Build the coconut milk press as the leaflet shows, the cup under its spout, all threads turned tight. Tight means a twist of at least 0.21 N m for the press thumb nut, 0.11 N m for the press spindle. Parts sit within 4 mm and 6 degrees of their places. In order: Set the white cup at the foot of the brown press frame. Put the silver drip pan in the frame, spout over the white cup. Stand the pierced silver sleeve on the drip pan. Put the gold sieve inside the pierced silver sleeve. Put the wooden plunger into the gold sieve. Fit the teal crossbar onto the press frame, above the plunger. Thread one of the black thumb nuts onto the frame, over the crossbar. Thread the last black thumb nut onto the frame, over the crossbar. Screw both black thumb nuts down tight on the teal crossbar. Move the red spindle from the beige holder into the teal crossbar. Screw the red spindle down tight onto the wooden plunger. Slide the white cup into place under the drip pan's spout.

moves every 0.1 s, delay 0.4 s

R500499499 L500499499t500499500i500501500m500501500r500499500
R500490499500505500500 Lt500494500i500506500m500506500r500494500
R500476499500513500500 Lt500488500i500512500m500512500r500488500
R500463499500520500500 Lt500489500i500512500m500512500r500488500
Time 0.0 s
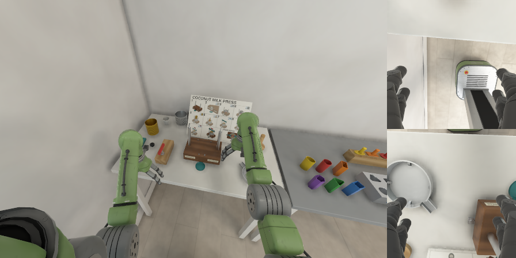C541 R558657369500600500401500514126t518426647i518574647m482574647r482426647e554609293 L442656342500600500599500485126t518574647i518426647m482426647r482574647e450616268

R500455498500525500500 Lt500491500i500511500m500511500r500489500
R500451498500527500500 Lt500494500i500511500m500511500r500489500
R500450499500528500500 Lt500495500i500511500m500511500r500489500
R500456499500525501500 Lt500495500i500511500m500511500r500489500
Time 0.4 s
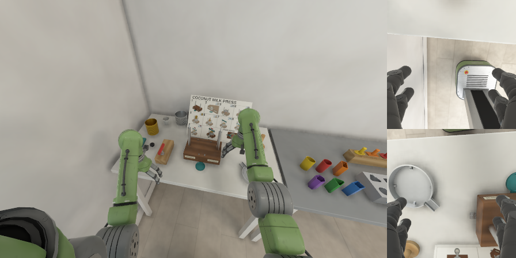C541 R558652369500600500403500523126t518426647i518574647m482574647r482426647e554606293 L442656342500600500599500485119t518568647i518433647m482433647r482567647e450616268

R500464499500520501500e501474504 Lt500493500i500511500m500511500r500489500
R501477498500513500500e500487505 Lt500492500i500511500m500511500r500489500
R501490499 Lt500491500i500505500m500505500r500495500
Lt500491500i500505500m500505500r500495500
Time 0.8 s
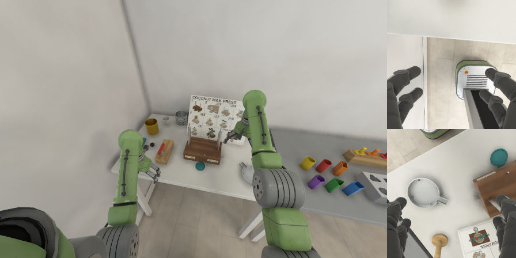C541 R558629369500600500422500563126t518426647i518574647m482574647r482426647e554590294 L442656342500600500599500485092t518556647i518448647m482448647r482552647e450616268

Lt500491500
R500500498 Lt500502500i500504500m500504500r500496500
Lt500495499i500514498m500514498r500486498
Lt500499500i500501500m500501500r500499500
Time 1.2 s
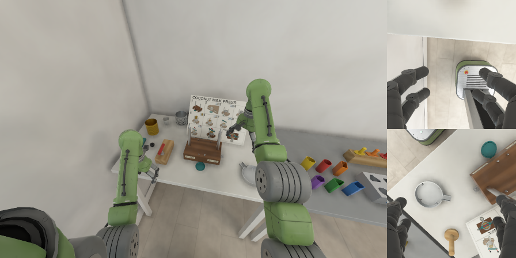C541 R558622369500600500433500574126t518426647i518574647m482574647r482426647e554583295 L442657342500600500599500486072t518547647i518459647m482459647r482541647e450616268

L501499497t500490499i500509499m500509499r500491499
Lt500498500i500494501m500494501r500506501
Li500495500m500495500r500505500
hold
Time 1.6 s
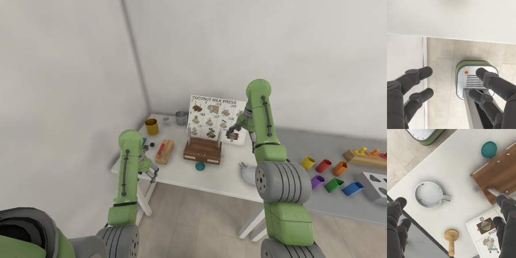C541 R558622369500600500433500574126t518426647i518574647m482574647r482426647e554583295 L442657342500600500599500485058t518541647i518467646m482467646r482533646e450616268

hold
R500498499 L500498499
R500494499e500494502 L500494499e500495502
R500486498e500486502 L500486499e500487502
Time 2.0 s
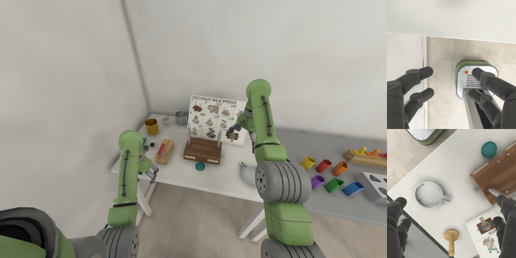C541 R558622369500600500433500574126t518426647i518574647m482574647r482426647e554583295 L442656341500600500599500485058t518537646i518464647m482464647r482536647e450616267

R500478498e500479502 L500478499e500480502
R500474498e500475502 L500473498e500476502
R500472498e500474502 L500472498e500474502
R500474498e500476502 L500475499e500476502
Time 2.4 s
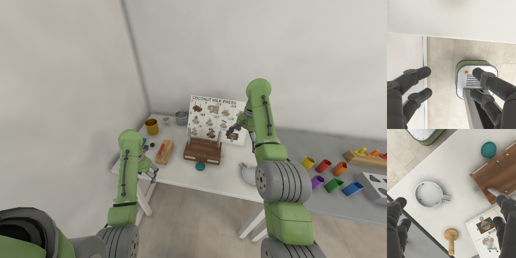C541 R558621369500600500433500574126t518426647i518574647m482574647r482426647e554583295 L442656341500600500599500485060t518538647i518462646m482462646r482538646e450617267

R500480499e500481502 L500481499e500480501
R500489499e500488502 L500489499e501487500
hold
hold
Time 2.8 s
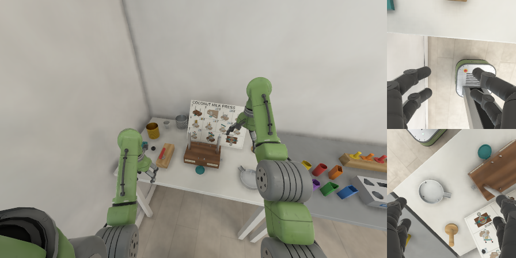C541 R558620369500600500433500574126t518426647i518574647m482574647r482426647e554583295 L442655341500600500599500486060t518538647i518462646m482462646r482538646e450617268

hold
hold
hold
B501500500
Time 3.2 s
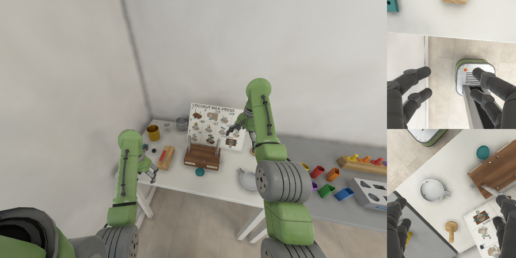C541 R558621369500600500433500574126t518426647i518574647m482574647r482426647e554582295 L442656341500600500599500485060t518538647i518462646m482462646r482538646e450616268

B506501500
B513502500
B520502500
B525503500
R501502503 B531503500
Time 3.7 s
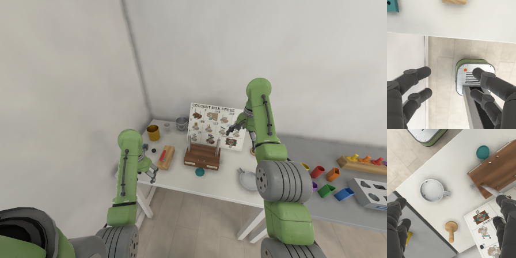C541 R558621369500600500433500574126t518426647i518574647m482574647r482426647e554582295 L442655341500600500599500485060t518538647i518462646m482462646r482538646e450615268

B537504500
B542505500
B545506500
L500500499 B548505500
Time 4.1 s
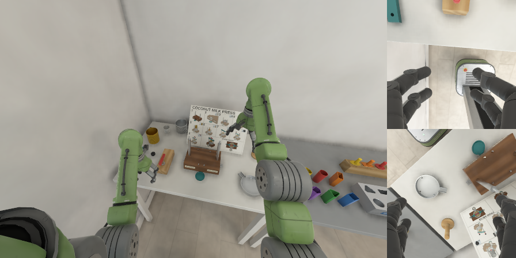C541 R558621370500600500433500574126t518426647i518574647m482574647r482426647e554582295 L442655342500600500599500485060t518538647i518462646m482462646r482538646e450616267

B551505500
B553506500
B553506500
B553506500
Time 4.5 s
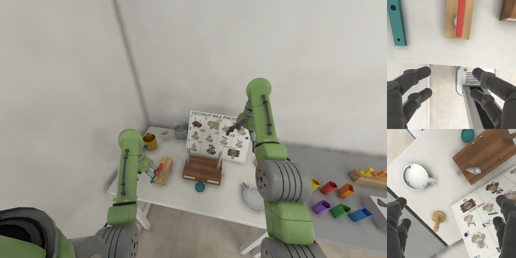C541 R558621369500600500433500574126t518426647i518574647m482574647r482426647e554582293 L442655342500600500599500485060t518538647i518462646m482462646r482538646e450615265

B553506500
B551506500
B548506500
B545505500
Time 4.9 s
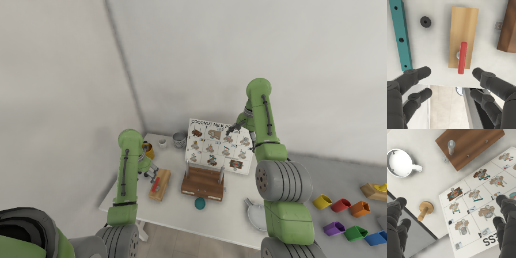C541 R558621369500600500433500574126t518426647i518574647m482574647r482426647e554582292 L442656341500600500599500485060t518538647i518462646m482462646r482538646e450615264

B541505500
B536504500
B531503500
B526503500
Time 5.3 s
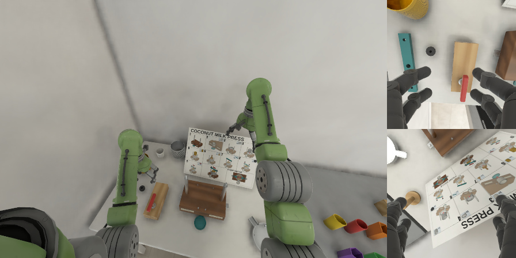C541 R558621369500600500433500574126t518426647i518574647m482574647r482426647e554582292 L442656341500600500599500485060t518538647i518462646m482462646r482538646e450615264

B519503500
B513502500
hold
hold
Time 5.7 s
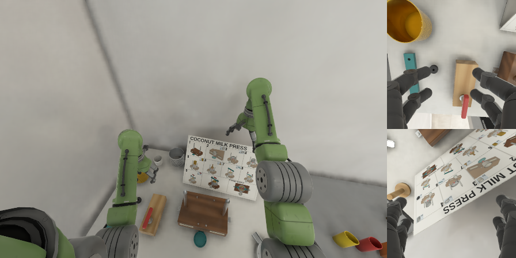C541 R558621368500600500433500574126t518426647i518574647m482574647r482426647e554582292 L442656341500600500599500485060t518538647i518462646m482462646r482538646e450615265

hold
hold
hold
hold
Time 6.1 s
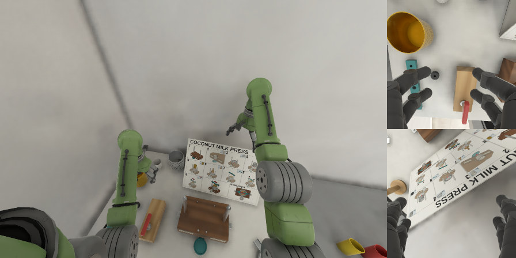C541 R558621368500600500433500574126t518426647i518574647m482574647r482426647e554582293 L442656340500600500599500485060t518538647i518462646m482462646r482538646e451615266

hold
hold
hold
hold
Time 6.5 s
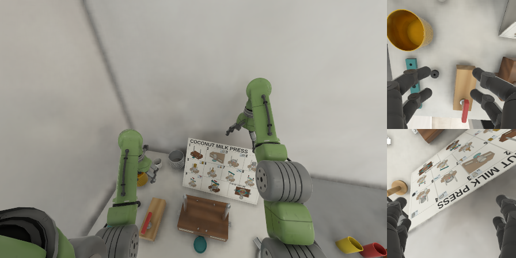C541 R558621369500600500433500574126t518426647i518574647m482574647r482426647e554582296 L442655342500600500599500485060t518538647i518462646m482462646r482538646e450616268

L500504507500509500500
L500510517500519500500
L500514525500525500500
L499515528500528500500
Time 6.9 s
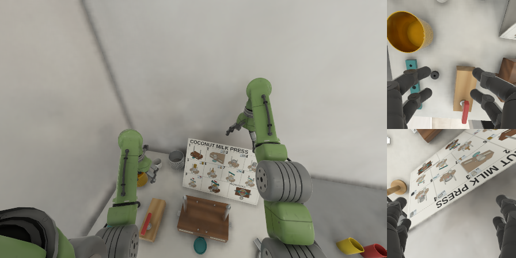C541 R558621369500600500433500574126t518426647i518574647m482574647r482426647e554582295 L442656341500600500599500485060t518538647i518462646m482462646r482538646e450615267

L499515528501529500500
L499515526501529500500
L499515526501529500500
L499515526501529500500
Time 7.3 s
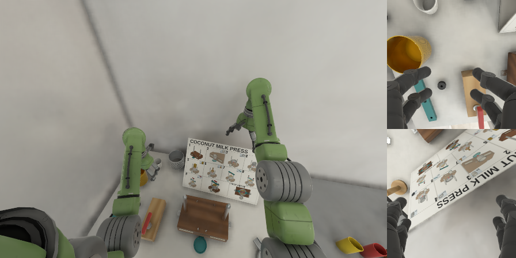C541 R558621369500600500433500574126t518426647i518574647m482574647r482426647e554582296 L442660350500600499591500458060t518538647i518462646m482462646r482538646e450618275

L499515527501529500500
L499515528501529500500
L500515528501529500500
L500516527501530500500
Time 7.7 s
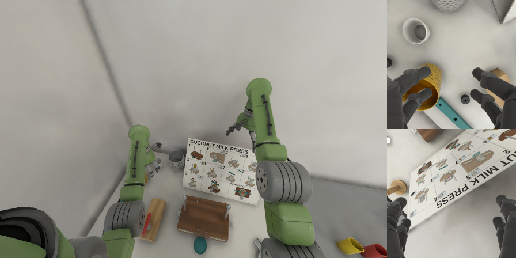C541 R558621369500600500433500574126t518426647i518574647m482574647r482426647e554582295 L442667362500600499564499423060t518538647i518462646m482462646r482538646e449622285

L499515527501530500500
L499514526502528499500
L500512523502525500500
L500510518501520500500
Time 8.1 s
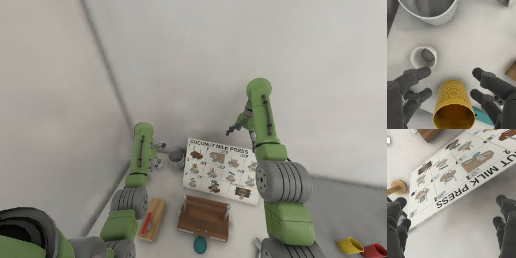C541 R558621369500600500433500574126t518426647i518574647m482574647r482426647e554582295 L441674374500600499526499403060t518538647i518462646m482462646r482538646e448623297

L500505509501512500500
L500501502
hold
hold
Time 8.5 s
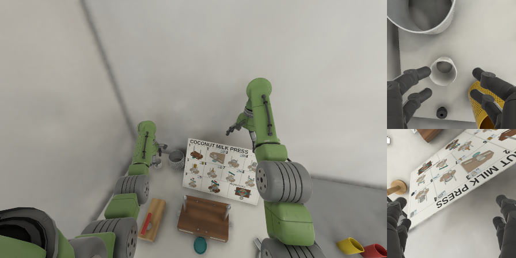C541 R558621369500600500433500574126t518426647i518574647m482574647r482426647e554582294 L441681385500600499486499401060t518538647i518462646m482462646r482538646e448620307

hold
hold
L500511501
L500522503t500497500i500503500m500503500r500497500
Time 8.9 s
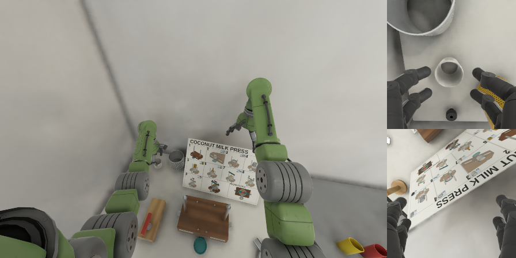C541 R558621369500600500433500574126t518426647i518574647m482574647r482426647e554582294 L441682387500600500480500402060t518538647i518462646m482462646r482538646e447619309

L500525502t500495500i500505500m500505500r500495500
L501522500t500495500
L501514498t500495500i500505500m500505500r500495500
Lt500495500i500505500m500505500r500495500
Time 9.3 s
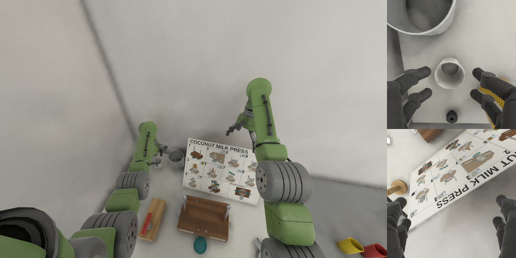C541 R558621369500600500433500574126t518426647i518574647m482574647r482426647e554582295 L441685388500600500480500402060t518538647i518462646m482462646r482538646e447619310

Lt500495500i500505500m500505500r500495500
Lt500495500i500505500m500505500r500495500
Lt500495500i500505500m500505500r500495500
Lt500498500i500505500m500505500r500495500
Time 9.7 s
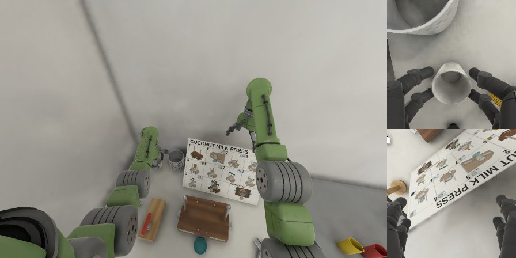C541 R558621369500600500433500574126t518426647i518574647m482574647r482426647e554582294 L441693388500600500480500402048t518532647i518467647m482467647r482533647e447619311

Lt500501500i500499500m500499500r500495500
L500497499t500495499i500506499m500506499r500494499
L500486498500502500500t500487496i500516495m500516495r500485495
L502472497500505500500t500486496i500520494m500520494r500482494
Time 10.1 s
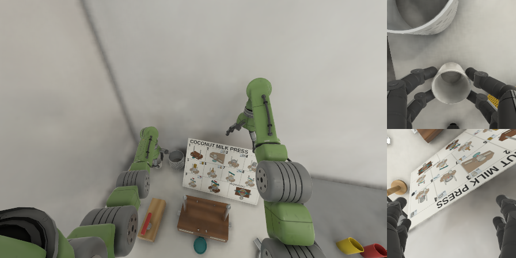C541 R558621369500600500433500574126t518426647i518574647m482574647r482426647e554582295 L441693388500600500480500402039t518527647i518472647m482472647r482527647e447619312

L508462493500514500500t500487496i500520494m500520494r500481494
L516457488500523500500t500486495i500521493m500521493r500479493
L522458483500528500500t500484495i500523492m500523492r500477492
L525461481500529500500i500523492m500524492r500476491
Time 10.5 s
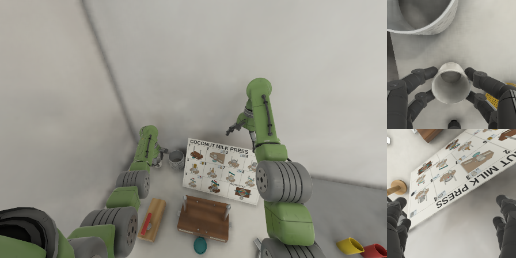C541 R558621369500600500433500574126t518426647i518574647m482574647r482426647e554582294 L441689388500600500478500402036t519525646i518473646m482473646r482525646e447619311

L523467483499525500500r500475490
L518475487499519500500r500476491
L510486493499511500500
L503495497
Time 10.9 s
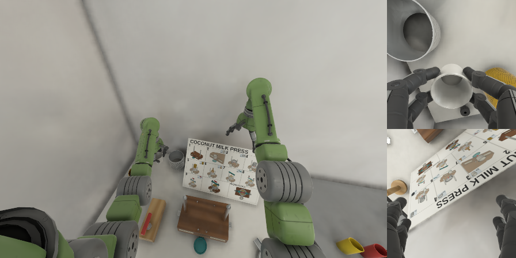C541 R558621369500600500433500574126t518426647i518574647m482574647r482426647e554582294 L448672383500600501447501415031t520523646i518476646m482475646r482525646e450620306

hold
hold
B499500500
L501498498 B493501500
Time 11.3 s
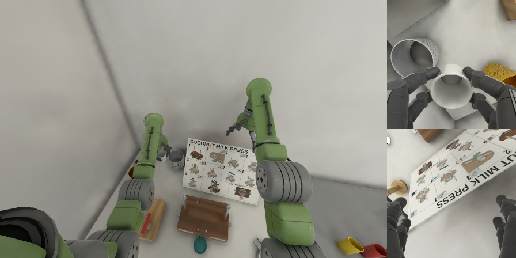C541 R558621369500600500433500574126t518426647i518574647m482574647r482426647e554582295 L454664379500600501428500430031t520523646i518476646m482475646r482525646e453619303

B481502500
B467504500
B455506499
B446507499
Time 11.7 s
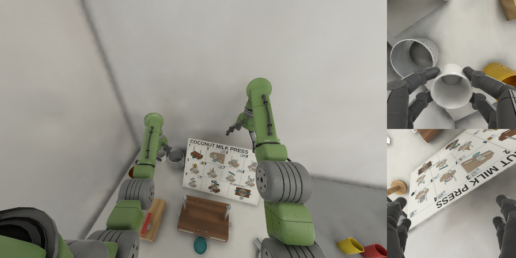C541 R558621369500600500433500574126t518426647i518574647m482574647r482426647e554582294 L454664379500600500428500430031t520523646i518476646m482475646r482525646e453619303

B440507500
Lt498486495i501522493m501524492r501477492 B439507500
B442507499
Li501521493m501523492r501477492 B448507499
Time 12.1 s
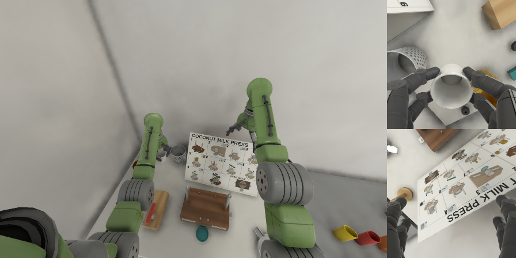C542 R557621367500600500433500574126t518426647i518574647m482574647r482426647e553582294 L454664377500600500429500430031t520523646i518476646m482475646r482525646e453619302

Li501521493m501523492r501477492 B457505500
Li501521493m501523492r501477492 B469504500
Li501521493m501523492r501477492 B481502500
Li501521493m501523492r501477492
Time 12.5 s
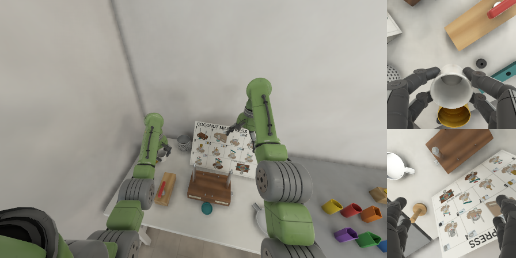C541 R558620369500600501433500574126t518426647i518574647m482574647r482426647e554582297 L454663380500600501428500430031t519523646i518476646m482475646r482525646e454619305

Li501521493m501524492r501477492
Li501521493m501524492r501477492
Li502521493m502523492r502477492
Li502521493m502524492r502477492
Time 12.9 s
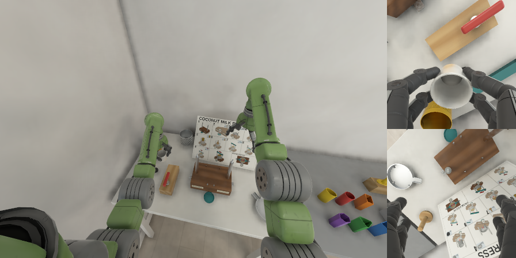C541 R558620370500600501433500574126t518426647i518574647m482574647r482426647e555582298 L455663380500600501428501430031t519523646i518476646m482475646r482525646e454618306

Li502521493m502524492r502477492
Li502521493m502524492r502477492
Li502521493m502524492r502477492
Li502521493m502524492r502477492
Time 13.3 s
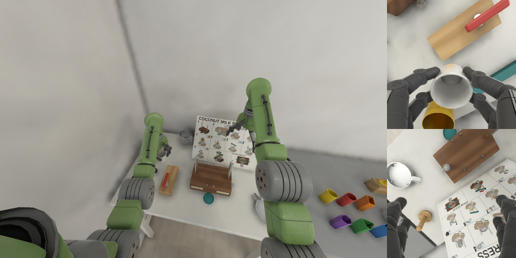C542 R558622368500600500433500574126t518426647i518574647m482574647r482426647e553582293 L454664378500600500428500430031t519523646i518476646m482475646r482525646e453618302

Li502521493m502524492r502477492
R503504496500502500500 L504499495i502521493m502524492r502477492
R509514486500506500500 L512497481500502500500i502521493m502524492r502477492
R515524477500510500500 L520496467500504500500i502521493m502524492r502477492
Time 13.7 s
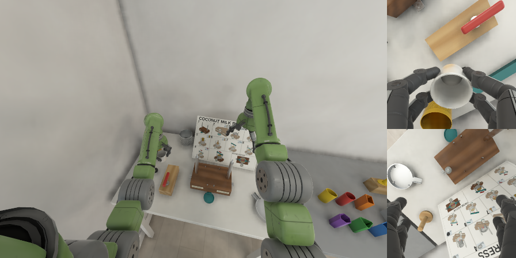C541 R558621369500600500433500574126t518426647i518574647m482574647r482426647e554582295 L454664379500600500428500430031t519523646i518476646m482475646r482525646e453619304

R520530472500513500500 L525495459500506500500i502521493m502524492r502477492
R522534470500515500500 L529496457500508500500i502521493m502524492r502477492
R522536471500515500500 L530498458500509500500i502521493m502524492r502477492
R521537472500515500500 L531501460499511500500i502521493m502524492r502477492
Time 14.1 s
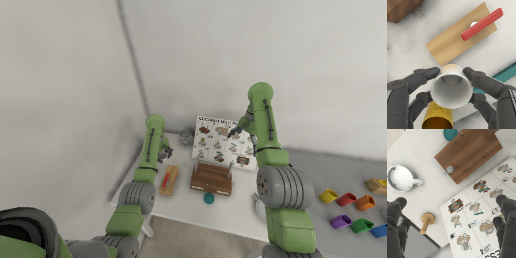C541 R560625365500600500437500578126t518426647i518574647m482574647r482426647e554584291 L458664374500600500427500431031t519523646i518476646m482475646r482525646e454620299

R521537473500515500500 L533505463499513500500i502521493m502524492r502477492
R521537473500515500500 L536509466499514500500i502521493m502524492r502477492
R521536472499515500500 L539513470499516500500i502521493m502524492r502477492
R521536471499515500500e503528477 L541517474499517500500i502521493m502524492r502477492e507498484
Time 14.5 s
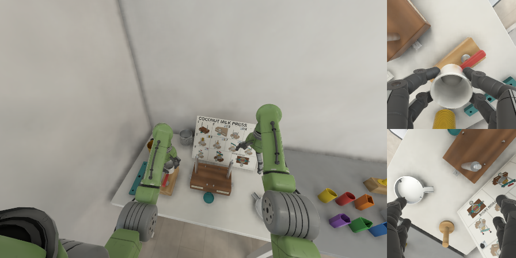C541 R568638356500600500453500588126t518426647i518574647m482574647r482426647e557596282 L468662360500600501421501439031t519523646i518476646m482475646r482525646e457624286

R521536471500515499500e502526477 L541520478499518499500i502521493m502524492r502477492
R520536471500514499500e501522477 L541522481500518499500i502521493m502524492r502477492e504504496
R520536472500514500500 L541524484500519499500i502521493m502524492r502477492
R521535473500515500500 L540524487500520500500i502521493m502524492r502477492
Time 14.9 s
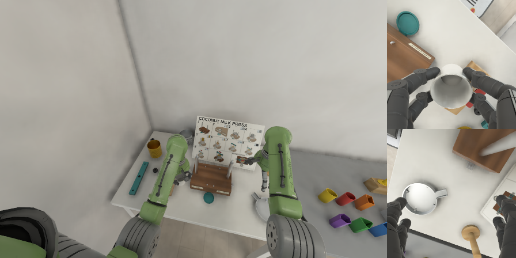C541 R578656343500600500477500597126t518426647i518574647m482574647r482426647e559607270 L486667344499600501408500460031t519523646i518476646m482475646r482525646e461627274

R521536472500515499500 L540527490500521500500i502521493m502524492r502477492
R519534473500514499500 L538527492500521499500i503521493m503524492r503477492
R516529476500512500500 L532523494500519499500i503521493m503524492r503477492
R512521483500509500500 L523517496500514499500i503521492m503524491r503477491
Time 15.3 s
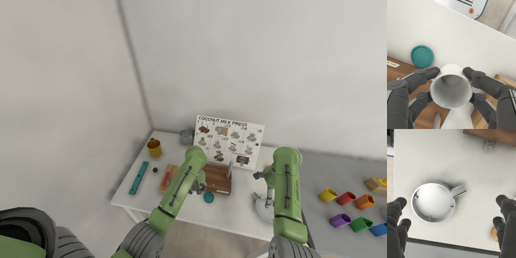C541 R587672331500600500499500600126t518426647i518574647m482574647r482426647e560616260 L504676336500600500401500487031t519523646i518476646m482475646r482525646e464627271

R505510491 L511508498500507499500i503521492m503524491r503477491
R500502497500501499500 Li503521493m503524492r503477492
Li503521493m503524492r503477492
Li503521493m503524492r503477492
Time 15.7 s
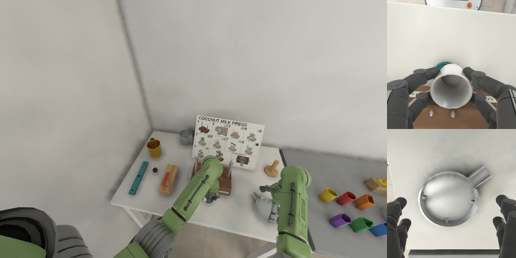C541 R595686320500600500519500598126t518426647i518574647m482574647r482426647e559623252 L519687333499600500401499516031t519523646i518476646m482475646r482525646e470631273

Li503521493m503524492r503477492
Li503521493m503524492r503477492
R499498499 Li503521493m503524492r503477492
R499498498 L498499500i503521493m503524492r503477492
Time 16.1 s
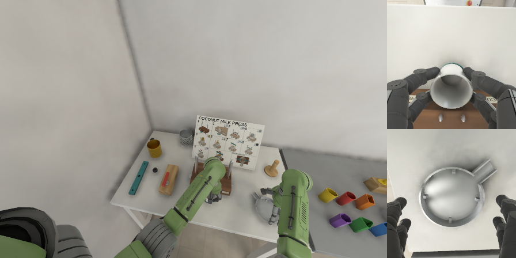C541 R596687319500600500521500598126t518426647i518574647m482574647r482426647e559624251 L521689333500600500402500520031t519523646i518476646m482475646r482525646e472631273

Li503521493m503524492r503477492
Li503521493m503524492r503477492
Li503521493m503524492r503477492
R499500500 L499500499i503521493m503524492r503477492
R498508500 L500501500i503521493m503524492r503477492
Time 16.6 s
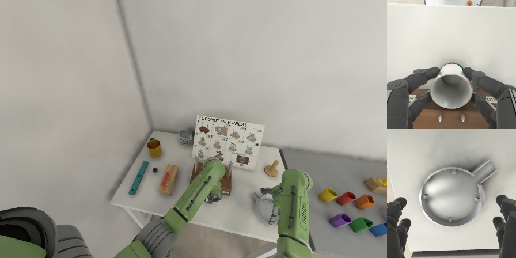C541 R596687319500600500521500598126t518426647i518574647m482574647r482426647e559624251 L520689333500600500402500520031t519523646i518476646m482475646r482525646e472631273

R497518501500501500500t500502500i500499500m500499500r500501500 L500503502i503521493m503524492r503477492
R497523501t500505500i500495500m500495500r500505500 L500504504i503521492m503524491r503477491
R498523500 L500504504i503521492m503524491r503477491
R499515500500500500500t500504500i500496500m500496500r500504500 L500504504i503521493m503524492r503477492
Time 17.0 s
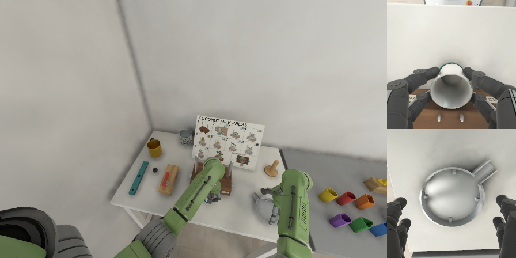C541 R596687319500600500521500598126t518426647i518574647m482574647r482426647e559624251 L520689333500600500402500520031t519523646i518476646m482475646r482525646e472632273

R499505499t500503500i500496500m500496500r500504500 L500504503i503521493m503524492r503477492
Rt500503500i500496500m500496500r500504500 L500504502i503521493m503524492r503477492
Rt500503500i500496500m500496500r500504500 L499505500501500500500i503521493m503524492r503477492
R499499499t500503500i500499500m500501500r500499500 L499505499i504521493m503524492r503477492
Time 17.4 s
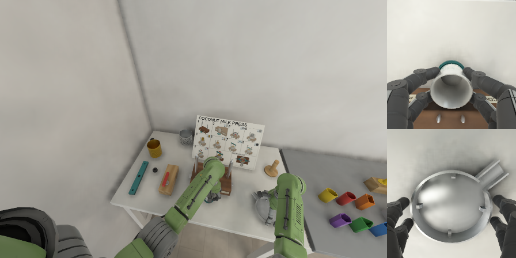C541 R595697319500600500522500598122t518431647i518569647m482569647r482431647e559627251 L521691335500600500402500520031t519523646i518476646m482475646r482525646e472632275

Rt500501501i500497501m500497501r500503501 L499504499i504521493m504524492r504477492
Rt500508502i500485503m500485503r500515503 Lt498486495i504521492m504524491r504477491
Rt500516503i500473503m500474503r500526503 L499501499i504521493m504524491r504477491
Rt500519502i500470502m500471502r500530502 Li504521493m504524492r504477492
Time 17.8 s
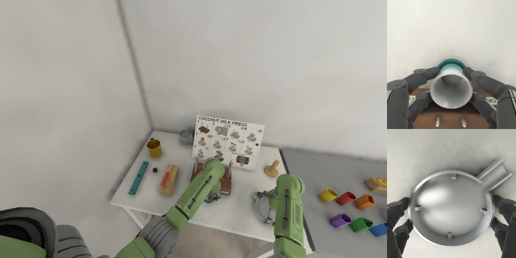C541 R595698319500600500522500598115t518434647i518566647m482566647r482434647e559627252 L521693336500600500402500520031t519523646i518476646m482475646r482525646e473632275

Li504521493m504524492r504477492
R499498499 Lt499487496i503518494m503520493r503480493
R497488500500498500500 Lt499495499i501508498m501509498r501491498
R493474502500496500500 Lt500501500i500500501m500500501r500501500
R485464506500487500500 Li500499500m500499500
R475461509500477500500 L499500499t500501500i500498500m500498500r500501500
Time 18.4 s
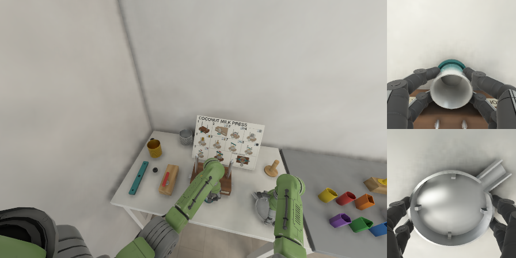C541 R596698320500600500522500598111t519436647i518563647m482563647r482436647e559627252 L521694337500600501402500520031t519523646i518476646m482475646r482525646e473633275

R469464511500471500500 L498489499t500502500i500498500m500498500r500501500
R466470512500469500500 L497475499t500501500i500499500m500499500
R465475513500468500500 L489467502t499507500i500493500m500494500r500506500e497494502
R464477512500469500500 L480465506500498500500t499503500i500498500m500498500r500503500e494493503
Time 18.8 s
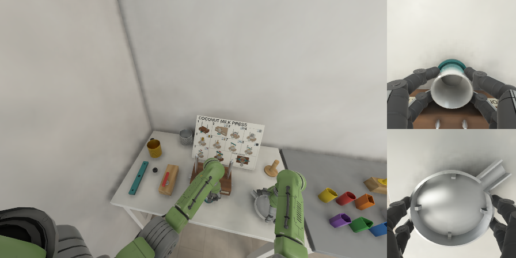C541 R592689321500600500513500599111t519436647i518563647m482563647r482436647e558624252 L521694336500600501402500520034t519525646i518475646m482473647r482527646e473632275

R463479511500469501500e494496509 L470469509500497500500t500507500i500493500m500494500r500506500e491493503
R461482511500469501500 L464474512500497500500t500502500i500498500m500498500r500502500
R459487509500469500500 L460480512499497500500t500507500i500492500m500493500r500507500
R457489508500470500500 L460482513499497500500t500502500i500497500m500498500r500502500
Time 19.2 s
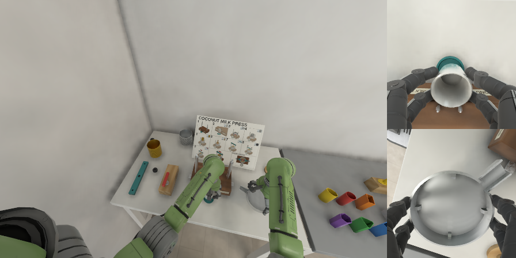C541 R581677325501600500474500597111t519436647i518563647m482563647r482436647e555620252 L520687336500600501402500520038t519527646i518473646m482471646r482528646e472631275

R456494505500470501500 L459483513500497501500t500507500i500493500m500493500r500507500
R456497503500470501500 L459483513500497501500t500502500i500498500m500498500r500502500
R455498503500469500500 L460483513500497501500t500507500i500493500m500493500r500507500
R454499503500469500500 L460483512500497500500t500501500i500498500m500498500r500502500
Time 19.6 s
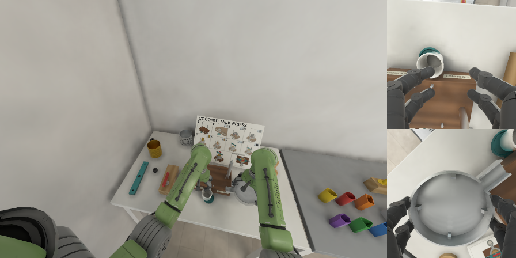C541 R562669331501600500429500570111t519436647i518563647m482563647r482436647e552619255 L505675342501600501401501515051t519534646i518467646m482466646r482534646e467629276

R454501504500470501500 L460483512500497500500t500506500i500493500m500493500r500507500
R454502507500470501500 L460483513500497501500t500501500i500498500m500498500r500502500e490486509
R461505518500470501500e486505525 L460483513500497501500t500507500i500493500m500493500r500507500e490482508
R473509531500470501500 L460483512500497501500t500501500i500498500m500498500r500502500e489480508
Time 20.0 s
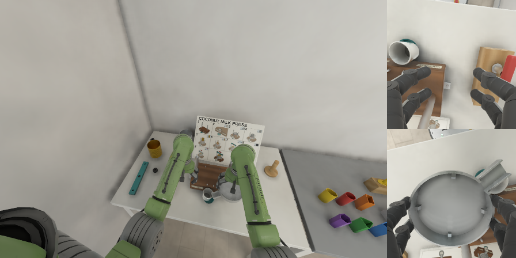C541 R543668333501600500405501531111t519436647i518563647m482563647r482436647e548619257 L488667348500600500401500511062t519539646i518461646m482461646r482539646e462625277

R490512541500470501500 L464484511500497501500t500506500i500493500m500493500r500507500e490483509
R506513547501471501500e497501524 L469485511501497500500t500510500i500490500m500490500r500510500e491484509
R514513544501476501500 L480491506t500510500i500490500r500510500
R515510537501482500500 L493495501
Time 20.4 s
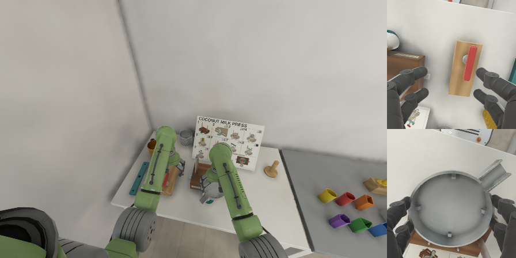C541 R524670338501600500401501485111t519436647i518563647m482563647r482436647e543621264 L470661354501600500400501506072t519544646i518456646m482456647r482544646e458620281

R511505522502489500500 L500498498500500501500
hold
R503498499
hold
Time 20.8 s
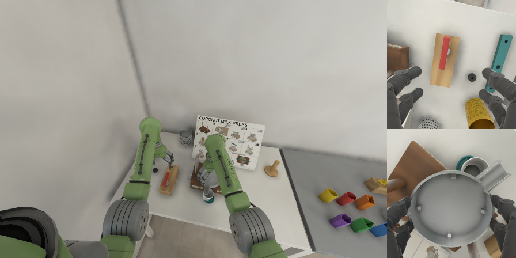C541 R524675356500600499416499446111t519436647i518563647m482563647r482436647e540619281 L457654358501600500400501503092t519554647i518446647m482446647r482554647e454612283

hold
hold
R502499500
R502500500 L502500499
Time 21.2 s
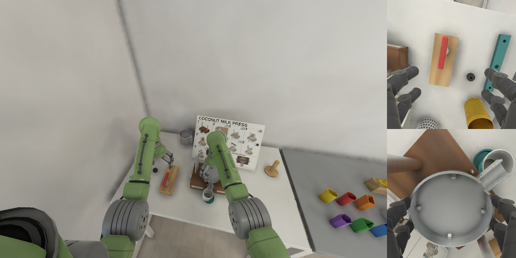C541 R526677362500600500422500437111t519436647i518563647m482563647r482436647e540619286 L457654358500600500400500503096t519556647i518444646m482444647r482556647e454612283

hold
hold
R501498498
hold
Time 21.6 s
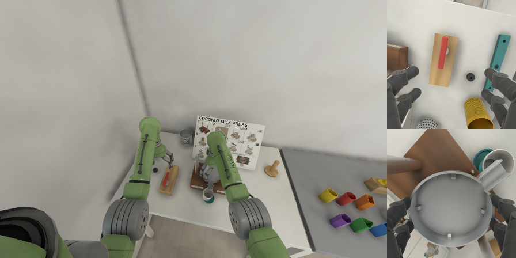C541 R526677362500600500422500438111t519436647i518563647m482563647r482436647e541619286 L457654358500600500400500503096t519556647i518444646m482444647r482556647e454612283

R500500499
R499503500
R498506500
R499506499
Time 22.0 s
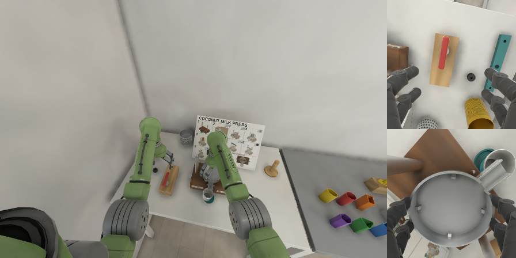C541 R526677362500600500422500438111t519436647i518563647m482563647r482436647e541619286 L457654358500600500400500503096t519556647i518444646m482444647r482556647e454612283

R500506498
R501506498
R500506498
R499505499500500500500
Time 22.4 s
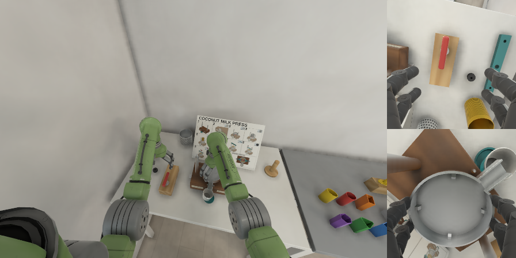C541 R526679363500600500422500438111t519436647i518563647m482563647r482436647e540619286 L457654358500600500400500503096t519556647i518444646m482444647r482556647e454612283

R499503500
Rt499518502i501471502m501473502r501530502
hold
hold
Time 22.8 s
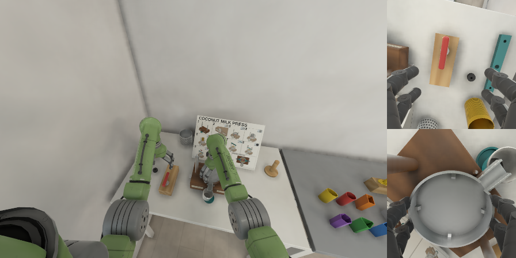C541 R526682363500600500422500438111t519436647i518563647m482563647r482436647e540620286 L457654358500600500400500503096t519556647i518444646m482444647r482556647e454612283

R500500500t499511502i501483502m501484502r501518502
Rt500502501i500497501m500497501r500503501
Rt500499500i500501500m500501500r500499500
Rt500498500i500501500m500501500r500498500
Rt500498500i500501500m500501500r500498500
Rt500498500i500502500m500502500r500498500
Rt500493499i500507500m500507500r500494500
Rt500494500i500507500
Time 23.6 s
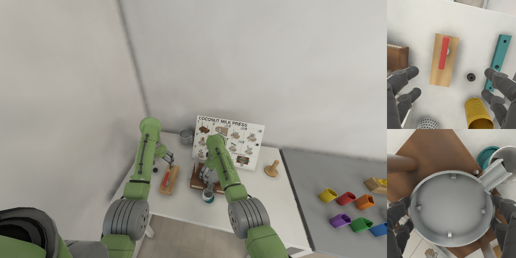C541 R526683363500600500422500438115t519434647i518566647m482565647r482435647e540620287 L457654358500600500400500503096t519556647i518444646m482444647r482556647e454612284

Ri500504500r500496500
Rm500501500
Rt499500500r500499500
hold
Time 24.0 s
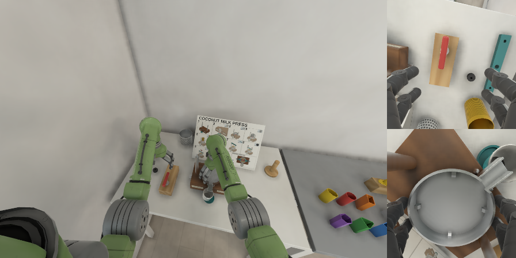C541 R526683363500600500422500438126t519429647i518571647m482571647r482429647e540620286 L457654358500600500400500503096t519556647i518444646m482444647r482556647e454612283

R500495498
R500484498
R498472498t500501500i500499500m500499500r500501500
R495462497500502500500t500506502i500490503m500491503r500510503
R490457494499503500500t500503500i500497500m500497500r500503500
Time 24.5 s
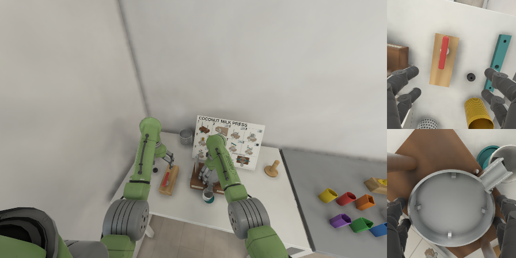C541 R526683363500600500422500438126t518426647i518573647m482573647r482426647e540620286 L457654358500600500400500503096t519556647i518444646m482444647r482556647e454612283

R485456492499503500500t500503500i500495501m500496501r500504501
R481456491500504500500t500498498i500503498m500504498r500496498e491480501
R479456491500504500500t500503499i500499499m500499499r500502499e490478503 Le500500501
R479456493499505500500t500504501i500495501m500495501r500505501
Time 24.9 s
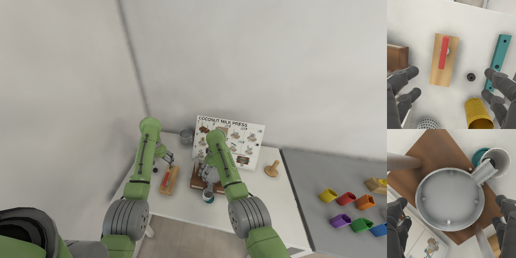C541 R525672362500600501421501439126t518428647i518571647m482571647r482429647e540617286 L457654358500600500400500503096t519556647i518444646m482444647r482556647e454612283

R479457494499505500500t500501500i500500499m500501499r500499499
R479456496499505500500t500504500i500497499m500497499r500503499
R478456496499504501500i500498499r500502499 L501499499
R479459496500504501500i500496500m500496500r500504500
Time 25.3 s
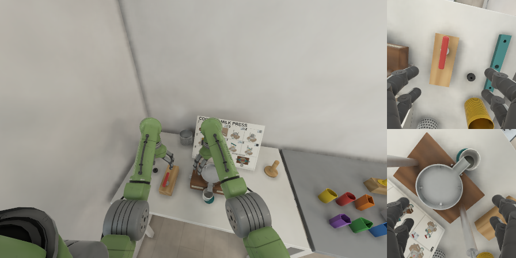C541 R517654359500600501418501443122t518430647i518568647m482569647r482431647e537609286 L457655358500600500400500503096t519556647i518444646m482444647r482556647e454613283

R482466496500504500500t500503500i500497500m500496500r500504500
R487475496500503500500t500502501i500495501m500495501r500505501
R494487497t500507501i500487502m500487502r500513502
Rt500501500i500500499m500500499r500500499
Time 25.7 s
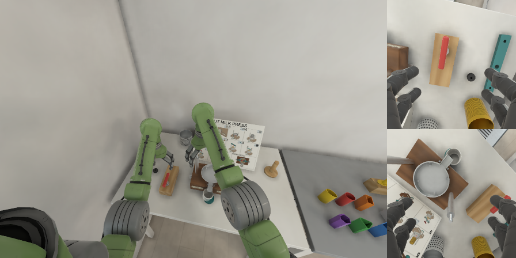C541 R508636358500600500414500449112t518436647i518564647m482565647r482435647e532595287 L457655358500600500400500503096t519556647i518444646m482444647r482556647e454614283

Rt500504500i500493500m500493500r500506500
Rt500497499i500506499m500506499r500494499
Rr500496499
hold
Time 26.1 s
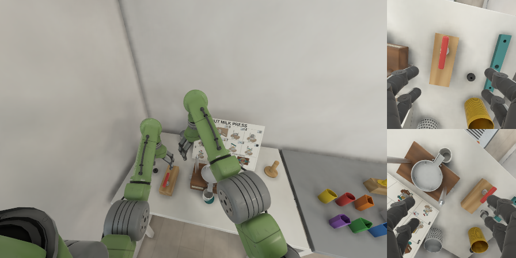C541 R502625357500600500412500453103t518440648i518558648m482558648r482442648e529586288 L457655358500600500400500503096t519556647i518444646m482444647r482556647e454614283

R501499497
hold
hold
hold
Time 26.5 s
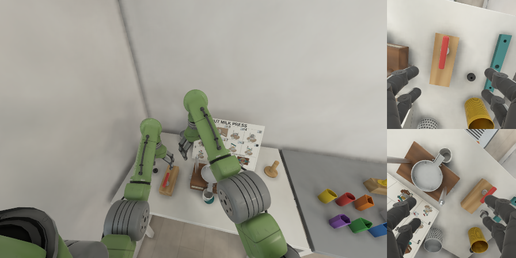C541 R502625357500600500412500453103t518440647i518558647m482559647r482441647e529586288 L457655358500600500400500503096t519556647i518444646m482444647r482556647e454614283

B501500500
B505502500
B513505500
B521509500
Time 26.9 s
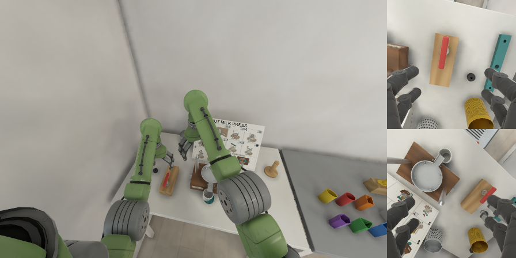C541 R502625357500600500412500453106t518439647i518560647m482561647r482439646e529586288 L457655358500600500400500503096t519556647i518444646m482444647r482556647e454614283

B528511501
B534513501
B539516501
B544518500
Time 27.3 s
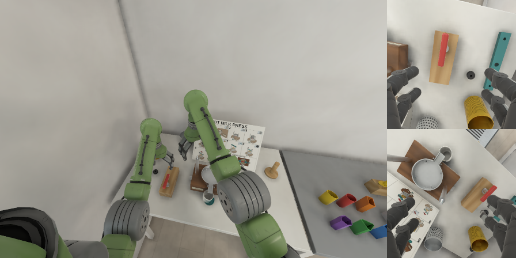C541 R502625358500600501412500453106t518439647i518560647m482561647r482439646e529586289 L457655359500600501400500503096t519556647i518444646m482444647r482556647e454614284

B548519500
B550519501
B552520501
B552521501
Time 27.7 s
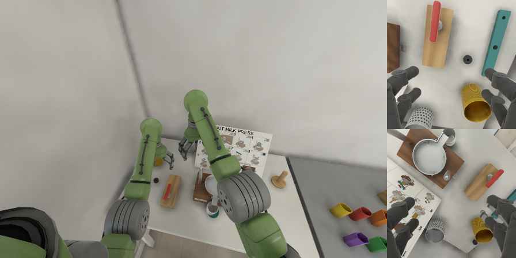C541 R502625357500600500412500453106t518439647i518560647m482561647r482439646e530586286 L457656359500600500400500503096t519556647i518444646m482444647r482556647e455614281

B551520501
B549519501
B547518500
B542517500
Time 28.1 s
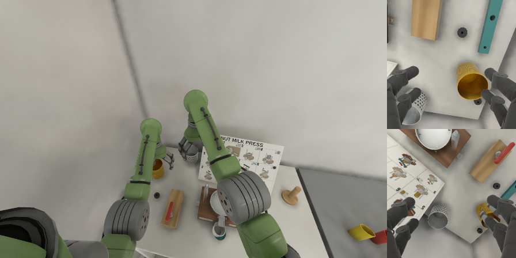C541 R502625357500600500412500453106t518439647i518560647m482561647r482439646e529586288 L457655358500600500400500503096t519556647i518444646m482444647r482556647e454614284

B537515501
B531512501
B525510500
B517507500
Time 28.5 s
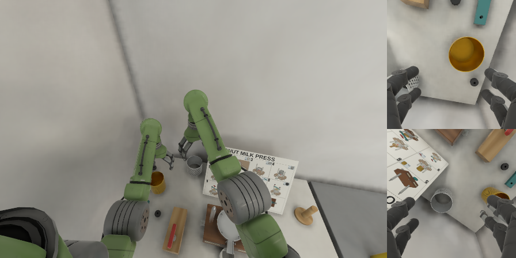C541 R502625356500600500412500453106t518439647i518560647m482561647r482439646e529586287 L457656358500600500400500503096t519556647i518444646m482444647r482556647e454614282

B510504500
hold
hold
hold
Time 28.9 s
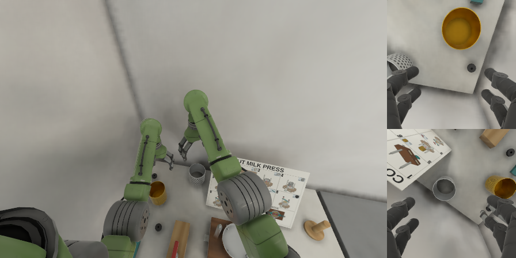C541 R502625356500600500412500453106t518439647i518560647m482561647r482439646e530586285 L457656357500600500400500503096t519556647i518444646m482444647r482556647e455614280

hold
hold
hold
hold
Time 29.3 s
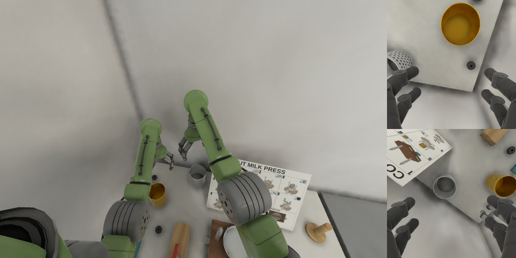C541 R502625356500600500412500453106t518439647i518560647m482561647r482439646e529586287 L457655358500600500400500503096t519556647i518444646m482444647r482556647e454614283

hold
hold
R501514500
R501532503
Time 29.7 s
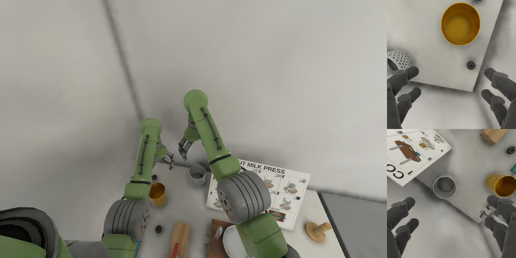C541 R502625357500600500412500453106t518439647i518560647m482561647r482439646e529586288 L457656358500600500400500503096t519556647i518444646m482444647r482556647e454614283

R502544506
R502548508
R503550508
R505550507
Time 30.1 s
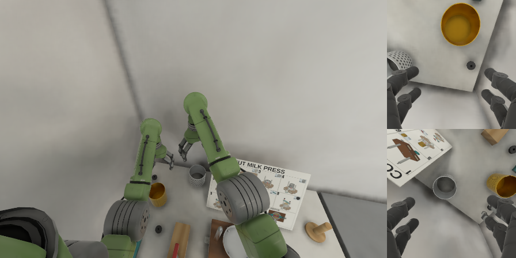C541 R502630357500600500412500453106t518439647i518561647m482561647r482439646e529588288 L457655358500600501400500503096t519556647i518444646m482444647r482556647e454614283

R506550506
R507549506
R506542505
R505533503
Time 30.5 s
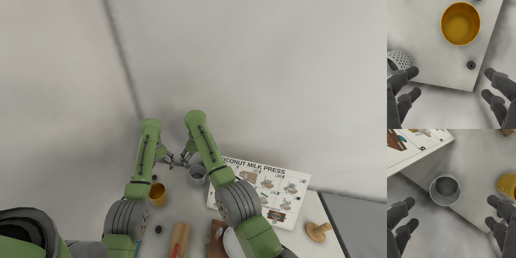C541 R502651361500600499412500453106t518439647i518561647m482561647r482439646e529601289 L457656358500600500400500503096t519556647i518444646m482444647r482556647e454614283

R504518501
R502506500
hold
hold
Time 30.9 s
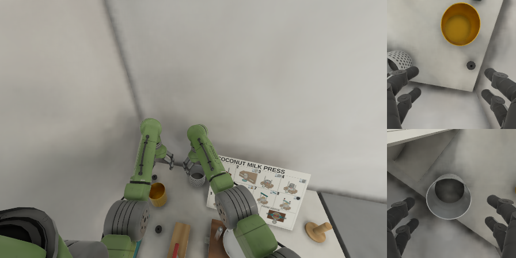C541 R505670364500600499412500453106t518439647i518561647m482561647r482439646e530610291 L457655358500600500400500503096t519556647i518444646m482444647r482556647e454614283

hold
hold
hold
hold
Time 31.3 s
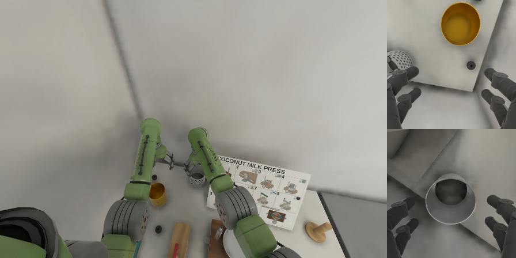C541 R505674364500600500412500453106t518439647i518561647m482561647r482439646e531612291 L457655358500600500400500503096t519556647i518444646m482444647r482556647e454614283

R501498499
hold
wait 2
R501508499
R501517499
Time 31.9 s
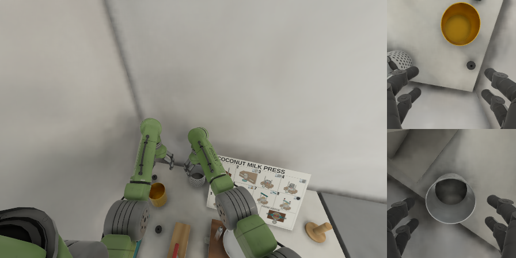C541 R505673364500600500412500453106t518439647i518561647m482561647r482439646e531612291 L457655358500600500400500503096t519556647i518444646m482444647r482556647e454614283

R501521499
R501520500t500504500i500498500m500498500r500503500
R502519500t500507500i500496500m500496500r500506500
R502517499t500506500
R501510498t500503500i500496500m500496500r500506500
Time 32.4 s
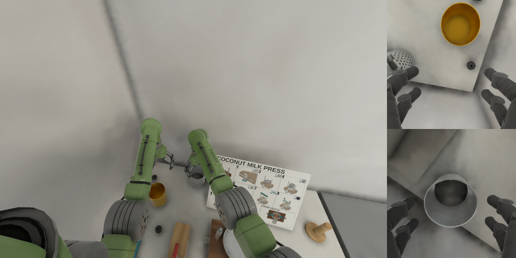C541 R505677364500600500412500453106t518439647i518561647m482561647r482439646e531614291 L457655358500600500400500503096t519556647i518444646m482444647r482556647e454614283

Ri500496500m500496500r500506500
Rt500501500i500496500m500496500r500506500
Rt500502500i500496500m500496500r500506500
Rt500503500i500496500m500496500r500501501
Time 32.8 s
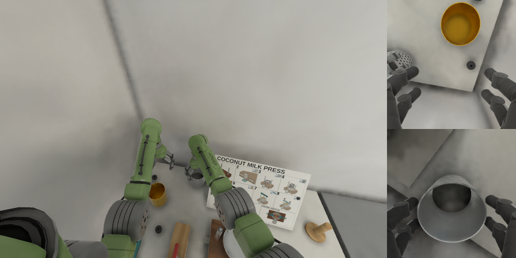C541 R506686365500600500412500453097t518445647i518558647m482558647r482444646e531616292 L457655358500600500400500503096t519556647i518444646m482444647r482556647e454614283

Rt500503500i500501500m500496500
Rt500503500i500501500m500501500
R501496499t500499500i500498500m500499500r500502500
R501485499t500506500i500487500m500488500r500512500
R501471498500499500500t500514500i500477499m500476499r500522498
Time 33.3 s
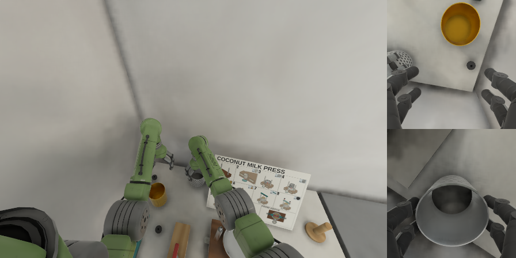C541 R505687365500600500412500453090t518447647i518553647m482553647r482448647e531616292 L457655358500600500400500503096t519556647i518444646m482444647r482556647e454614283

R500457496500497500500t500519499i500471498m500472498r500528497e500491499
R499449495500495500500t500519499i500473498m500474498r500528497
R498446494500494500500
R498445493499494500500
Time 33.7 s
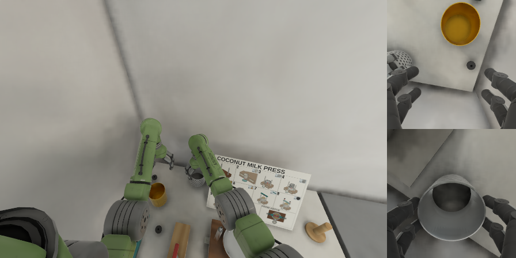C541 R505684365500600500412500453089t518448647i518552647m482552647r482449647e531616291 L457656358500600500400500503096t519556647i518444646m482444647r482556647e454614283

R498446492499495500500
R498446492499495500500
R498446492499496500500
R498445492500496500500
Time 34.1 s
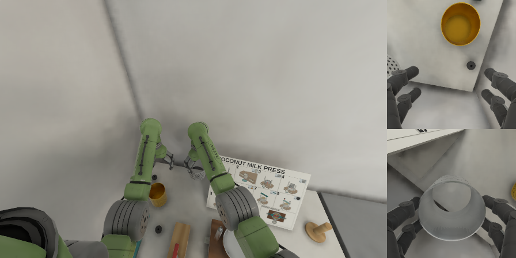C541 R505662363500600501416500446086t519449647i518551647m482550647r482451647e531611290 L457656358500600500400500503096t519556647i518444646m482444647r482556647e454614283

R498446492500497500500
R497447492499497500500
R498453493
R499462494
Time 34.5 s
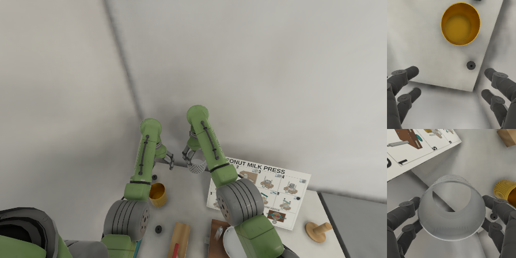C541 R504639360500600500419500441086t519449647i518551647m482550647r482451647e530599290 L457656358500600500400500503096t519556647i518444646m482444647r482556647e454614283

R500478496
L501499499
R501498498
hold
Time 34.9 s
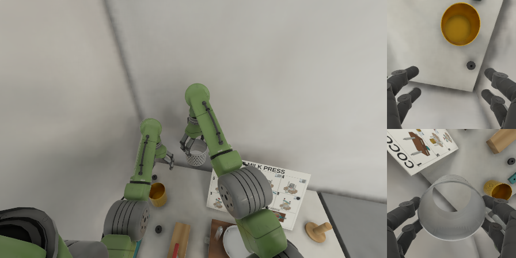C541 R503619358500600500421500438086t519449647i518551647m482550647r482451647e529583289 L457656358500600500400500503096t519556647i518444646m482444647r482556647e454614283

hold
B493497500
B482492500
B469487500
B459483499
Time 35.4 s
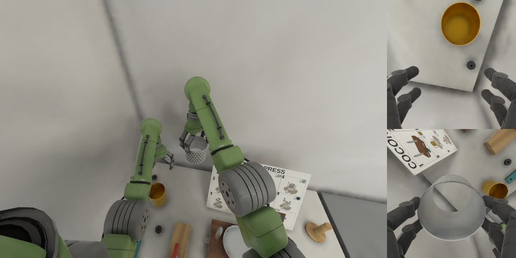C541 R502615357500600500421500438086t519449647i518551647m482550647r482451647e529578289 L457656358500600500400500503096t519556647i518444646m482444647r482556647e454614283

B450479499
R502496493501500500500 B444477499
B442476500
B444477500
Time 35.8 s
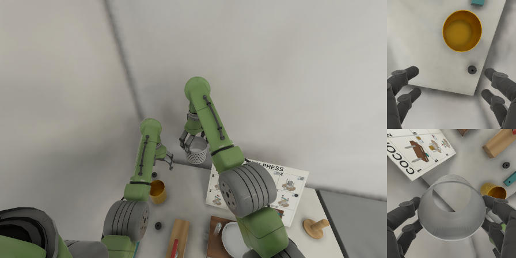C542 R503616355500600499421499438086t519449647i518551647m482550647r482451647e530577284 L458656356500600500400500503096t519556647i518444646m482444647r482556647e455613279

R500501503 B449478500
B456482499
B465486499
B476490500
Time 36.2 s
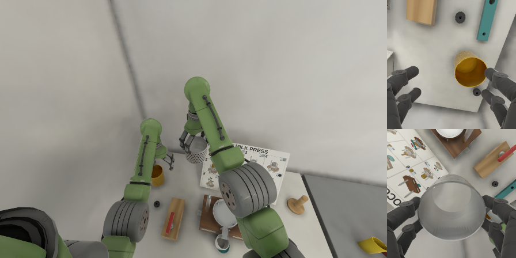C541 R502615357500600500421500438086t519449647i518551647m482550647r482451647e529578290 L457655358500600501400500503096t519556647i518444646m482444647r482556647e454614284

B489495500
hold
hold
hold
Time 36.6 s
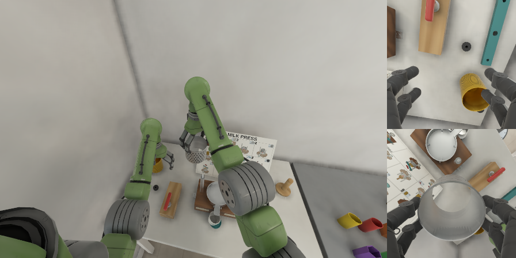C541 R502615358500600500421500438086t519449647i518551647m482550647r482451647e528578291 L457655359500600501400500503096t519556647i518444646m482444647r482556647e454614285

hold
hold
hold
hold
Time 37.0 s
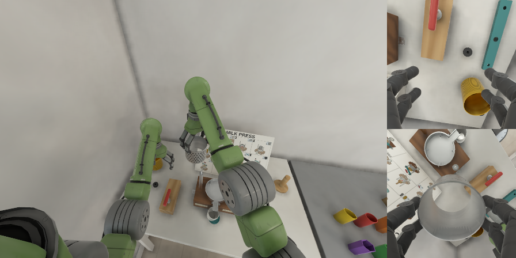C541 R502615358500600500421500438086t519449647i518551647m482550647r482451647e529578290 L457655359500600501400500503096t519556647i518444646m482444647r482556647e454614284

hold
hold
R516507504 L494505511500499500500
R532514504 L487509520500497500500
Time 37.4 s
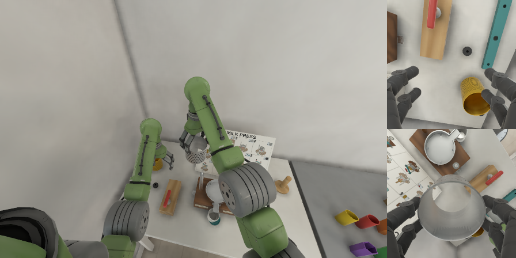C541 R502615357500600500421500438086t519449647i518551647m482550647r482451647e529578288 L457656358500600500400500503096t519556647i518444646m482444647r482556647e454614282

R543521502 L483511528500495500500
R546526498 L481513532501495500500
R542532490 L479514534501495501500
R534536482 L478515534501495501500
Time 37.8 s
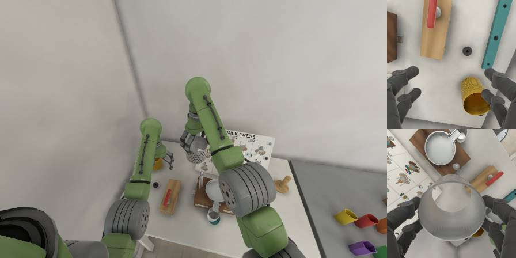C541 R505616358500600500422500438086t519449647i518551647m482550647r482451647e531579289 L456656360500600500400500502096t519556647i518444646m482444647r482556647e454614285

R523540475 L477515534501495500500
R515543471 L478514532502495500500
R509545470 L481511527502495501500
R506545471 L486509521
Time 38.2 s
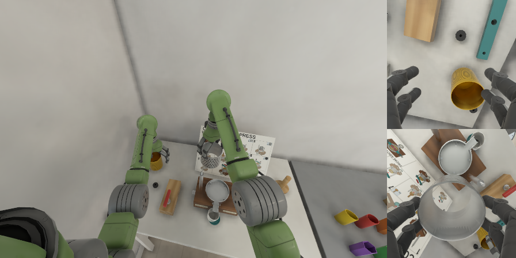C541 R521626358500600500421500438086t519449647i518551647m482550647r482451647e539590285 L449662372501600500400501496096t519556647i518444646m482444647r482556647e451613297

R504540474499501500500 L493504512502498501500
R504532479 L498500503
R503517487 L501499499501500500500
R502505494 L501499498
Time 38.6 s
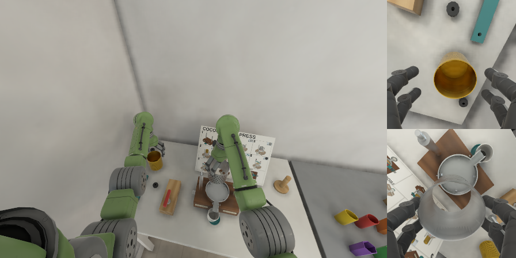C541 R530647346500600500421500438086t519449647i518551647m482550647r482451647e544606272 L439669388501600499401500488096t519556647i518444646m482444647r482556647e446609311

hold
hold
hold
hold
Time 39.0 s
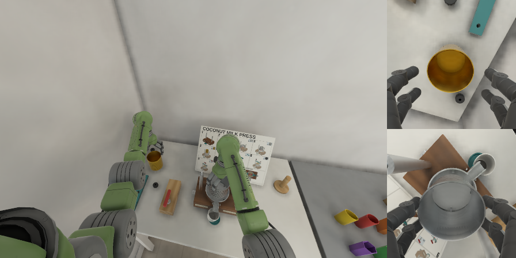C541 R531661338500600500421500439086t519449647i518551647m482550647r482451647e545615264 L437670391500600500401500486096t519556647i518444646m482444647r482556647e445608314

L501498497
hold
hold
L500498498
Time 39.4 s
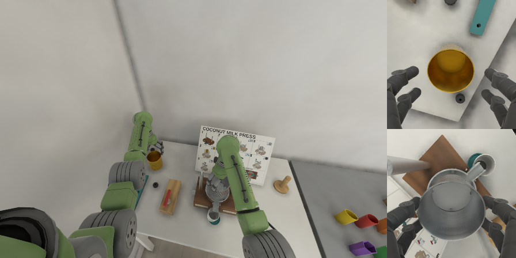C541 R532661338500600499421499439086t519449647i518551647m482550647r482451647e545615264 L437671391500600500401500486096t519556647i518444646m482444647r482556647e445608314

R500499499
hold
R500503499501500500500 L501505498
R500510499 L502514498
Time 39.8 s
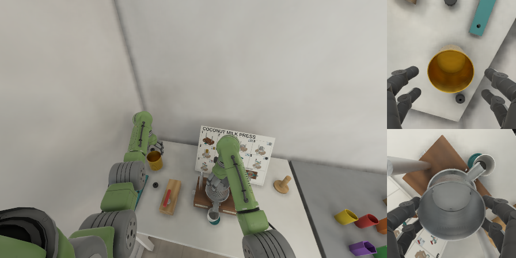C541 R531661338500600499421499439086t519449647i518551647m482550647r482451647e545615264 L437670391500600500401500486096t519556647i518444646m482444647r482556647e445608313

R500513499 L502521498t500493500i500505500m500505500r500495500
R500510499 L502522498
R500507499 L501516498i500505500m500505500r500495500
R501507499 L501507498t500499500i500505500m500505500r500495500
R501507498 Li500505500m500505500r500495500
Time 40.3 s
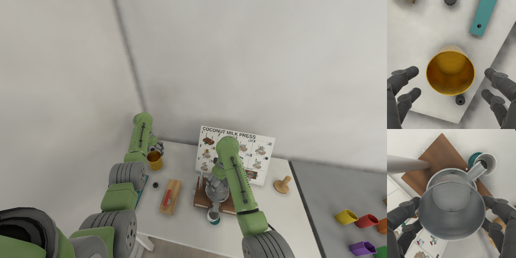C541 R531663338500600500421500439086t519449647i518551647m482550647r482451647e545617263 L437673391500600500401500486096t519556647i518444646m482444647r482556647e445609313

R501505498i501473498m501475498r501528497 Lt500499500i500505500m500505500r500495500
Ri501473498m501475498r501528497 Lt500498500i500505500m500505500r500495500
Ri501473498m501475498r501527497 Lt500497500i500501500m500505500r500499500
Ri501473498m501475498r501527497 Lt500496500m500501500
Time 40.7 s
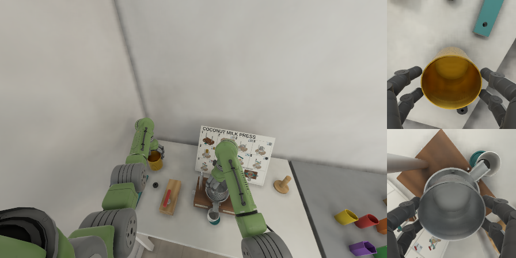C541 R531667338500600500421500439086t519449647i518551647m482550647r482451647e545619263 L437680391500600500401500486084t519549647i518449646m482450647r482551647e446611313

Ri501473498m501475498r501527497 Lt500497500i500507500m500506500r500493500
Ri501473498m501475498r501527497 Lt500490500i500518499m500516499r500482499
R501501498t500509500i501486500m501487500r501514500 L503492498t500483499i500528497m500527497r500473497
Rt500499500i500500501m500500501r500500501 L506479497t500482498i500529496m500528496r500471496
Ri500501500m500501500r500499500 L514469494500499500500
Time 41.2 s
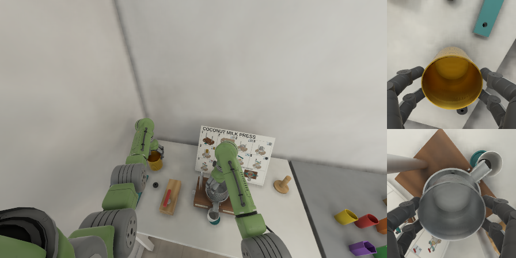C541 R531669338500600500421500439085t519449647i518551647m482550647r482451647e545620263 L437681391500600500401500486080t519548646i518452646m482453647r482548646e446612313

Rt500499500i500501500m500501500r500499500 L526465489500498500500i500527496m500526496
R501493499t500498500i500501500m500502500r500498500 L536467486500498500500
R501479499t500498500i500502500m500502500r500498500 L543472485499497500500
R505471502t500497500i500503500m500503500r500497500 L546477484499496500500
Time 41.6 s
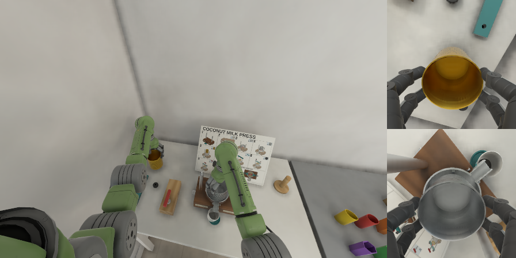C541 R531669338500600500421500439088t519448646i518552647m482551647r482449647e545620263 L439675390500600501401500486076t519547647i518455647m482456647r482547647e446611313

R513472507i500502500m500502500 L547480483499496500500e520498491
R521478512t500504500i500498500m500499500r500502500e502492509 L547481482499496500500e519496491
R526485516t500510500i500490500m500490500r500510500 L547482483500496500500
R529491518t500505500i500496500m500496500r500504500 L547482483500496499500
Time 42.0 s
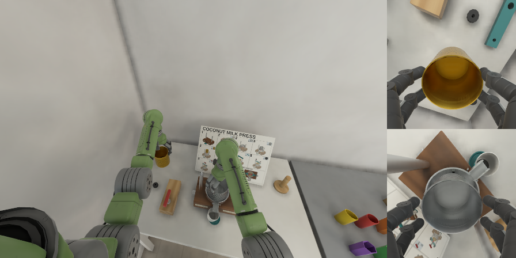C541 R531663338500600500421500439093t519446647i518554647m482553647r482447647e545618263 L454662385500600501402500482076t519547646i518455647m482456647r482547647e452609308

R531496517t500499500i500501500m500501500r500499500 L547482483499496499500
R531499516t500502500i500494500m500495500r500505500 L547481484499495500500
R531500516t500498500i500498500m500498500r500502500 L547480484499495500500
R531501514t500504500i500496500m500496500r500504500 L547480485500495499500
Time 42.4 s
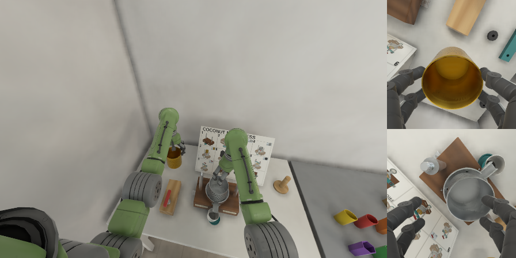C541 R539657344500600500421500439088t519449647i518553647m482552647r482449647e547614269 L472656379499600501403499477076t519547646i518455647m482456647r482547647e461608303

R532502511t500504500i500496500m500497500r500502500 L546480486500495499500
R533502508m500496500r500504500 L545481484500495499500
R534503505t500503500i500496500m500496500r500504500 L544483479499495500500
R535504502t500503500i500495500m500496500r500504500 L541488472499495500500
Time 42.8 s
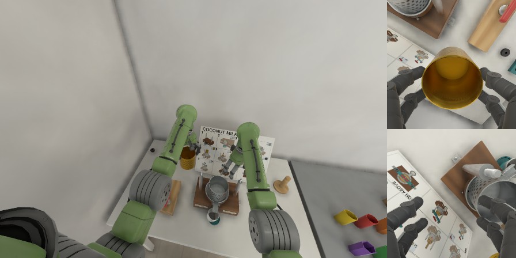C541 R552656351499600500421499439080t519451647i518547647m482547647r482454647e551612276 L492648372499600501405499470076t519547646i518455647m482456647r482547647e469602299

R535504499t500503500m500496500r500505500 L536493465500495499500
R534504497t500505500i500495500m500495500r500505500 L530498459500495499500e508504478
R533504496t500505500i500495500m500495500r500505500e508503503 L526502455500495500500e506511477
R533504496t500505500i500495500m500495500r500505500e508499502 L522503457499495500500e504511479
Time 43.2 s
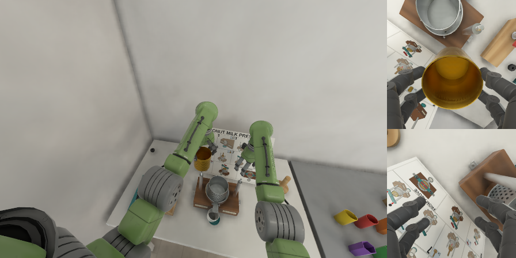C541 R568658356499600500421499439072t519455647i518544647m482544647r482457647e557612280 L514640363499600500407499462076t519547646i518455647m482456647r482547647e477595297

R533504496t500505500i500495500m500495500r500505500e508497502 L518503463499496500500e503509482
R533505497t500505500i500495500m500495500r500505500 L511503474
R534505497500499499500t500505500i500495500m500494500r500505500 L504502488499499500500
R534505497t500505500i500495500m500494500r500506500
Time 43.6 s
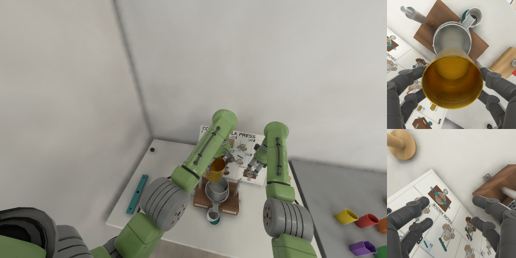C541 R584659355499600500421499439061t519461647i518538647m482538647r482463647e563612282 L527639346499600501411500455076t519547646i518455647m482456647r482547647e481595287

R533505497t500505500i500494500m500494500r500505500
R533505498t500505500i500494500m500494500r500506500
R534505497t500505500i500494500m500495500
R534504497t500505500i500494500m500494500r500506500
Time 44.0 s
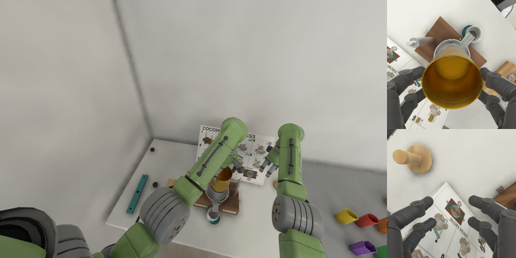C541 R599661354500600500422499438049t519467647i518532647m482532647r482468647e569611284 L532640338499600500412500452076t519547646i518455647m482456647r482547647e482597282

R533504497t500505500i500495500
R532504498t500505500i500494500m500494500r500506500
R531505498t500505500
R523503498t500504499i500493498m500492498r500507498
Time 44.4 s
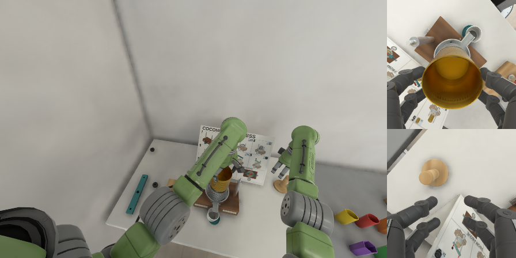C541 R614664353499600500422499438036t519473647i518526647m482526647r482474647e577610285 L531640338499600500412500452076t519547646i518455647m482456647r482547647e482597281

R510500498t500509497i500486495m500485495r500515495
Rt500501500i500501500m500501500r500499500
Rm500505501r500496501
Ri500507502
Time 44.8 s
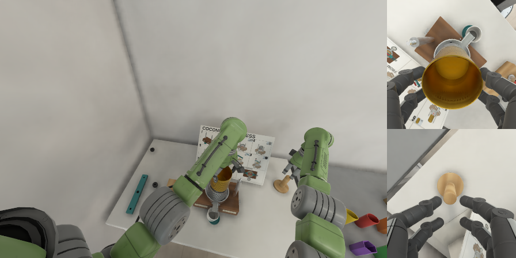C541 R628666353499600500421499438024t519480647i518520647m482520647r482480647e585607288 L531640338499600500412499452076t519547646i518455647m482456647r482547647e481597282

Ri500503501
hold
R498499500 L498500499
R497499499
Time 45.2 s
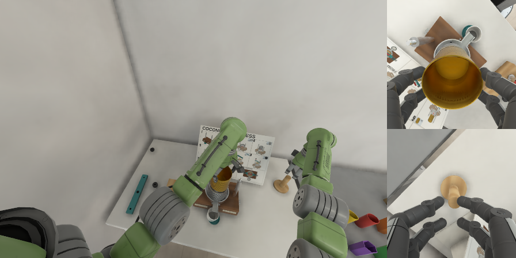C541 R630666353500600500422500438020t519482646i518517646m482517646r482483646e586607288 L531640338499600500412499452076t519547646i518455647m482456647r482547647e481597282

L498499499
hold
hold
R497511497 L498502500
R496522495t500502500i500497500m500498500r500502500 L498506501
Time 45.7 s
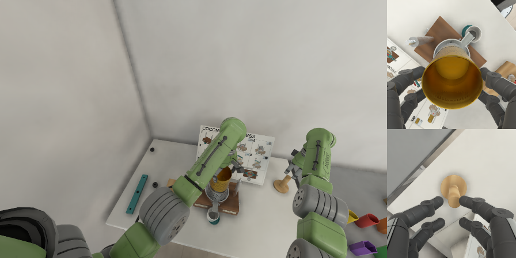C541 R629666353500600500421500438022t519481646i518519647m482519646r482482646e586607288 L531640338499600500412499452076t519547646i518455647m482456647r482547647e481597281

R496527496t500504500i500495500m500496500r500504500 L499507501500500499500
R498524498t500504500i500495500m500496500 L499508500i501527496m501526496r501472496
R499514499t500504500i500495500m500496500r500504500 L498516499t499482499i501527496m501526496r501472496
Rt500504500i500495500m500496500r500504500 L498525499i501527496m501526496r501472496
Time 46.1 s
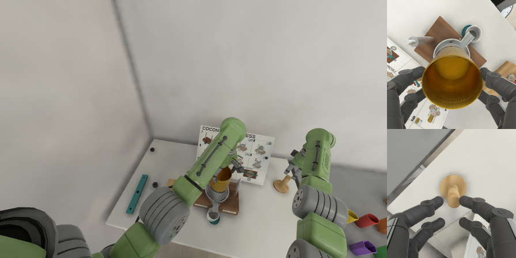C541 R629668353500600500421500438022t519481646i518519647m482519646r482482646e586608288 L531640338499600500412499452076t519547646i518455647m482456647r482547647e481597282

Rt500504500i500495500m500496500r500504500 L498531498i501527496m501526496r501472496
R498499498t500504500i500495500m500496500r500504500 L498532498501500500500i501527496m501526496r501472496
Rt500504500i500495500m500496500r500504500 L499530499i501527496m501526496r501472496
Rt500504500i500494499m500496500r500504500 L499527499i501527496m501526496r501472496
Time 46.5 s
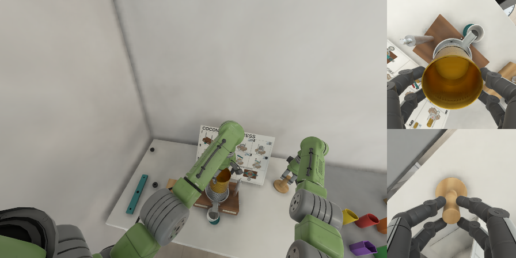C541 R628678352500600500421500438012t519486646i518514647m482515646r482485646e585612287 L531645338500600500412500452076t519547646i518455647m482456647r482547647e481600282

Rt500505500m500495500r500504500 L499518499i501527496m501526496r501472496
Rt500504500i500497500m500495500r500505500 L499507499i501527496m501526496r501472496
Rt500501500m500499500r500501500 Li501527496m501526496r501472496
Rt500508496i500488494m500490495r500511495 Li501527496m501526496r501472496
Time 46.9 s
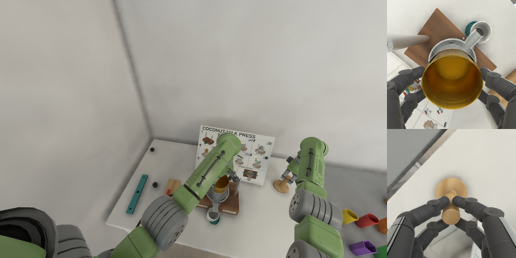C541 R628678352500600500421500438002t519491646i518509647m482511646r482490646e585612287 L531659338500600500412500452076t519547647i518455647m482456647r482547647e480608281

Rt500514493i500478489m500481490r500520490 L498501499i501527496m501526496r501472496
Rt500518490i500473484m500475486r500525486 Li501527496m501526496r501472496
R498496499i500474485 Lt499486499i501521498m501520498r501479498
R496484499500499500500m500477487 Lt500495500i500507500m500507500r500493500
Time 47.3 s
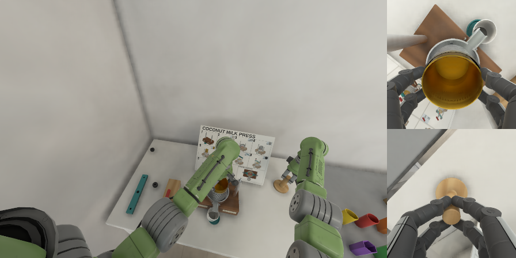C541 R628678352500600500421500438000t519493647i518507648m482508647r482492647e585612287 L531664339500600501412500452076t519547647i518455647m482456647r482547646e480611280

R492472497 Lt500501500i500499500m500499500r500501500e501506502
R479468493501498500500e488503491 Lt500501500i500499500m500499500r500501500
R465470488500496500500e481510488 L498499498t500502500i500498500m500498500r500501500
R456476487499495500500e476508485 L497488497t500502500i500498500m500498500r500502500e500499501
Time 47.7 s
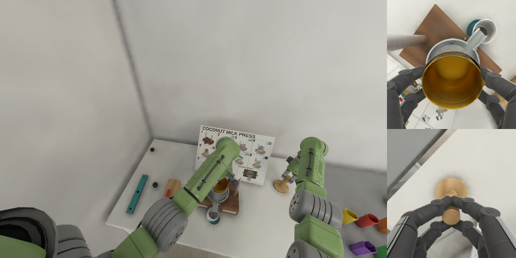C541 R628678352500600500421500438000t519495646i518505647m482505646r482495646e585612287 L531664339500600501412500452076t519547647i518455647m482456647r482547646e480611280

R451482489499495501500 L494477496500501500500t500502500i500498500m500498500r500502500
R448486493499495501500 L481474490500506500500t500502500i500497500m500497500r500503500
R447486498500495501500 L467480482500510500500t500499500i500499500m500498500r500499500
R447486504500495501500 L457490477500513500500
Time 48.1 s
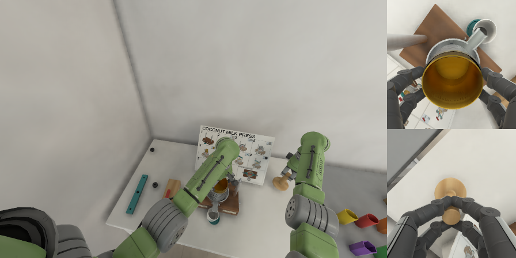C541 R620667349501600501424501435000t519495646i518505647m482505646r482495646e579614283 L531664338500600500412500452081t519549647i518453647m482454647r482549646e480612280

R449486508499495501500 L453500476499515500500t500496500i500503500m500502500r500497500e471513474
R456488510499496501500 L451506480499515501500t500496500i500504500m500504500r500496500e473518476
R465491510500497501500 L451509486499515501500t500491500i500511500m500512500r500489500
R481495506500498500500 L451509495499515501500t500497500i500503500m500503500r500496500
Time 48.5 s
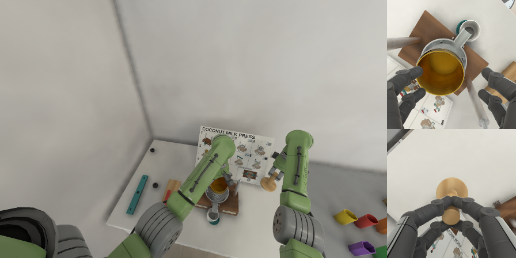C541 R599661347500600501429501430000t519495646i518505647m482505646r482495646e568616277 L523656334500600501409500459085t519551647i518450647m482451647r482551646e475612276

L451509504500514501500t500497500i500507500m500506500r500493500
R500499499 L452509513500513501500t500503500i500499500m500499500r500500501
L455509521500512501500t500497500i500502500m500501500r500498500
L459508528500512501500t500496500i500506500m500506500r500494500e497502516
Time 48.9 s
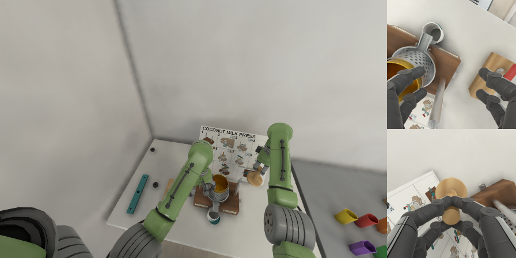C541 R581655351500600500433500426000t519495646i518505647m482505646r482495646e562613279 L504657327501600501402501480075t519546647i518455647m482455647r482546646e463617265

L462508531500511501500t500490499i500514498m500514498r500486498e497498521
L467507529500508501500t500497500i500504500m500504500r500496500e497499521
L474505524501505500500t500495500i500503500m500503500r500497500
L485502513501503500500i500503500m500503500r500497500
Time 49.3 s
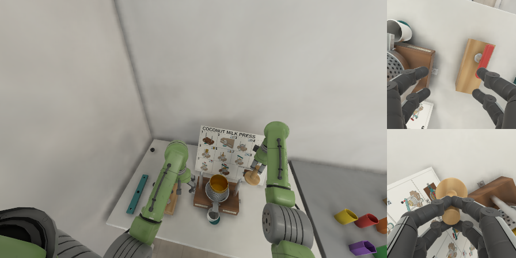C541 R580655352500600500434500425000t519495646i518505647m482505646r482495646e561612279 L483661332501600500400501500070t519544647i518458647m482459647r482542647e457622263

Lt500490498i500514497m500514497r500486497
L500499499t500499500i500501500m500501500r500499500
Lt500500501i500496501m500496501r500504501
hold
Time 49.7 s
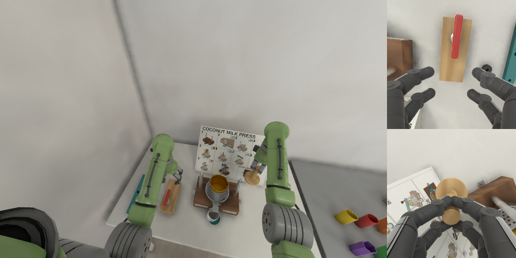C541 R580655352500600500434500425000t519495646i518505647m482505646r482495646e561613279 L470664344501600500401501512055t519537646i518466646m482467646r482534646e456622271

hold
hold
R500499499 Lm500499500
L500499499
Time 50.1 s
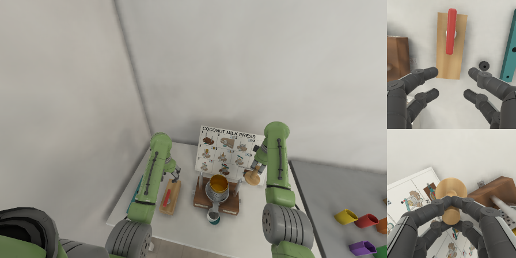C541 R580655352500600500434500425000t519495646i518505647m482505646r482495646e561613279 L468664346501600500401500514043t519532646i518473645m482473646r482527645e456622272

R500499499
R500499499
L500500499
L500500499 B498496500
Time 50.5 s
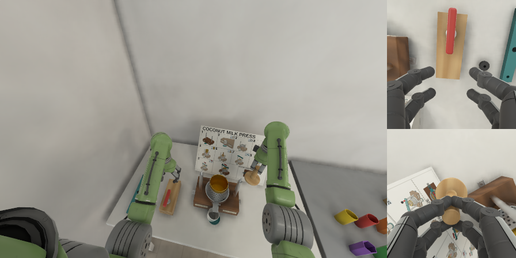C541 R580655352500600500434500425000t519495646i518505647m482505646r482495646e561613279 L468664346500600500401500513050t519533647i518467647m482468647r482533647e456622272

B493485500
B487471500
B483464500
B483466500
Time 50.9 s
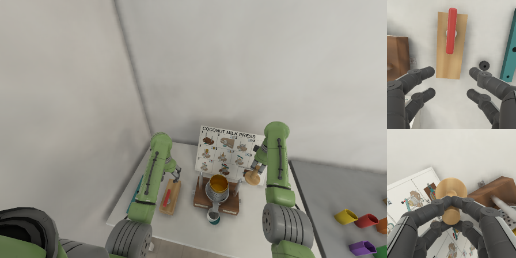C541 R580655352500600500434500425000t519495646i518505647m482505646r482495646e561613279 L469664346500600500401500513050t519533647i518467647m482467647r482533647e456622272

B489476500
hold
hold
hold
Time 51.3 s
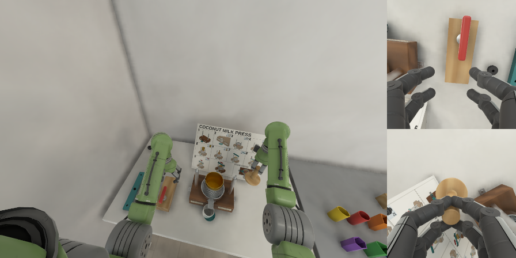C542 R581655351501600500434500425000t519495646i518505647m482505646r482495646e564612277 L470664345501600500401501513050t519533647i518467647m482467647r482533647e459622270

hold
hold
hold
hold
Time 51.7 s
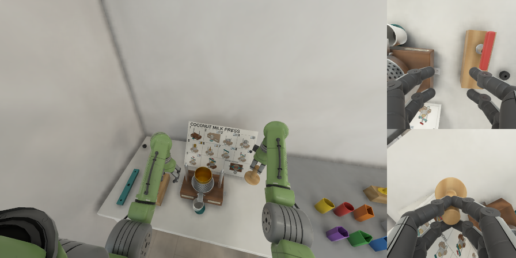C541 R578655354499600501434500425000t519495646i518505647m482505646r482495646e556613283 L466663348499600501401499514050t519533647i518467647m482467647r482533647e451622276

hold
hold
hold
R486490508
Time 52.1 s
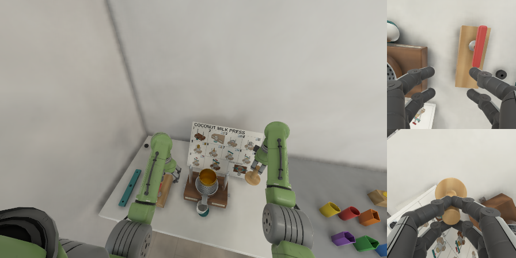C541 R581655351501600500434500425000t519495646i518505647m482505646r482495646e563613278 L469664345501600500401501513050t519533647i518467647m482467647r482533647e458622270

R477481514
R471475518
R468473519
R464472518
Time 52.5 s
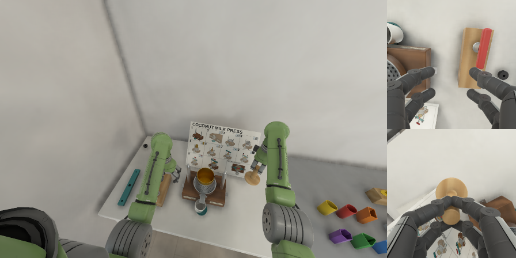C541 R580655352500600500434500425000t519495646i518505647m482505646r482495646e561613280 L468664346500600500401500513050t519533647i518467647m482467647r482533647e456622272

R461473515
R457476508e483476508 Le500501502
R454479501
R453482493
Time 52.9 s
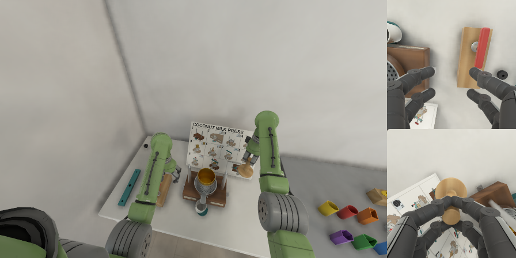C541 R569646360500600500434500425000t519495646i518505647m482505646r482495646e558604286 L469664346500600500401500513050t519533647i518467647m482467647r482533647e456622272

R454485488
R454489485
R455494482
R457500477
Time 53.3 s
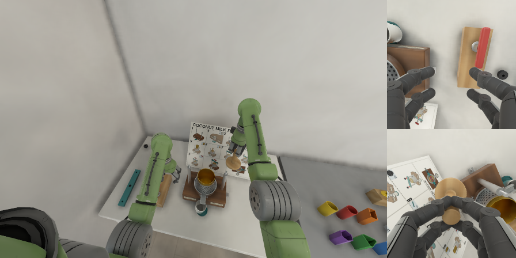C541 R550637364501600500434501425000t519495646i518505647m482505646r482495646e550595289 L469665346500600500401500513050t519533647i518467647m482467647r482533647e456623271

R461507474e486509483
R467510475
R476509478
R488505487
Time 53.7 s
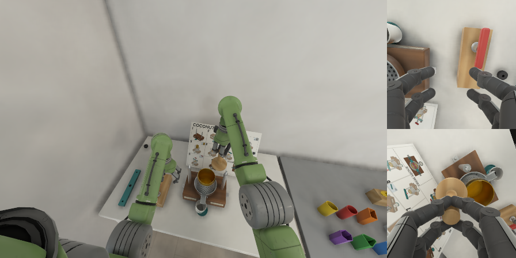C541 R530632359501600501434501425000t519495646i518505647m482505646r482495646e542592285 L469665346500600500401500513050t519533647i518467647m482467647r482533647e456623272

R497502495
hold
hold
hold
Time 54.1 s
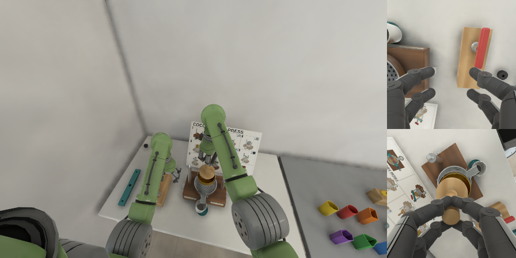C541 R516635349501600501434501425000t519495646i518505647m482505646r482495646e537595277 L469664346501600500401501513050t519533647i518467647m482467647r482533647e457623272

R501499498
R502499497
hold
hold
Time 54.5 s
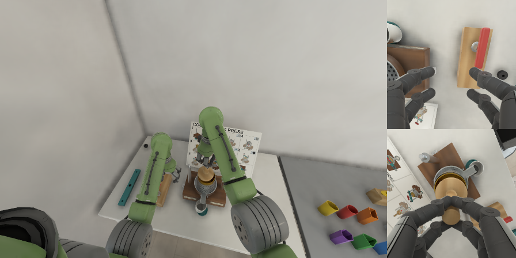C541 R515635348500600501434501425000t519495646i518505647m482505646r482495646e537595277 L469664346500600500401500513050t519533647i518467647m482467647r482533647e456623272

hold
R502501499
R504504499
R503506498
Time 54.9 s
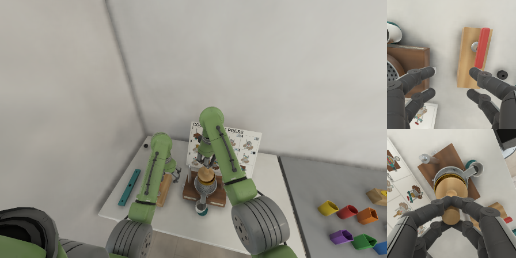C541 R515636347500600500434501425000t519495646i518505647m482505646r482495646e537595276 L469664346501600500401500513050t519533647i518467647m482467647r482533647e457623272

R501507498
R501514498e500514501 Le500499501
R501521499
R501526499
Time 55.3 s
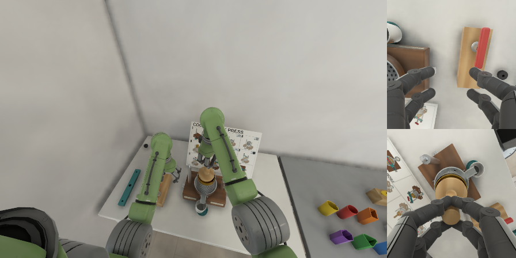C541 R516636347500600500434501425000t519495646i518505647m482505646r482495646e538596276 L469664346500600500401500513050t519533647i518467647m482467647r482533647e457623272

R500526499
R500527498
R500527498
R500526498
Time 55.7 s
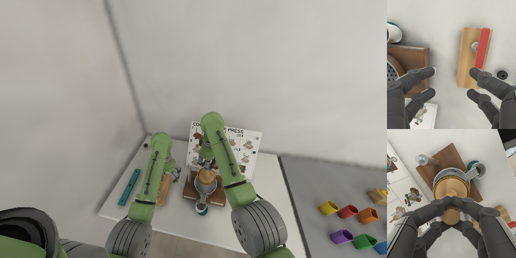C541 R516642347500600500434500425000t519495646i518505647m482505646r482495646e538600276 L469663346500600500401500513050t519533647i518467647m482467647r482533647e456621272

R500522499
R501514499
R501506499
hold
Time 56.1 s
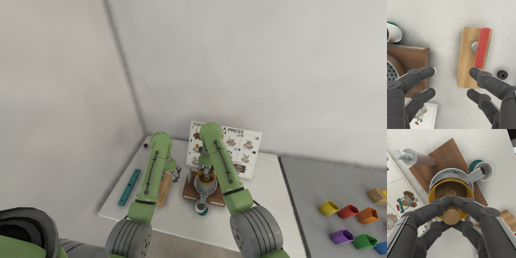C541 R516653347500600500434500425000t519495646i518505647m482505646r482495646e538608275 L469663346500600500401500513050t519533647i518467647m482467647r482533647e456621272

hold
R500499498
hold
Rt499516491r500523487 L498500499
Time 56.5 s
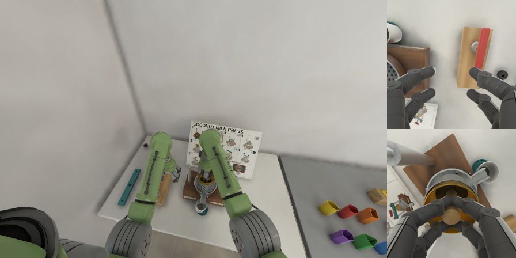C541 R516661347500600500434500425000t519495646i518505647m482505646r482495646e538612274 L469663346500600500401500513050t519533647i518467647m482467647r482533647e456621272

Rt499510495i500483491m500486492r500515492 L486503500
Rt499497499i500500497m500501498r500500498 L472506502
Rt500488501i500511500m500511501r500489501 L461509504
R500497499t500488500i500513500m500512501r500488501 L455511505
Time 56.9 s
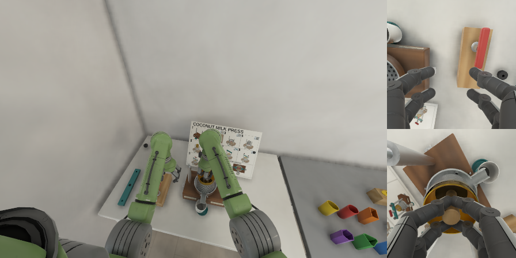C541 R516661347500600500434501425000t519495646i518505647m482505646r482495646e538612274 L469663346500600500401500513050t519533647i518467647m482467647r482533647e456621272

R500487499t500490501i500512502r500488502 L453512505
R500476499t500499500i500504501m500503501r500496500 L453514504
R497466499500497500500t500498500i500504500m500504500r500496500 L454516504
R492461500500494500500t500498500 L455517504
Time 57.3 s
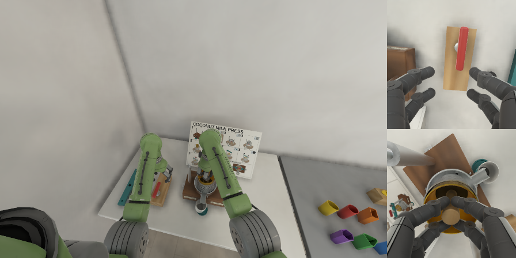C541 R516661347500600500434500425006t519488646i518510646m482510645r482490646e538612274 L455666348501600500401501513050t519533647i518467647m482467647r482533647e454623272

R481461503500492500500t500496500i500504500m500505500r500496500 L455518505
R471466505499491500500m500503500r500498500 L456520505
R470473505499492500500t500497500i500503500m500503500r500497500 L457522505
R476479503500494500500 L458521504
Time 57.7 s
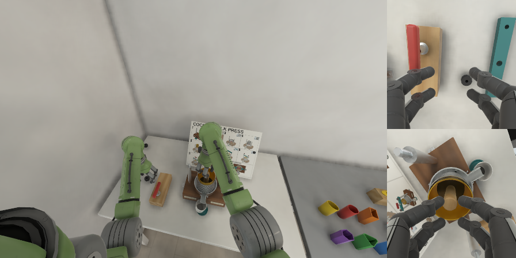C541 R515650347500600501436501423020t519482647i518518647m482518646r482482647e538607275 L435673350501600500401501513050t519533647i518467647m482467647r482533647e449627275

R488488501 L464518503
R498496499500499501500 L473514502
R502499498 L486507500
hold
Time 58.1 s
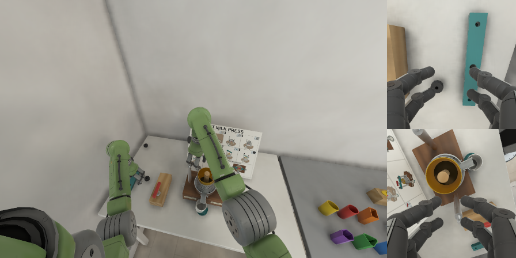C541 R505638350500600500445500417027t519478647i518521647m482521646r482479647e532596280 L418681352501600500401501513050t519533647i518467647m482467647r482533647e442630280

hold
hold
L501499500
hold
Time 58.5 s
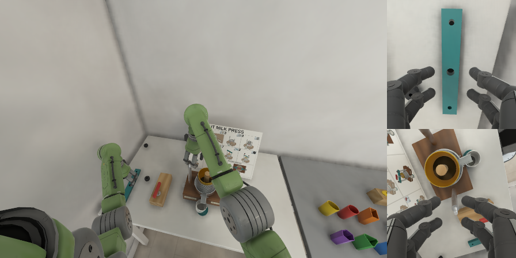C541 R502634350500600500447500415029t519477647i518523647m482523646r482477647e531593281 L406688353501600500401501513050t519533647i518467647m482467647r482533647e438631283

R509498501 L501506499
R523495505 L502518499
R536493508 L502526499t500494500i500505500m500505500r500495500
R545491511 L503527499
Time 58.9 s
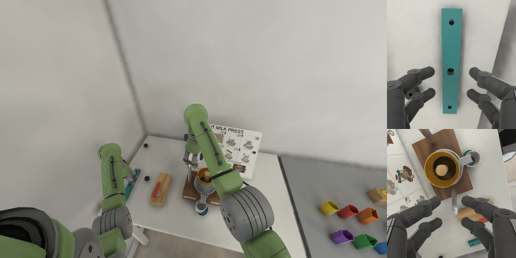C541 R502635350500600500447500415029t519477647i518523647m482523646r482477647e531593281 L406688354500600500401500514050t519533647i518467647m482467647r482533647e437631283

R548490513 L502521498t500494500i500505500m500505500r500495500
R548490513 Lt500494500i500505500m500505500r500495500
R548491513 Lt500494500i500505500m500505500r500495500
R548490513e518498514 L501500498t500494500i500505500m500505500r500495500e500499500
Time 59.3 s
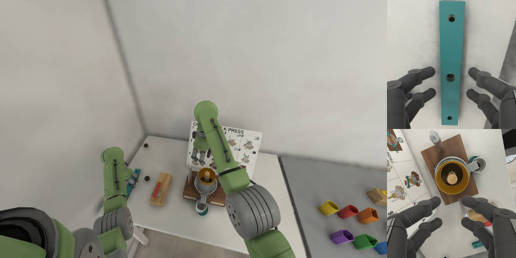C541 R513632353499600500447500415030t519477647i518523647m482523646r482477647e535593282 L406696354501600500401501514045t519530647i518469647m482469647r482531647e438633283

R548489513 Lt500494500i500505500m500505500r500495500
R548490513 Lt500499499i500500499m500501500r500495500
R544491512 Lt500495499i500505499m500505499r500496499
R537493510e515490510 Lt500488496i500515495m500515495r500487495
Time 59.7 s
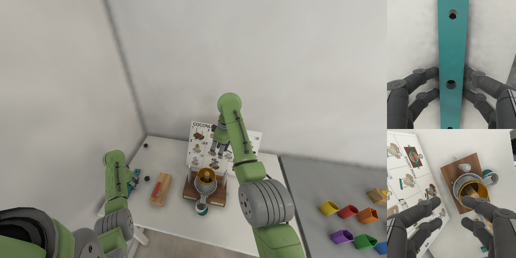C541 R533629360499600500447499415030t519477647i518523647m482523646r482477647e543590286 L406700354500600500401500514033t519523647i518475647m482475647r482525647e438634283

R525495506 L502493499500499500500t500482493i500524491m500524491r500478491e500499501
R511497501 L505478500t500481492i500526490m500526489r500476490e501498502
L511463503500495500500e503495503
L519453506500490500500m500525490
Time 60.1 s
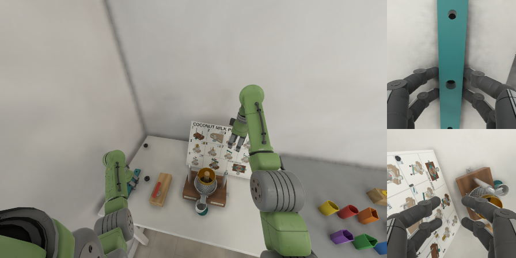C541 R552625366499600500447499415030t519477647i518523647m482523646r482477647e551588292 L406700354500600500401500514031t519522647i518476646m482476647r482523647e437634282

L528452508500486500500
L534454510500484500500
L537457511500483500500
L539459511500482500500
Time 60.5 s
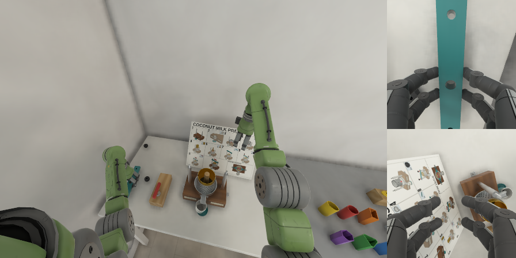C541 R557625366500600500447500415030t519477647i518523647m482523646r482477647e554586293 L410691354500600500400500508028t519521647i518477646m482477646r482521646e439634282

L540460509500481499500
L541461508500481499500
L543462506500482499500
L544463503500482500500
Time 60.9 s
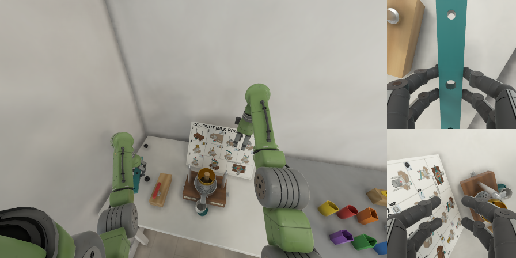C541 R557625367500600500447500415030t519477647i518523647m482523646r482477647e554586293 L422675358499600500401499488028t519521647i518477646m482477646r482521646e443627284

R501499498 L545463502500482500500
L545464501500482499500
L545464501500482499500
L545465500500482500500
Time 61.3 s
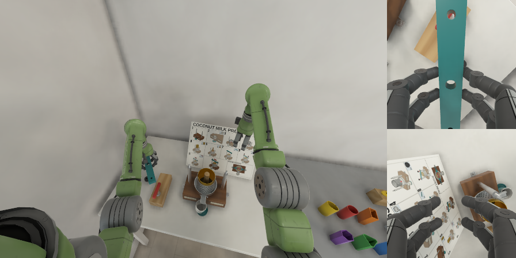C541 R557625367500600500447500415030t519477647i518523647m482523646r482477647e554586293 L441658362500600501409500458028t519521647i518477646m482477646r482521646e448616287

L546466500500482500500e517475509
L547468498500482499500
L548475495500483499500e518483507
L550483490500483499500e520492505
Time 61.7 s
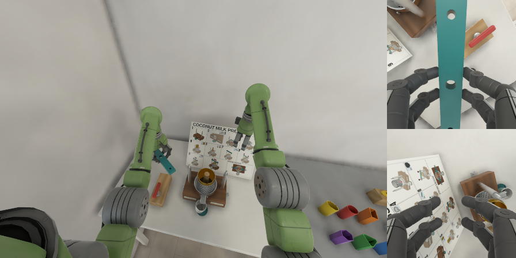C541 R557625367500600500447500415030t519477647i518523647m482523646r482477647e553586293 L458645363499600500422500438028t519521647i518477646m482477646r482521646e454604288

L551494486500483500500
L550504481500483500500e519502494
L548511478500484499500
L546515477500485499500
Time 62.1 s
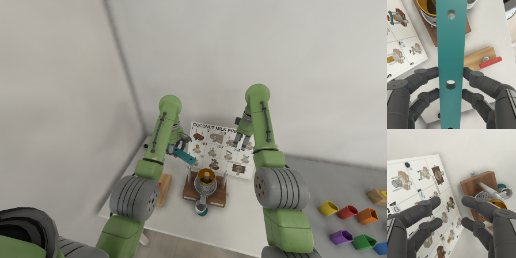C541 R557625367500600500447500415030t519477647i518523647m482523646r482477647e553587293 L478633362499600500441500420028t519521647i518477646m482477646r482521646e462595290

L543514478500486499500
L537514480500488500500
L526509486500492500500
L512503493
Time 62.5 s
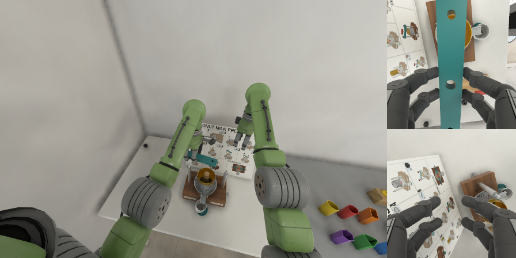C541 R557624366500600500447500415030t519477647i518523647m482523646r482477647e553586293 L502634354499600500465500406028t519521646i518477646m482477646r482521646e470594288

Le501508502
L498498499
hold
L499498499501500499500
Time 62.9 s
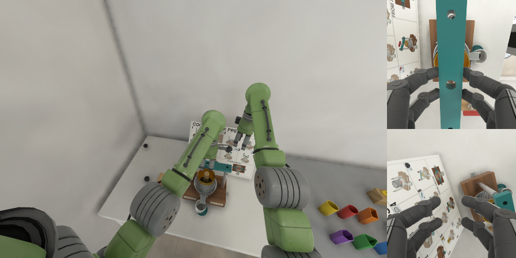C541 R557624367499600500447500415030t519477647i518523647m482523646r482477647e553586293 L516640348499600500480500402028t519521647i518477646m482477646r482521646e476596285

hold
hold
hold
hold
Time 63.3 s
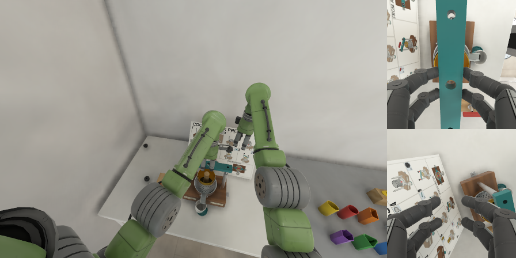C541 R557624367500600500447500415030t519477647i518523647m482523646r482477647e553586293 L517640347499600500479500402028t519521646i518477646m482477646r482521646e476597285

hold
R498499499 L498498498
hold
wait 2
L500500498500501500500
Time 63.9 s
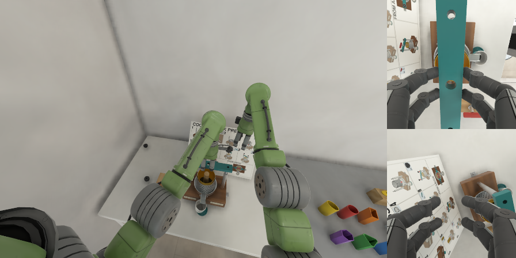C541 R557624367499600500447500415030t519477647i518523647m482523646r482477647e553586293 L517640348500600500480500402028t519521647i518477646m482477646r482521646e476597284

L499502498
R499499498 L499503498
L499502498
L499501498
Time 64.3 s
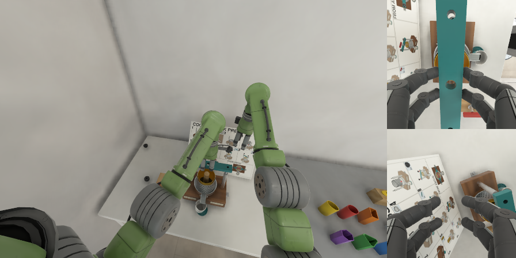C541 R556624367500600500447500415030t519477647i518523647m482523646r482477647e553586293 L516640347500600500479500402028t519521647i518477646m482477646r482521646e476597284

L499501499
L500502499
L500503499
hold
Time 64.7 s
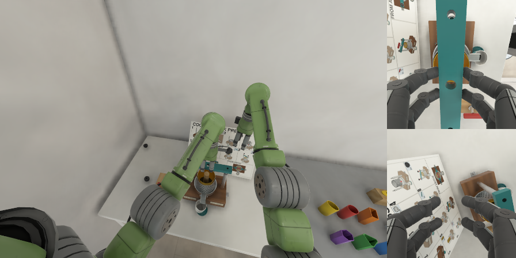C541 R556624367499600500447500415030t519477647i518523647m482523646r482477647e553586293 L516641347500600500479500402028t519521647i518477646m482477646r482521646e475598284

L500501498
hold
hold
R500499498 L500502498
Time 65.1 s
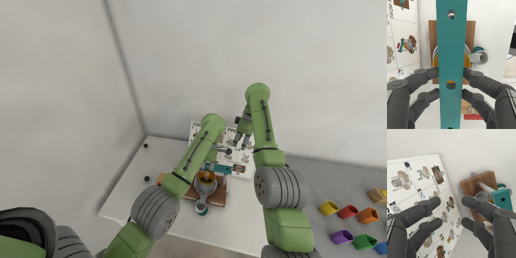C541 R556624367500600500447500415030t519477647i518523647m482523646r482477647e553586293 L516643347500600500479500402028t519521646i518477646m482477646r482521646e476599284

L500505498
L500507498
L500508499
L500507499
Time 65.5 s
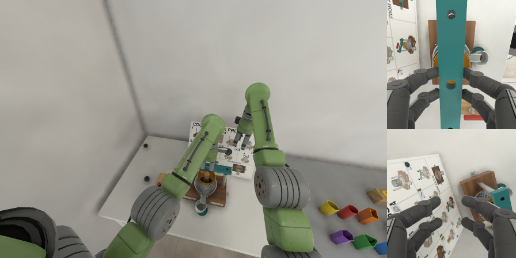C541 R556624367500600500447500415030t519477647i518523647m482523646r482477647e553586293 L516643347500600500479500402028t519521646i518477646m482477646r482521646e476600284

L500505498
Le502505503
hold
L500499499
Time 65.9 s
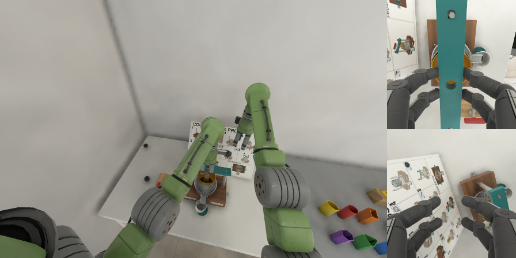C541 R556624367500600500447500415030t519477647i518523647m482523646r482477647e553586293 L516647347500600500479500402028t519521646i518477646m482477646r482521646e475602284

hold
L500500499t500487495i500520493m500519493r500482494
Lt500495498i500507498m500507498r500494498
L500499498t500501500i500499500m500499500r500501500
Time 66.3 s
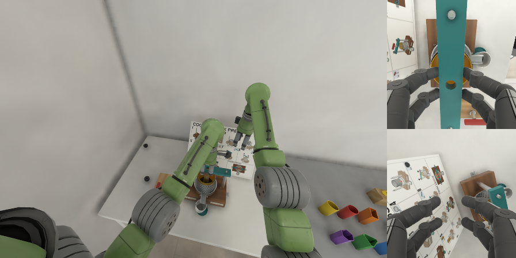C541 R556624367500600500447500415030t519477647i518523647m482523646r482477647e553586293 L516648347500600500479500402028t519521646i518477646m482477646r482521646e475603283

Lt500501500i500499500m500499500r500501500
Lt500501500i500498500m500498500r500501500
Lt500502500i500498500m500498500r500502500
Lt500507500i500495500m500495500r500506500
Lt500508500i500494500m500494500r500507500
Li500496500m500496500
Li500499500
hold
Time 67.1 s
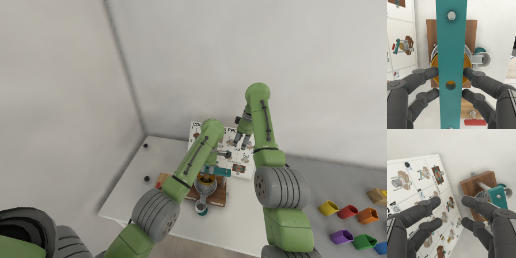C541 R556624367500600500447500415030t519477647i518523647m482523646r482477647e553586293 L516648347500600500479500402035t519524647i518473646m482474647r482524646e475603284

hold
L499497499
L499486499
L498474500500497500500t500497500i500502500m500502500r500498500
L491469508500489500500t500495499i500506499m500506499r500494499
L482472517500481500500t500498500i500502500m500502500r500498500e498480514
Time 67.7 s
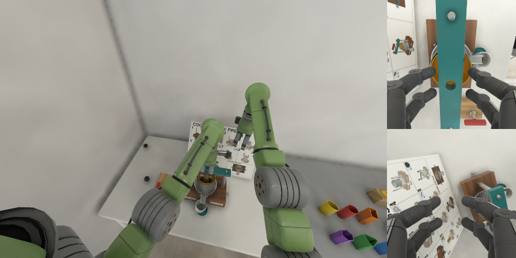C541 R556624367499600500447500415030t519477647i518523647m482523646r482477647e553586293 L516648347500600500479500402046t519531647i518469646m482469647r482531646e475603284

L477481522500480500500t500495500i500504500m500505500r500496500e497488518
L478492521500483500500i500504501m500504501r500496501
L486497513500490500500t500496500m500504500
Lt500497499i500505499m500505499r500496499
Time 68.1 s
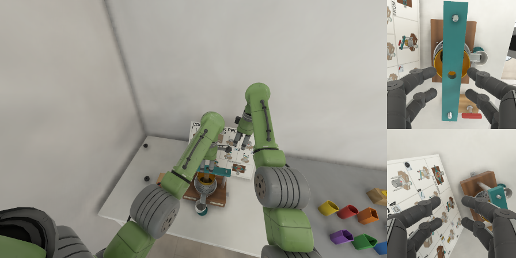C541 R556624367499600500447500415030t519477647i518523647m482523646r482477647e553586293 L515639349500600500486500401042t519529647i518471646m482471646r482529646e475597285

Lt500490497i500513496m500514496r500487496
Lt500499500i500501500m500501500r500499500
Li500497501m500497501
L499500499r500506502
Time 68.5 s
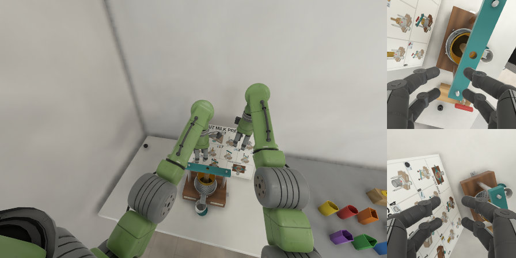C541 R556625367500600500447500415030t519477647i518523647m482523646r482477647e553586293 L507635357500600500510500400033t519524647i518476647m482476647r482524647e474593290

B502502500
B509507500
B518516500
B528524500
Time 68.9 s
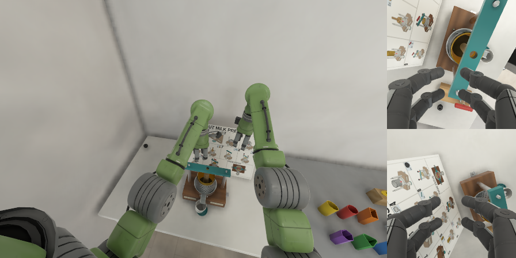C541 R556625367499600500447500415030t519477647i518523647m482523646r482477647e553586293 L507634357500600500510500400025t519521646i518480646m482481646r482520646e473593291

B536531500
B542536500
B545539500
B546539500
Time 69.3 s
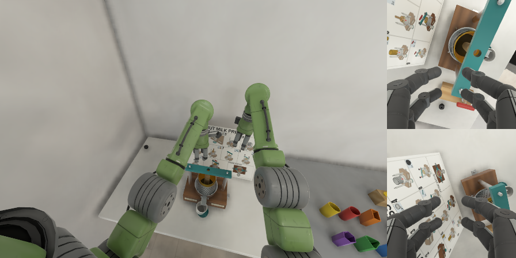C541 R556624367499600500447500415030t519477647i518523647m482523646r482477647e551586297 L506634358500600500510501400029t519522646i518477646m482478646r482523646e471594294

B544538500
B541535500
B535531500
B528525500
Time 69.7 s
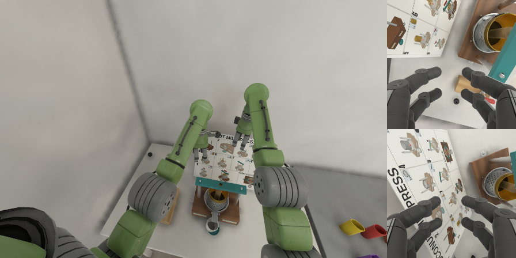C541 R556625367500600500447500415030t519477647i518523647m482523646r482477647e553586293 L506635358500600500510500400029t519522646i518477646m482478646r482523647e474593291

B520517500
L502498496 B511508500
hold
hold
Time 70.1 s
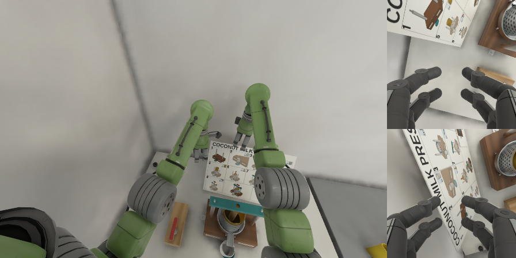C541 R557625366500600500447500415030t519477647i518523647m482523646r482477647e554586291 L507635357500600500510500400029t519522646i518477646m482478646r482523647e474593289

hold
hold
hold
hold
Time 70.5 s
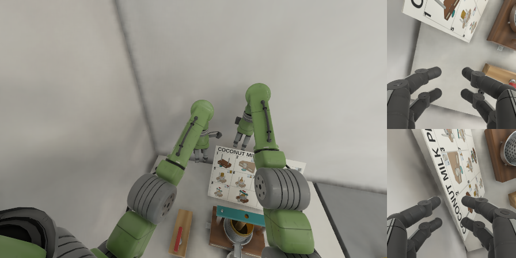C542 R557625365500600500447500415030t519477647i518523647m482523646r482477647e555586290 L508635356500600500510500400029t519522646i518477646m482478646r482523647e475593288

hold
hold
hold
L499500497500499500500
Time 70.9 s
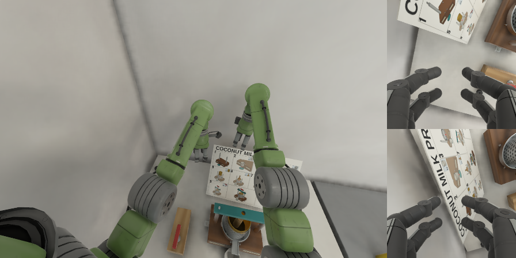C541 R556624367499600500447500415030t519477647i518523647m482523646r482477647e552586294 L507634358500600500510500400029t519522646i518477646m482478646r482523647e473593292

L487510503500493500500
L473521509500486500500
L464528512500481500500
L459531513500478500500
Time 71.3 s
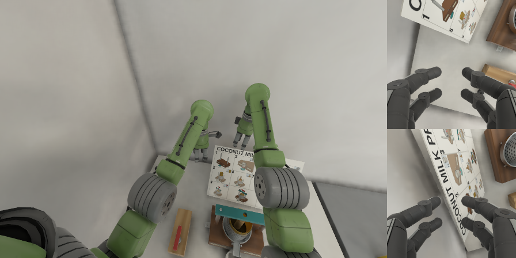C541 R556625366500600500447500415030t519477647i518523647m482523646r482477647e553586292 L507635357500600500510500400029t519522646i518477646m482478646r482523647e474593290

L458532513501477500500
L459532512501477500500
L459532512501478500500
L460531513501478501500
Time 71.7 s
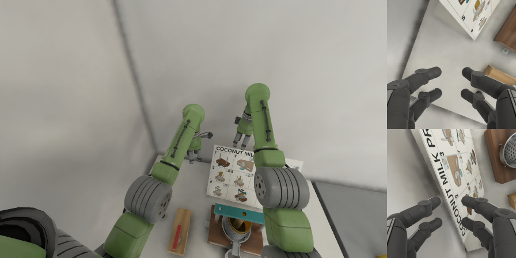C541 R556625367499600500447500415030t519477647i518523647m482523646r482477647e553586293 L497642361500600499528500404029t519522646i518477646m482478646r482523647e469598291

L460532513500477501500
L459532514500477500500
L459533514501478500500
L459532513501478501500
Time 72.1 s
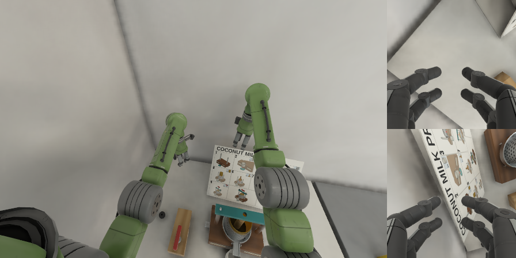C541 R556625367500600500447500415030t519477647i518523647m482523646r482477647e553586293 L480657367501600500558499419029t519522646i518477646m482478646r482523647e462605292

L459531513501478501500
L461531513501478501500
L466527511501480501500
L472521509501484500500
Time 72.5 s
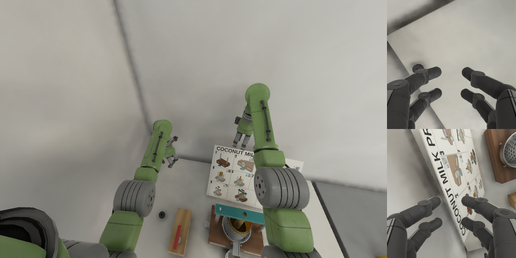C541 R556625367499600500447500415030t519477647i518523647m482523646r482477647e553586293 L462671373501600499582499443029t519522646i518477646m482478646r482523647e456609296

L484511505502491500500
hold
L501499498501500501500
hold
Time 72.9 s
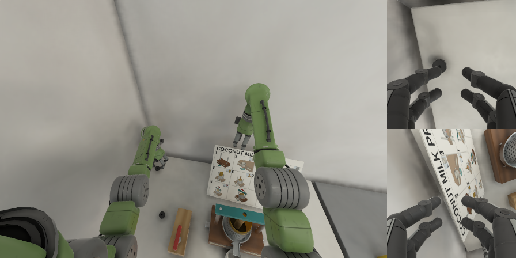C541 R556625367500600500447500415030t519477647i518523647m482523646r482477647e553586293 L445685379500600499596500472029t519522646i518477646m482478646r482523647e449611303

L501501498
L501511500
L501521501t500498500i500502500m500502500r500497500
L501525501t500496500i500505500m500505500r500495500
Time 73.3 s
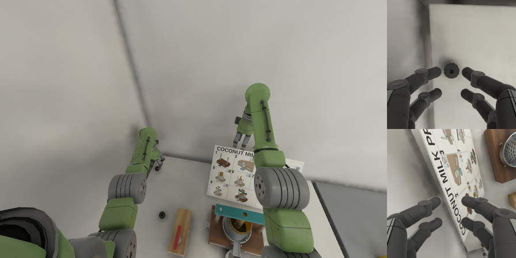C541 R556625366500600500447500415030t519477647i518523647m482523646r482477647e553586292 L441688380500600500598500480029t519522646i518477646m482478646r482523647e448612304

L501523500
L501513499t500496500i500505500m500505500r500495500
Re500499502 L501503498t500496500i500505500m500505500r500495500e501507501
Lt500496500i500505500m500505500r500495500
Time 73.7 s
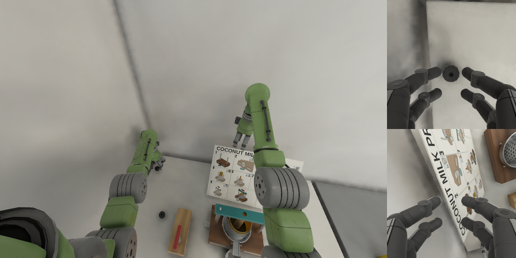C541 R556625367500600500447500415030t519477647i518523647m482523646r482477647e553586293 L441693381500600500598500480029t519522646i518477646m482478646r482523647e448613306

Lt500496500i500505500m500505500r500495500
Lt500496500i500505500m500505500r500495500
Lt500496500i500505500m500505500r500495500
Lt500499500i500503499m500503499r500497499
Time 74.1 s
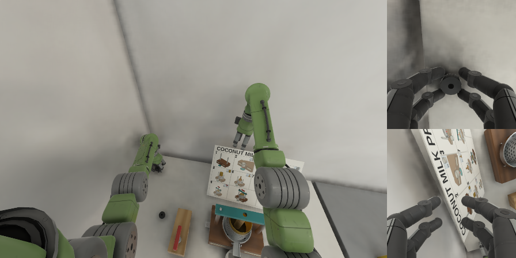C541 R556624366500600500447500415030t519477647i518523647m482523646r482477647e553586292 L441699381500600500598500480017t519517646i518483646m482484646r482517647e448615306

L500498498t499496498i500508496m500508496r500492496
L502486495t499492496i500513494m500513494r500487494
L505472490r500487494
L514467478500498500500
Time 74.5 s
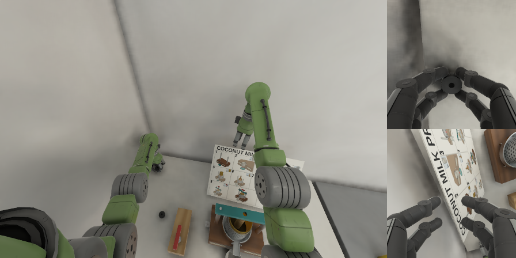C541 R556624367500600500447500415030t519477647i518523647m482523646r482477647e553585293 L441698381500600500598500480010t519513647i518487647m482488647r482513647e448615306

L522470466t500493497
L526478457499497500500e511505460
L528484453499497500500e510508458
L528488452499497500500
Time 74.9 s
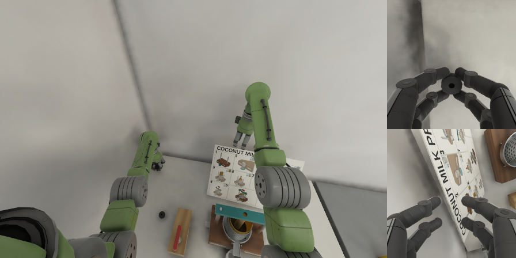C541 R556624366500600500447500415030t519477647i518523647m482523646r482477647e553585292 L443691378500600500598500480007t518512646i518489646m482490646r482510646e448615303

L527489452499497500500
L525489452499497500500
L524488451499497499500e502506459
L523488450499497499500
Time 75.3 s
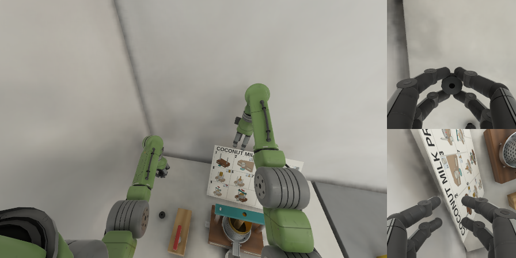C541 R556625367500600500447499415030t519477647i518523647m482523646r482477647e553586293 L454684361499600501599501484005t519511645i518490646m482491645r482510646e452619285

L522489450499497500500
L519489456
L514492464498498499500
L508496479
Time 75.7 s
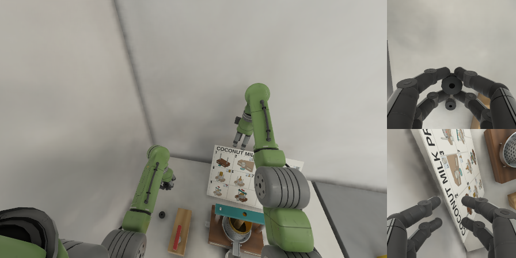C541 R556624367499600500447500415030t519477647i518523647m482523646r482477647e553585293 L464678340500600501599501489005t519511645i518490646m482491645r482510646e454618265

L503499492
hold
hold
hold
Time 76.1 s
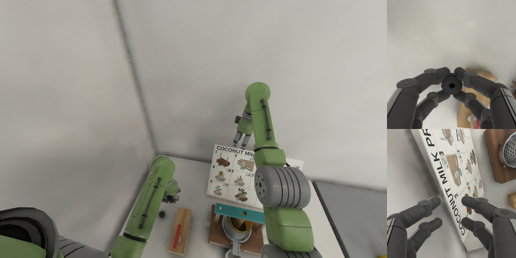C541 R556624367499600500447500415030t519477647i518523647m482523646r482477647e553585294 L471674324500600500600500492005t519511645i518490646m482491645r482510646e453616250

hold
B496501500
B485502500
B470504500
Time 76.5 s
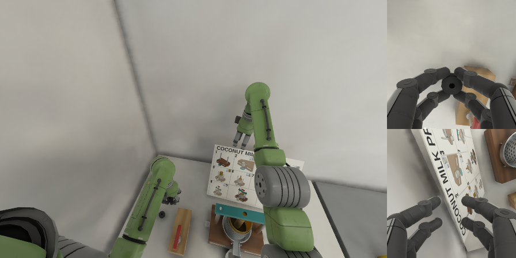C541 R556624367500600500447500415030t519477647i518523647m482523646r482477647e553585293 L472674323500600499600500492005t519511645i518490646m482491645r482510646e452616248

L499498495501500500500 B456506500
B448507500
B445507500
B448507500
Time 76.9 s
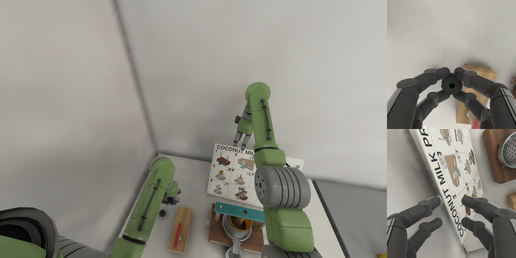C542 R556624366499600500447499415030t519477647i518523647m482523646r482477647e553585291 L472674322500600499600500492005t519511645i518490646m482491645r482510646e452616246

L500501503 B458506500
B473504500
B488502500
B494507500
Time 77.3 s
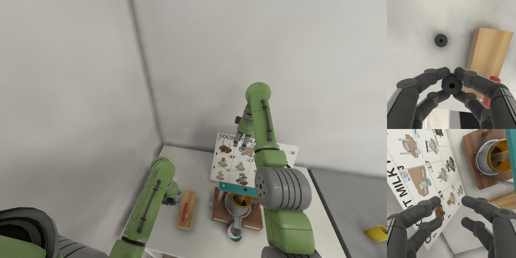C541 R556623366500600500447500415030t519477647i518523647m482523646r482477647e553585293 L472673322500600500600500492005t519511645i518490646m482491645r482510646e452616248

B490519500
B480532500
B473541500
B471544500
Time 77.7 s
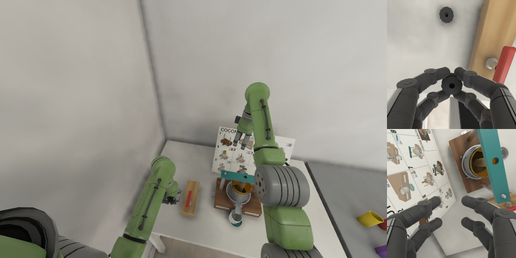C541 R557623368500600500447500415030t519477647i518523647m482523646r482477647e554585297 L472673325500600500600500492005t519511645i518490646m482491645r482510646e453617252

B474540500
B480530500
B489516500
hold
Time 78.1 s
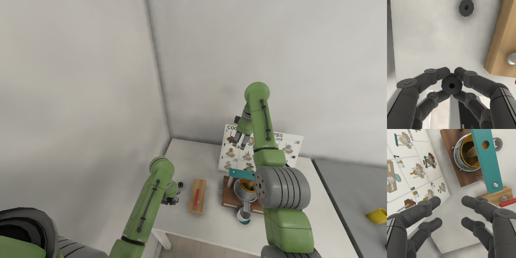C542 R555624365499600500447499415030t519477647i518523647m482523646r482477647e553585292 L470674321499600499600501492005t519511645i518490646m482491645r482510646e452616246

hold
hold
hold
hold
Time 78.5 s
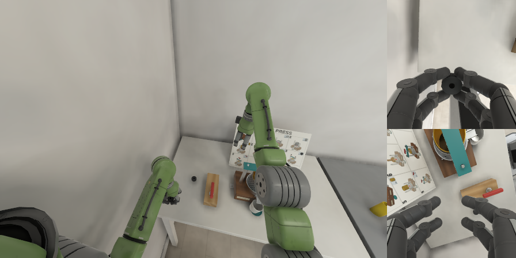C541 R559622368501600501447501415030t519477647i518523647m482523646r482477647e559585297 L475674325501600500600499492005t519511645i518490646m482491645r482510646e458617252

hold
hold
hold
hold
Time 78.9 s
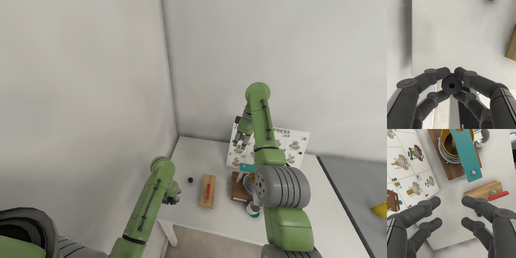C541 R556624366499600500447499415030t519477647i518523647m482523646r482477647e551585292 L471674322499600500600501492005t519511645i518490646m482491645r482510646e450616247

R502503500
R490512497
R476523495
R466531494
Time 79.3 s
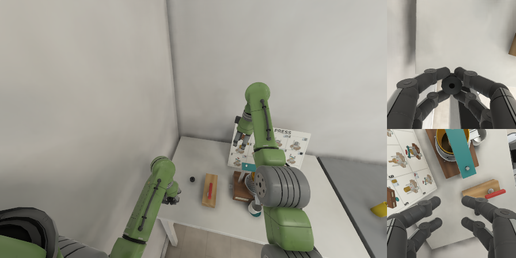C541 R557623367500600500447500415030t519477647i518523647m482523646r482477647e555585294 L472674323500600500600500492005t519511645i518490646m482491645r482510646e454617249

R462536494
R463539495
R464539496
R465539496
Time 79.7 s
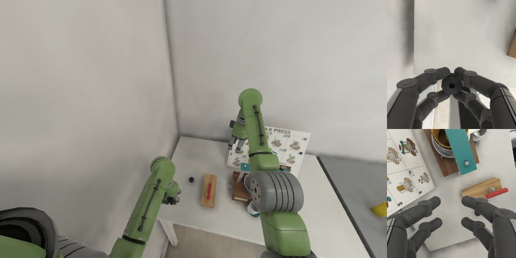C541 R550631366500600500447500415030t519477647i518523647m482523646r482477647e550589292 L472674323500600500600500492005t519511645i518490646m482491645r482510646e452616248

R465539496
R464538495
R463538495
R464538495
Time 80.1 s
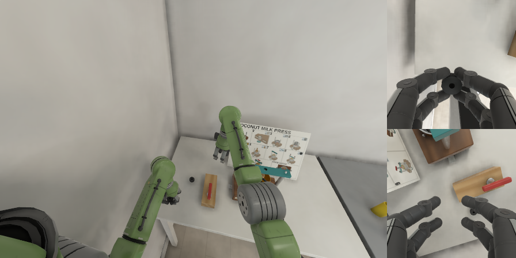C541 R534648365500600500447500415030t519477647i518523647m482523646r482477647e544600290 L472674323500600500600500492005t519511645i518490646m482491645r482510646e453616249

R464538495
R464538495
R465537496
R470533496
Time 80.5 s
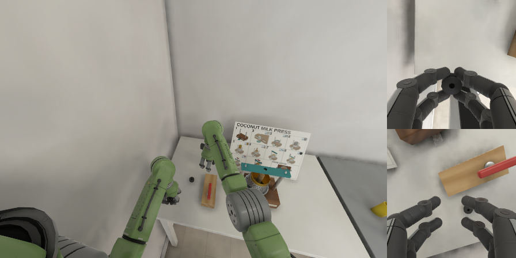C541 R518665363500600500447500415030t519477647i518523647m482523646r482477647e538609289 L472674323500600500600500492005t519511645i518490646m482491645r482510646e453616248

R476526496
R486514498
hold
R501499499
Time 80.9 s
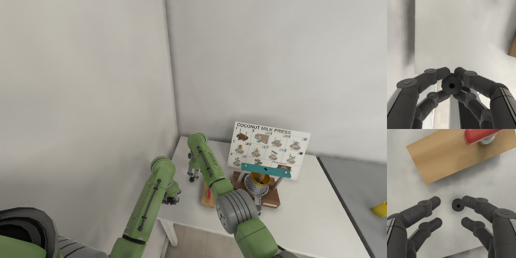C541 R503682362500600499447499415030t519477647i518523647m482523646r482477647e531614289 L472674323500600500600500492005t519511645i518490646m482491645r482510646e453616248

hold
hold
hold
R500511499
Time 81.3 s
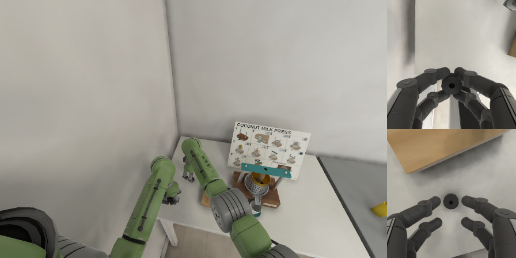C541 R498687361500600500447500415030t519477647i518523647m482523646r482477647e527615290 L472674323500600500600500492005t519511645i518490646m482491645r482510646e453616248

R500522499t500503500i500497500m500498500r500503500
R500526499t500505500i500495500m500495500r500505500
R500522501t500505500r500505500
R500513500t500505500i500495500m500495500r500505500
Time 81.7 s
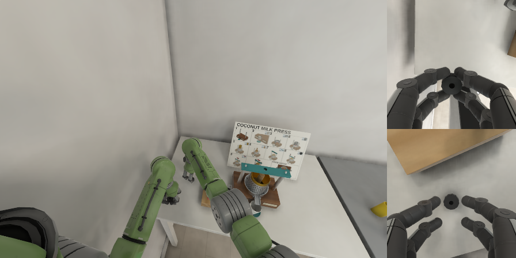C541 R498687361500600500447500415030t519477647i518523647m482523646r482477647e527615290 L472674323500600500600500492005t519511645i518490646m482491645r482510646e453616248

Rt500505500i500495500m500495500r500505500
Rt500505500i500495500m500495500r500505500
R501499498t500505500i500495500m500495500r500506500
Rt500505500i500495500m500495500r500506500
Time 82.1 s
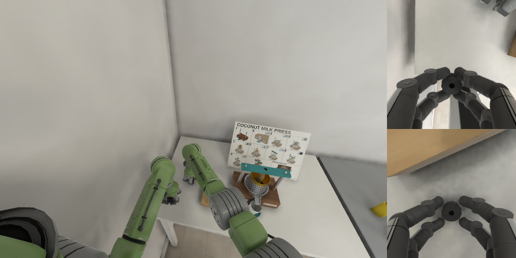C541 R497698361500600499447499415020t519482647i518518647m482519646r482482647e527616292 L472674323500600500600500492005t519511645i518490646m482491645r482510646e453616248

Rt500499500i500499500m500501500r500506500
Rt500503498i500495498m500496498r500504498
R501498499t500507497i500490496m500490496r500508496
R502487499500498500500t500510496i500486494m500484494r500512494
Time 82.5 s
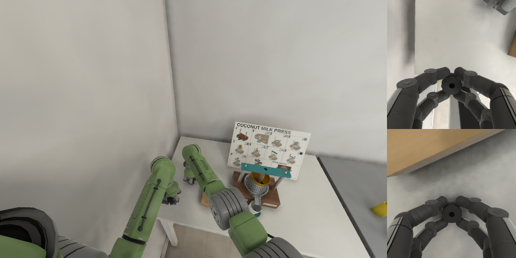C541 R497699362500600500447500415010t519487647i518514647m482514647r482487647e526617292 L472674323500600500600500492005t519511645i518490646m482491645r482510646e453616248

R504473499500496500500m500487494r500512494
R510461499500490500500
R516456499500483500500
R522455499500478500500m500490496
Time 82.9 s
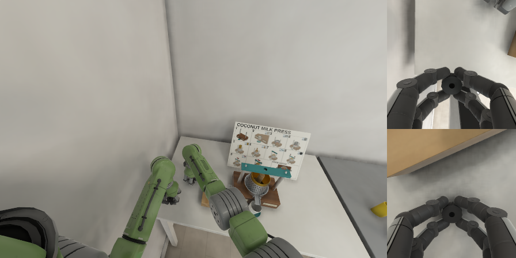C541 R498698361500600500447500415006t519489646i518512646m482512646r482490646e527617292 L472674323500600500600500492005t519511645i518490646m482491645r482510646e453616248

R527456500500475500500e512495498
R529458500499475500500e512495500
R530459500499475499500e512491503
R530459500500474499500
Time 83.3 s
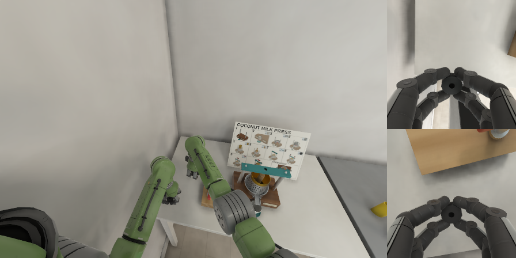C541 R502681362499600501464500407004t519490646i518510646m482510645r482490646e529615289 L472674323500600500600500492005t519511645i518490646m482491645r482510646e453616248

R530458500500474500500
R530458500499474500500
R530457500499474499500
R529458500500475499500
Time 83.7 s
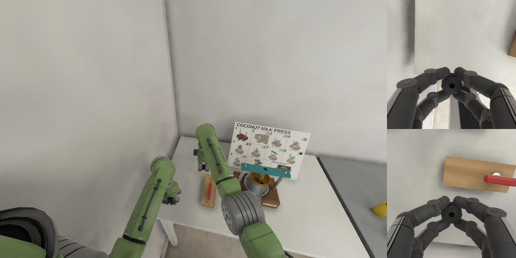C541 R514664362500600500501500400004t519490646i518510646m482510645r482490646e535614288 L472674323500600500600500492005t519511645i518490646m482491645r482510646e453617248

R528460500500476500500
R525465500499478500500
R520472499499483499500
R511483499500490499500
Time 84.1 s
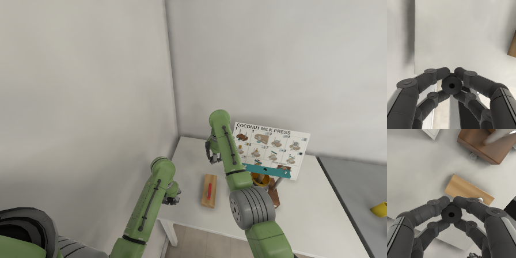C541 R527646363500600500538500408004t519490646i518510646m482510645r482490646e540607289 L472674323500600500600500492005t519511645i518490646m482491645r482510646e453617248

R504494499
R500499499500500500500
hold
hold
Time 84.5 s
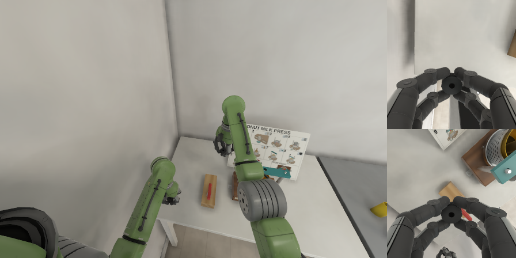C541 R536633363500600500563500423004t519490646i518510646m482510645r482490646e544598291 L472674323500600500600500492005t519511645i518490646m482491645r482510646e452617248

hold
B499497500
B496489500
B493476500
B490464500
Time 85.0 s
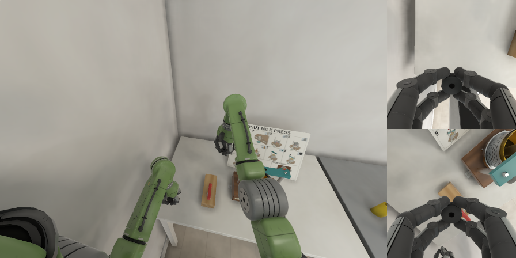C541 R537632363500600500564500423004t519490646i518510646m482510645r482490646e545597291 L472674323500600500600500492005t519511645i518490646m482491645r482510646e453617248

B488454500
B486447500
B485443500
B484443499
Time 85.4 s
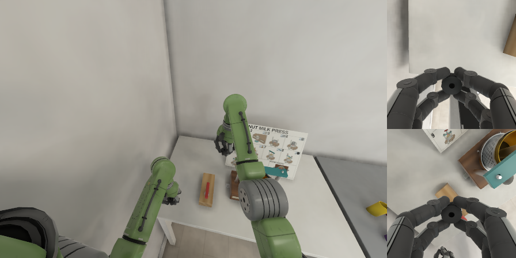C541 R538632362501600500564499423004t519490646i518510646m482510645r482490646e546597290 L474675322501600499600499492005t519511645i518490646m482491645r482510646e454617248

B485446499
B486451500
B489459500
B492470500
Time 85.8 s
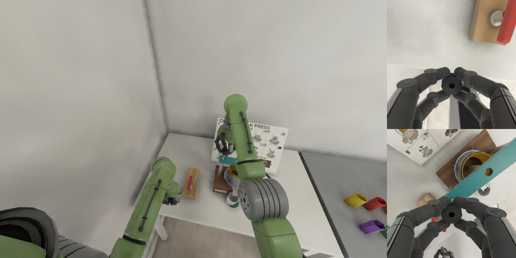C541 R537632363500600500564500423004t519490646i518510646m482510645r482490646e544597291 L472674323500600500600500492005t519511645i518490646m482491645r482510646e452617249

B495482500
hold
hold
hold
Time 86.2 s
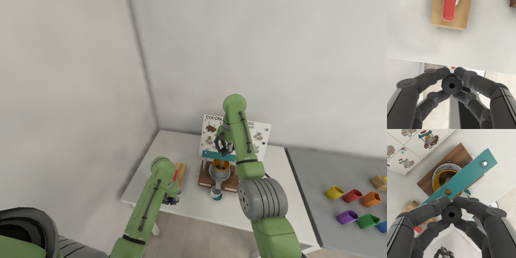C541 R536632363500600500564500423004t519490646i518510646m482510645r482490646e543597292 L471674323499600500600501492005t519511645i518490646m482491645r482510646e451617249

hold
hold
hold
hold
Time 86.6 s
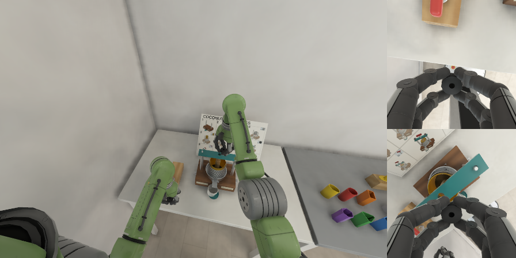C541 R536632363500600500564500423004t519490646i518510646m482510645r482490646e544597291 L471674323500600500600500492005t519511645i518490646m482491645r482510646e452617249

hold
hold
hold
R510503499 L507489510
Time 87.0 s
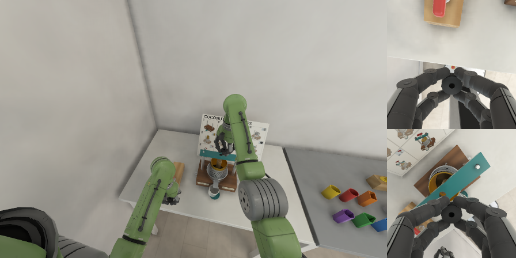C541 R537632363500600500564500423004t519490646i518510646m482510645r482490646e544597291 L472674323500600500600500492005t519511645i518490646m482491645r482510646e452617248

R524506499e505503500 L517478521e508502528
R535510500 L524470529
R539512500 L527468532
R534510500 L527466534
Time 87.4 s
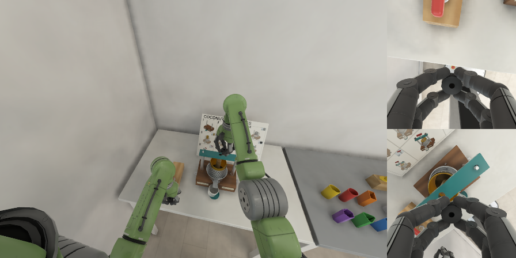C541 R537633363500600500564500423004t519490646i518510646m482510645r482490646e545597291 L472674323500600499600500492005t519511645i518490646m482491645r482510646e453617248

R525507499 L526467534
R513503498 L525467533
L525467533
L525467534
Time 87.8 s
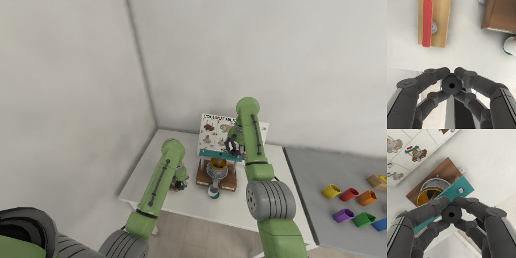C541 R551636363500600500564500423004t519490646i518510646m482510645r482490646e550599291 L482661337500600499600500492005t519511645i518490646m482491645r482510646e457614263

L526469536
L530475536
L534482536
L532491531
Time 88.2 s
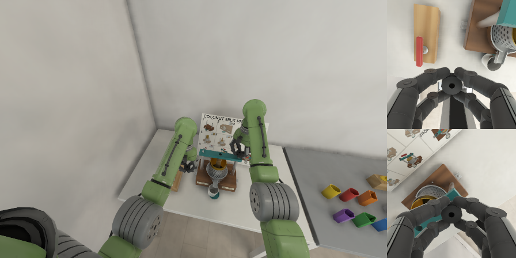C541 R556638363500600500564500423004t519490646i518510646m482510645r482490646e553601290 L493647352499600499600501492005t519511645i518490646m482491645r482510646e465604280

L527498523
L516501512
hold
hold
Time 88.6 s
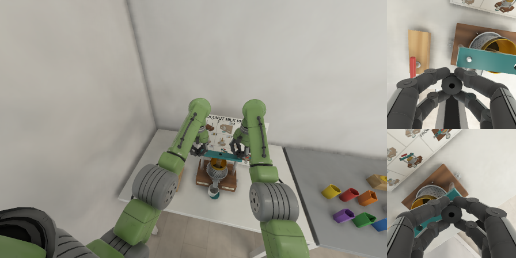C541 R556638363500600500564500423004t519490646i518510646m482510645r482490646e553601290 L505638365499600498600501492005t519511645i518490646m482491645r482510646e474592297

hold
hold
hold
R500500500 L500500500
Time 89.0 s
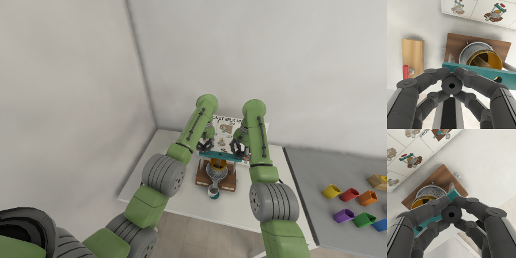C541 R556638363500600500564500423004t519490646i518510646m482510645r482490646e552601289 L512638372499600499600501492005t519511645i518490646m482491645r482510646e479589303

R500500500 L500500500
hold
hold
hold
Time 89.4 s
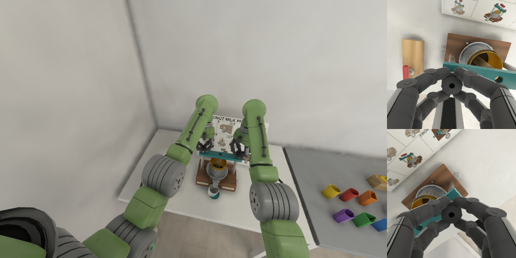C541 R556638363500600500564500423004t519490646i518510646m482510645r482490646e553601290 L512638372500600500600500492005t519511645i518490646m482491645r482510646e479590304

R499501498 L499501498
R499504497 L499504498
R499506497 L499506498
R499506498 L499506498
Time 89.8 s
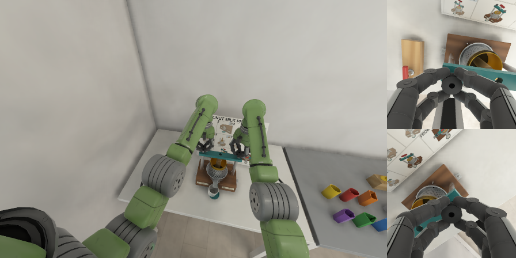C541 R556638363500600500564500423004t519490646i518510646m482510645r482490646e553601290 L512638372500600500600500492005t519511645i518490646m482491645r482510646e479590304

R499505499 L499505499
R499503499500504500500 L499503499500504500500
R499502498500525500500 L499501499501525500500
R499500498500547500500 L499500498500547500500
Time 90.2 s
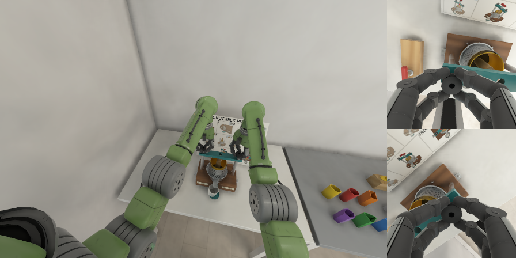C541 R556640363500600500564500423004t519490646i518510646m482510645r482490646e553602290 L512640372500600500600500492005t519511645i518490646m482491645r482510646e479591303

R499500498500558500500e499484496 L499500498500558500500e502516505
R499500498500561500500 L499500499500560499500
R499500498500560500500 L499500498500560499500
R499500498500560500500 L499500498500560500500
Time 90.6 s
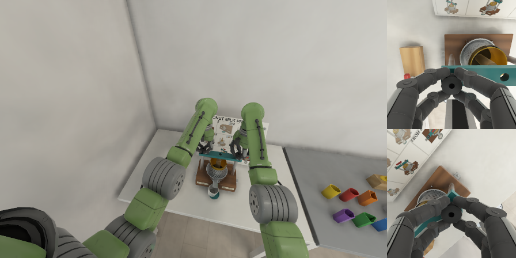C541 R556641363500600500543500410004t519490646i518510646m482509645r482491645e552603289 L512641372500600500595500468005t519511645i518490646m482492645r482510646e479593303

R499500498500560500500e500492501 L499500498500561501500e501503503
R499500498500560500500e500497502 L499500498500561500500e501498502
R499500498500560500500e500499502 L499500498500560500500e500498503
R499500498500560501500e501501503 L499500498500560500500e501499502
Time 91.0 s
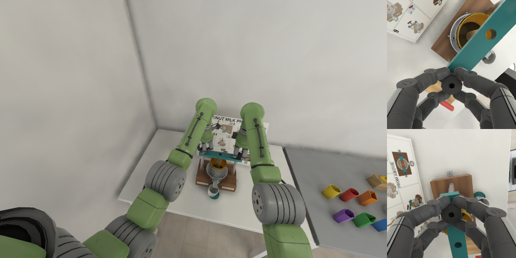C541 R556641363500600500457500410004t519491646i518510646m482509645r482491645e552596287 L512641372500600500534500406005t519511645i518490646m482492645r482510645e479598304

R499500498500560501500e501502503 L499500498500560500500e501499501
R499500498500560500500e500501502 L499500498500560500500e500499503
R499500498500560500500e500499502 L499500498500560500500e501501502
R499500498500560500500e500500502 L498500498500560500500e501501501
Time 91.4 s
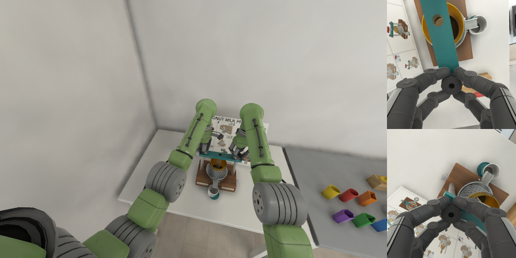C541 R556642363500600500402500478003t519491646i518510646m482509645r482490645e552595286 L512642372500600500448500415005t519511645i518490646m482492645r482510645e479600304

R499500497500560500500e500502502 L498500498500560500500e500499502
R498500498500560500500e500501502 L498500498500561500500e500499503
R498500498500561501500e500500502 L498500498500561500500e500500503
R498500498500560501500e501500502 L498500498500560500500e501500503
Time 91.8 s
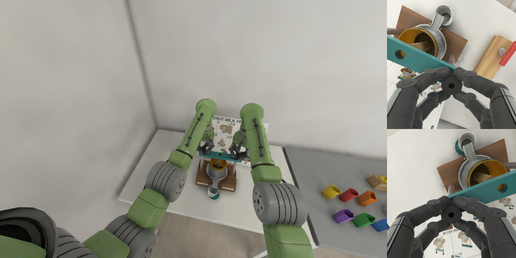C541 R556642363500600500422500562003t519491646i518510646m482509645r482491645e552595287 L512642372500600500401500487005t519511645i518490646m482492645r482510645e479599304

R498500498500560500500e500502502 L498500498500560500500e501499502
R498500498500560500500e500501502 L498500498501560500500e501500502
R498500498500560500500e500500502 L498500498501560500500e500502501
R498500498500560500500e500500502 L498500498500560500500e500502500
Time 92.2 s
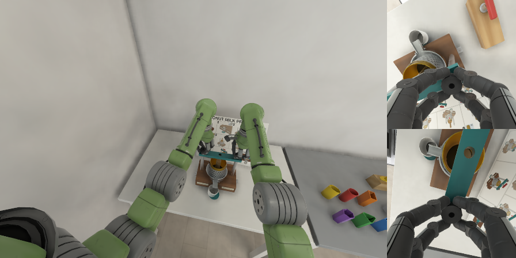C541 R556642363500600500501500600003t519491645i518510646m482509645r482491645e552595287 L512642372500600500429501570005t519511645i518490646m482492645r482510645e479599305

R498500498500560500500e500502502 L498500499500560500500e500499502
R498500498500560500500e500498501 L498500499500561500500
R499500498500560500500e500499502 L498499499500560500500e501504503
R499500498500556500500 L498499499500556500500
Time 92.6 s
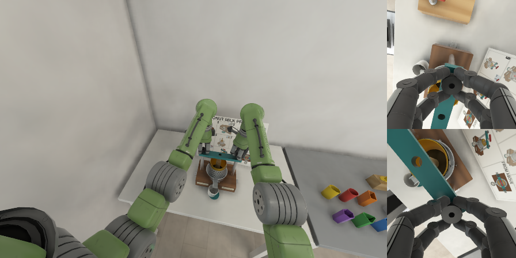C541 R556642363500600500578500562003t519491645i518510646m482509645r482491645e552595287 L512642372500600500510500600005t519511645i518490646m482492645r482510645e479599304

R499499498500535500500 L498500499500535499500
R498499498500513500500 L499500499500513499500
hold
hold
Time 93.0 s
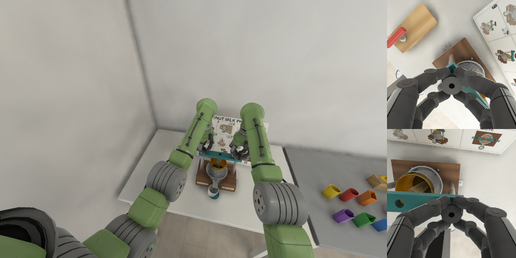C541 R556642363500600500598500478003t519491645i518510646m482509645r482491645e552594287 L512642372500600500584501555005t519511645i518490646m482492645r482510645e480600305

R499500498r500510496
R499500498500500500500t499502499i500494497m500495498r500505498 L498499499500500500500t499498499i500506497m500504498r500494497
Rt499495500i500503499m500504500r500496500 Lt499505501i500497500m500495500r500503500
R499500498500495500500t499490501i500509501m500510501r500490501 L499500499500495500500t499509501i500491501m500489501r500509501
R498499498500473500500t499490501i500510501m500511502r500489501 L499500499500474500500t500509501i500490501m500488501r500510501
R498499499500451500500t499491501i500509502m500510502r500490502e500502503 L499499498500452500500t500507501i500490501m500489502r500509501e500498501
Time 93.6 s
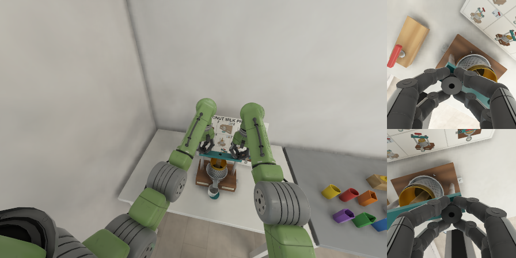C541 R556642363500600500591500458004t519491645i518510646m482509645r482491645e552592286 L512642372500600500593500535005t519511645i518490646m482492645r482510645e480601305

R499499499500442500500t500497501i500504501m500504501r500496501 L499498498501442500500t500502501i500496501m500495501r500504501
R500498499500441500500i500501500 L499499499500440501500i500499500m500499500r500501500
R500498498500440500500t500501500m500499500r500501500 L500499499500440500500t500499500i500501500m500501500r500499500
R500499499500440500500i500499500 L500498499500440500500
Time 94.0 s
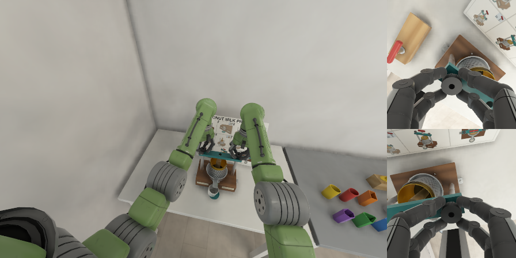C541 R556642363500600500596500473019t519482646i518517646m482517646r482483646e552593286 L512642372500600500587500550019t518519646i518483646m482483646r482517646e479600305

R499500499500440500500 L499499498500440500500
R499499499501440500500 L499499499500440500500
R499499498501440500500 L499499498500440500500
R500499498500440500500e500504504 L499498498500440500500
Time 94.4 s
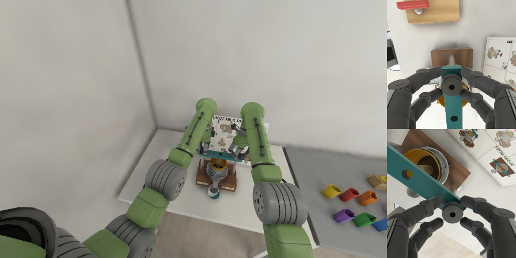C541 R556641363500600500588500547026t518479647i518521647m482521647r482479647e553595287 L512641372500600500528500596026t518521647i518479647m482479647r482521647e479596304

R500499499500440500500 L500499498500440500500
R500499499500440500500 L500500499500440500500
R499500498500440499500 L499500499500441500500
R499499499500440499500e499490499 L499499499500441500500e502525505
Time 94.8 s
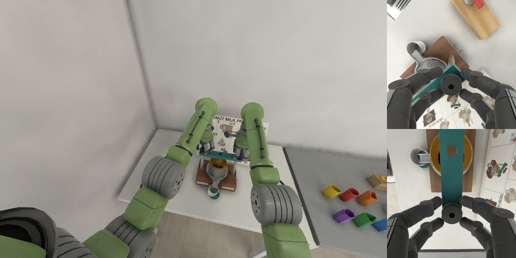C541 R556641363500600500507500600024t518480647i518520647m482520647r482480647e553600288 L512641372500600500433500574024t519520647i518480647m482480647r482520647e479591303

R499499499500440500500e500485499 L499499498500440500500e503528506
R499499498500440500500e501492501 L499500498500440501500e502512503
R499498498500440500500e500497502 L499498499500440500500e501500503
R500499498500440500500e500499501 L499500498500440500500e500499502
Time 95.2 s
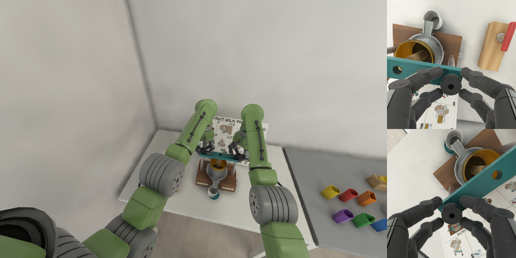C541 R556643363500600500426500567024t518480647i518520647m482520647r482480647e552604289 L512643372500600500400500494024t519520647i518480647m482480647r482520647e478587302

R500499499501440500500e501500501 L499499498500440500500e500499502
R500500499501440500500e501500501 L500499499500440500500e501500502
R499499499500440500500 L500499499500440500500e501498501
R499499498500440499500e500503505 L499499499500440500500e500499501
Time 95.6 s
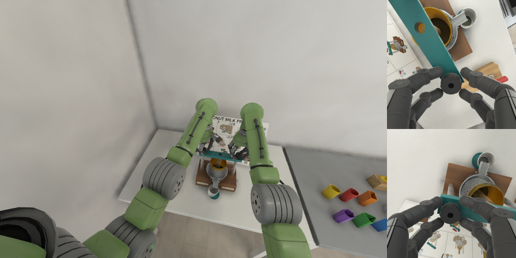C541 R556642363500600500401500485024t518480647i518520647m482520647r482480647e552599288 L512642372500600500442500419024t519520647i518480647m482480647r482520647e479593303

R499499499500440500500e499500502 L499499499500440500500e501501502
R499499499500440500500t500503500i500497500m500497500r500503500e500497503 L499499499501440500500t500497500i500503500m500503500r500497500e501500501
R500499498501440500500t500505500i500495500m500495500r500506500e499498502 L499499498500440501500t500494500i500505500m500505500r500495500e501499501
R500499498501444500500t500505500i500495500m500495500 L499499498500444500500i500505500m500505500r500495500
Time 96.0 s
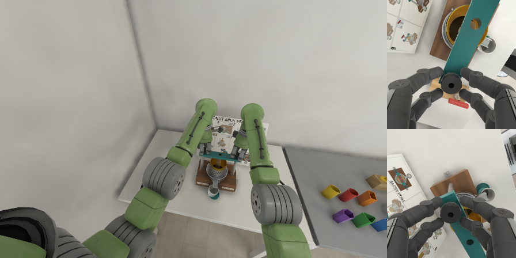C541 R556642363500600500450500413024t518480647i518520647m482520647r482480647e553599288 L512642372500600500528500404024t519520647i518480647m482480647r482520647e479592304

R500499498500465500500t500505500i500495500m500495500r500506500 L500499498500465500500t500495500i500505500m500505500r500495500
R499499498500487500500t500504499i500495498m500495498r500506498 L499500498500487500500t500499499i500502499m500501499r500499499
Rt500510495i500485493m500485493r500515493 Lt500493497i500509496m500509496r500491496
Rt500510495i500485493m500486493r500514493 Lt500487495i500517493m500517493r500483493
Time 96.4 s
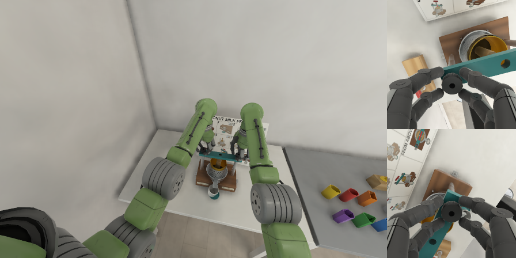C541 R556642363500600500537500407020t518482647i518518647m482518647r482482647e553599288 L512642372500600500592500462019t519517647i518482647m482482647r482518647e479593303

Rt500510496i500485494m500488495r500513494 L499498498
Rt500511495i500483492m500486493r500515492 Lt500486494i500519491m500519492r500480491
R499497498t500512495i500482492m500485493r500517492 Lt499488494i500516492m500516492r500483492
R498496497i500483492m500486493r500516492 Lt499491496i500514494m500513494r500486494
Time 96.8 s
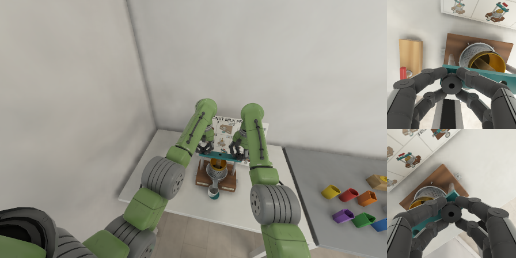C541 R556642363500600500564500423010t518487646i518513646m482511645r482489646e552600288 L512642372500600500600500492011t519514646i518487646m482487645r482513646e478591303

Rt499510495i500484492m500488494r500515493 Lt499493497i500510496m500509496r500489496
Rt499511495i500482491m500487493r500516492 Lt499495498i500508497m500508497r500491497
Rt499512494i500481490m500485492r500518491 Lr500491496
Rt499513493i500479489m500484491r500520489 Lt499496498i500506498m500505498r500494497
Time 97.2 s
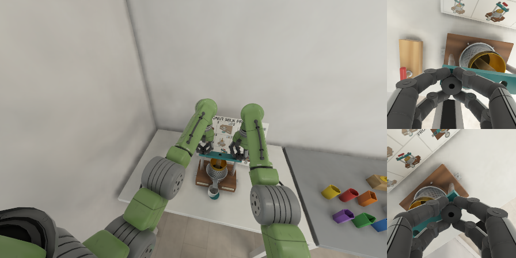C541 R556642362500600500564500423006t519489645i518511645m482508644r482491644e552601287 L512642372500600500600500492003t519509645i518490645m482491645r482510645e478591302

R498496497500505500500t499512494i500480490m500485492r500519490 L499498498500505500500t500498498i500504498m500503498r500496498
R498496497500527500500i500481490 L499498498500527500500t500498499i500503499m500503499r500497499
R498496498500549500500 L499499498501549500500m500503499
R498496498500559500500 L498499498501559499500t499495498i500508497m500508497r500492497e502513505
R498496498500560500500 L498499498500560499500t499492497i500512495m500511495r500488495
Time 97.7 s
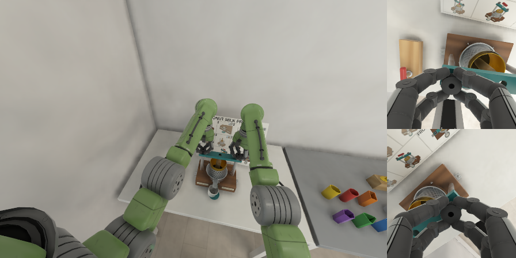C541 R556642362500600500564500423005t520489645i518510645m482507643r482491644e552601287 L512642372500600500600500492004t519510646i518490645m482490645r482511645e478591302

R498496498500561500500e500492501 L499499498500560500500m500511495r500487494e501504504
R499496497500561500500i500482491m500486493r500518491 L499499498500561500500m500510496r500488495
R499496497500561500500 L499498498500561500500t499494497i500509496m500508497r500490496
R499496497500561499500 L498498498500560500500i500508497m500507498r500491497
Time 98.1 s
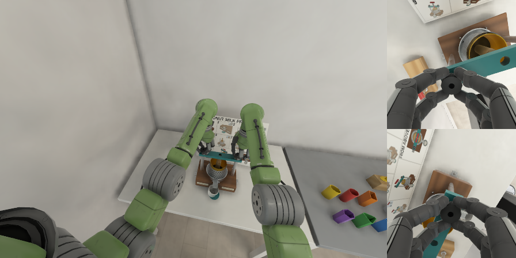C541 R556642362500600499509500400004t520489645i518510645m482506643r482491644e552597286 L512642372500600500578500437006t519511646i518489646m482490645r482511646e479594303

R499496497500561499500 L498498497500560500500t499495498i500507497m500506498r500492497
R499496496500561500500 L498498497500560500500t499495498i500506497m500505498r500493497
R499496496500561500500 L498499498500560500500t499496498
R499496496500561500500t499511495i500484492m500487493r500517491e500498503 L498499498500560500500i500506498m500504498e501501504
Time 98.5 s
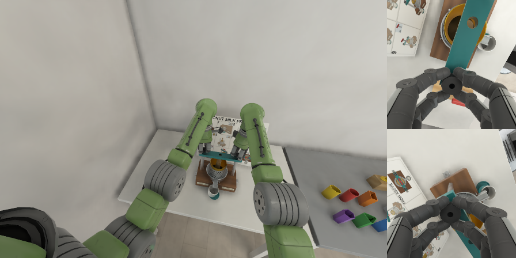C541 R556642362500600500428499430004t520490645i518509644m482506643r482491645e552593285 L512642372500600500499500400004t519510646i518490645m482491645r482511645e479597303

R499496495500561500500 L498498497500560499500i500505498r500494497
R498496495500561500500t499510495m500487493r500516492 L498498498500560499500t499494498i500507497m500506497r500492497
R498496495500561500500t499509495i500484492 L498498498500560500500i500509496m500508496r500490496
R497496496500561500500t499508496i500485492m500487494r500515493e500519506 L498498498500560500500t499493497i500510496m500509496r500489496e500495502
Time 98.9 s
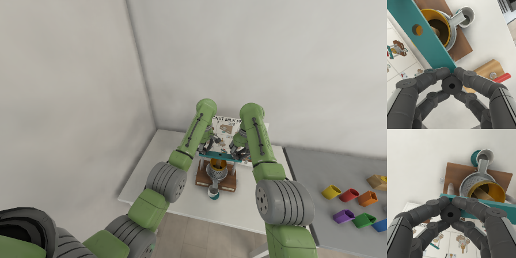C541 R556642362500600500401500513003t519490645i518509644m482506643r482491645e552589284 L512642371500600500421500439005t519511646i518490645m482491645r482511646e479601304

R497496496500561500500m500487494r500514493 L498498498500560500500e500491501
R497496496500561500500e500499503 L498498498500560499500i500509496m500508497r500491496e500495502
R497496497500561500500e500497503 L498498498500560499500t499495497m500507497e501498502
R497496497500561500500e500509504 L498498498501560499500t499495498i500508497r500493497e500499502
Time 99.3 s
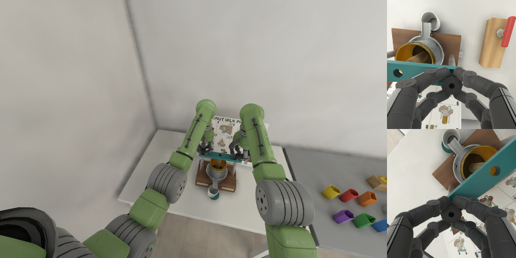C541 R556643362500600500448500586003t519491644i518510645m482508644r482492644e552589284 L512643371500600500403500524005t519510646i518489645m482490645r482511645e479603304

R497496497500561500500 L498498498501560500500m500507497
R497496497500560500500e500494503 L498498498500560500500i500510496m500509496r500491496e501500503
R498496497501561500500e500495504 L498498498500560500500t500494497e501497503
R498496497501561500500 L498498498500560499500t500495498m500508497
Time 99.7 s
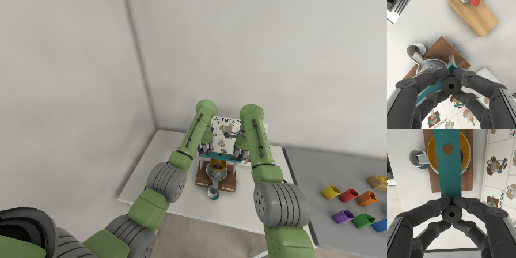C541 R556643362500600500535500594004t519491644i518511645m482508644r482492644e552593285 L512643372500600499458501591004t519509645i518489645m482490645r482510645e479601304

R498496497501561500500 L498498498501561499500i500509496r500492497
R498496497500555500500i500484493m500488494 L498498498501555500500t499496498i500508497m500507497r500493497
R498496497500534500500t499503499i500491496m500494497r500506497 L498498498500533500500t499500499i500504498m500503498r500497498
Rt499495501i500502500m500505501r500495501 L498498498500511500500t499506500i500496500m500495500r500505500
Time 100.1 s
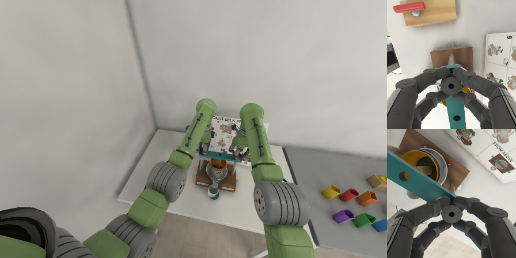C541 R556643362500600500595500531004t519491644i518511645m482508644r482492644e552593285 L512643372500600499544501590004t519509645i518489645m482490645r482510645e479601304

Rt499490502i500509502m500512503r500489502 Lt499510501i500491501m500491501r500509501
R497497497500494500500t499490502i500510502m500512503r500488502 L498498498501493500500t500510502i500491502m500490502r500509502
R498498497500473500500t499492501i500509501m500511502r500490501 L498499498500472500500i500492501m500491502r500508501
R499499498500452500500t500497501i500506501m500504501r500496501 L499500498500451500500t500502501i500497501m500496501r500503501
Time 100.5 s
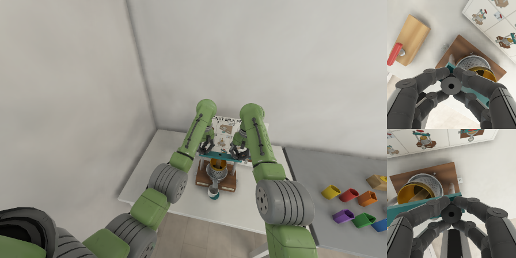C541 R556643362500600500592500460005t520490645i518511645m482508644r482492644e552589285 L512643372500600500593500537005t519510645i518489645m482490645r482510645e480604305

R500500500500442500500t499500500i500502500m500501500 L499500499500441500500m500499500
R500500500500440500500t500501500i500499500m500499500r500501500 L500500499500440500500t500499500i500501500m500501500
R500500499500440500500 L500500499500440500500
R500499498500440500500i500498500 L500499499500440500500
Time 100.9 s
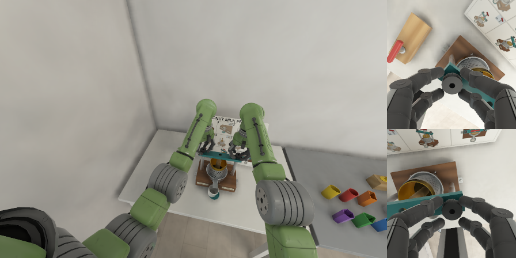C541 R556642362500600500597500475024t519480647i518520647m482520647r482480646e552589285 L512642372500600500586500551024t519520647i518480647m482480646r482519646e480603305

R499499498500440500500 L499498498500440500500
R499499498500440500500 L499498498500441500500
R499499498500440500500e500504504 L499499498500441500500e500495501
R499499499500440500500 L499499499500440500500
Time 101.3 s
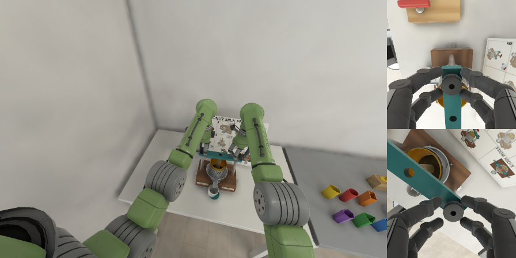C541 R556642363500600500581500559026t518479647i518521647m482521647r482479647e552593286 L512643372500600500514500599024t519520647i518480647m482479647r482521647e479598304

R499499499500440500500e500502504 L499500499500440500500e501500502
R500499499500440500500e500499502 L499499499500440501500e501503502
R500499499500441500500e501497502 L499499498500440500500e501501502
R500499499500440500500e500497502 L500498498500440500500e500498502
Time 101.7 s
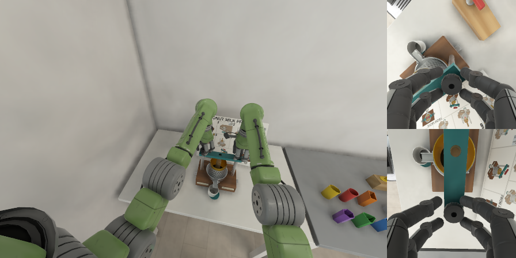C541 R556642362500600500515500599025t518479647i518520647m482520647r482480647e552597287 L512642372500600500440500580024t519520647i518480647m482480647r482520647e479593303

R499500498500440500500e500498502 L499500498500440500500e501500502
R499499498500440500500e500499501 L499500499500440500500e501500502
R499499499501440500500e500500502 L499499499500440500500e501499502
R499499499501440500500e500500501 L500499499500440500500e501500502
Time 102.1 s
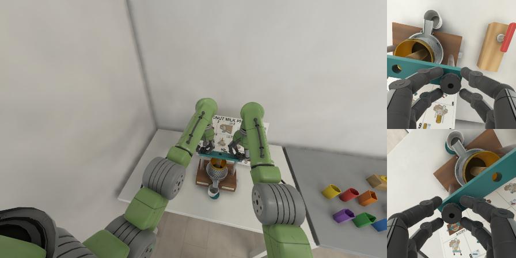C541 R556641362500600500425500566025t518479647i518520647m482520647r482480647e552596287 L512642372500600500400500492024t519520647i518480647m482480647r482520647e479593303

R500499498500440500500e499500501 L500499498500440500500e501500502
R500499498500440500500e500501502 L499499498500440500500e500499501
R499499499500439500500e500501501 L499499499500440500500e500499501
R499499499500440500500e500499503 L499499499500440500500e501501502
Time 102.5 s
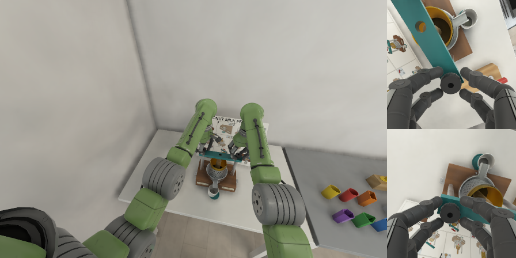C541 R556642363500600500402500483025t518479647i518520647m482520647r482480647e552597287 L512642372500600500444500417024t519520647i518480647m482480647r482520647e479593303

R499499499500440500500e500498503 L499499499500440501500e501502502
R500499499501440500500t500504500i500496500m500496500r500503500e500500502 L499500498500439501500t500496500i500504500m500503500r500496500e501499501
R500499498501440500500t500506500i500494500m500494500r500505500e500502501 L500499498501440500500t500494500i500506500m500505500r500494500e500497501
R499500498500446500500r500505500 L500499498501446500500t500494500m500505500e500498501
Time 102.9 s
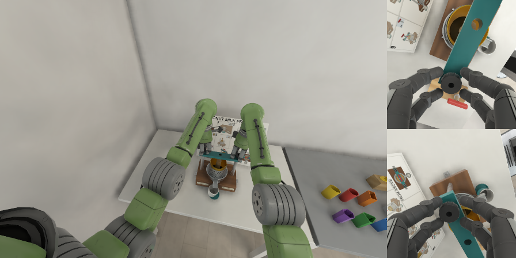C541 R556642362500600500453500412025t518479647i518520647m482520647r482480647e552597287 L512642372500600500529500404024t519520647i518480647m482480647r482520647e479593303

R499499498500467500500t500501500i500495500m500495500r500505500 L499499498500467500500t500495500i500505500m500505500r500494500
Rt500502499i500497499m500498499r500502499 Lt500498499i500502499m500502499r500497499
Rt500511495i500485493m500486493r500514494 Lt500492496i500512495m500511496r500489495
Rt500519491i500474487m500475487r500524488 L499499498500500500500t500492496i500512495m500511495r500488495
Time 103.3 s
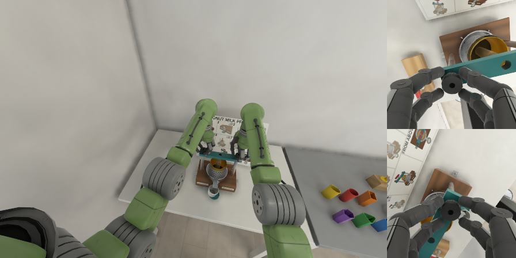C541 R556642362500600500539500408019t518483647i518517647m482518647r482482647e552597287 L512642372500600500593500464018t519517647i518483647m482482647r482518647e479593303

R498499498t499522489i500471484m500474485r500526486 Lt500494498i500508497m500507498r500492497
Ri500472484m500480489r500521488 Lt500494498i500508497m500507497r500491497
R498498498501500500500t499519491i500472485r500521489 Lt500493497i500510495m500509496r500490495
Rt499517492i500474486r500520489 Lt499494497i500510496r500490496
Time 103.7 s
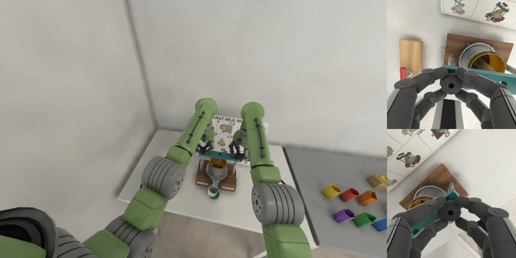C541 R556641362500600500564500423012t519486646i518513646m482511645r482488645e552597287 L512641372500600500600500492009t519512646i518487646m482487646r482512646e478591303

Rt499516492i500476487m500482490r500519490 L498498498t499494498m500508497
Rt499514493i500478489m500484492r500517492 L498496497i500509497r500491497
Rt499514494i500479490m500485493r500515493
Rt499513494i500480490m500486493 L498497497
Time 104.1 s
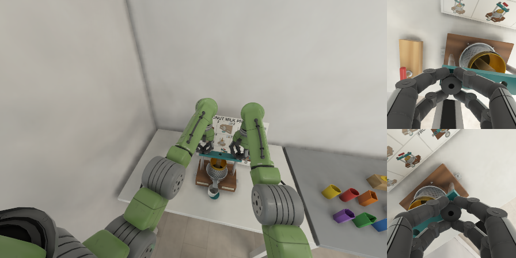C541 R556641362500600500564500423005t520489645i518511645m482506643r482493643e552598287 L512642372500600500600500492005t519510645i518489645m482489645r482510645e479591303

Rt499512494m500486493r500514493 Lm500506498r500492497
Rt499511495i500482491m500488494r500513494 Lt500495498i500507497m500505498r500494497
R498498498500507500500i500483492m500489495r500511494 L498497497500508500500t500497498i500504498m500502499r500496498
R498498498500530500500t499510496r500511495 L498497497500530500500t499498499i500503499m500501500r500497499
R498498498500551500500i500484493m500490496 L498497497500550500500r500497499
R498498498500559500500r500510495 L498498497500559500500t499497499i500506498m500503499r500495498e501513504
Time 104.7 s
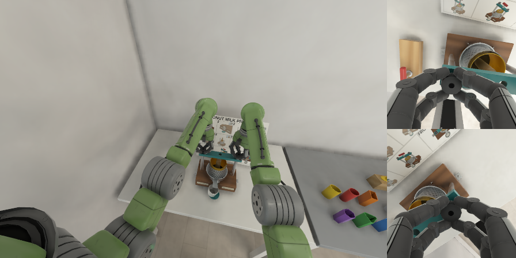C541 R556641362500600500564500423006t520489645i518511645m482506643r482492644e552598286 L512641372500600500600500492005t519510646i518489646m482489645r482510646e478591302

R499498497500560500500t499510496i500486494m500491496r500510496 L498498497500561499500
R499498497500560500500t499509496m500492496r500509496 L498498497500561499500i500506498r500496499
R499499497499560500500t499509496i500488495m500493497r500508496 L498498497500561500500
R499499497499560500500t499508496i500489495m500494497 L498498497500561500500i500505498m500502499r500497499
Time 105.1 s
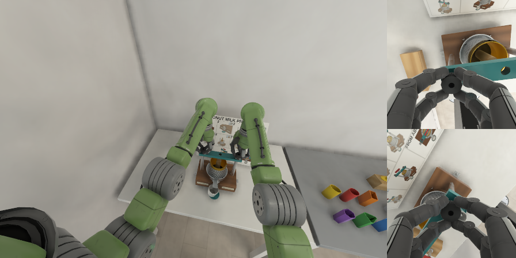C541 R556641362500600500539500408006t520489646i518511645m482506643r482492644e552595286 L512641372500600500593500464007t519511646i518488646m482489646r482511646e479593302

R499499497500560500500i500490496r500508497 L498498497500561500500t499498499i500504498r500498499e501503504
R499499496500560500500t499509496r500509496 L498498497500561500500t499499500i500503499m500501500r500499500
R499499496500560500500t499510496i500488495m500492497r500510496 L498498497500560500500
R499499496499560500500t499511495i500487494m500491496r500512495 L498498497500560500500m500501500
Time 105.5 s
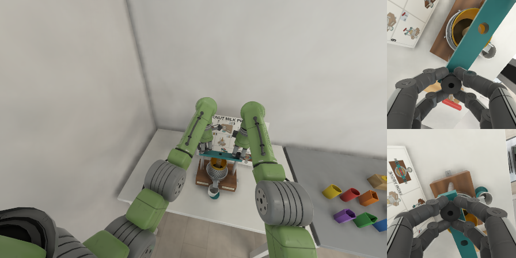C541 R556640362500600500443500418007t520488646i518511646m482506644r482491644e552589285 L512640371500600500519500402006t519510646i518488646m482489646r482510646e479597303

R499499495499560500500r500511495e500522507 L498498497500560499500m500501500r500499500e499495502
R499499495499560500500e500521506 L498498497500560499500t500500499i500502500m500500499e499490501
R498499495500560500500t499510496e500513505 L498498497500560500500m500499500r500500499e500494502
R498499495500560500500e500506504 L498498497500560500500i500502499e501497503
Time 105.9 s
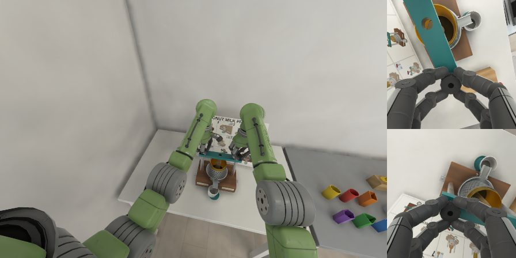C541 R555642362500600501400500493007t519488646i518511646m482506644r482491644e552589284 L512642371500600500435500424007t519510646i518487647m482488646r482511646e479601304

R497499495500560501500e500504504 L498498496500560500500e501497503
R497499495499560501500e500500503 L498498497500561500500t500497499i500507497m500504498r500495498e501497502
R497499495499560500500t499508496r500508496e500499503 L498498497500561500500t500494498i500510496m500509497r500491497e501497503
R496499496500560500500i500487495m500491496r500507497e500500503 L498498497500560499500t499492497i500512495m500510496r500488495e501497503
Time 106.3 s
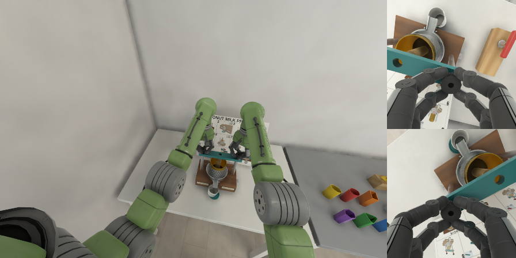C541 R556641362500600500433500574006t519489646i518511646m482507644r482491644e552593285 L512641371500600500400500503008t519511646i518487647m482488646r482511646e479598303

R497499496500560500500t500507497i500487495r500506497e500501503 L498498497500560499500t499493498i500510496r500490496e500497503
R497499497500560501500e500500503 L498498497501560500500t499495498i500508497m500506498r500492497e501499503
R497499497500560500500e500500503 L498498497501561500500t499496499i500506498m500504499r500494498e501500502
R497499497500560500500e500500503 L498498497500561500500t499498499i500504498m500502499r500495498e501500502
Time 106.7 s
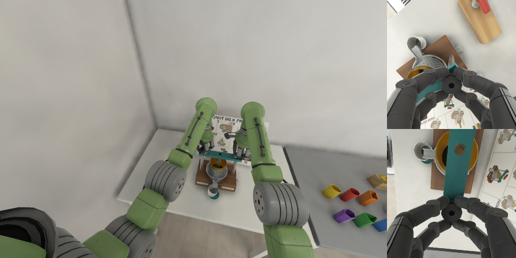C541 R556641362500600500516500599007t519489645i518512646m482508644r482493644e552594285 L512641371500600499440500580005t519510646i518489646m482489645r482511646e479598303

R497499497500560500500 L498498497500560499500i500502499m500501500r500496499
R497499497500560500500 L498498497500560499500t499499499m500500499r500497499
R497499498500553500500t499504498i500491496m500494497r500504498 L498498497500553500500i500502499m500499500r500497499
R498499497500531500500t500501500i500498500m500499500r500501500 L498498497500531500500t500502500i500498500m500497500r500500499
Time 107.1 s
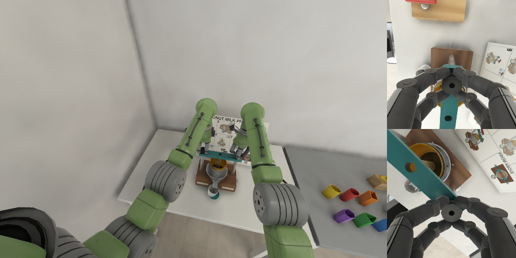C541 R556641362500600500587500549007t520489645i518512646m482508644r482492644e552594286 L512641372500600500526500597004t519510646i518490646m482490645r482511646e479598303

Rt500499500i500501500m500501500r500499500 L499498497500511500500t500506500i500494500m500493501r500505500
Rt500499500i500501500m500502500r500499500 Lt499508500i500491500m500492501r500507500
R498499498500491500500t500499500i500502500m500502500r500498500e500499503 L499499498500492500500t499508501m500493501r500507500e501504504
R498499498500469500500t500498500i500502500m500503500r500498500 L499499498500469500500t499505500r500504500
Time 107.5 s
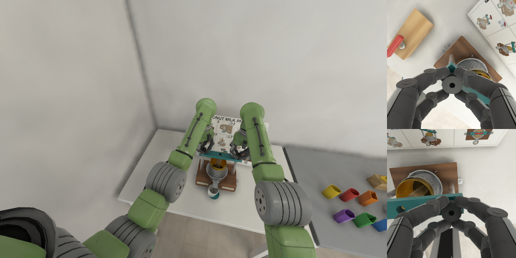C541 R556641362500600500594500466007t520489646i518512646m482507644r482492644e552590285 L512641371500600500590500544006t519511646i518489646m482489645r482512647e479601304

R498499498500449500500t499494500i500505500m500508501r500493501 L499499498500449500500t500502500
R499499498500440500500t498492500i500505499m500511502r500492501 L499499498500441500500t500499500
R499500499500439500500t499495500m500511502 L498499499500440500500t500499500
R500500499500440500500m500505501r500496501 L499499500500440500500
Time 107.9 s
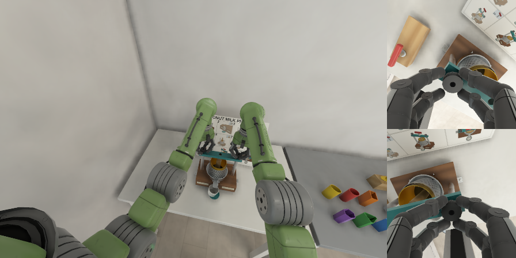C541 R556641362500600500592500462011t520487646i518515647m482509644r482490644e552589285 L512641372500600500592500539021t518519646i518482646m482482646r482518647e480601305

R500500499500440500500i500500501m500501501r500497501 L499500499500440500500
R500499499500440500500i500499501e501504503 L500499498500440500500e500491500
R499499498500440500500 L500499498500440500500
R500500498500440500500e500502503 L499499498500440501500e501496501
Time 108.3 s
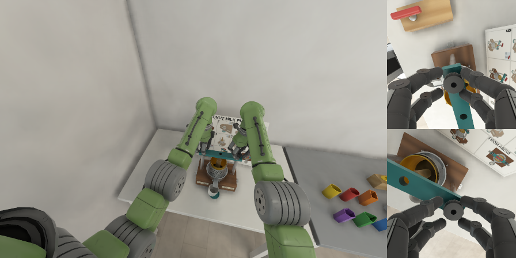C541 R556640363500600500591500541025t519480646i518521646m482519646r482483645e552592286 L512640372500600500534500594024t518520647i518480646m482480647r482520647e479596304

R500500498500440500500e501499503 L499499498500440501500e501501502
R499498499500440500500e501497502 L500499499500440500500e501502503
R499498499500440500500 L499499499500441500500
R499499499500440500500 L499499499500440500500
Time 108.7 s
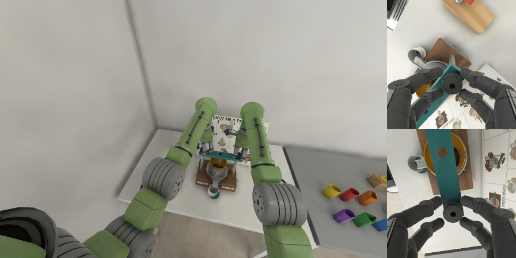C541 R556641362500600500524500597025t519480646i518521647m482520647r482480646e552596287 L512641372500600500447500585024t518520646i518480646m482480647r482520647e479592303

R499500499500440500500 L499499499500440500500
R500500498500440500500 L499499499501440500500
R500499498501441500500 L499499498501440500500
R499499498501440500500 L500499498500440500500
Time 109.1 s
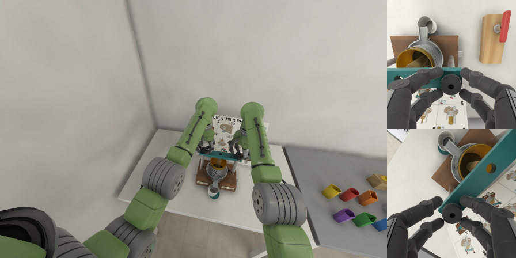C541 R556641362500600500449500586024t519480646i518520647m482520647r482480646e552596287 L512641372500600500403500523024t518520646i518480646m482480647r482520647e479592303

R499499498500440499500 L500499499500440500500
R499499499500440499500e499491500 L499500499500440500500e501520504
R499500499500440500500e500487499 L499500499500440500500
R500499499500440500500 L499500498500440500500
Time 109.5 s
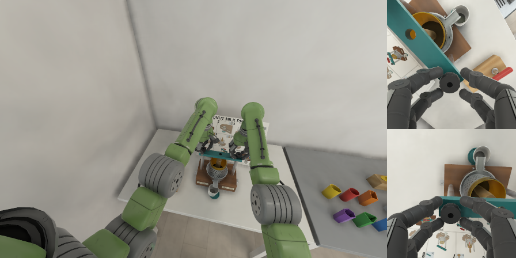C541 R556641362500600500400500502024t519480646i518520647m482520647r482480646e553600288 L512641372500600500429500430024t518520646i518480646m482480647r482520647e478586302

R500499499501440500500 L499498498501440500500
R500500498501440500500e500497500 L499500498500440500500e502516504
R499499498500440500500t500503500i500495499m500496500r500503500e500490498 L500499499500440500500t500496500i500503500m500504500r500496500e502523506
R499499498500440499500t500504500i500494499m500495500r500504500e499494501 L499500499500440500500t500495500i500504500m500505500r500495500e501509503
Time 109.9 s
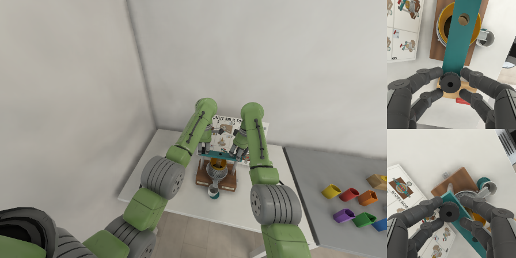C541 R556642362500600500436500423024t519480646i518520647m482520647r482480646e552600288 L512642372500600500510500401024t518520646i518480646m482480647r482520647e479590303

R499498500501447500500t499499500i500494500m500495500r500504500e499498500 L499498499500447500500m500505500r500495500e501499502
R499500498500470500500i500495500m500495500r500504500 L499500498500470500500t500495500i500504500m500505500r500495500
R499499498500490500500i500501500r500504500 Lt501500500i500504501m500504500r500496500
Rt500509498i500487495m500488496r500511496 L499499498500499500500
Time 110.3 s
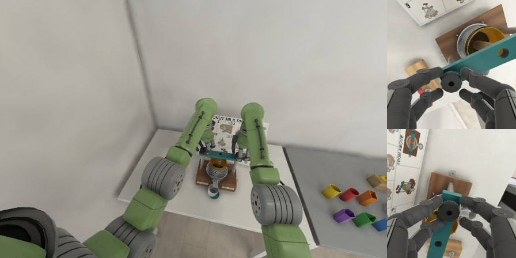C541 R556641362500600500520500402023t519481646i518519647m482519647r482480646e552599288 L512641372500600500584500446023t518519646i518480646m482480647r482520647e479592303

Rt500523491i500469483m500471484r500528485 Lt500492497i500508497m500509497r500492497
Rt500531483i500457471m500462472r500538473 Lt499482493i500520490m500520490r500480490
Rt500529483i500459471m500468475r500533476 Lt499477489i500528484m500527484r500473484
R498498498500501500500t500526485i500462473m500470477r500531478 Lt500488494i500517492m500514492r500485492
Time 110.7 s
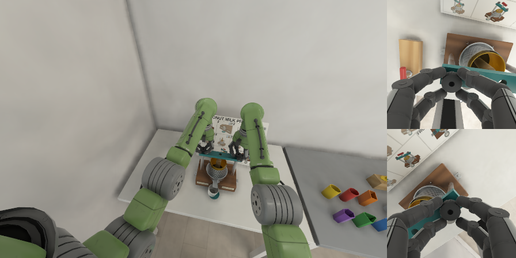C541 R556641362500600500564500423020t518480646i518515647m482513647r482485646e552599287 L512641372500600500600500492015t518516647i518484647m482486647r482514647e478592303

R498497498500518500500t499521488i500466476m500472480r500529481 L498498498500518500500t499492497i500512495m500510496r500491496
R497497499501542500500t498519489i500467478m500474482r500524484 L498498498500542500500t499492496i500513494m500510495r500490495
R498497499501557500500t498517491i500469480m500475484r500523486 L498498498500556500500m500511495r500489495
R498497499500560500500i500470481m500476484r500522487 L498498498500560500500t499492496i500512495m500510495r500490495e502513505
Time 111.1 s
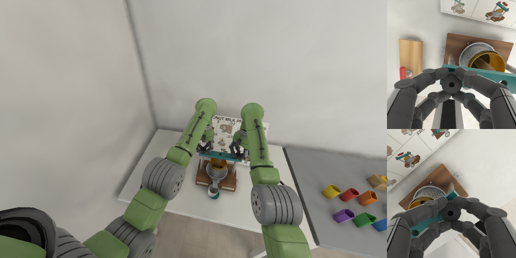C541 R556642362500600500564500423007t519487644i518510645m482504642r482494642e552599287 L512641372500600500600500492007t519512646i518488645m482492645r482508644e478592303

R499497499500561500500t497516491m500476484r500521487 L499498498500560500500t499491496i500514494m500511495r500488495
R499498499500561499500t497515492i500472483m500477485r500520488 L499498498500560499500t499490496i500515493m500513494r500487494
R500498498500560499500 L499498497500561499500
R500498498500560500500 L499498497500560500500e501502503
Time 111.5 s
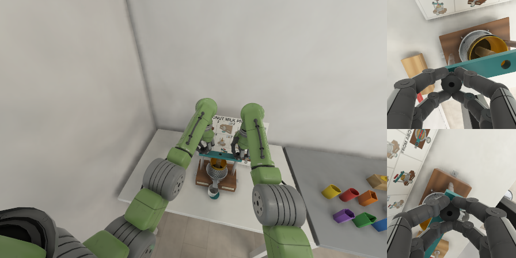C541 R556642362500600500529500404002t521490643i518509644m482504642r482497641e552596286 L512641372500600500589500454007t519511645i518488645m482493644r482508644e479594303

R501498497500560500500i500473483m500477485r500520488e501490502 L499498497500560500500t499491496i500515494m500512495r500489495e501498502
R501498497500560500500t498515492i500473484m500477486 L499498497500560500500t499492496i500514494m500511495
R501498496499560500500 L499498497500560500500i500513494m500510495r500490495
R501498495499560500500 L499498497500560500500t499493497i500512495r500491496
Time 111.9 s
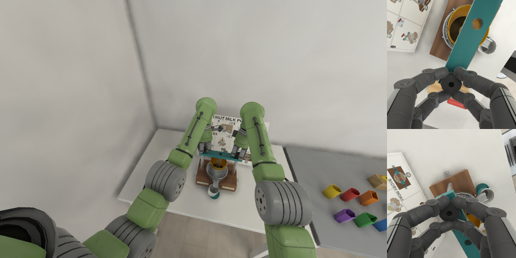C541 R555641362500600500434500425003t521490643i518509644m482505643r482496641e552590285 L512641372500600500508500400007t519510645i518487645m482493644r482507644e479599304

R500498494499560500500i500474484r500519489e500521506 L499498496500560500500e499495501
R500498494499560500500e500525508 L498498496500560500500i500513494e499490499
R499498493499560500500 L498498496500561500500e500496502
R498498493499560500500e500495502 L498498496500561500500e501500503
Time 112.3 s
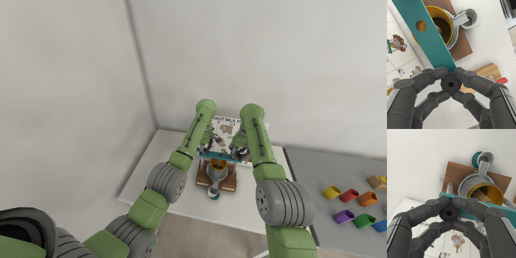C541 R555643362499600501400499505003t521490643i518509644m482505643r482496641e552589284 L512642371500600500427500432007t519510645i518487645m482492645r482507644e480602304

R497498493500560500500t497513493m500478487r500518490e500499503 L498498495500560499500e501500503
R497498493500560500500e500506503 L498498495500560499500e500500503
R496498493500560500500i500474485m500478487r500517490 L497498496500560500500e501500503
R496498494500560501500e500495503 L497498496500560500500e501501504
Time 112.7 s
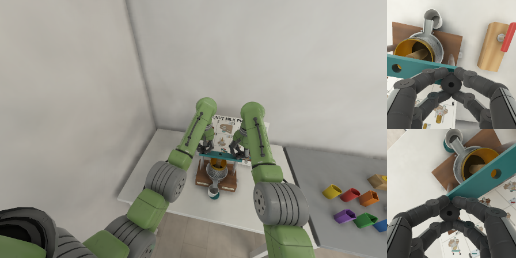C542 R556641362500600500442500581003t521490643i518509645m482506643r482496641e552593284 L512641371500600500401500515007t519511645i518487645m482492644r482508644e479599302

R495498495500560501500t498512494i500474485m500478487r500516491e501498502 L497498496500561500500e501501503
R495498495500560501500e499501504 L497498496500561499500e500500503
R495498496500559500500e500501502 L497498497500560499500t499491496m500510495r500489495e500499503
R495498496500560500500e499500504 L497498497500560499500e501499503
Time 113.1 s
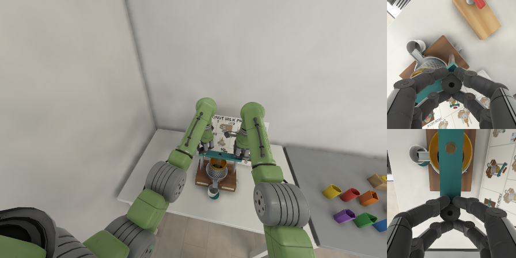C542 R556641362501600500527500596003t521491643i518510645m482506644r482497641e551593284 L512641371500600500449500586007t519511645i518488645m482493644r482508645e479599303

R495498497500560501500i500475486m500479488e500505505 L497498497500560500500e501498503
R495498497500559501500t498512494m500480488r500515492e500505505 L497498498500560500500e501497503
R495498498500542500500t499509495i500480489m500484491r500511494 L497498498500543500500t499494497i500510496m500507497r500492496
R496498498500518500500t499500499i500493496m500497498r500499500 L497498498500519499500t499501499i500502499m500498500r500501499
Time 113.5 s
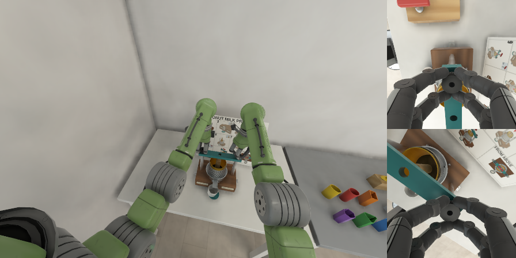C541 R556642362500600500592500539004t521490644i518510645m482506644r482496641e551593285 L512642371500600500536500593007t519511646i518488645m482493644r482508645e478600303

R496498499t499492502i500507501m500510502r500487504 Lt499507500i500494501m500489502r500509501
R496498499501499500500t498491503i500510502m500513503r500484505 L498498498500498500500t499508501i500492502m500487503r500511502
R496498499501481500500t498490503i500511502r500481506 L499498498500481500500t499507501i500491502m500487502r500511502
R497499499500457500500t497493502i500509501r500484504 L499499499500458500500t500505501i500495501m500494501
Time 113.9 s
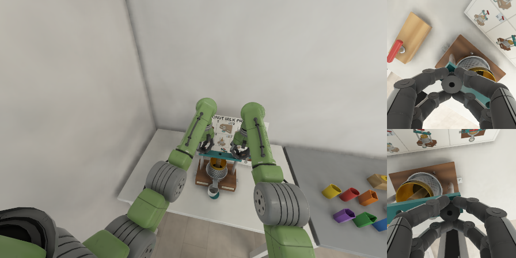C541 R556641362500600500592500461004t521490644i518510645m482506644r482496642e552593286 L512641372499600500592501539007t519511646i518488645m482493644r482509645e479599304

R499500499500443500500t498498501i500505501r500496501 L499500499500444500500t500502500i500498500m500498500r500502500
R500500499500440500500t499501500i500499500r500501499 L500499499501440500500t500499500
R500500498500440500500m500501500r500503499 L500499499500440501500i500501500r500499500
R500499498500440500500 L500499498500440500500m500501500
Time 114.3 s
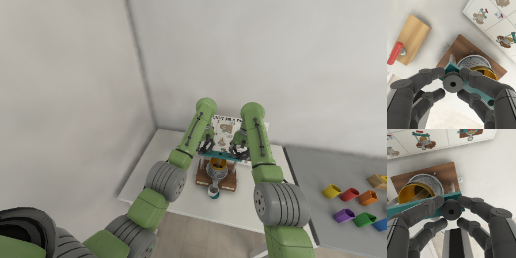C541 R556641362500600500595500467021t520481646i518518646m482517646r482483646e552593286 L512641372500600500589500545022t518520646i518481646m482482647r482519646e479599304

R500499498500440500500 L499499498500440500500
R499499499500440500500r500501500 L499499498500440500500
R499499499500440500500 L499499499500440500500
R499500499501440500500 L499499499500440500500
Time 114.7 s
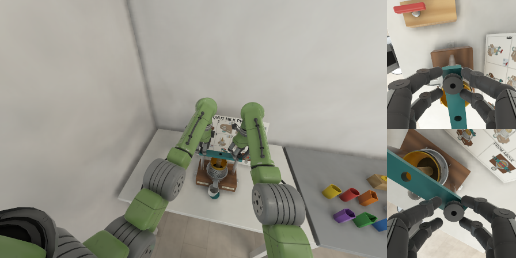C541 R556641362500600500591500541027t518479647i518522647m482519647r482478647e553597287 L512641372500600500534500594025t518521646i518479647m482479647r482521646e479594303

R499500499501440500500e499494499 L499499499500440500500e501512503
R499499498500440500500e500488499 L500499498500440500500
R500498498500440499500 L499500498500440500500
R500499499500440500500 L499499499500440500500
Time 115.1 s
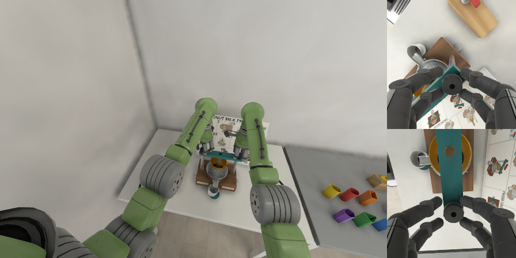C541 R556641362500600500513500599025t518479647i518520647m482520647r482480646e553601288 L512641372500600500438500579024t518520646i518480647m482480647r482520646e478588302

R499501498500440500500e500498501 L499500498500440500500e501513504
R500499499500440500500e500493500 L500498499500440500500
R500499499500440500500 L499500499500440500500
R499497499501440500500 L499498499500440500500
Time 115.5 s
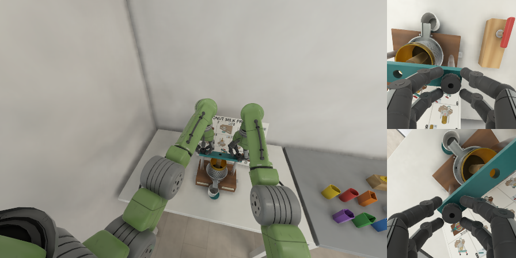C541 R556642362500600500431500572025t518479647i518520647m482520647r482480646e552601288 L512642372500600500400500501024t518520646i518480647m482480647r482520646e478589302

R499500498501440500500 L499500498500440500500
R499499498500440500500e500492499 L499498498500440500500e502521505
R499499498500440499500e500488499 L499500498500440500500
R499499499501440499500e499495500 L499501498500440501500e502513503
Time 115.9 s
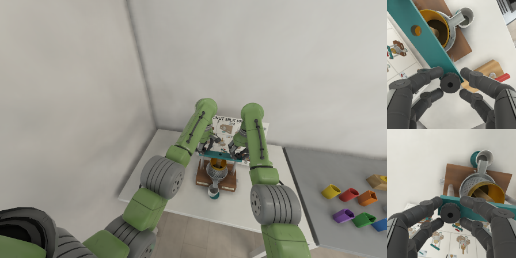C541 R556642363500600500400500491025t518479647i518520647m482520647r482480646e553601288 L512642372500600500437500422024t518520646i518480647m482480647r482520646e478589302

R500499499501440500500e500498501 L499498499500440500500e501504503
R500500498500440500500t500502500i500498500m500499500r500501500e501498501 L499500499500440500500t500499500i500501500m500501500r500499500e501502502
R500498499500440500500t500506500i500495500m500495500r500505500e500498501 L500498499500440500500t500496500i500505500m500505500r500495500e501497502
R499500498500440500500i500495500e500501503 L500500498500441500500t500496500e501498501
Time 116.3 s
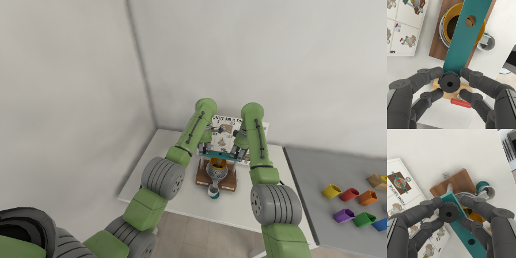C541 R556641362500600500445500417025t518480647i518520647m482520647r482480646e552599288 L512641372500600500521500402024t518520646i518480647m482480647r482520646e478592303

R499499499500457500500t501500500i500495500m500495500r500505500 L499499498501458500500t500496500i500505500m500505500r500495500
R498499498500482500500t500498500i500495500m500495500r500505500 L499500498500482500500t500495500i500504500m500504500r500495500
Rt500506498i500493498m500494498r500506498 Lt500492497i500512495m500512495r500488495
Rt500516494i500483491m500483492r500516492 L498499498500500500500t500483492i500525487m500524488r500476488
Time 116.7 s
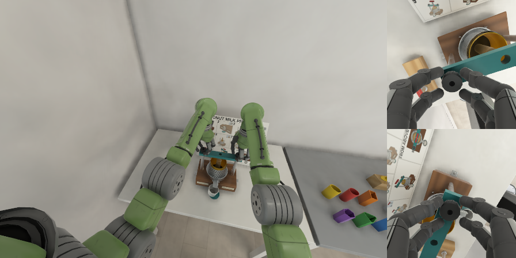C541 R556641362500600500531500405021t518482647i518519647m482519647r482481646e552599287 L512641372500600500590500456021t518519646i518481647m482481647r482519646e479593303

Rt500519493i500478489m500480490r500519490 Li500525487m500522488
R499499498500517500500t500519492i500476487m500483491r500518491 L499498498500517500500t500483492i500524488m500518491r500482491
R499498498500539500500t499518492i500475487 L499498498500539500500t500486494i500520491m500514494r500485494
R499498498500552500500t499519491i500473486m500484492r500517492 L499498498501552500500i500519491m500513494
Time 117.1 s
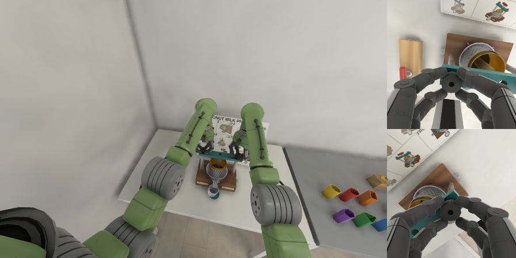C541 R556642362500600500564500423015t519483647i518514647m482512646r482487646e552599287 L512641372500600500600500492012t518514647i518486647m482488646r482512646e478592303

R499498498501556500500i500477489 L499498498500556500500t499487494i500521490m500514493r500484493e502511503
R499498498500557500500t499515493i500480490m500486493r500514493e500493500 L499498498500556500500m500516491r500483491e502505505
R499498498500557500500t498512495i500483492m500489495r500512495e500496502 L499498497500556500500
R499498497500556500500t498510496i500486494m500492497r500509496 L499498497500556499500t499488495i500520491m500515493r500485493
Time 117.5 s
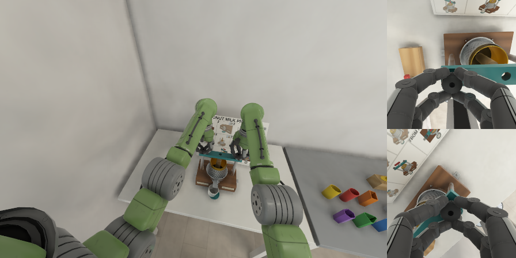C541 R556642362500600499541500409006t520489646i518511645m482505643r482494643e552598287 L512642372500600500594500466006t519511645i518489645m482494644r482508644e479593302

R499498497500555500500t498509496i500487495m500494497r500507497 L499498497500556499500t499489495i500519491m500513493r500486493
R500498497499556500500t498508497i500490496m500495498r500506498 L499498497500556500500t499490496i500518492m500512494r500488494
R500498496500556500500t499507497i500491497m500497499r500504499 L499498496500556500500t499491496i500516493m500511495r500489495
R500499496500556500500t499506497i500493497m500499499r500503499e500493501 L499498496500556500500t499492496m500510495r500490495e501500503
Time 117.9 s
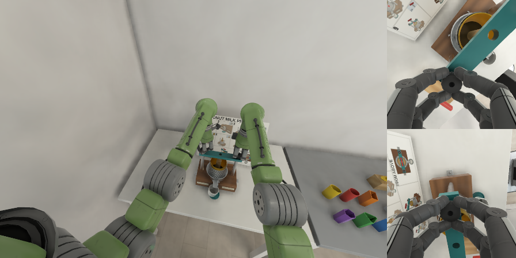C541 R556642362499600500470500405005t520489646i518510645m482505643r482493643e552595286 L512642372500600500547500412006t520511645i518489645m482493644r482508644e479596303

R500499495500556500500t499505498i500494498m500501500r500501500 L499498496500556500500t499493497i500515494m500509496r500491496e501496503
R499499495499556500500t499504498i500495498r500500499e500495502 L499498496500556500500i500514494m500508496r500492496e501499504
R499499494499556500500r500500499e500500504 L498498496500556500500t499494497e501501504
R498499494500555500500t499505498e500503504 L498498496500556500500i500513495m500508497r500492497e501500503
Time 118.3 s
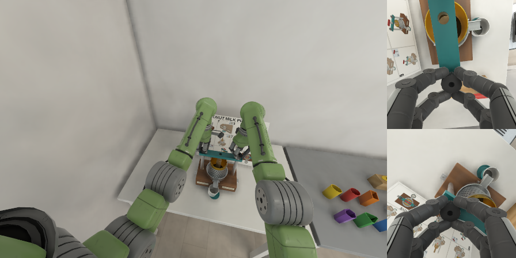C541 R556641362500600500405500468007t520488646i518511646m482506644r482492644e552589284 L512641371500600500456500410006t520511645i518488646m482493644r482508644e479599303

R498499494500555500500t499506498i500493497m500498500r500502500e500503503 L498498496500556500500e501498503
R497498494500556500500t499508497i500489495m500494498r500505499e500502504 L498498495500556500500e501499503
R497498495500556500500m500493497 L497498495500556500500e501500503
R496498495500557500500t499508497i500489496m500492497r500502500 L497498496500556500500t498497499i500512495m500503498r500492497
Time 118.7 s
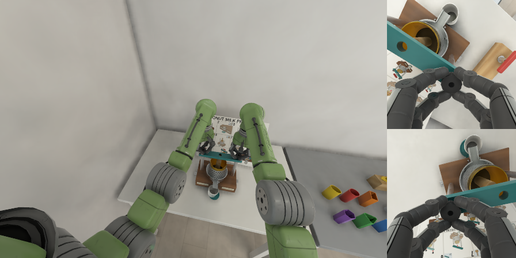C542 R556642362500600500413500549008t520488646i518512646m482507644r482492644e552589284 L512642371500600500404500472007t519511645i518488646m482493644r482509644e479601303

R496498495500557500500t499507497i500491496m500494498r500500499 L496497496500557500500t497499500i500510496m500499500r500495498
R496498496500556501500t499507497i500493497m500496498r500496501 L496497495500557500500i500510497m500496502
R496499496500557501500t499506498i500495498m500496499r500493502e500523507 L496497496501557500500t497502502i500508498m500493503r500495499e499495501
R496499496500558500500e500526508 L496497496501557499500t497505502i500507498m500490504r500495499e499490499
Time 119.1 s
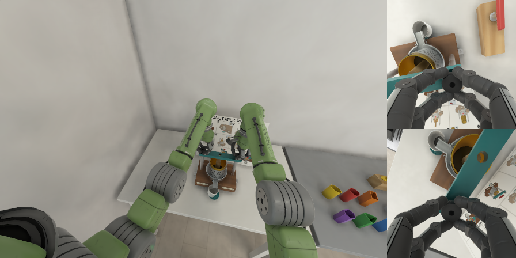C542 R556642362500600500477500597008t519488646i518512646m482509645r482496643e551589283 L512642371500600500414500551004t521508644i518488646m482499643r482509645e479601303

R495499496500557499500i500493498m500493498e500513506 L496497496500557499500i500507498m500488505r500495499e500494501
R496500497500540499500t500509497m500491497r500488507e500502504 L496499498500542500500t496507502i500505498m500485507r500494498e501498502
R497501498500518500500t500506498i500494498m500493497r500488506e500501503 Li500503499e501498502
Rt500505498i500496498m500494498r500487507 L497498498501505500500t496510504i500503499m500481509
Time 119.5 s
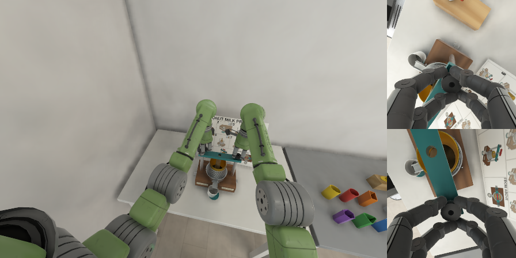C541 R556642362499600500556500583010t519486647i518512646m482513646r482502640e551592284 L512642371500600500480500598002t522504643i518486647m482504640r482513646e479602303

Rt500504498i500497498m500495498r500486507 Lr500492497
Rt500503499i500498499m500496499r500487507 Lt498511505m500480510
Rt500501499i500499499m500498499r500495503 Lt498513505i500502500m500478510r500494498
Rt500500501i500500501m500499500r500499500 Lt498517505i500497500m500474510r500498498
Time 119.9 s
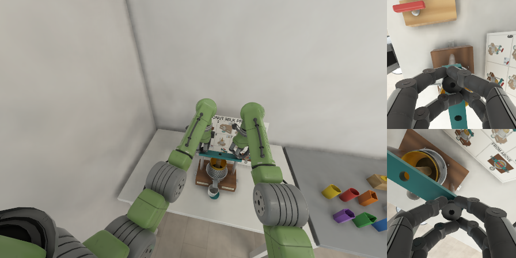C541 R556641362500600501592500540008t518487647i518512647m482514647r482504638e552594286 L512642372500600500535500594000t522500641i518487647m482510636r482518648e479599304

Rt500499500i500501500m500501500 Lt498520505i500492500m500469510r500502498
Rt500498500i500502500m500501500r500497501 Lt498522505i500491499m500468510r500503498
Rt500497500i500503500m500502500r500496501 L497497499500501500500t498526507i500493500m500461512
Rt500496500i500505501m500504500r500494502 Lt497530508m500454513
Rt500493500i500511501m500507500r500479507 Lt496535509i500499500m500448513
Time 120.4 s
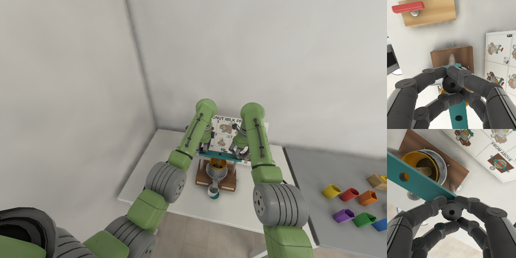C541 R556641362500600501592500540010t519486647i518512647m482515647r482504638e552594286 L512642372500600500536500593000t522501641i518486647m482510636r482519648e479600304

Ri500513501m500505499r500471509 Lt496539509m500442512
Ri500515501r500465510 Lt495541508m500438510
R496500498t500499499i500507500r500464509 Lt495538506m500439509
Ri500499500r500488503 Lt499495500m500498500
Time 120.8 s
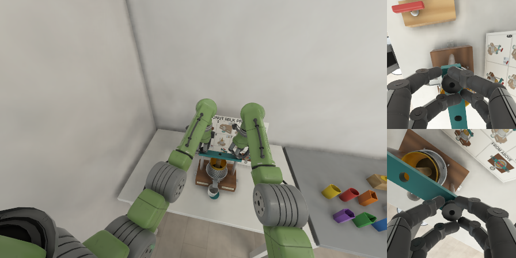C541 R556641362500600501592500540014t519482647i518512646m482518647r482504637e552595286 L512642372500600500535500594008t522502639i518478647m482507636r482522646e479600304

Rr500504500 Lt501481499m500524499
Rr500510499 Lt501480498m500529499
hold
Rr500504500 Lm500508499
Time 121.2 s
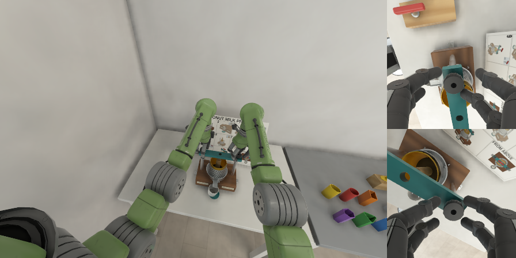C541 R556641362500600500592500539032t519478647i518525647m482522646r482473646e552594286 L512641372500600500536500593048t517543648i518478647m482451648r482522646e479600305

hold
hold
hold
R499490499 L498490499
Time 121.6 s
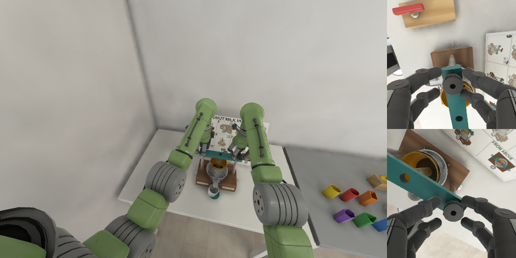C541 R556641362500600500592500539029t519478646i518522647m482522646r482477646e552594286 L512641372500600500537500593029t518523646i518478647m482476647r482522646e479599304

R500477499e501491506 L497478498500499500500
R509472494e505490502 L487474494500491500500e500489502
R523476487 L473479490500480500500
R535487481 L464492488500472500500
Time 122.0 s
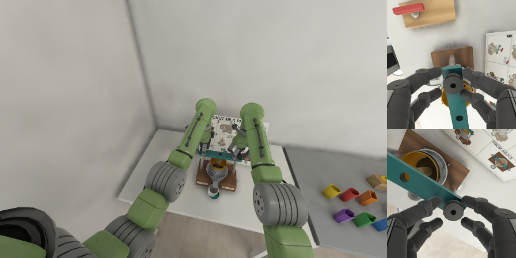C541 R556641362500600500592500539029t519478646i518522647m482522646r482478647e552594286 L512641372500600500537500593028t518523646i518478647m482477647r482522646e479599304

R542498477 L463503487500470500500i500499500r500501500
R541505479 L465512489499470501500
R534505483e513509493 L468517491499469501500
R522504489 L472523493499469500500
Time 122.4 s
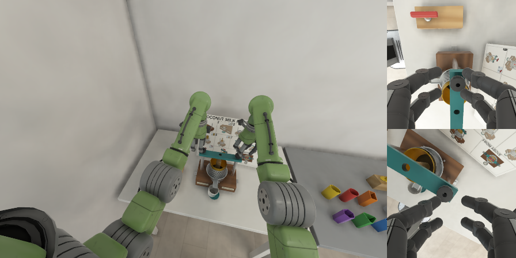C541 R563632359500600501592500539029t519478646i518522647m482522646r482478647e554591285 L504633369500600501518499598028t518523646i518478647m482477647r482522646e476596302

L475526493500470500500t500501500i500499500m500499500r500501500
L477527492500470501500
R498499499 L478528489500470501500
L480527489500470500500
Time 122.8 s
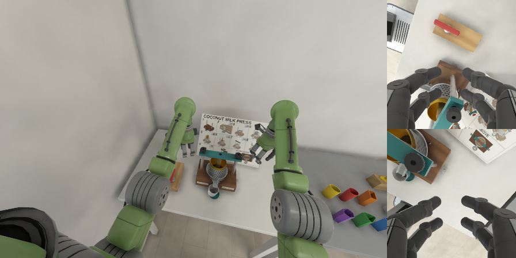C541 R577633352500600500592500539029t519478646i518522647m482522646r482478647e561593280 L492637366500600500478500597029t518523646i518477647m482477647r482523646e468599297

Re500501502 L481528489500470500500e491506486
L481528489500470500500e491507486
L482528489500471500500
L484526490500474500500
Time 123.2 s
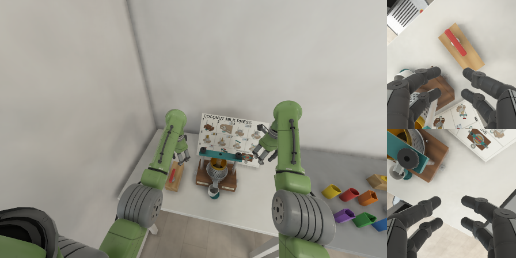C541 R580633351500600500592500539029t519478646i518522647m482522646r482478647e562593279 L481650362500600500433500574031t518524646i518477647m482477647r482523646e463605290

L486520492500477500500
L490513494500485500500
L496505497
hold
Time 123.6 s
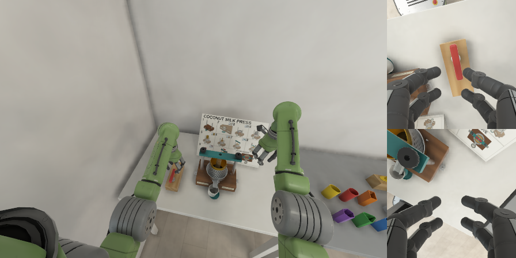C541 R580634351500600500592500539029t519478646i518522647m482522646r482478647e562594280 L473663358500600500407500537031t518524646i518477647m482477647r482524646e459610284

hold
hold
hold
hold
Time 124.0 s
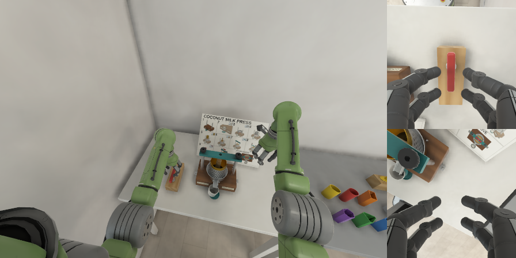C541 R580633351500600500592500539029t519478646i518522647m482522646r482478647e562594280 L470668357500600500402500520031t518524646i518477647m482477647r482524646e457612280

R500500499 L500500500
R500501499
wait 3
R503499510 L500511499500499500500
R506499522 L500522499t500498500i500503500m500503500r500498500
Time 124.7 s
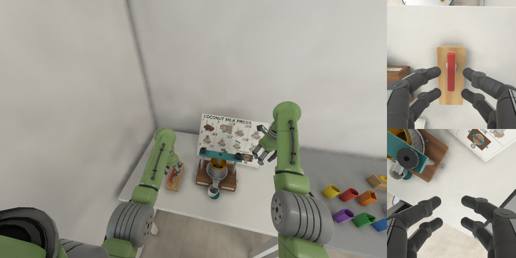C541 R580634352500600500592500539029t519478646i518522647m482522646r482478647e562594280 L470668357500600500402500521031t518524646i518477647m482477647r482524646e458613281

R506499526 L500527499500499500500t500496500i500505500m500505500r500495500
R505499522 L500524500t500496500i500505500
R503499512 L500515499t500496500i500505500m500505500r500495500
Lt500496500i500505500m500505500r500495500
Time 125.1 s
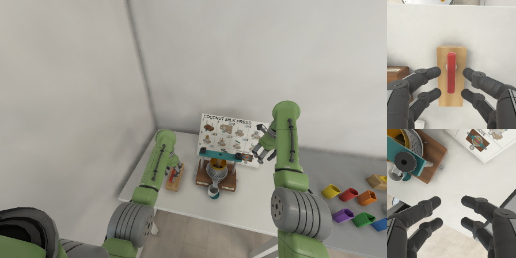C541 R581634355500600500592500539029t519478646i518522647m482522646r482478647e562594282 L470671357500600500402500520031t518524646i518477647m482477647r482523646e458613281

Lt500496500i500505500m500505500r500495500
Lt500496500i500505500m500505500r500495500
Lt500496500i500505500m500505500r500495500
R500500500 Lt501500500i500502500m500502500r500499500
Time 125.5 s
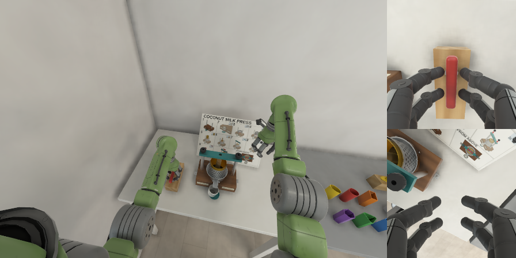C541 R583634362500600499592500539029t519478646i518522647m482522646r482478647e564591289 L470680357500600499402500519020t518519646i518482647m482482647r482518646e457617280

Lt500494498i500510496m500510496r500490496
L500498499t500488495i500519491m500519491r500481491
L500487499t500483492i500524487m500525487r500475487
L500474499i500523488m500524488
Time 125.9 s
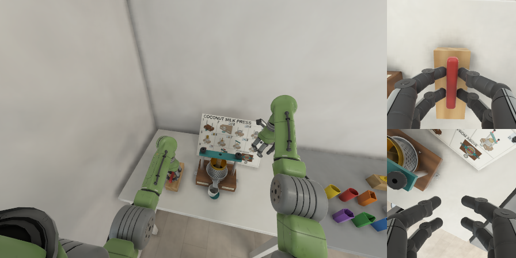C541 R583634362500600500592500539029t519478646i518522647m482522646r482478647e564591290 L470680357500600500402500519013t518515647i518486647m482485647r482515647e457618281

L500467498
L501466498500499500500e501489504
L508464498500495500500r500477489e504492506
L516462498500489500500e507491509
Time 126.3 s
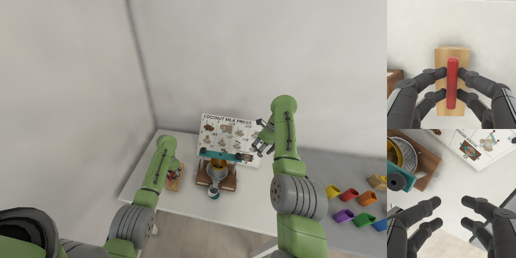C541 R583634362500600500592500539029t519478646i518522647m482522646r482478647e564591289 L470678357500600500402500519010t518514646i518488646m482487646r482514646e457617280

L527461497500482500500e511487510
L535463497499476500500
L540465497499473500500e517481512
L541466498500472500500e518483515
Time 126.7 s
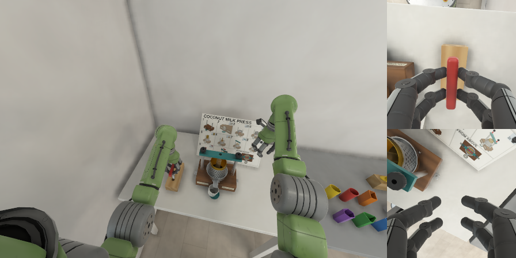C541 R583633362500600500592500539029t519478646i518522647m482522646r482478647e564591290 L473661357500600500401500514010t518514646i518488646m482487646r482513646e458612281

L540465501500471500500
L539464503500470500500
L537464504500470500500e520472518
L537463506500470499500
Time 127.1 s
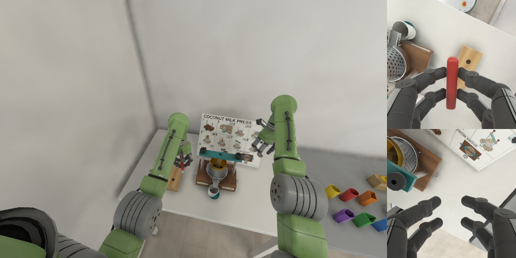C541 R583634362500600500592500539029t519478646i518522647m482522646r482478647e564591290 L488646356500600500402500478010t518514646i518488646m482487646r482513646e463605284

L539467508500469499500e524476521
Re501501502 L541472510501470499500e526477522
L544482514501470500500e529482525
L545490516501470499500e530487525
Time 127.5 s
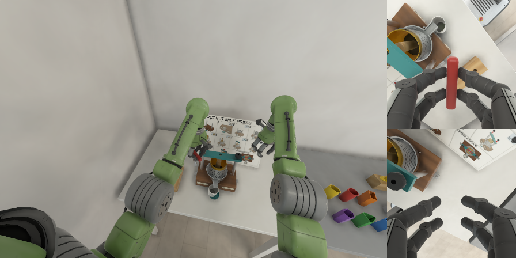C541 R583634362500600500592500539029t519478646i518522647m482522646r482478647e564592290 L505631358499600500421499439010t518514646i518488646m482487646r482513646e472593290

L539498514501474499500e527492521
L531500512501479499500e521493516
L517501507501488499500e512497509
Le504501503
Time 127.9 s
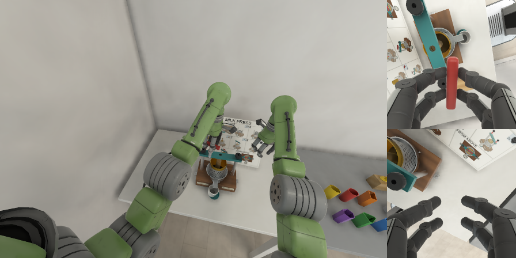C541 R583634362500600500592500539029t519478646i518522647m482522646r482478647e564592290 L523621363499600499456499410010t518514646i518488646m482487646r482513646e483582299

L497499499501499499500
hold
L498499498501500499500
hold
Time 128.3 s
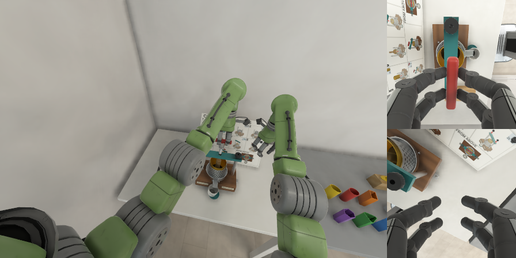C541 R582633362500600500592500539029t519478646i518522647m482522646r482478647e563591289 L534621367499600499479499402010t518514646i518488646m482487646r482513646e492578306

L500501499
L500504500500498500500
L499506499
L498506498
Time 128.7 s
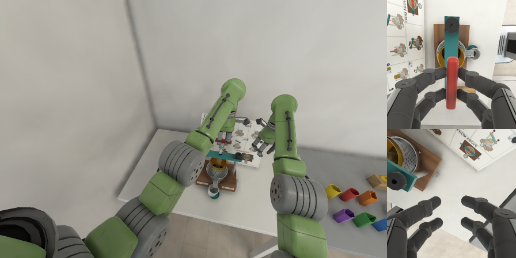C541 R583633362500600500592500539029t519478646i518522647m482522646r482478647e564591290 L535621368500600500480500402010t518514646i518488646m482487646r482513646e492578306

L497506498
L498505498
L498503499500513500500
L498502498500536500500
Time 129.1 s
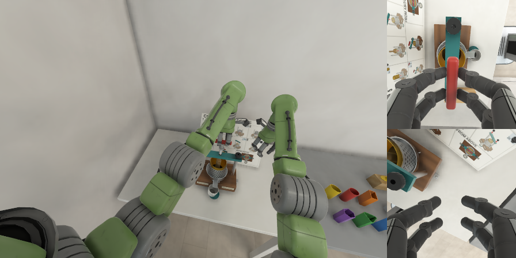C541 R583633362500600500592500539029t519478646i518522647m482522646r482478647e564591289 L535623368500600500481500402010t518514646i518488646m482487646r482513646e492580306

L498502498500552500500
L498501498500558500500
L498501499500559500500e501504503
L498501499500559500500e501500503
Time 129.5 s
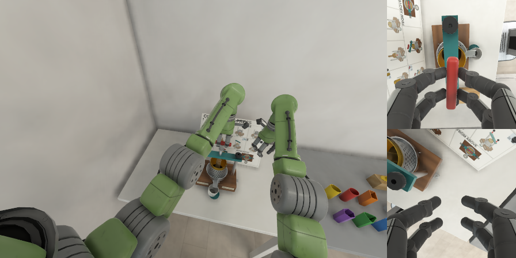C541 R583633362500600500592500539029t519478646i518522647m482522646r482478647e564591290 L535625368500600500467500406010t518514646i518488646m482487646r482513646e492582306

L498501499500558500500e501500502
L498501499500558500500e501501501
L498501499500546500500e500500502
L499500499500523500500
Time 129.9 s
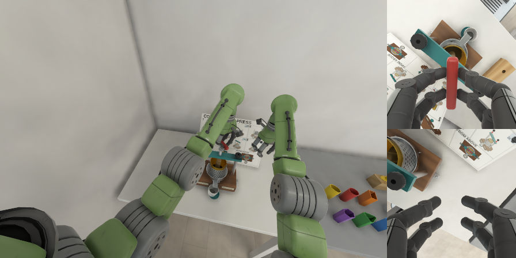C541 R583634362500600500592500539029t519478646i518522647m482522646r482478647e564592290 L535625368500600500407500463010t518514646i518488646m482487646r482513646e492585307

hold
hold
L499501499t500488495i501517492m501518492r501482492
Lt500496499i500506498m500506498r500494498
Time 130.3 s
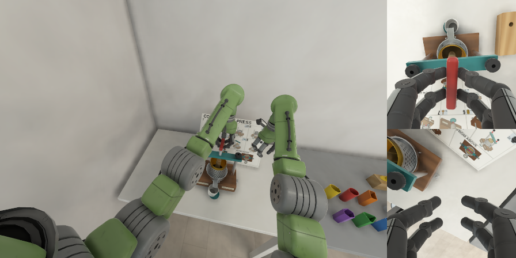C541 R583634362500600500592500539029t519478646i518522647m482522646r482478647e564592290 L535626368500600500406500534010t518514646i518488646m482487646r482513646e492585307

L498500499t500501500i500499500m500499500r500501500
Lt500501500i500499500m500499500r500501500
Lt500502500i500499500m500499500r500502500
Lt500502500i500498500m500498500r500502500
Lt500505500i500494500m500494500r500505500
Li500494500
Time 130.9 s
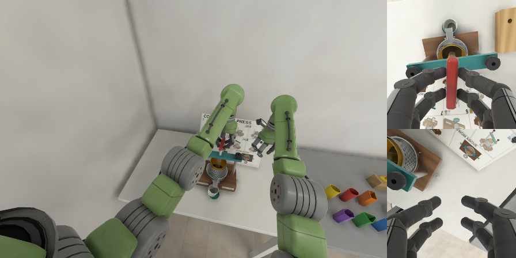C541 R583634362500600500592500539029t519478646i518522647m482522646r482478647e564592290 L535626368500600500406500535013t518515646i518486646m482486647r482515646e492585307

hold
L499499498
hold
hold
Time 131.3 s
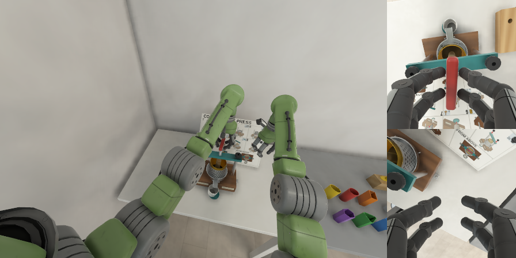C541 R583634362500600500592500539029t519478646i518522647m482522646r482478647e564592289 L534626368500600499406500535021t518519646i518482646m482482647r482518646e492585306

L498497499
L498487499
L498478498
L499483498
hold
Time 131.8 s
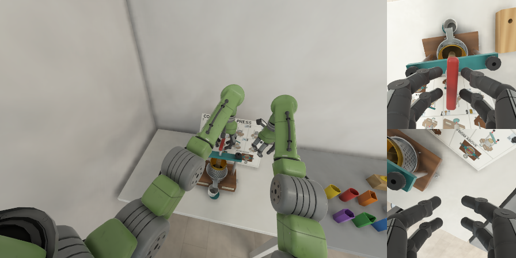C541 R583634362500600500592500539029t519478646i518522647m482522646r482478647e564592290 L535626368500600500406500535026t518521646i518479647m482479647r482520646e492585306

L498499498
hold
hold
hold
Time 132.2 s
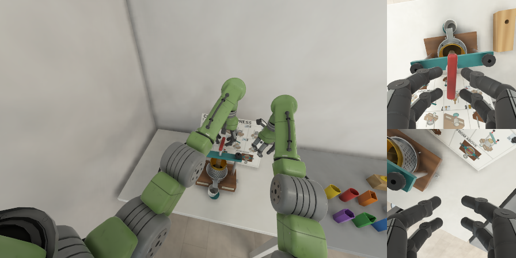C541 R583634362500600500592500539029t519478646i518522647m482522646r482478647e564592289 L535620368500600500406500535026t518521646i518479647m482479647r482520646e492580307

hold
hold
L497499498
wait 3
Lt500497501i500501501m500501501r500500501
Lt500482502i500504504m500504504r500494502
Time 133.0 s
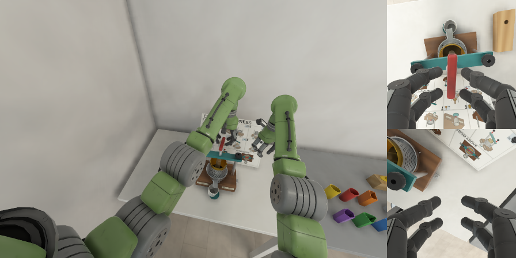C541 R583634362500600500592500539029t519478646i518522647m482522646r482478647e564592289 L534620368500600500406500535026t518521646i518479647m482479647r482520646e492580307

Lt500461497i500508507m500508507r500493507
Lt500447485i500510507m500510507r500491507
Lt500458484i500510504m500509504r500492505
Lt500474486i500509501
Lt500483488i500514499m500503500r500495500
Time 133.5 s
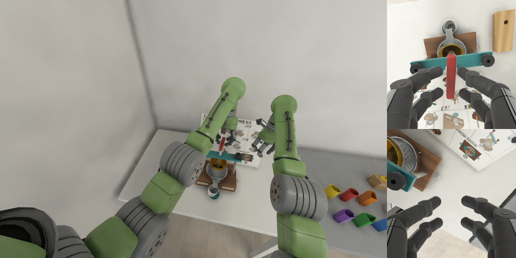C541 R583634362500600500592500539029t519478646i518522647m482522646r482478647e564592289 L534620368500600500406500535014t519510648i518480649m482480649r482519648e492580306

Lt499493494i500509499m500503499r500496499
Lt495496496i500523491m500510492r500493491
Lt488509500i500527475m500510476r500493475
Lt486516501i500519459m500505459r500497460
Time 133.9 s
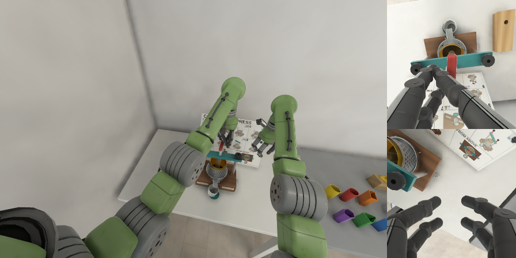C541 R583634362500600500592500539029t519478646i518522647m482522646r482478647e564592290 L534619368500600500406500535000t519479645i518470657m482486656r482513655e492580307

Lt488518501i500512460m500500460r500505462
Lt495510500m500497476r500504478
Lt496507500i500496488m500496492r500502489
Li500498494m500496497r500502497
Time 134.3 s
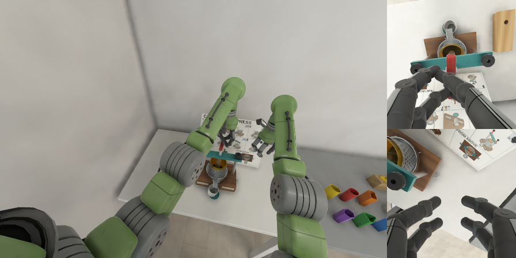C541 R583634362500600500592500539029t519478646i518522647m482522646r482478647e564592290 L534620368500600500406500535000t510484645i518479649m482494643r482506641e492580307

Lm500497497
L493500504r500502499
L482500515t500499500i500500499
L479505518
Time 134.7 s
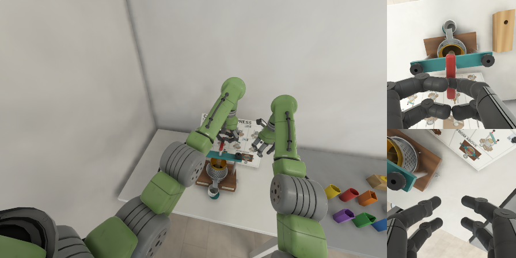C541 R583634362500600500592500539029t519478646i518522647m482522646r482478647e564592289 L534620368500600500406500535000t501500646i518488612m482491612r482509610e492580306

L486515511t500499501i500501499
L497517505t500499501
L508508505
L518500505
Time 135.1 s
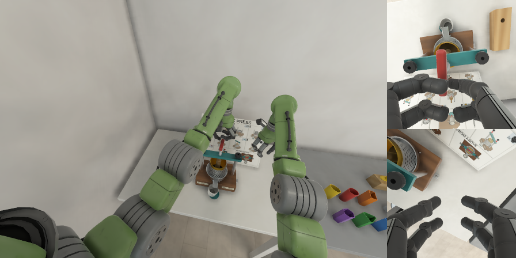C541 R583634362500600500592500539029t519478646i518522647m482522646r482478647e564592290 L530620372500600499406500535000t500501646i518488609m482489609r482511608e491580309

L525500501
L526500491
L524500479
L514501471
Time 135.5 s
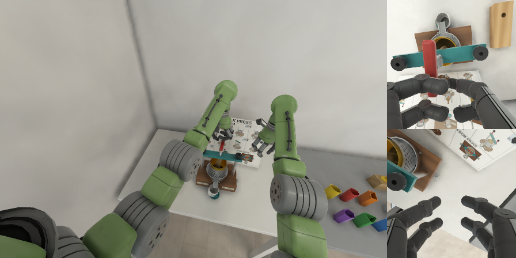C541 R583634362500600500592500539029t519478646i518522647m482522646r482478647e564592289 L531625376500600499406500535000t500500647i518489608m482489609r482511608e491583311

L500500466
L485501468t501499499
L472502476
L466501491
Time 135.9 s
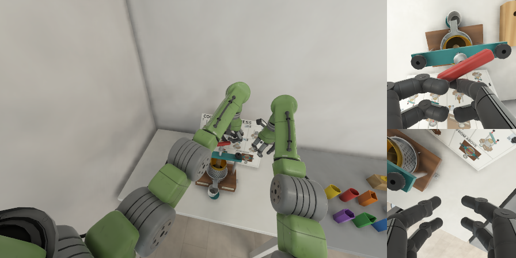C541 R583634362500600500592500539029t519478646i518522647m482522646r482478647e564592289 L542626371500600500406500535000t500501647i518489608m482489609r482511608e496581310

L465502507
L473502521t500502501
L486502530
L500501531
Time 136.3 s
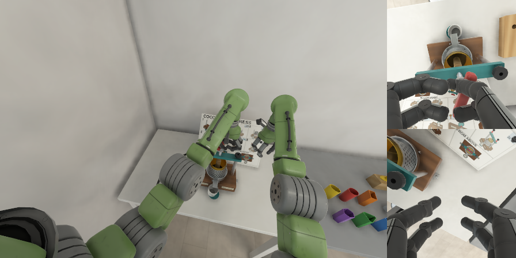C541 R582633362500600500592500539029t519478646i518522647m482522646r482478647e564592290 L535626360501600501406500535000t500498646i518489608m482489609r482511608e491587301

L514500526
L525499515
L532499502
L530499487
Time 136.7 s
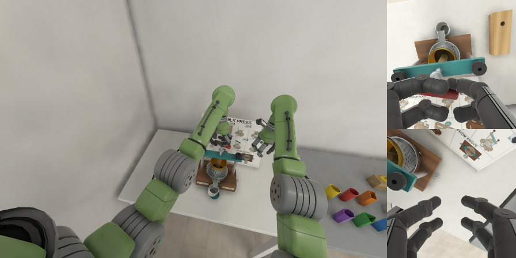C541 R583634362500600500592500539029t519478646i518522647m482522646r482478647e564592290 L527627370500600499406500535000t501500646i518489608m482489609r482511608e488587305

L522499475
L508500469t500498500
L493501467
L480503471t500498500
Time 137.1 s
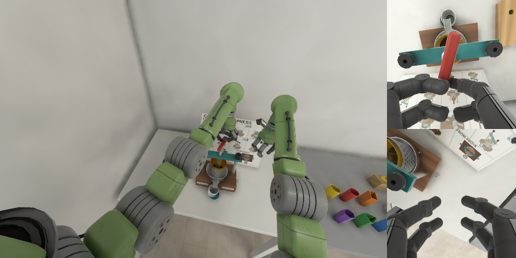C541 R583634362500600500592500539029t519478646i518522647m482522646r482478647e564592289 L538628375500600499406500535000t500501647i518489608m482489609r482511608e494581312

L469503482
L466502497
L468502513t500502501
L478502525
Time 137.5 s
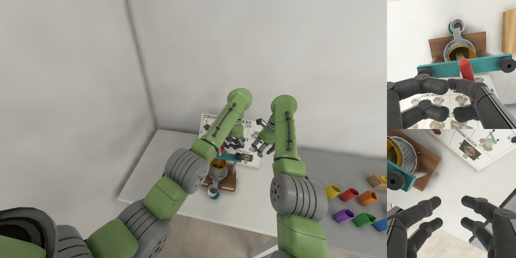C541 R582634362500600500592500539029t519478646i518522647m482522646r482478647e563592289 L541628364500600500406500535000t500499647i518489608m482489609r482511608e494585304

L491501531
L506500529t500502501
L520500523t500502501
L529500510
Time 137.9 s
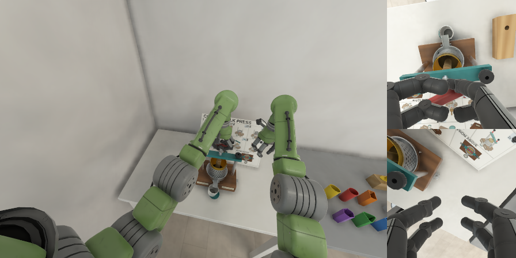C541 R583634363500600500592500539029t519478646i518522647m482522646r482478647e564592290 L528629365500600500406500535000t500498646i518489608m482489609r482511608e488589302

L532499495t500501500
L527500482e514503492
L517500471t500499499e507513485
L502501467t500498498
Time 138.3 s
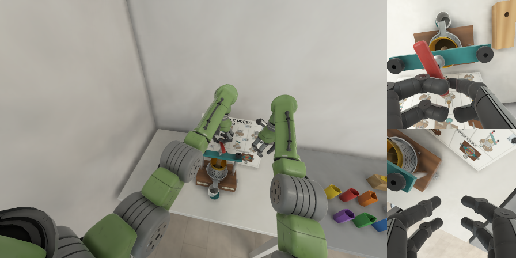C541 R583634362500600500592500539029t519478646i518522647m482522646r482478647e564592289 L532630376500600498406500535000t500501648i518489608m482489609r482511608e491584311

L487501468t501497498
L475503475
L467502488t501500500
L466501504
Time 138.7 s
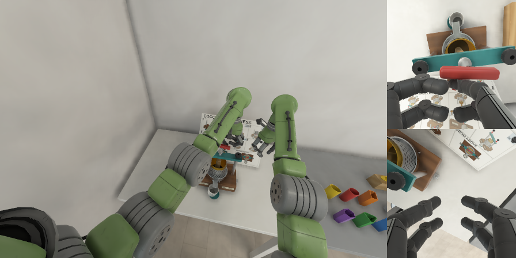C541 R583633362500600500592500539029t519478646i518522647m482522646r482478647e564592289 L542629368500600500406500535000t499502647i518489608m482489609r482511608e496584308

L471502518
L483502528t500501501
L498501532e505487525
L512500527
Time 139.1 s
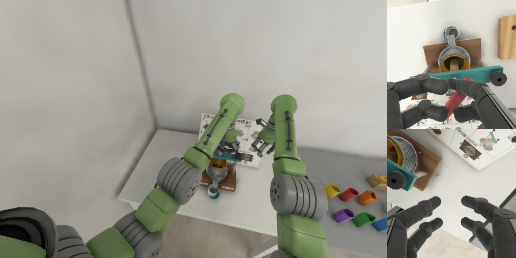C541 R583633362500600500592500539029t519478646i518522647m482522646r482478647e564592290 L532630361501600500406500535000t500499645i518489608m482489609r482511608e490590301

L524500518t499501501
L530499504
L531499489
L524500477
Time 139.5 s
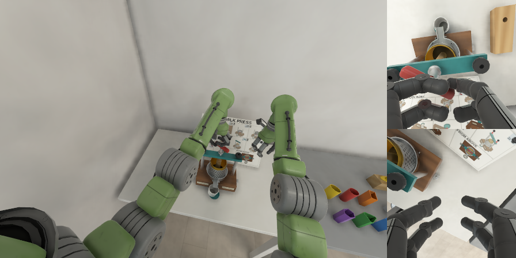C541 R583634362500600500592500539029t519478646i518522647m482522646r482478647e564591290 L528631373500600499406500535000t501500646i518489608m482489609r482511608e488588307

L512500468t500498499
L497501466
L482502469t501498499
L471502481
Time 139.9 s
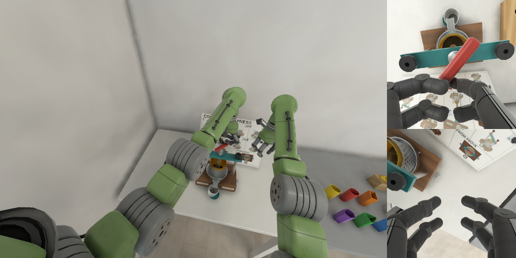C541 R583633362500600500592500539029t519478646i518522647m482522646r482478647e564591289 L540632373500600499406500535000t500502648i518489608m482489609r482511608e495582311

L465502495
L467502510
L475502523t500502501
L490502530
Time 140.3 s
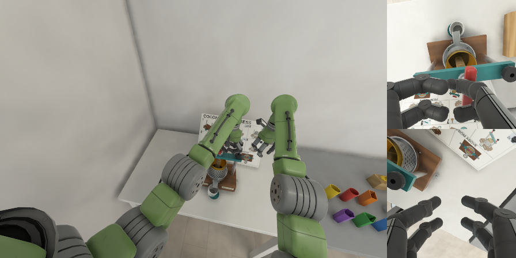C541 R582633362500600500592500539029t519478646i518522647m482522646r482478647e564591290 L538632361500600500406500535000t500499646i518489608m482489609r482511608e493588302

L505501531t500502501
L517500524
L528499512
Re500499502 L532499498e520494506
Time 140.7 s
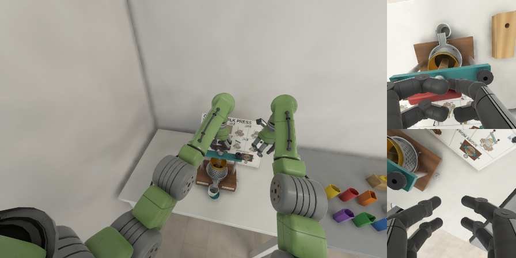C541 R583633363500600500592500539029t519478646i518522647m482522646r482478647e564591290 L527633367500600499406500535000t500498646i518489608m482489609r482511608e487590303

L529499484
L519500473
L505500467
L490501467
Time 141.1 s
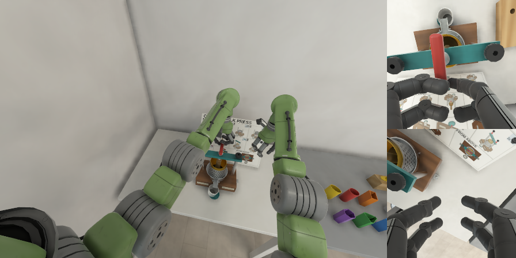C541 R583633362500600500592500539029t519478646i518522647m482522646r482478647e564591289 L535633375500600499406500535000t500501647i518489608m482489609r482511608e492583311

L476503473
L468502486
L465502501
L473502508
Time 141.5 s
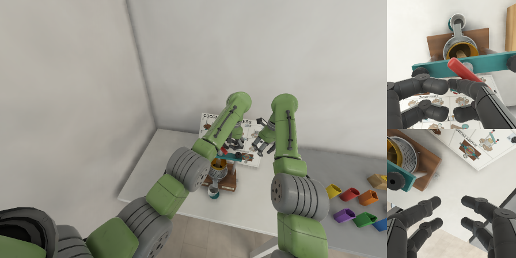C541 R582633362500600500592500539029t519478646i518522647m482522646r482478647e563590289 L541632365500600500406500535000t500500647i518489608m482489609r482511608e495586306

L486501506
hold
hold
L499499498
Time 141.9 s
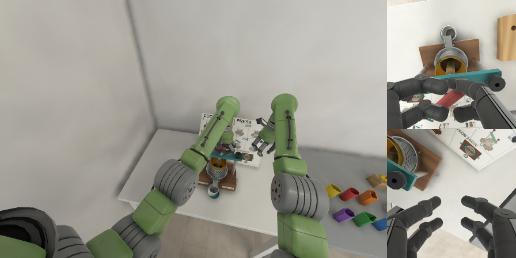C541 R583632363500600500592500539029t519478646i518522647m482522646r482478647e564590290 L529633362500600500406500535000t500499647i518489608m482489609r482511608e488591300

L497499501t499501500
L494500506
L492500511
L493499512
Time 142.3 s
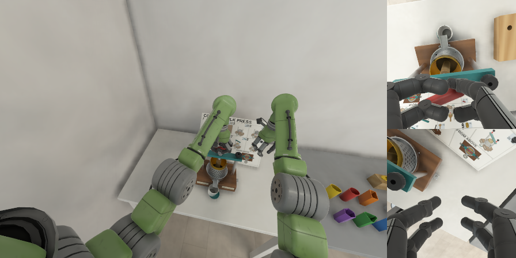C541 R583633362500600500592500539029t519478646i518522647m482522646r482478647e564590289 L528634363500600500406500535000t501499647i518489608m482489609r482511608e486591300

L495499510
Lt498506502
hold
Lt497509503
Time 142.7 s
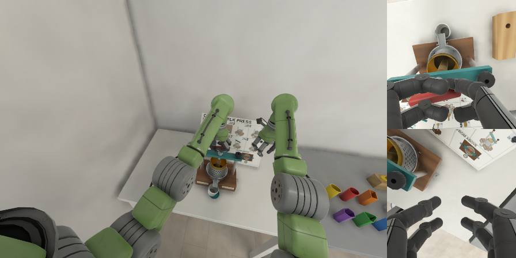C541 R583632363500600500592500539029t519478646i518522647m482522646r482478647e564590290 L526634366500600499406500535000t501496645i518489608m482489609r482511608e486591303

Lt496509503
L498499499t496510503
L500499494t495511503
L502499489t495510502
L504499487t496507501
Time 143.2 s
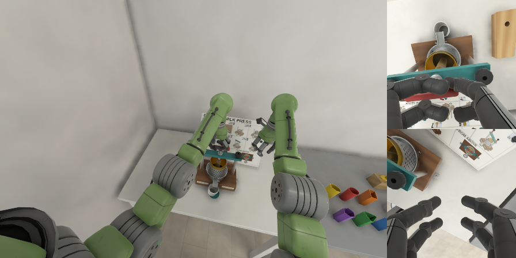C541 R583632363500600500592500539029t519478646i518522647m482522646r482478647e564590291 L526634368500600499407500536000t503495645i518489608m482489609r482511608e486590305

L504493489t499501500
L502482493t501499500
L499472494t501498500
L496468491
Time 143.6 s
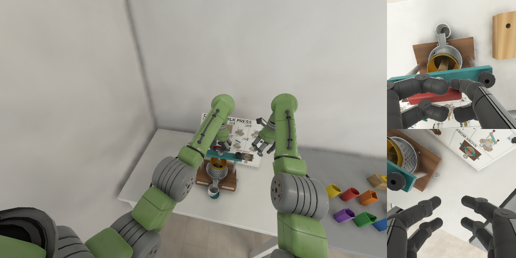C541 R583633362500600500592500539029t519478646i518522647m482522646r482478647e564590290 L527634364500600500406500535000t499504648i518489608m482489609r482511608e486591301

L493475481e495487488
L489492467t501499499e489501476
L487510460
L487523461
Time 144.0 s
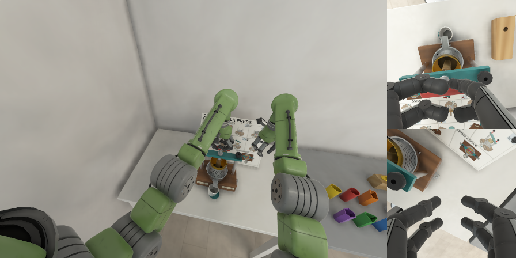C541 R583633362500600500592500539029t519478646i518522647m482522646r482478647e564590290 L528625361500600500406500535000t499502648i518489608m482489609r482511608e486586300

L489532466
L491537471
L492536476
L493530482
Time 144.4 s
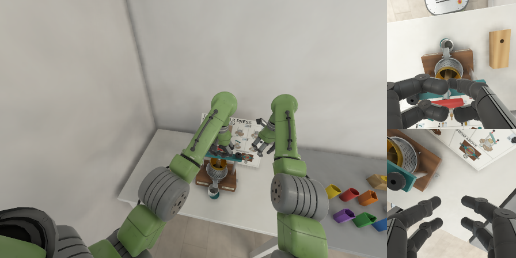C541 R583633362500600500592500539029t519478646i518522647m482522646r482478647e564591289 L524624350501600500406500535000t500500647i518489608m482489609r482511608e481586290

L495520488
L498509493
hold
hold
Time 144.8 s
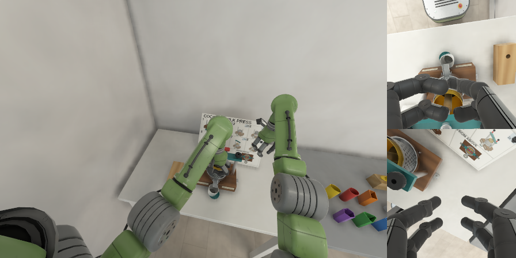C541 R583633363500600500592500539029t519478646i518522647m482522646r482478647e564591290 L521638338500600500406500535000t501500646i518489608m482489609r482511608e476598279

hold
hold
hold
L499500500
hold
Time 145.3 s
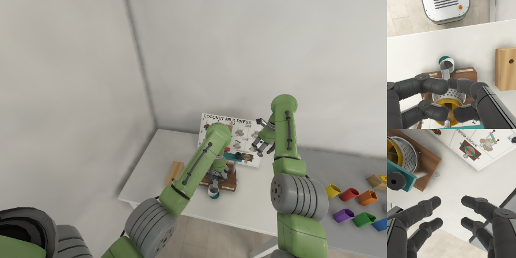C541 R583633363500600500592500539029t519478646i518522647m482522646r482478647e564591290 L520643335500600500406500535000t501500646i518489608m482489609r482511608e474602276

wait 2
Lt501504502i500499504m500499504r500501504
Lt504521507i500491521m500491521r500509521
L499499499t510545507i500467537m500467536r500533537
Lt514561500i500450533m500450533r500550533
Lt513551494i500448517m500448517r500552517
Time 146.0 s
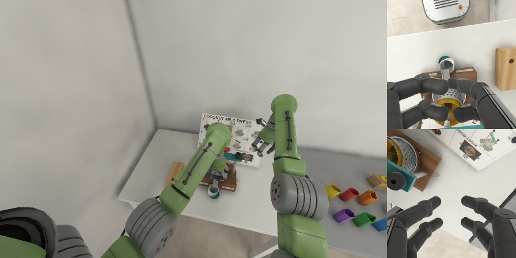C541 R583633362500600500592500539029t519478646i518522647m482522646r482478647e564591290 L520644335500600500406500535000t501500646i518489608m482489609r482511608e474602276

Lt507526495m500467503
Lt504513495m500485498
Li500495499r500504499
hold
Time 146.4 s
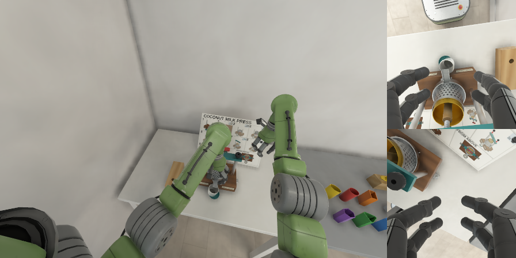C541 R583633362500600500592500539029t519478646i518522647m482522646r482478647e564591290 L520643335500600500406500535087t512553653i518450647m482450648r482550647e474602276

L500504500t501498500i500503500m500502500r500498500
L502513501501498501500t500492502i500510503m500510503r500490503
L504519502502497502500t500495500i500504500m500504500r500496500
L504521502502498502500t500498501i500502501m500503501r500498501
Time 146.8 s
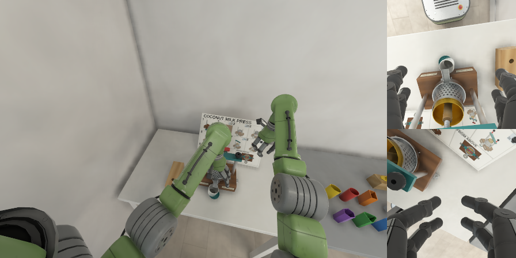C541 R583633362500600500592500539029t519478646i518522647m482522646r482478647e564591290 L520643335500600500406500535126t518573647i518426647m482427647r482573647e474602276

L504521503501498502500t500495501i500508502m500508502r500492502
L504521503501497502500t500498499i500501498m500501498r500499498
L504521503501497501500i500500498m500500498r500501498
L504521502502498501500t500499498i500498497m500498497r500502497
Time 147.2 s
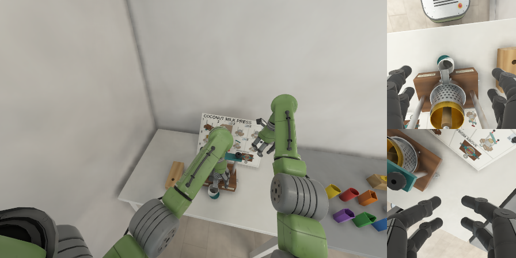C541 R583633362500600500592500539029t519478646i518522647m482522646r482478647e564591290 L522649336498600501406498533119t518568647i518432648m482433648r482567648e475604277

L504520502502498502500t500497500i500502499m500502499r500498499
L504521502501497502500t500496500i500504500m500504500
L504521503501497501500t500496500i500505500m500505500r500495500
L504521502501498502500i500505500m500505500r500495500
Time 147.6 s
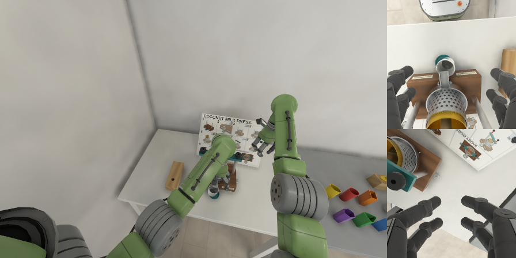C541 R583633362500600500592500539029t519478646i518522647m482522646r482478647e564591290 L523659338495600502404495529115t518565647i518435647m482435647r482566647e477609278

L504520502502498502500t500498500i500505500m500505500r500495500
L504521503502497502500t500498500i500505500m500505500r500495500
L504520503501497501500t500493500i500505500m500505500r500495500
L503520502501498501500t500497500i500505500m500505500r500495500
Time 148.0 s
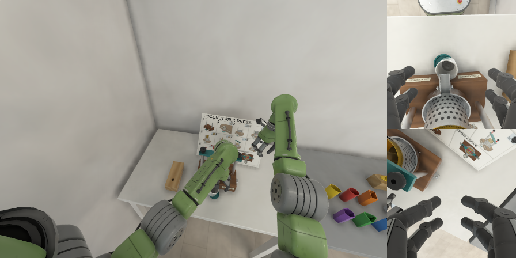C541 R583633362500600500592500539029t519478646i518522647m482522646r482478647e564591290 L526668340492600503404491525105t518560647i518439647m482439647r482561647e479613280

L502515501501498501500t500498500i500504500r500496500
L501507500t500498500
L499501500501500500500t500497500
Li500507500m500507500r500493500
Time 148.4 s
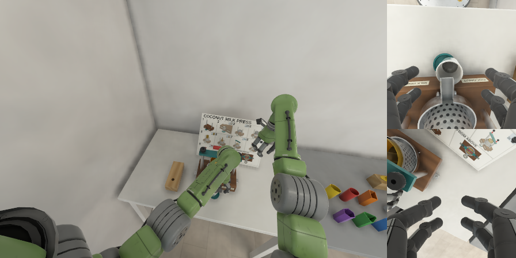C541 R583633362500600500592500539029t519478646i518522647m482522646r482478647e564591290 L528677341489599504403488522097t518557647i518444647m482444647r482556647e482616281

Lt500492500i500515500m500515500r500485500
Lt500499500i500499500m500499500r500501500
Lt500499500i500497500m500497500r500503500
L499503499t500501500
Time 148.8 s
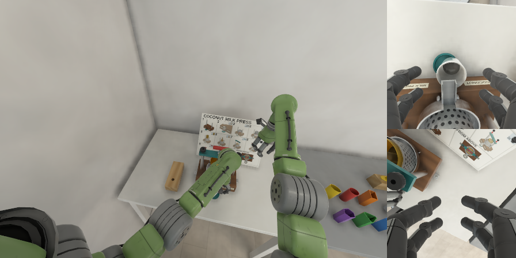C541 R583633362500600500592500539029t519478646i518522647m482522646r482478647e564591290 L528681342487599505403487520089t518553647i518448647m482448647r482552647e483617282

L498507499t500499500i500501500m500501500r500499500
L498508499t500497500i500504500m500504500r500497500
L498508500t500492500i500511500m500511500r500489500
L498508500t500495500i500504500m500504500r500496500
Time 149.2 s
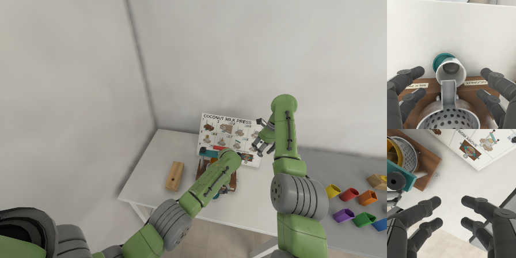C541 R583633362500600500592500539029t519478646i518522647m482522646r482478647e564591290 L528681342488599505403487520083t518550647i518452647m482451647r482549647e483617282

L498508500t500497500i500505500m500505500r500495500
L498509499t500491499i500513498m500513498r500488498
L497509499t500498500i500504500m500504500r500496500
L498508499499500499500
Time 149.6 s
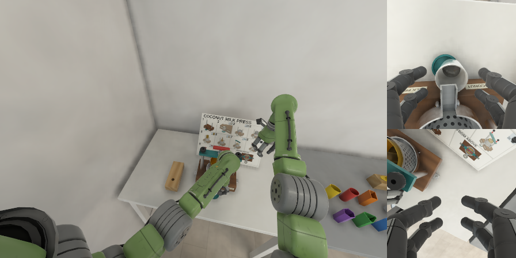C541 R583633362500600500592500539029t519478646i518522647m482522646r482478647e564591290 L528685342487599505403487520071t518545647i518458647m482457647r482543647e483618282

L498507499t500499501i500496501
L498504500500500500500t500497500
hold
hold
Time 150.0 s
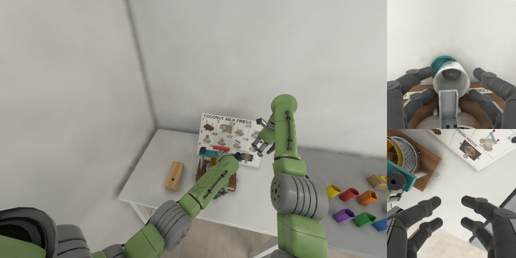C541 R583633362500600500592500539029t519478646i518522647m482522646r482478647e564591290 L527689342488599505403487520058t518540646i518465646m482465646r482536646e483620282

Lt500497500i500503500m500503500r500497500
Lt500495500i500505500m500505500r500495500
Lt500495500i500505500m500505500r500495500
Lt500495500i500505500m500505500r500495500
Lt500495500i500505500m500505500r500495500
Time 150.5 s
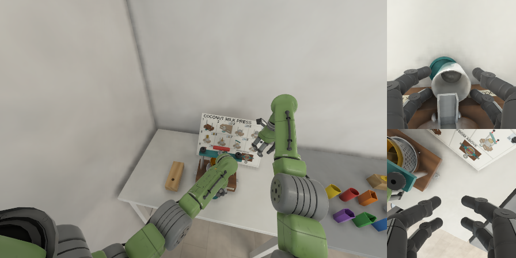C541 R583633362500600500592500539029t519478646i518522647m482522646r482478647e564591290 L527691342488599504403487520059t518538647i518462647m482463647r482538647e483620282

Lt500495500i500505500m500505500r500495500
Lt500495500i500505500m500505500r500495500
Lt500495500i500506500m500505500r500494500
Lt500500499i500506500m500501500r500494500
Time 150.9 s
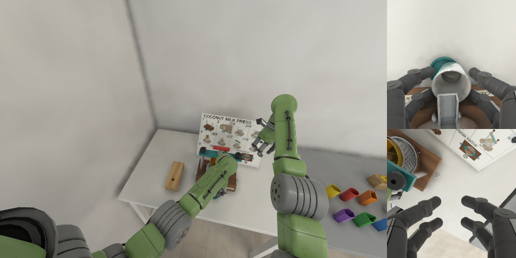C541 R583633362500600500592500539029t519478646i518522647m482522646r482478647e564591290 L527691342488599504403487520048t518532647i518468647m482468647r482532647e483620282

Lt500498499i500502499m500503499r500498499
Lt500491498i500511497m500512497r500489497
Lt500484496i500520493m500521493r500480493
Lt500481494i500526490m500527490r500474490
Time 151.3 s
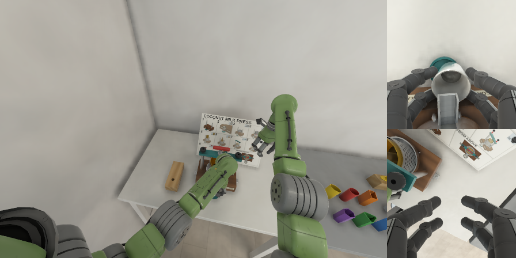C541 R583633362500600500592500539029t519478646i518522647m482522646r482478647e564591290 L527691342488599504403487520039t518527647i518472647m482472647r482527647e483620282

Lm500526491
Li500525491r500476491
hold
hold
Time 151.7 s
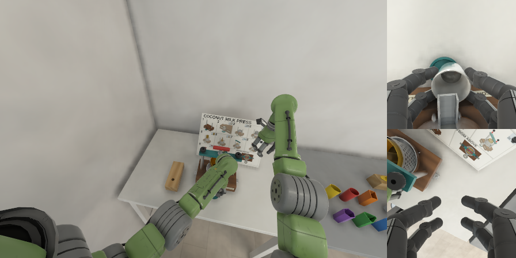C541 R583633362500600500592500539029t519478646i518522647m482522646r482478647e564591290 L527691342488599504403487520036t519525646i518474646m482474646r482525646e483620282

L501499498500500498500
L502498498499500497500
L502498498498500496500
L502499498498500495500
L501500498498500495500
L500501499498500495500
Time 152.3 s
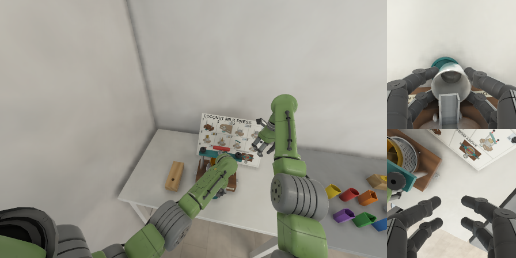C541 R583633362500600500592500539029t519478646i518522647m482522646r482478647e564591290 L528691342489599504403488520035t519525646i518474646m482474646r482525646e483620282

L499501499499500496500
L498501499499500497500
hold
L499500499
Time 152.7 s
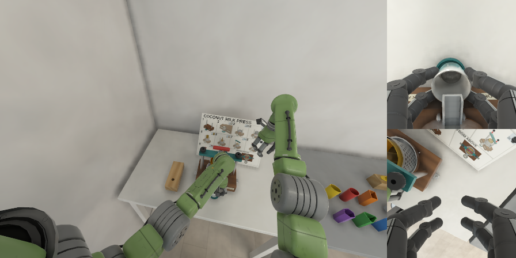C541 R583633362500600500592500539029t519478646i518522647m482522646r482478647e564591290 L529691341496600501402496521035t519525646i518474646m482474646r482525646e481621282

hold
hold
Lt499487496i500519494m500519494r500482494
Lt500496499i500507499m500506499r500494499
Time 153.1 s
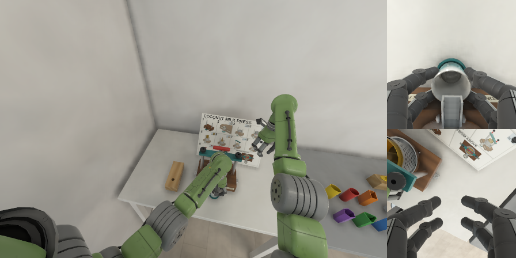C541 R583633362500600500592500539029t519478646i518522647m482522646r482478647e564591290 L529691342500600499402500521035t519525646i518474646m482474646r482525646e480621282

Lt500501500i500499500m500499500r500501500
Lt500501500i500499500m500499500r500501500
Lt500501500i500499500m500499500r500501500
Lt500502500i500498500m500499500r500502500
Lt500506500i500495500m500495500r500506500
Lt500513500i500488500m500488500r500513500
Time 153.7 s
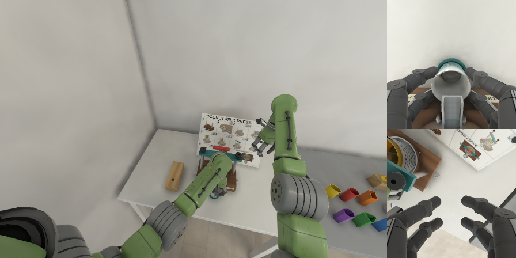C541 R583633362500600500592500539029t519478646i518522647m482522646r482478647e564591290 L529691342500600499402500520038t519527646i518473647m482472646r482527646e480621282

Lt499510500i500490500r500511500
Li500494500m500494500r500507500
Lr500502500
hold
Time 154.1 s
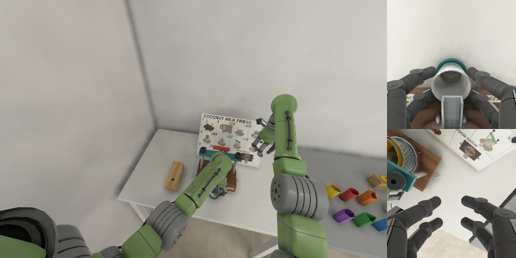C541 R583633362500600500592500539029t519478646i518522647m482522646r482478647e564591290 L529691342499600499402500520046t519531646i518469647m482469646r482530646e480621282

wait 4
L499498499t500502500i500497500m500497500r500503500
L499491499
L499483499t500502500i500497500
L499480499t500504500i500496500m500496500r500504500
L499479498t500503500i500497500m500498500r500502500
L498478496t500505500i500495500m500495500r500505500
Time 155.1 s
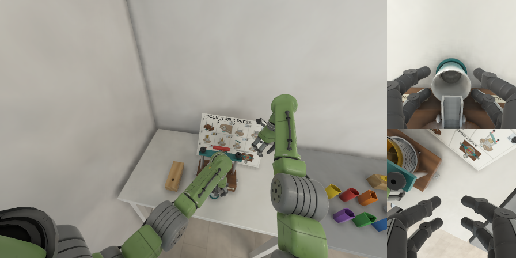C541 R583633362500600500592500539029t519478646i518522647m482522646r482478647e564591290 L529691342500600499402500520063t518540646i518461647m482461646r482539647e480621282

L498477494t500502500i500497500m500498500r500502500
L498475492t500506500i500494500m500494500r500506500
L497474489500500500500t500502500i500498500m500497500r500503500
L497474488t500506500i500494500m500493500r500507500
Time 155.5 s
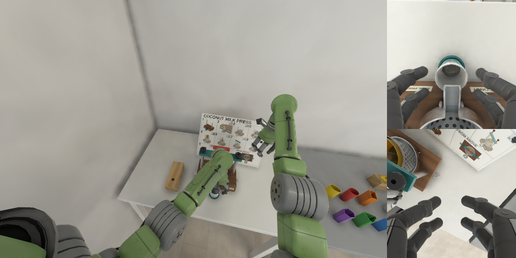C541 R583633362500600500592500539029t519478646i518522647m482522646r482478647e564591290 L529684341500600499402500520071t518544646i518457647m482457646r482543647e480619282

L497474489t500502500i500498500m500498500r500502500
L497473489500500500500t500506500i500493500m500493500r500507500
L496474489t500501500i500498500m500499500r500502500
L497475489t500506500i500493500m500494500r500506500
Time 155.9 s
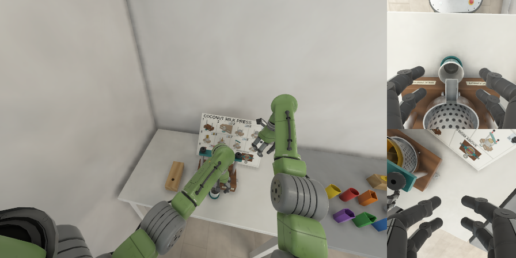C541 R583633362500600500592500539029t519478646i518522647m482522646r482478647e564591290 L528673338500600500402500520080t518548647i518452647m482452647r482548647e478615279

L497477490t500505500m500495500r500505500e499492498
L498486494e500497500
Le501499502
L499499499
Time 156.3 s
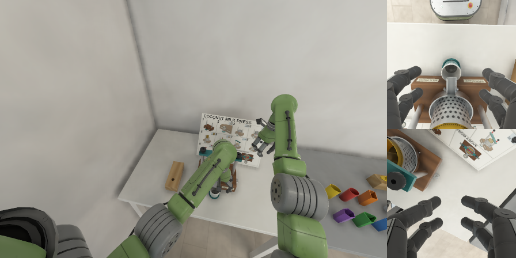C541 R583633362500600500592500539029t519478646i518522647m482522646r482478647e564591290 L527662334500600500402500520090t518553647i518447647m482447647r482553647e476611276

hold
hold
hold
hold
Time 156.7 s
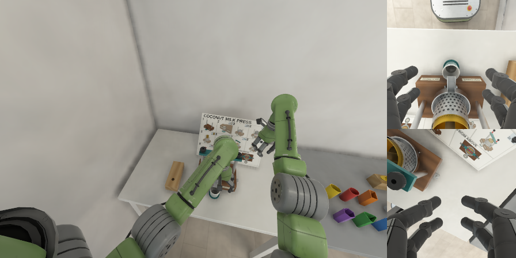C541 R583633363500600500592500539029t519478646i518522647m482522646r482478647e564591290 L527655332500600500402500520099t518558647i518443647m482443647r482558647e476608275

hold
hold
hold
hold
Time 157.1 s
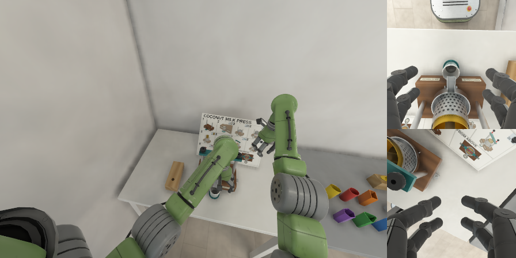C541 R583633362500600500592500539029t519478646i518522647m482522646r482478647e564591290 L527655331500600500402500520099t518558647i518442647m482442647r482558647e476608275

hold
hold
hold
hold
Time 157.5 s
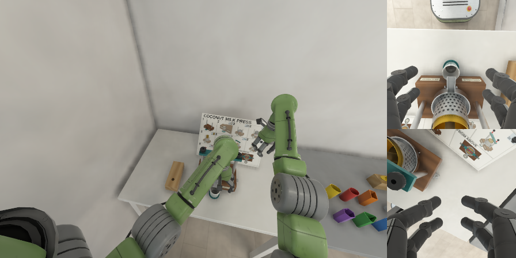C541 R583633362500600500592500539029t519478646i518522647m482522646r482478647e564591290 L527655331500600500402500520099t518558647i518442647m482442647r482558647e476608275

done
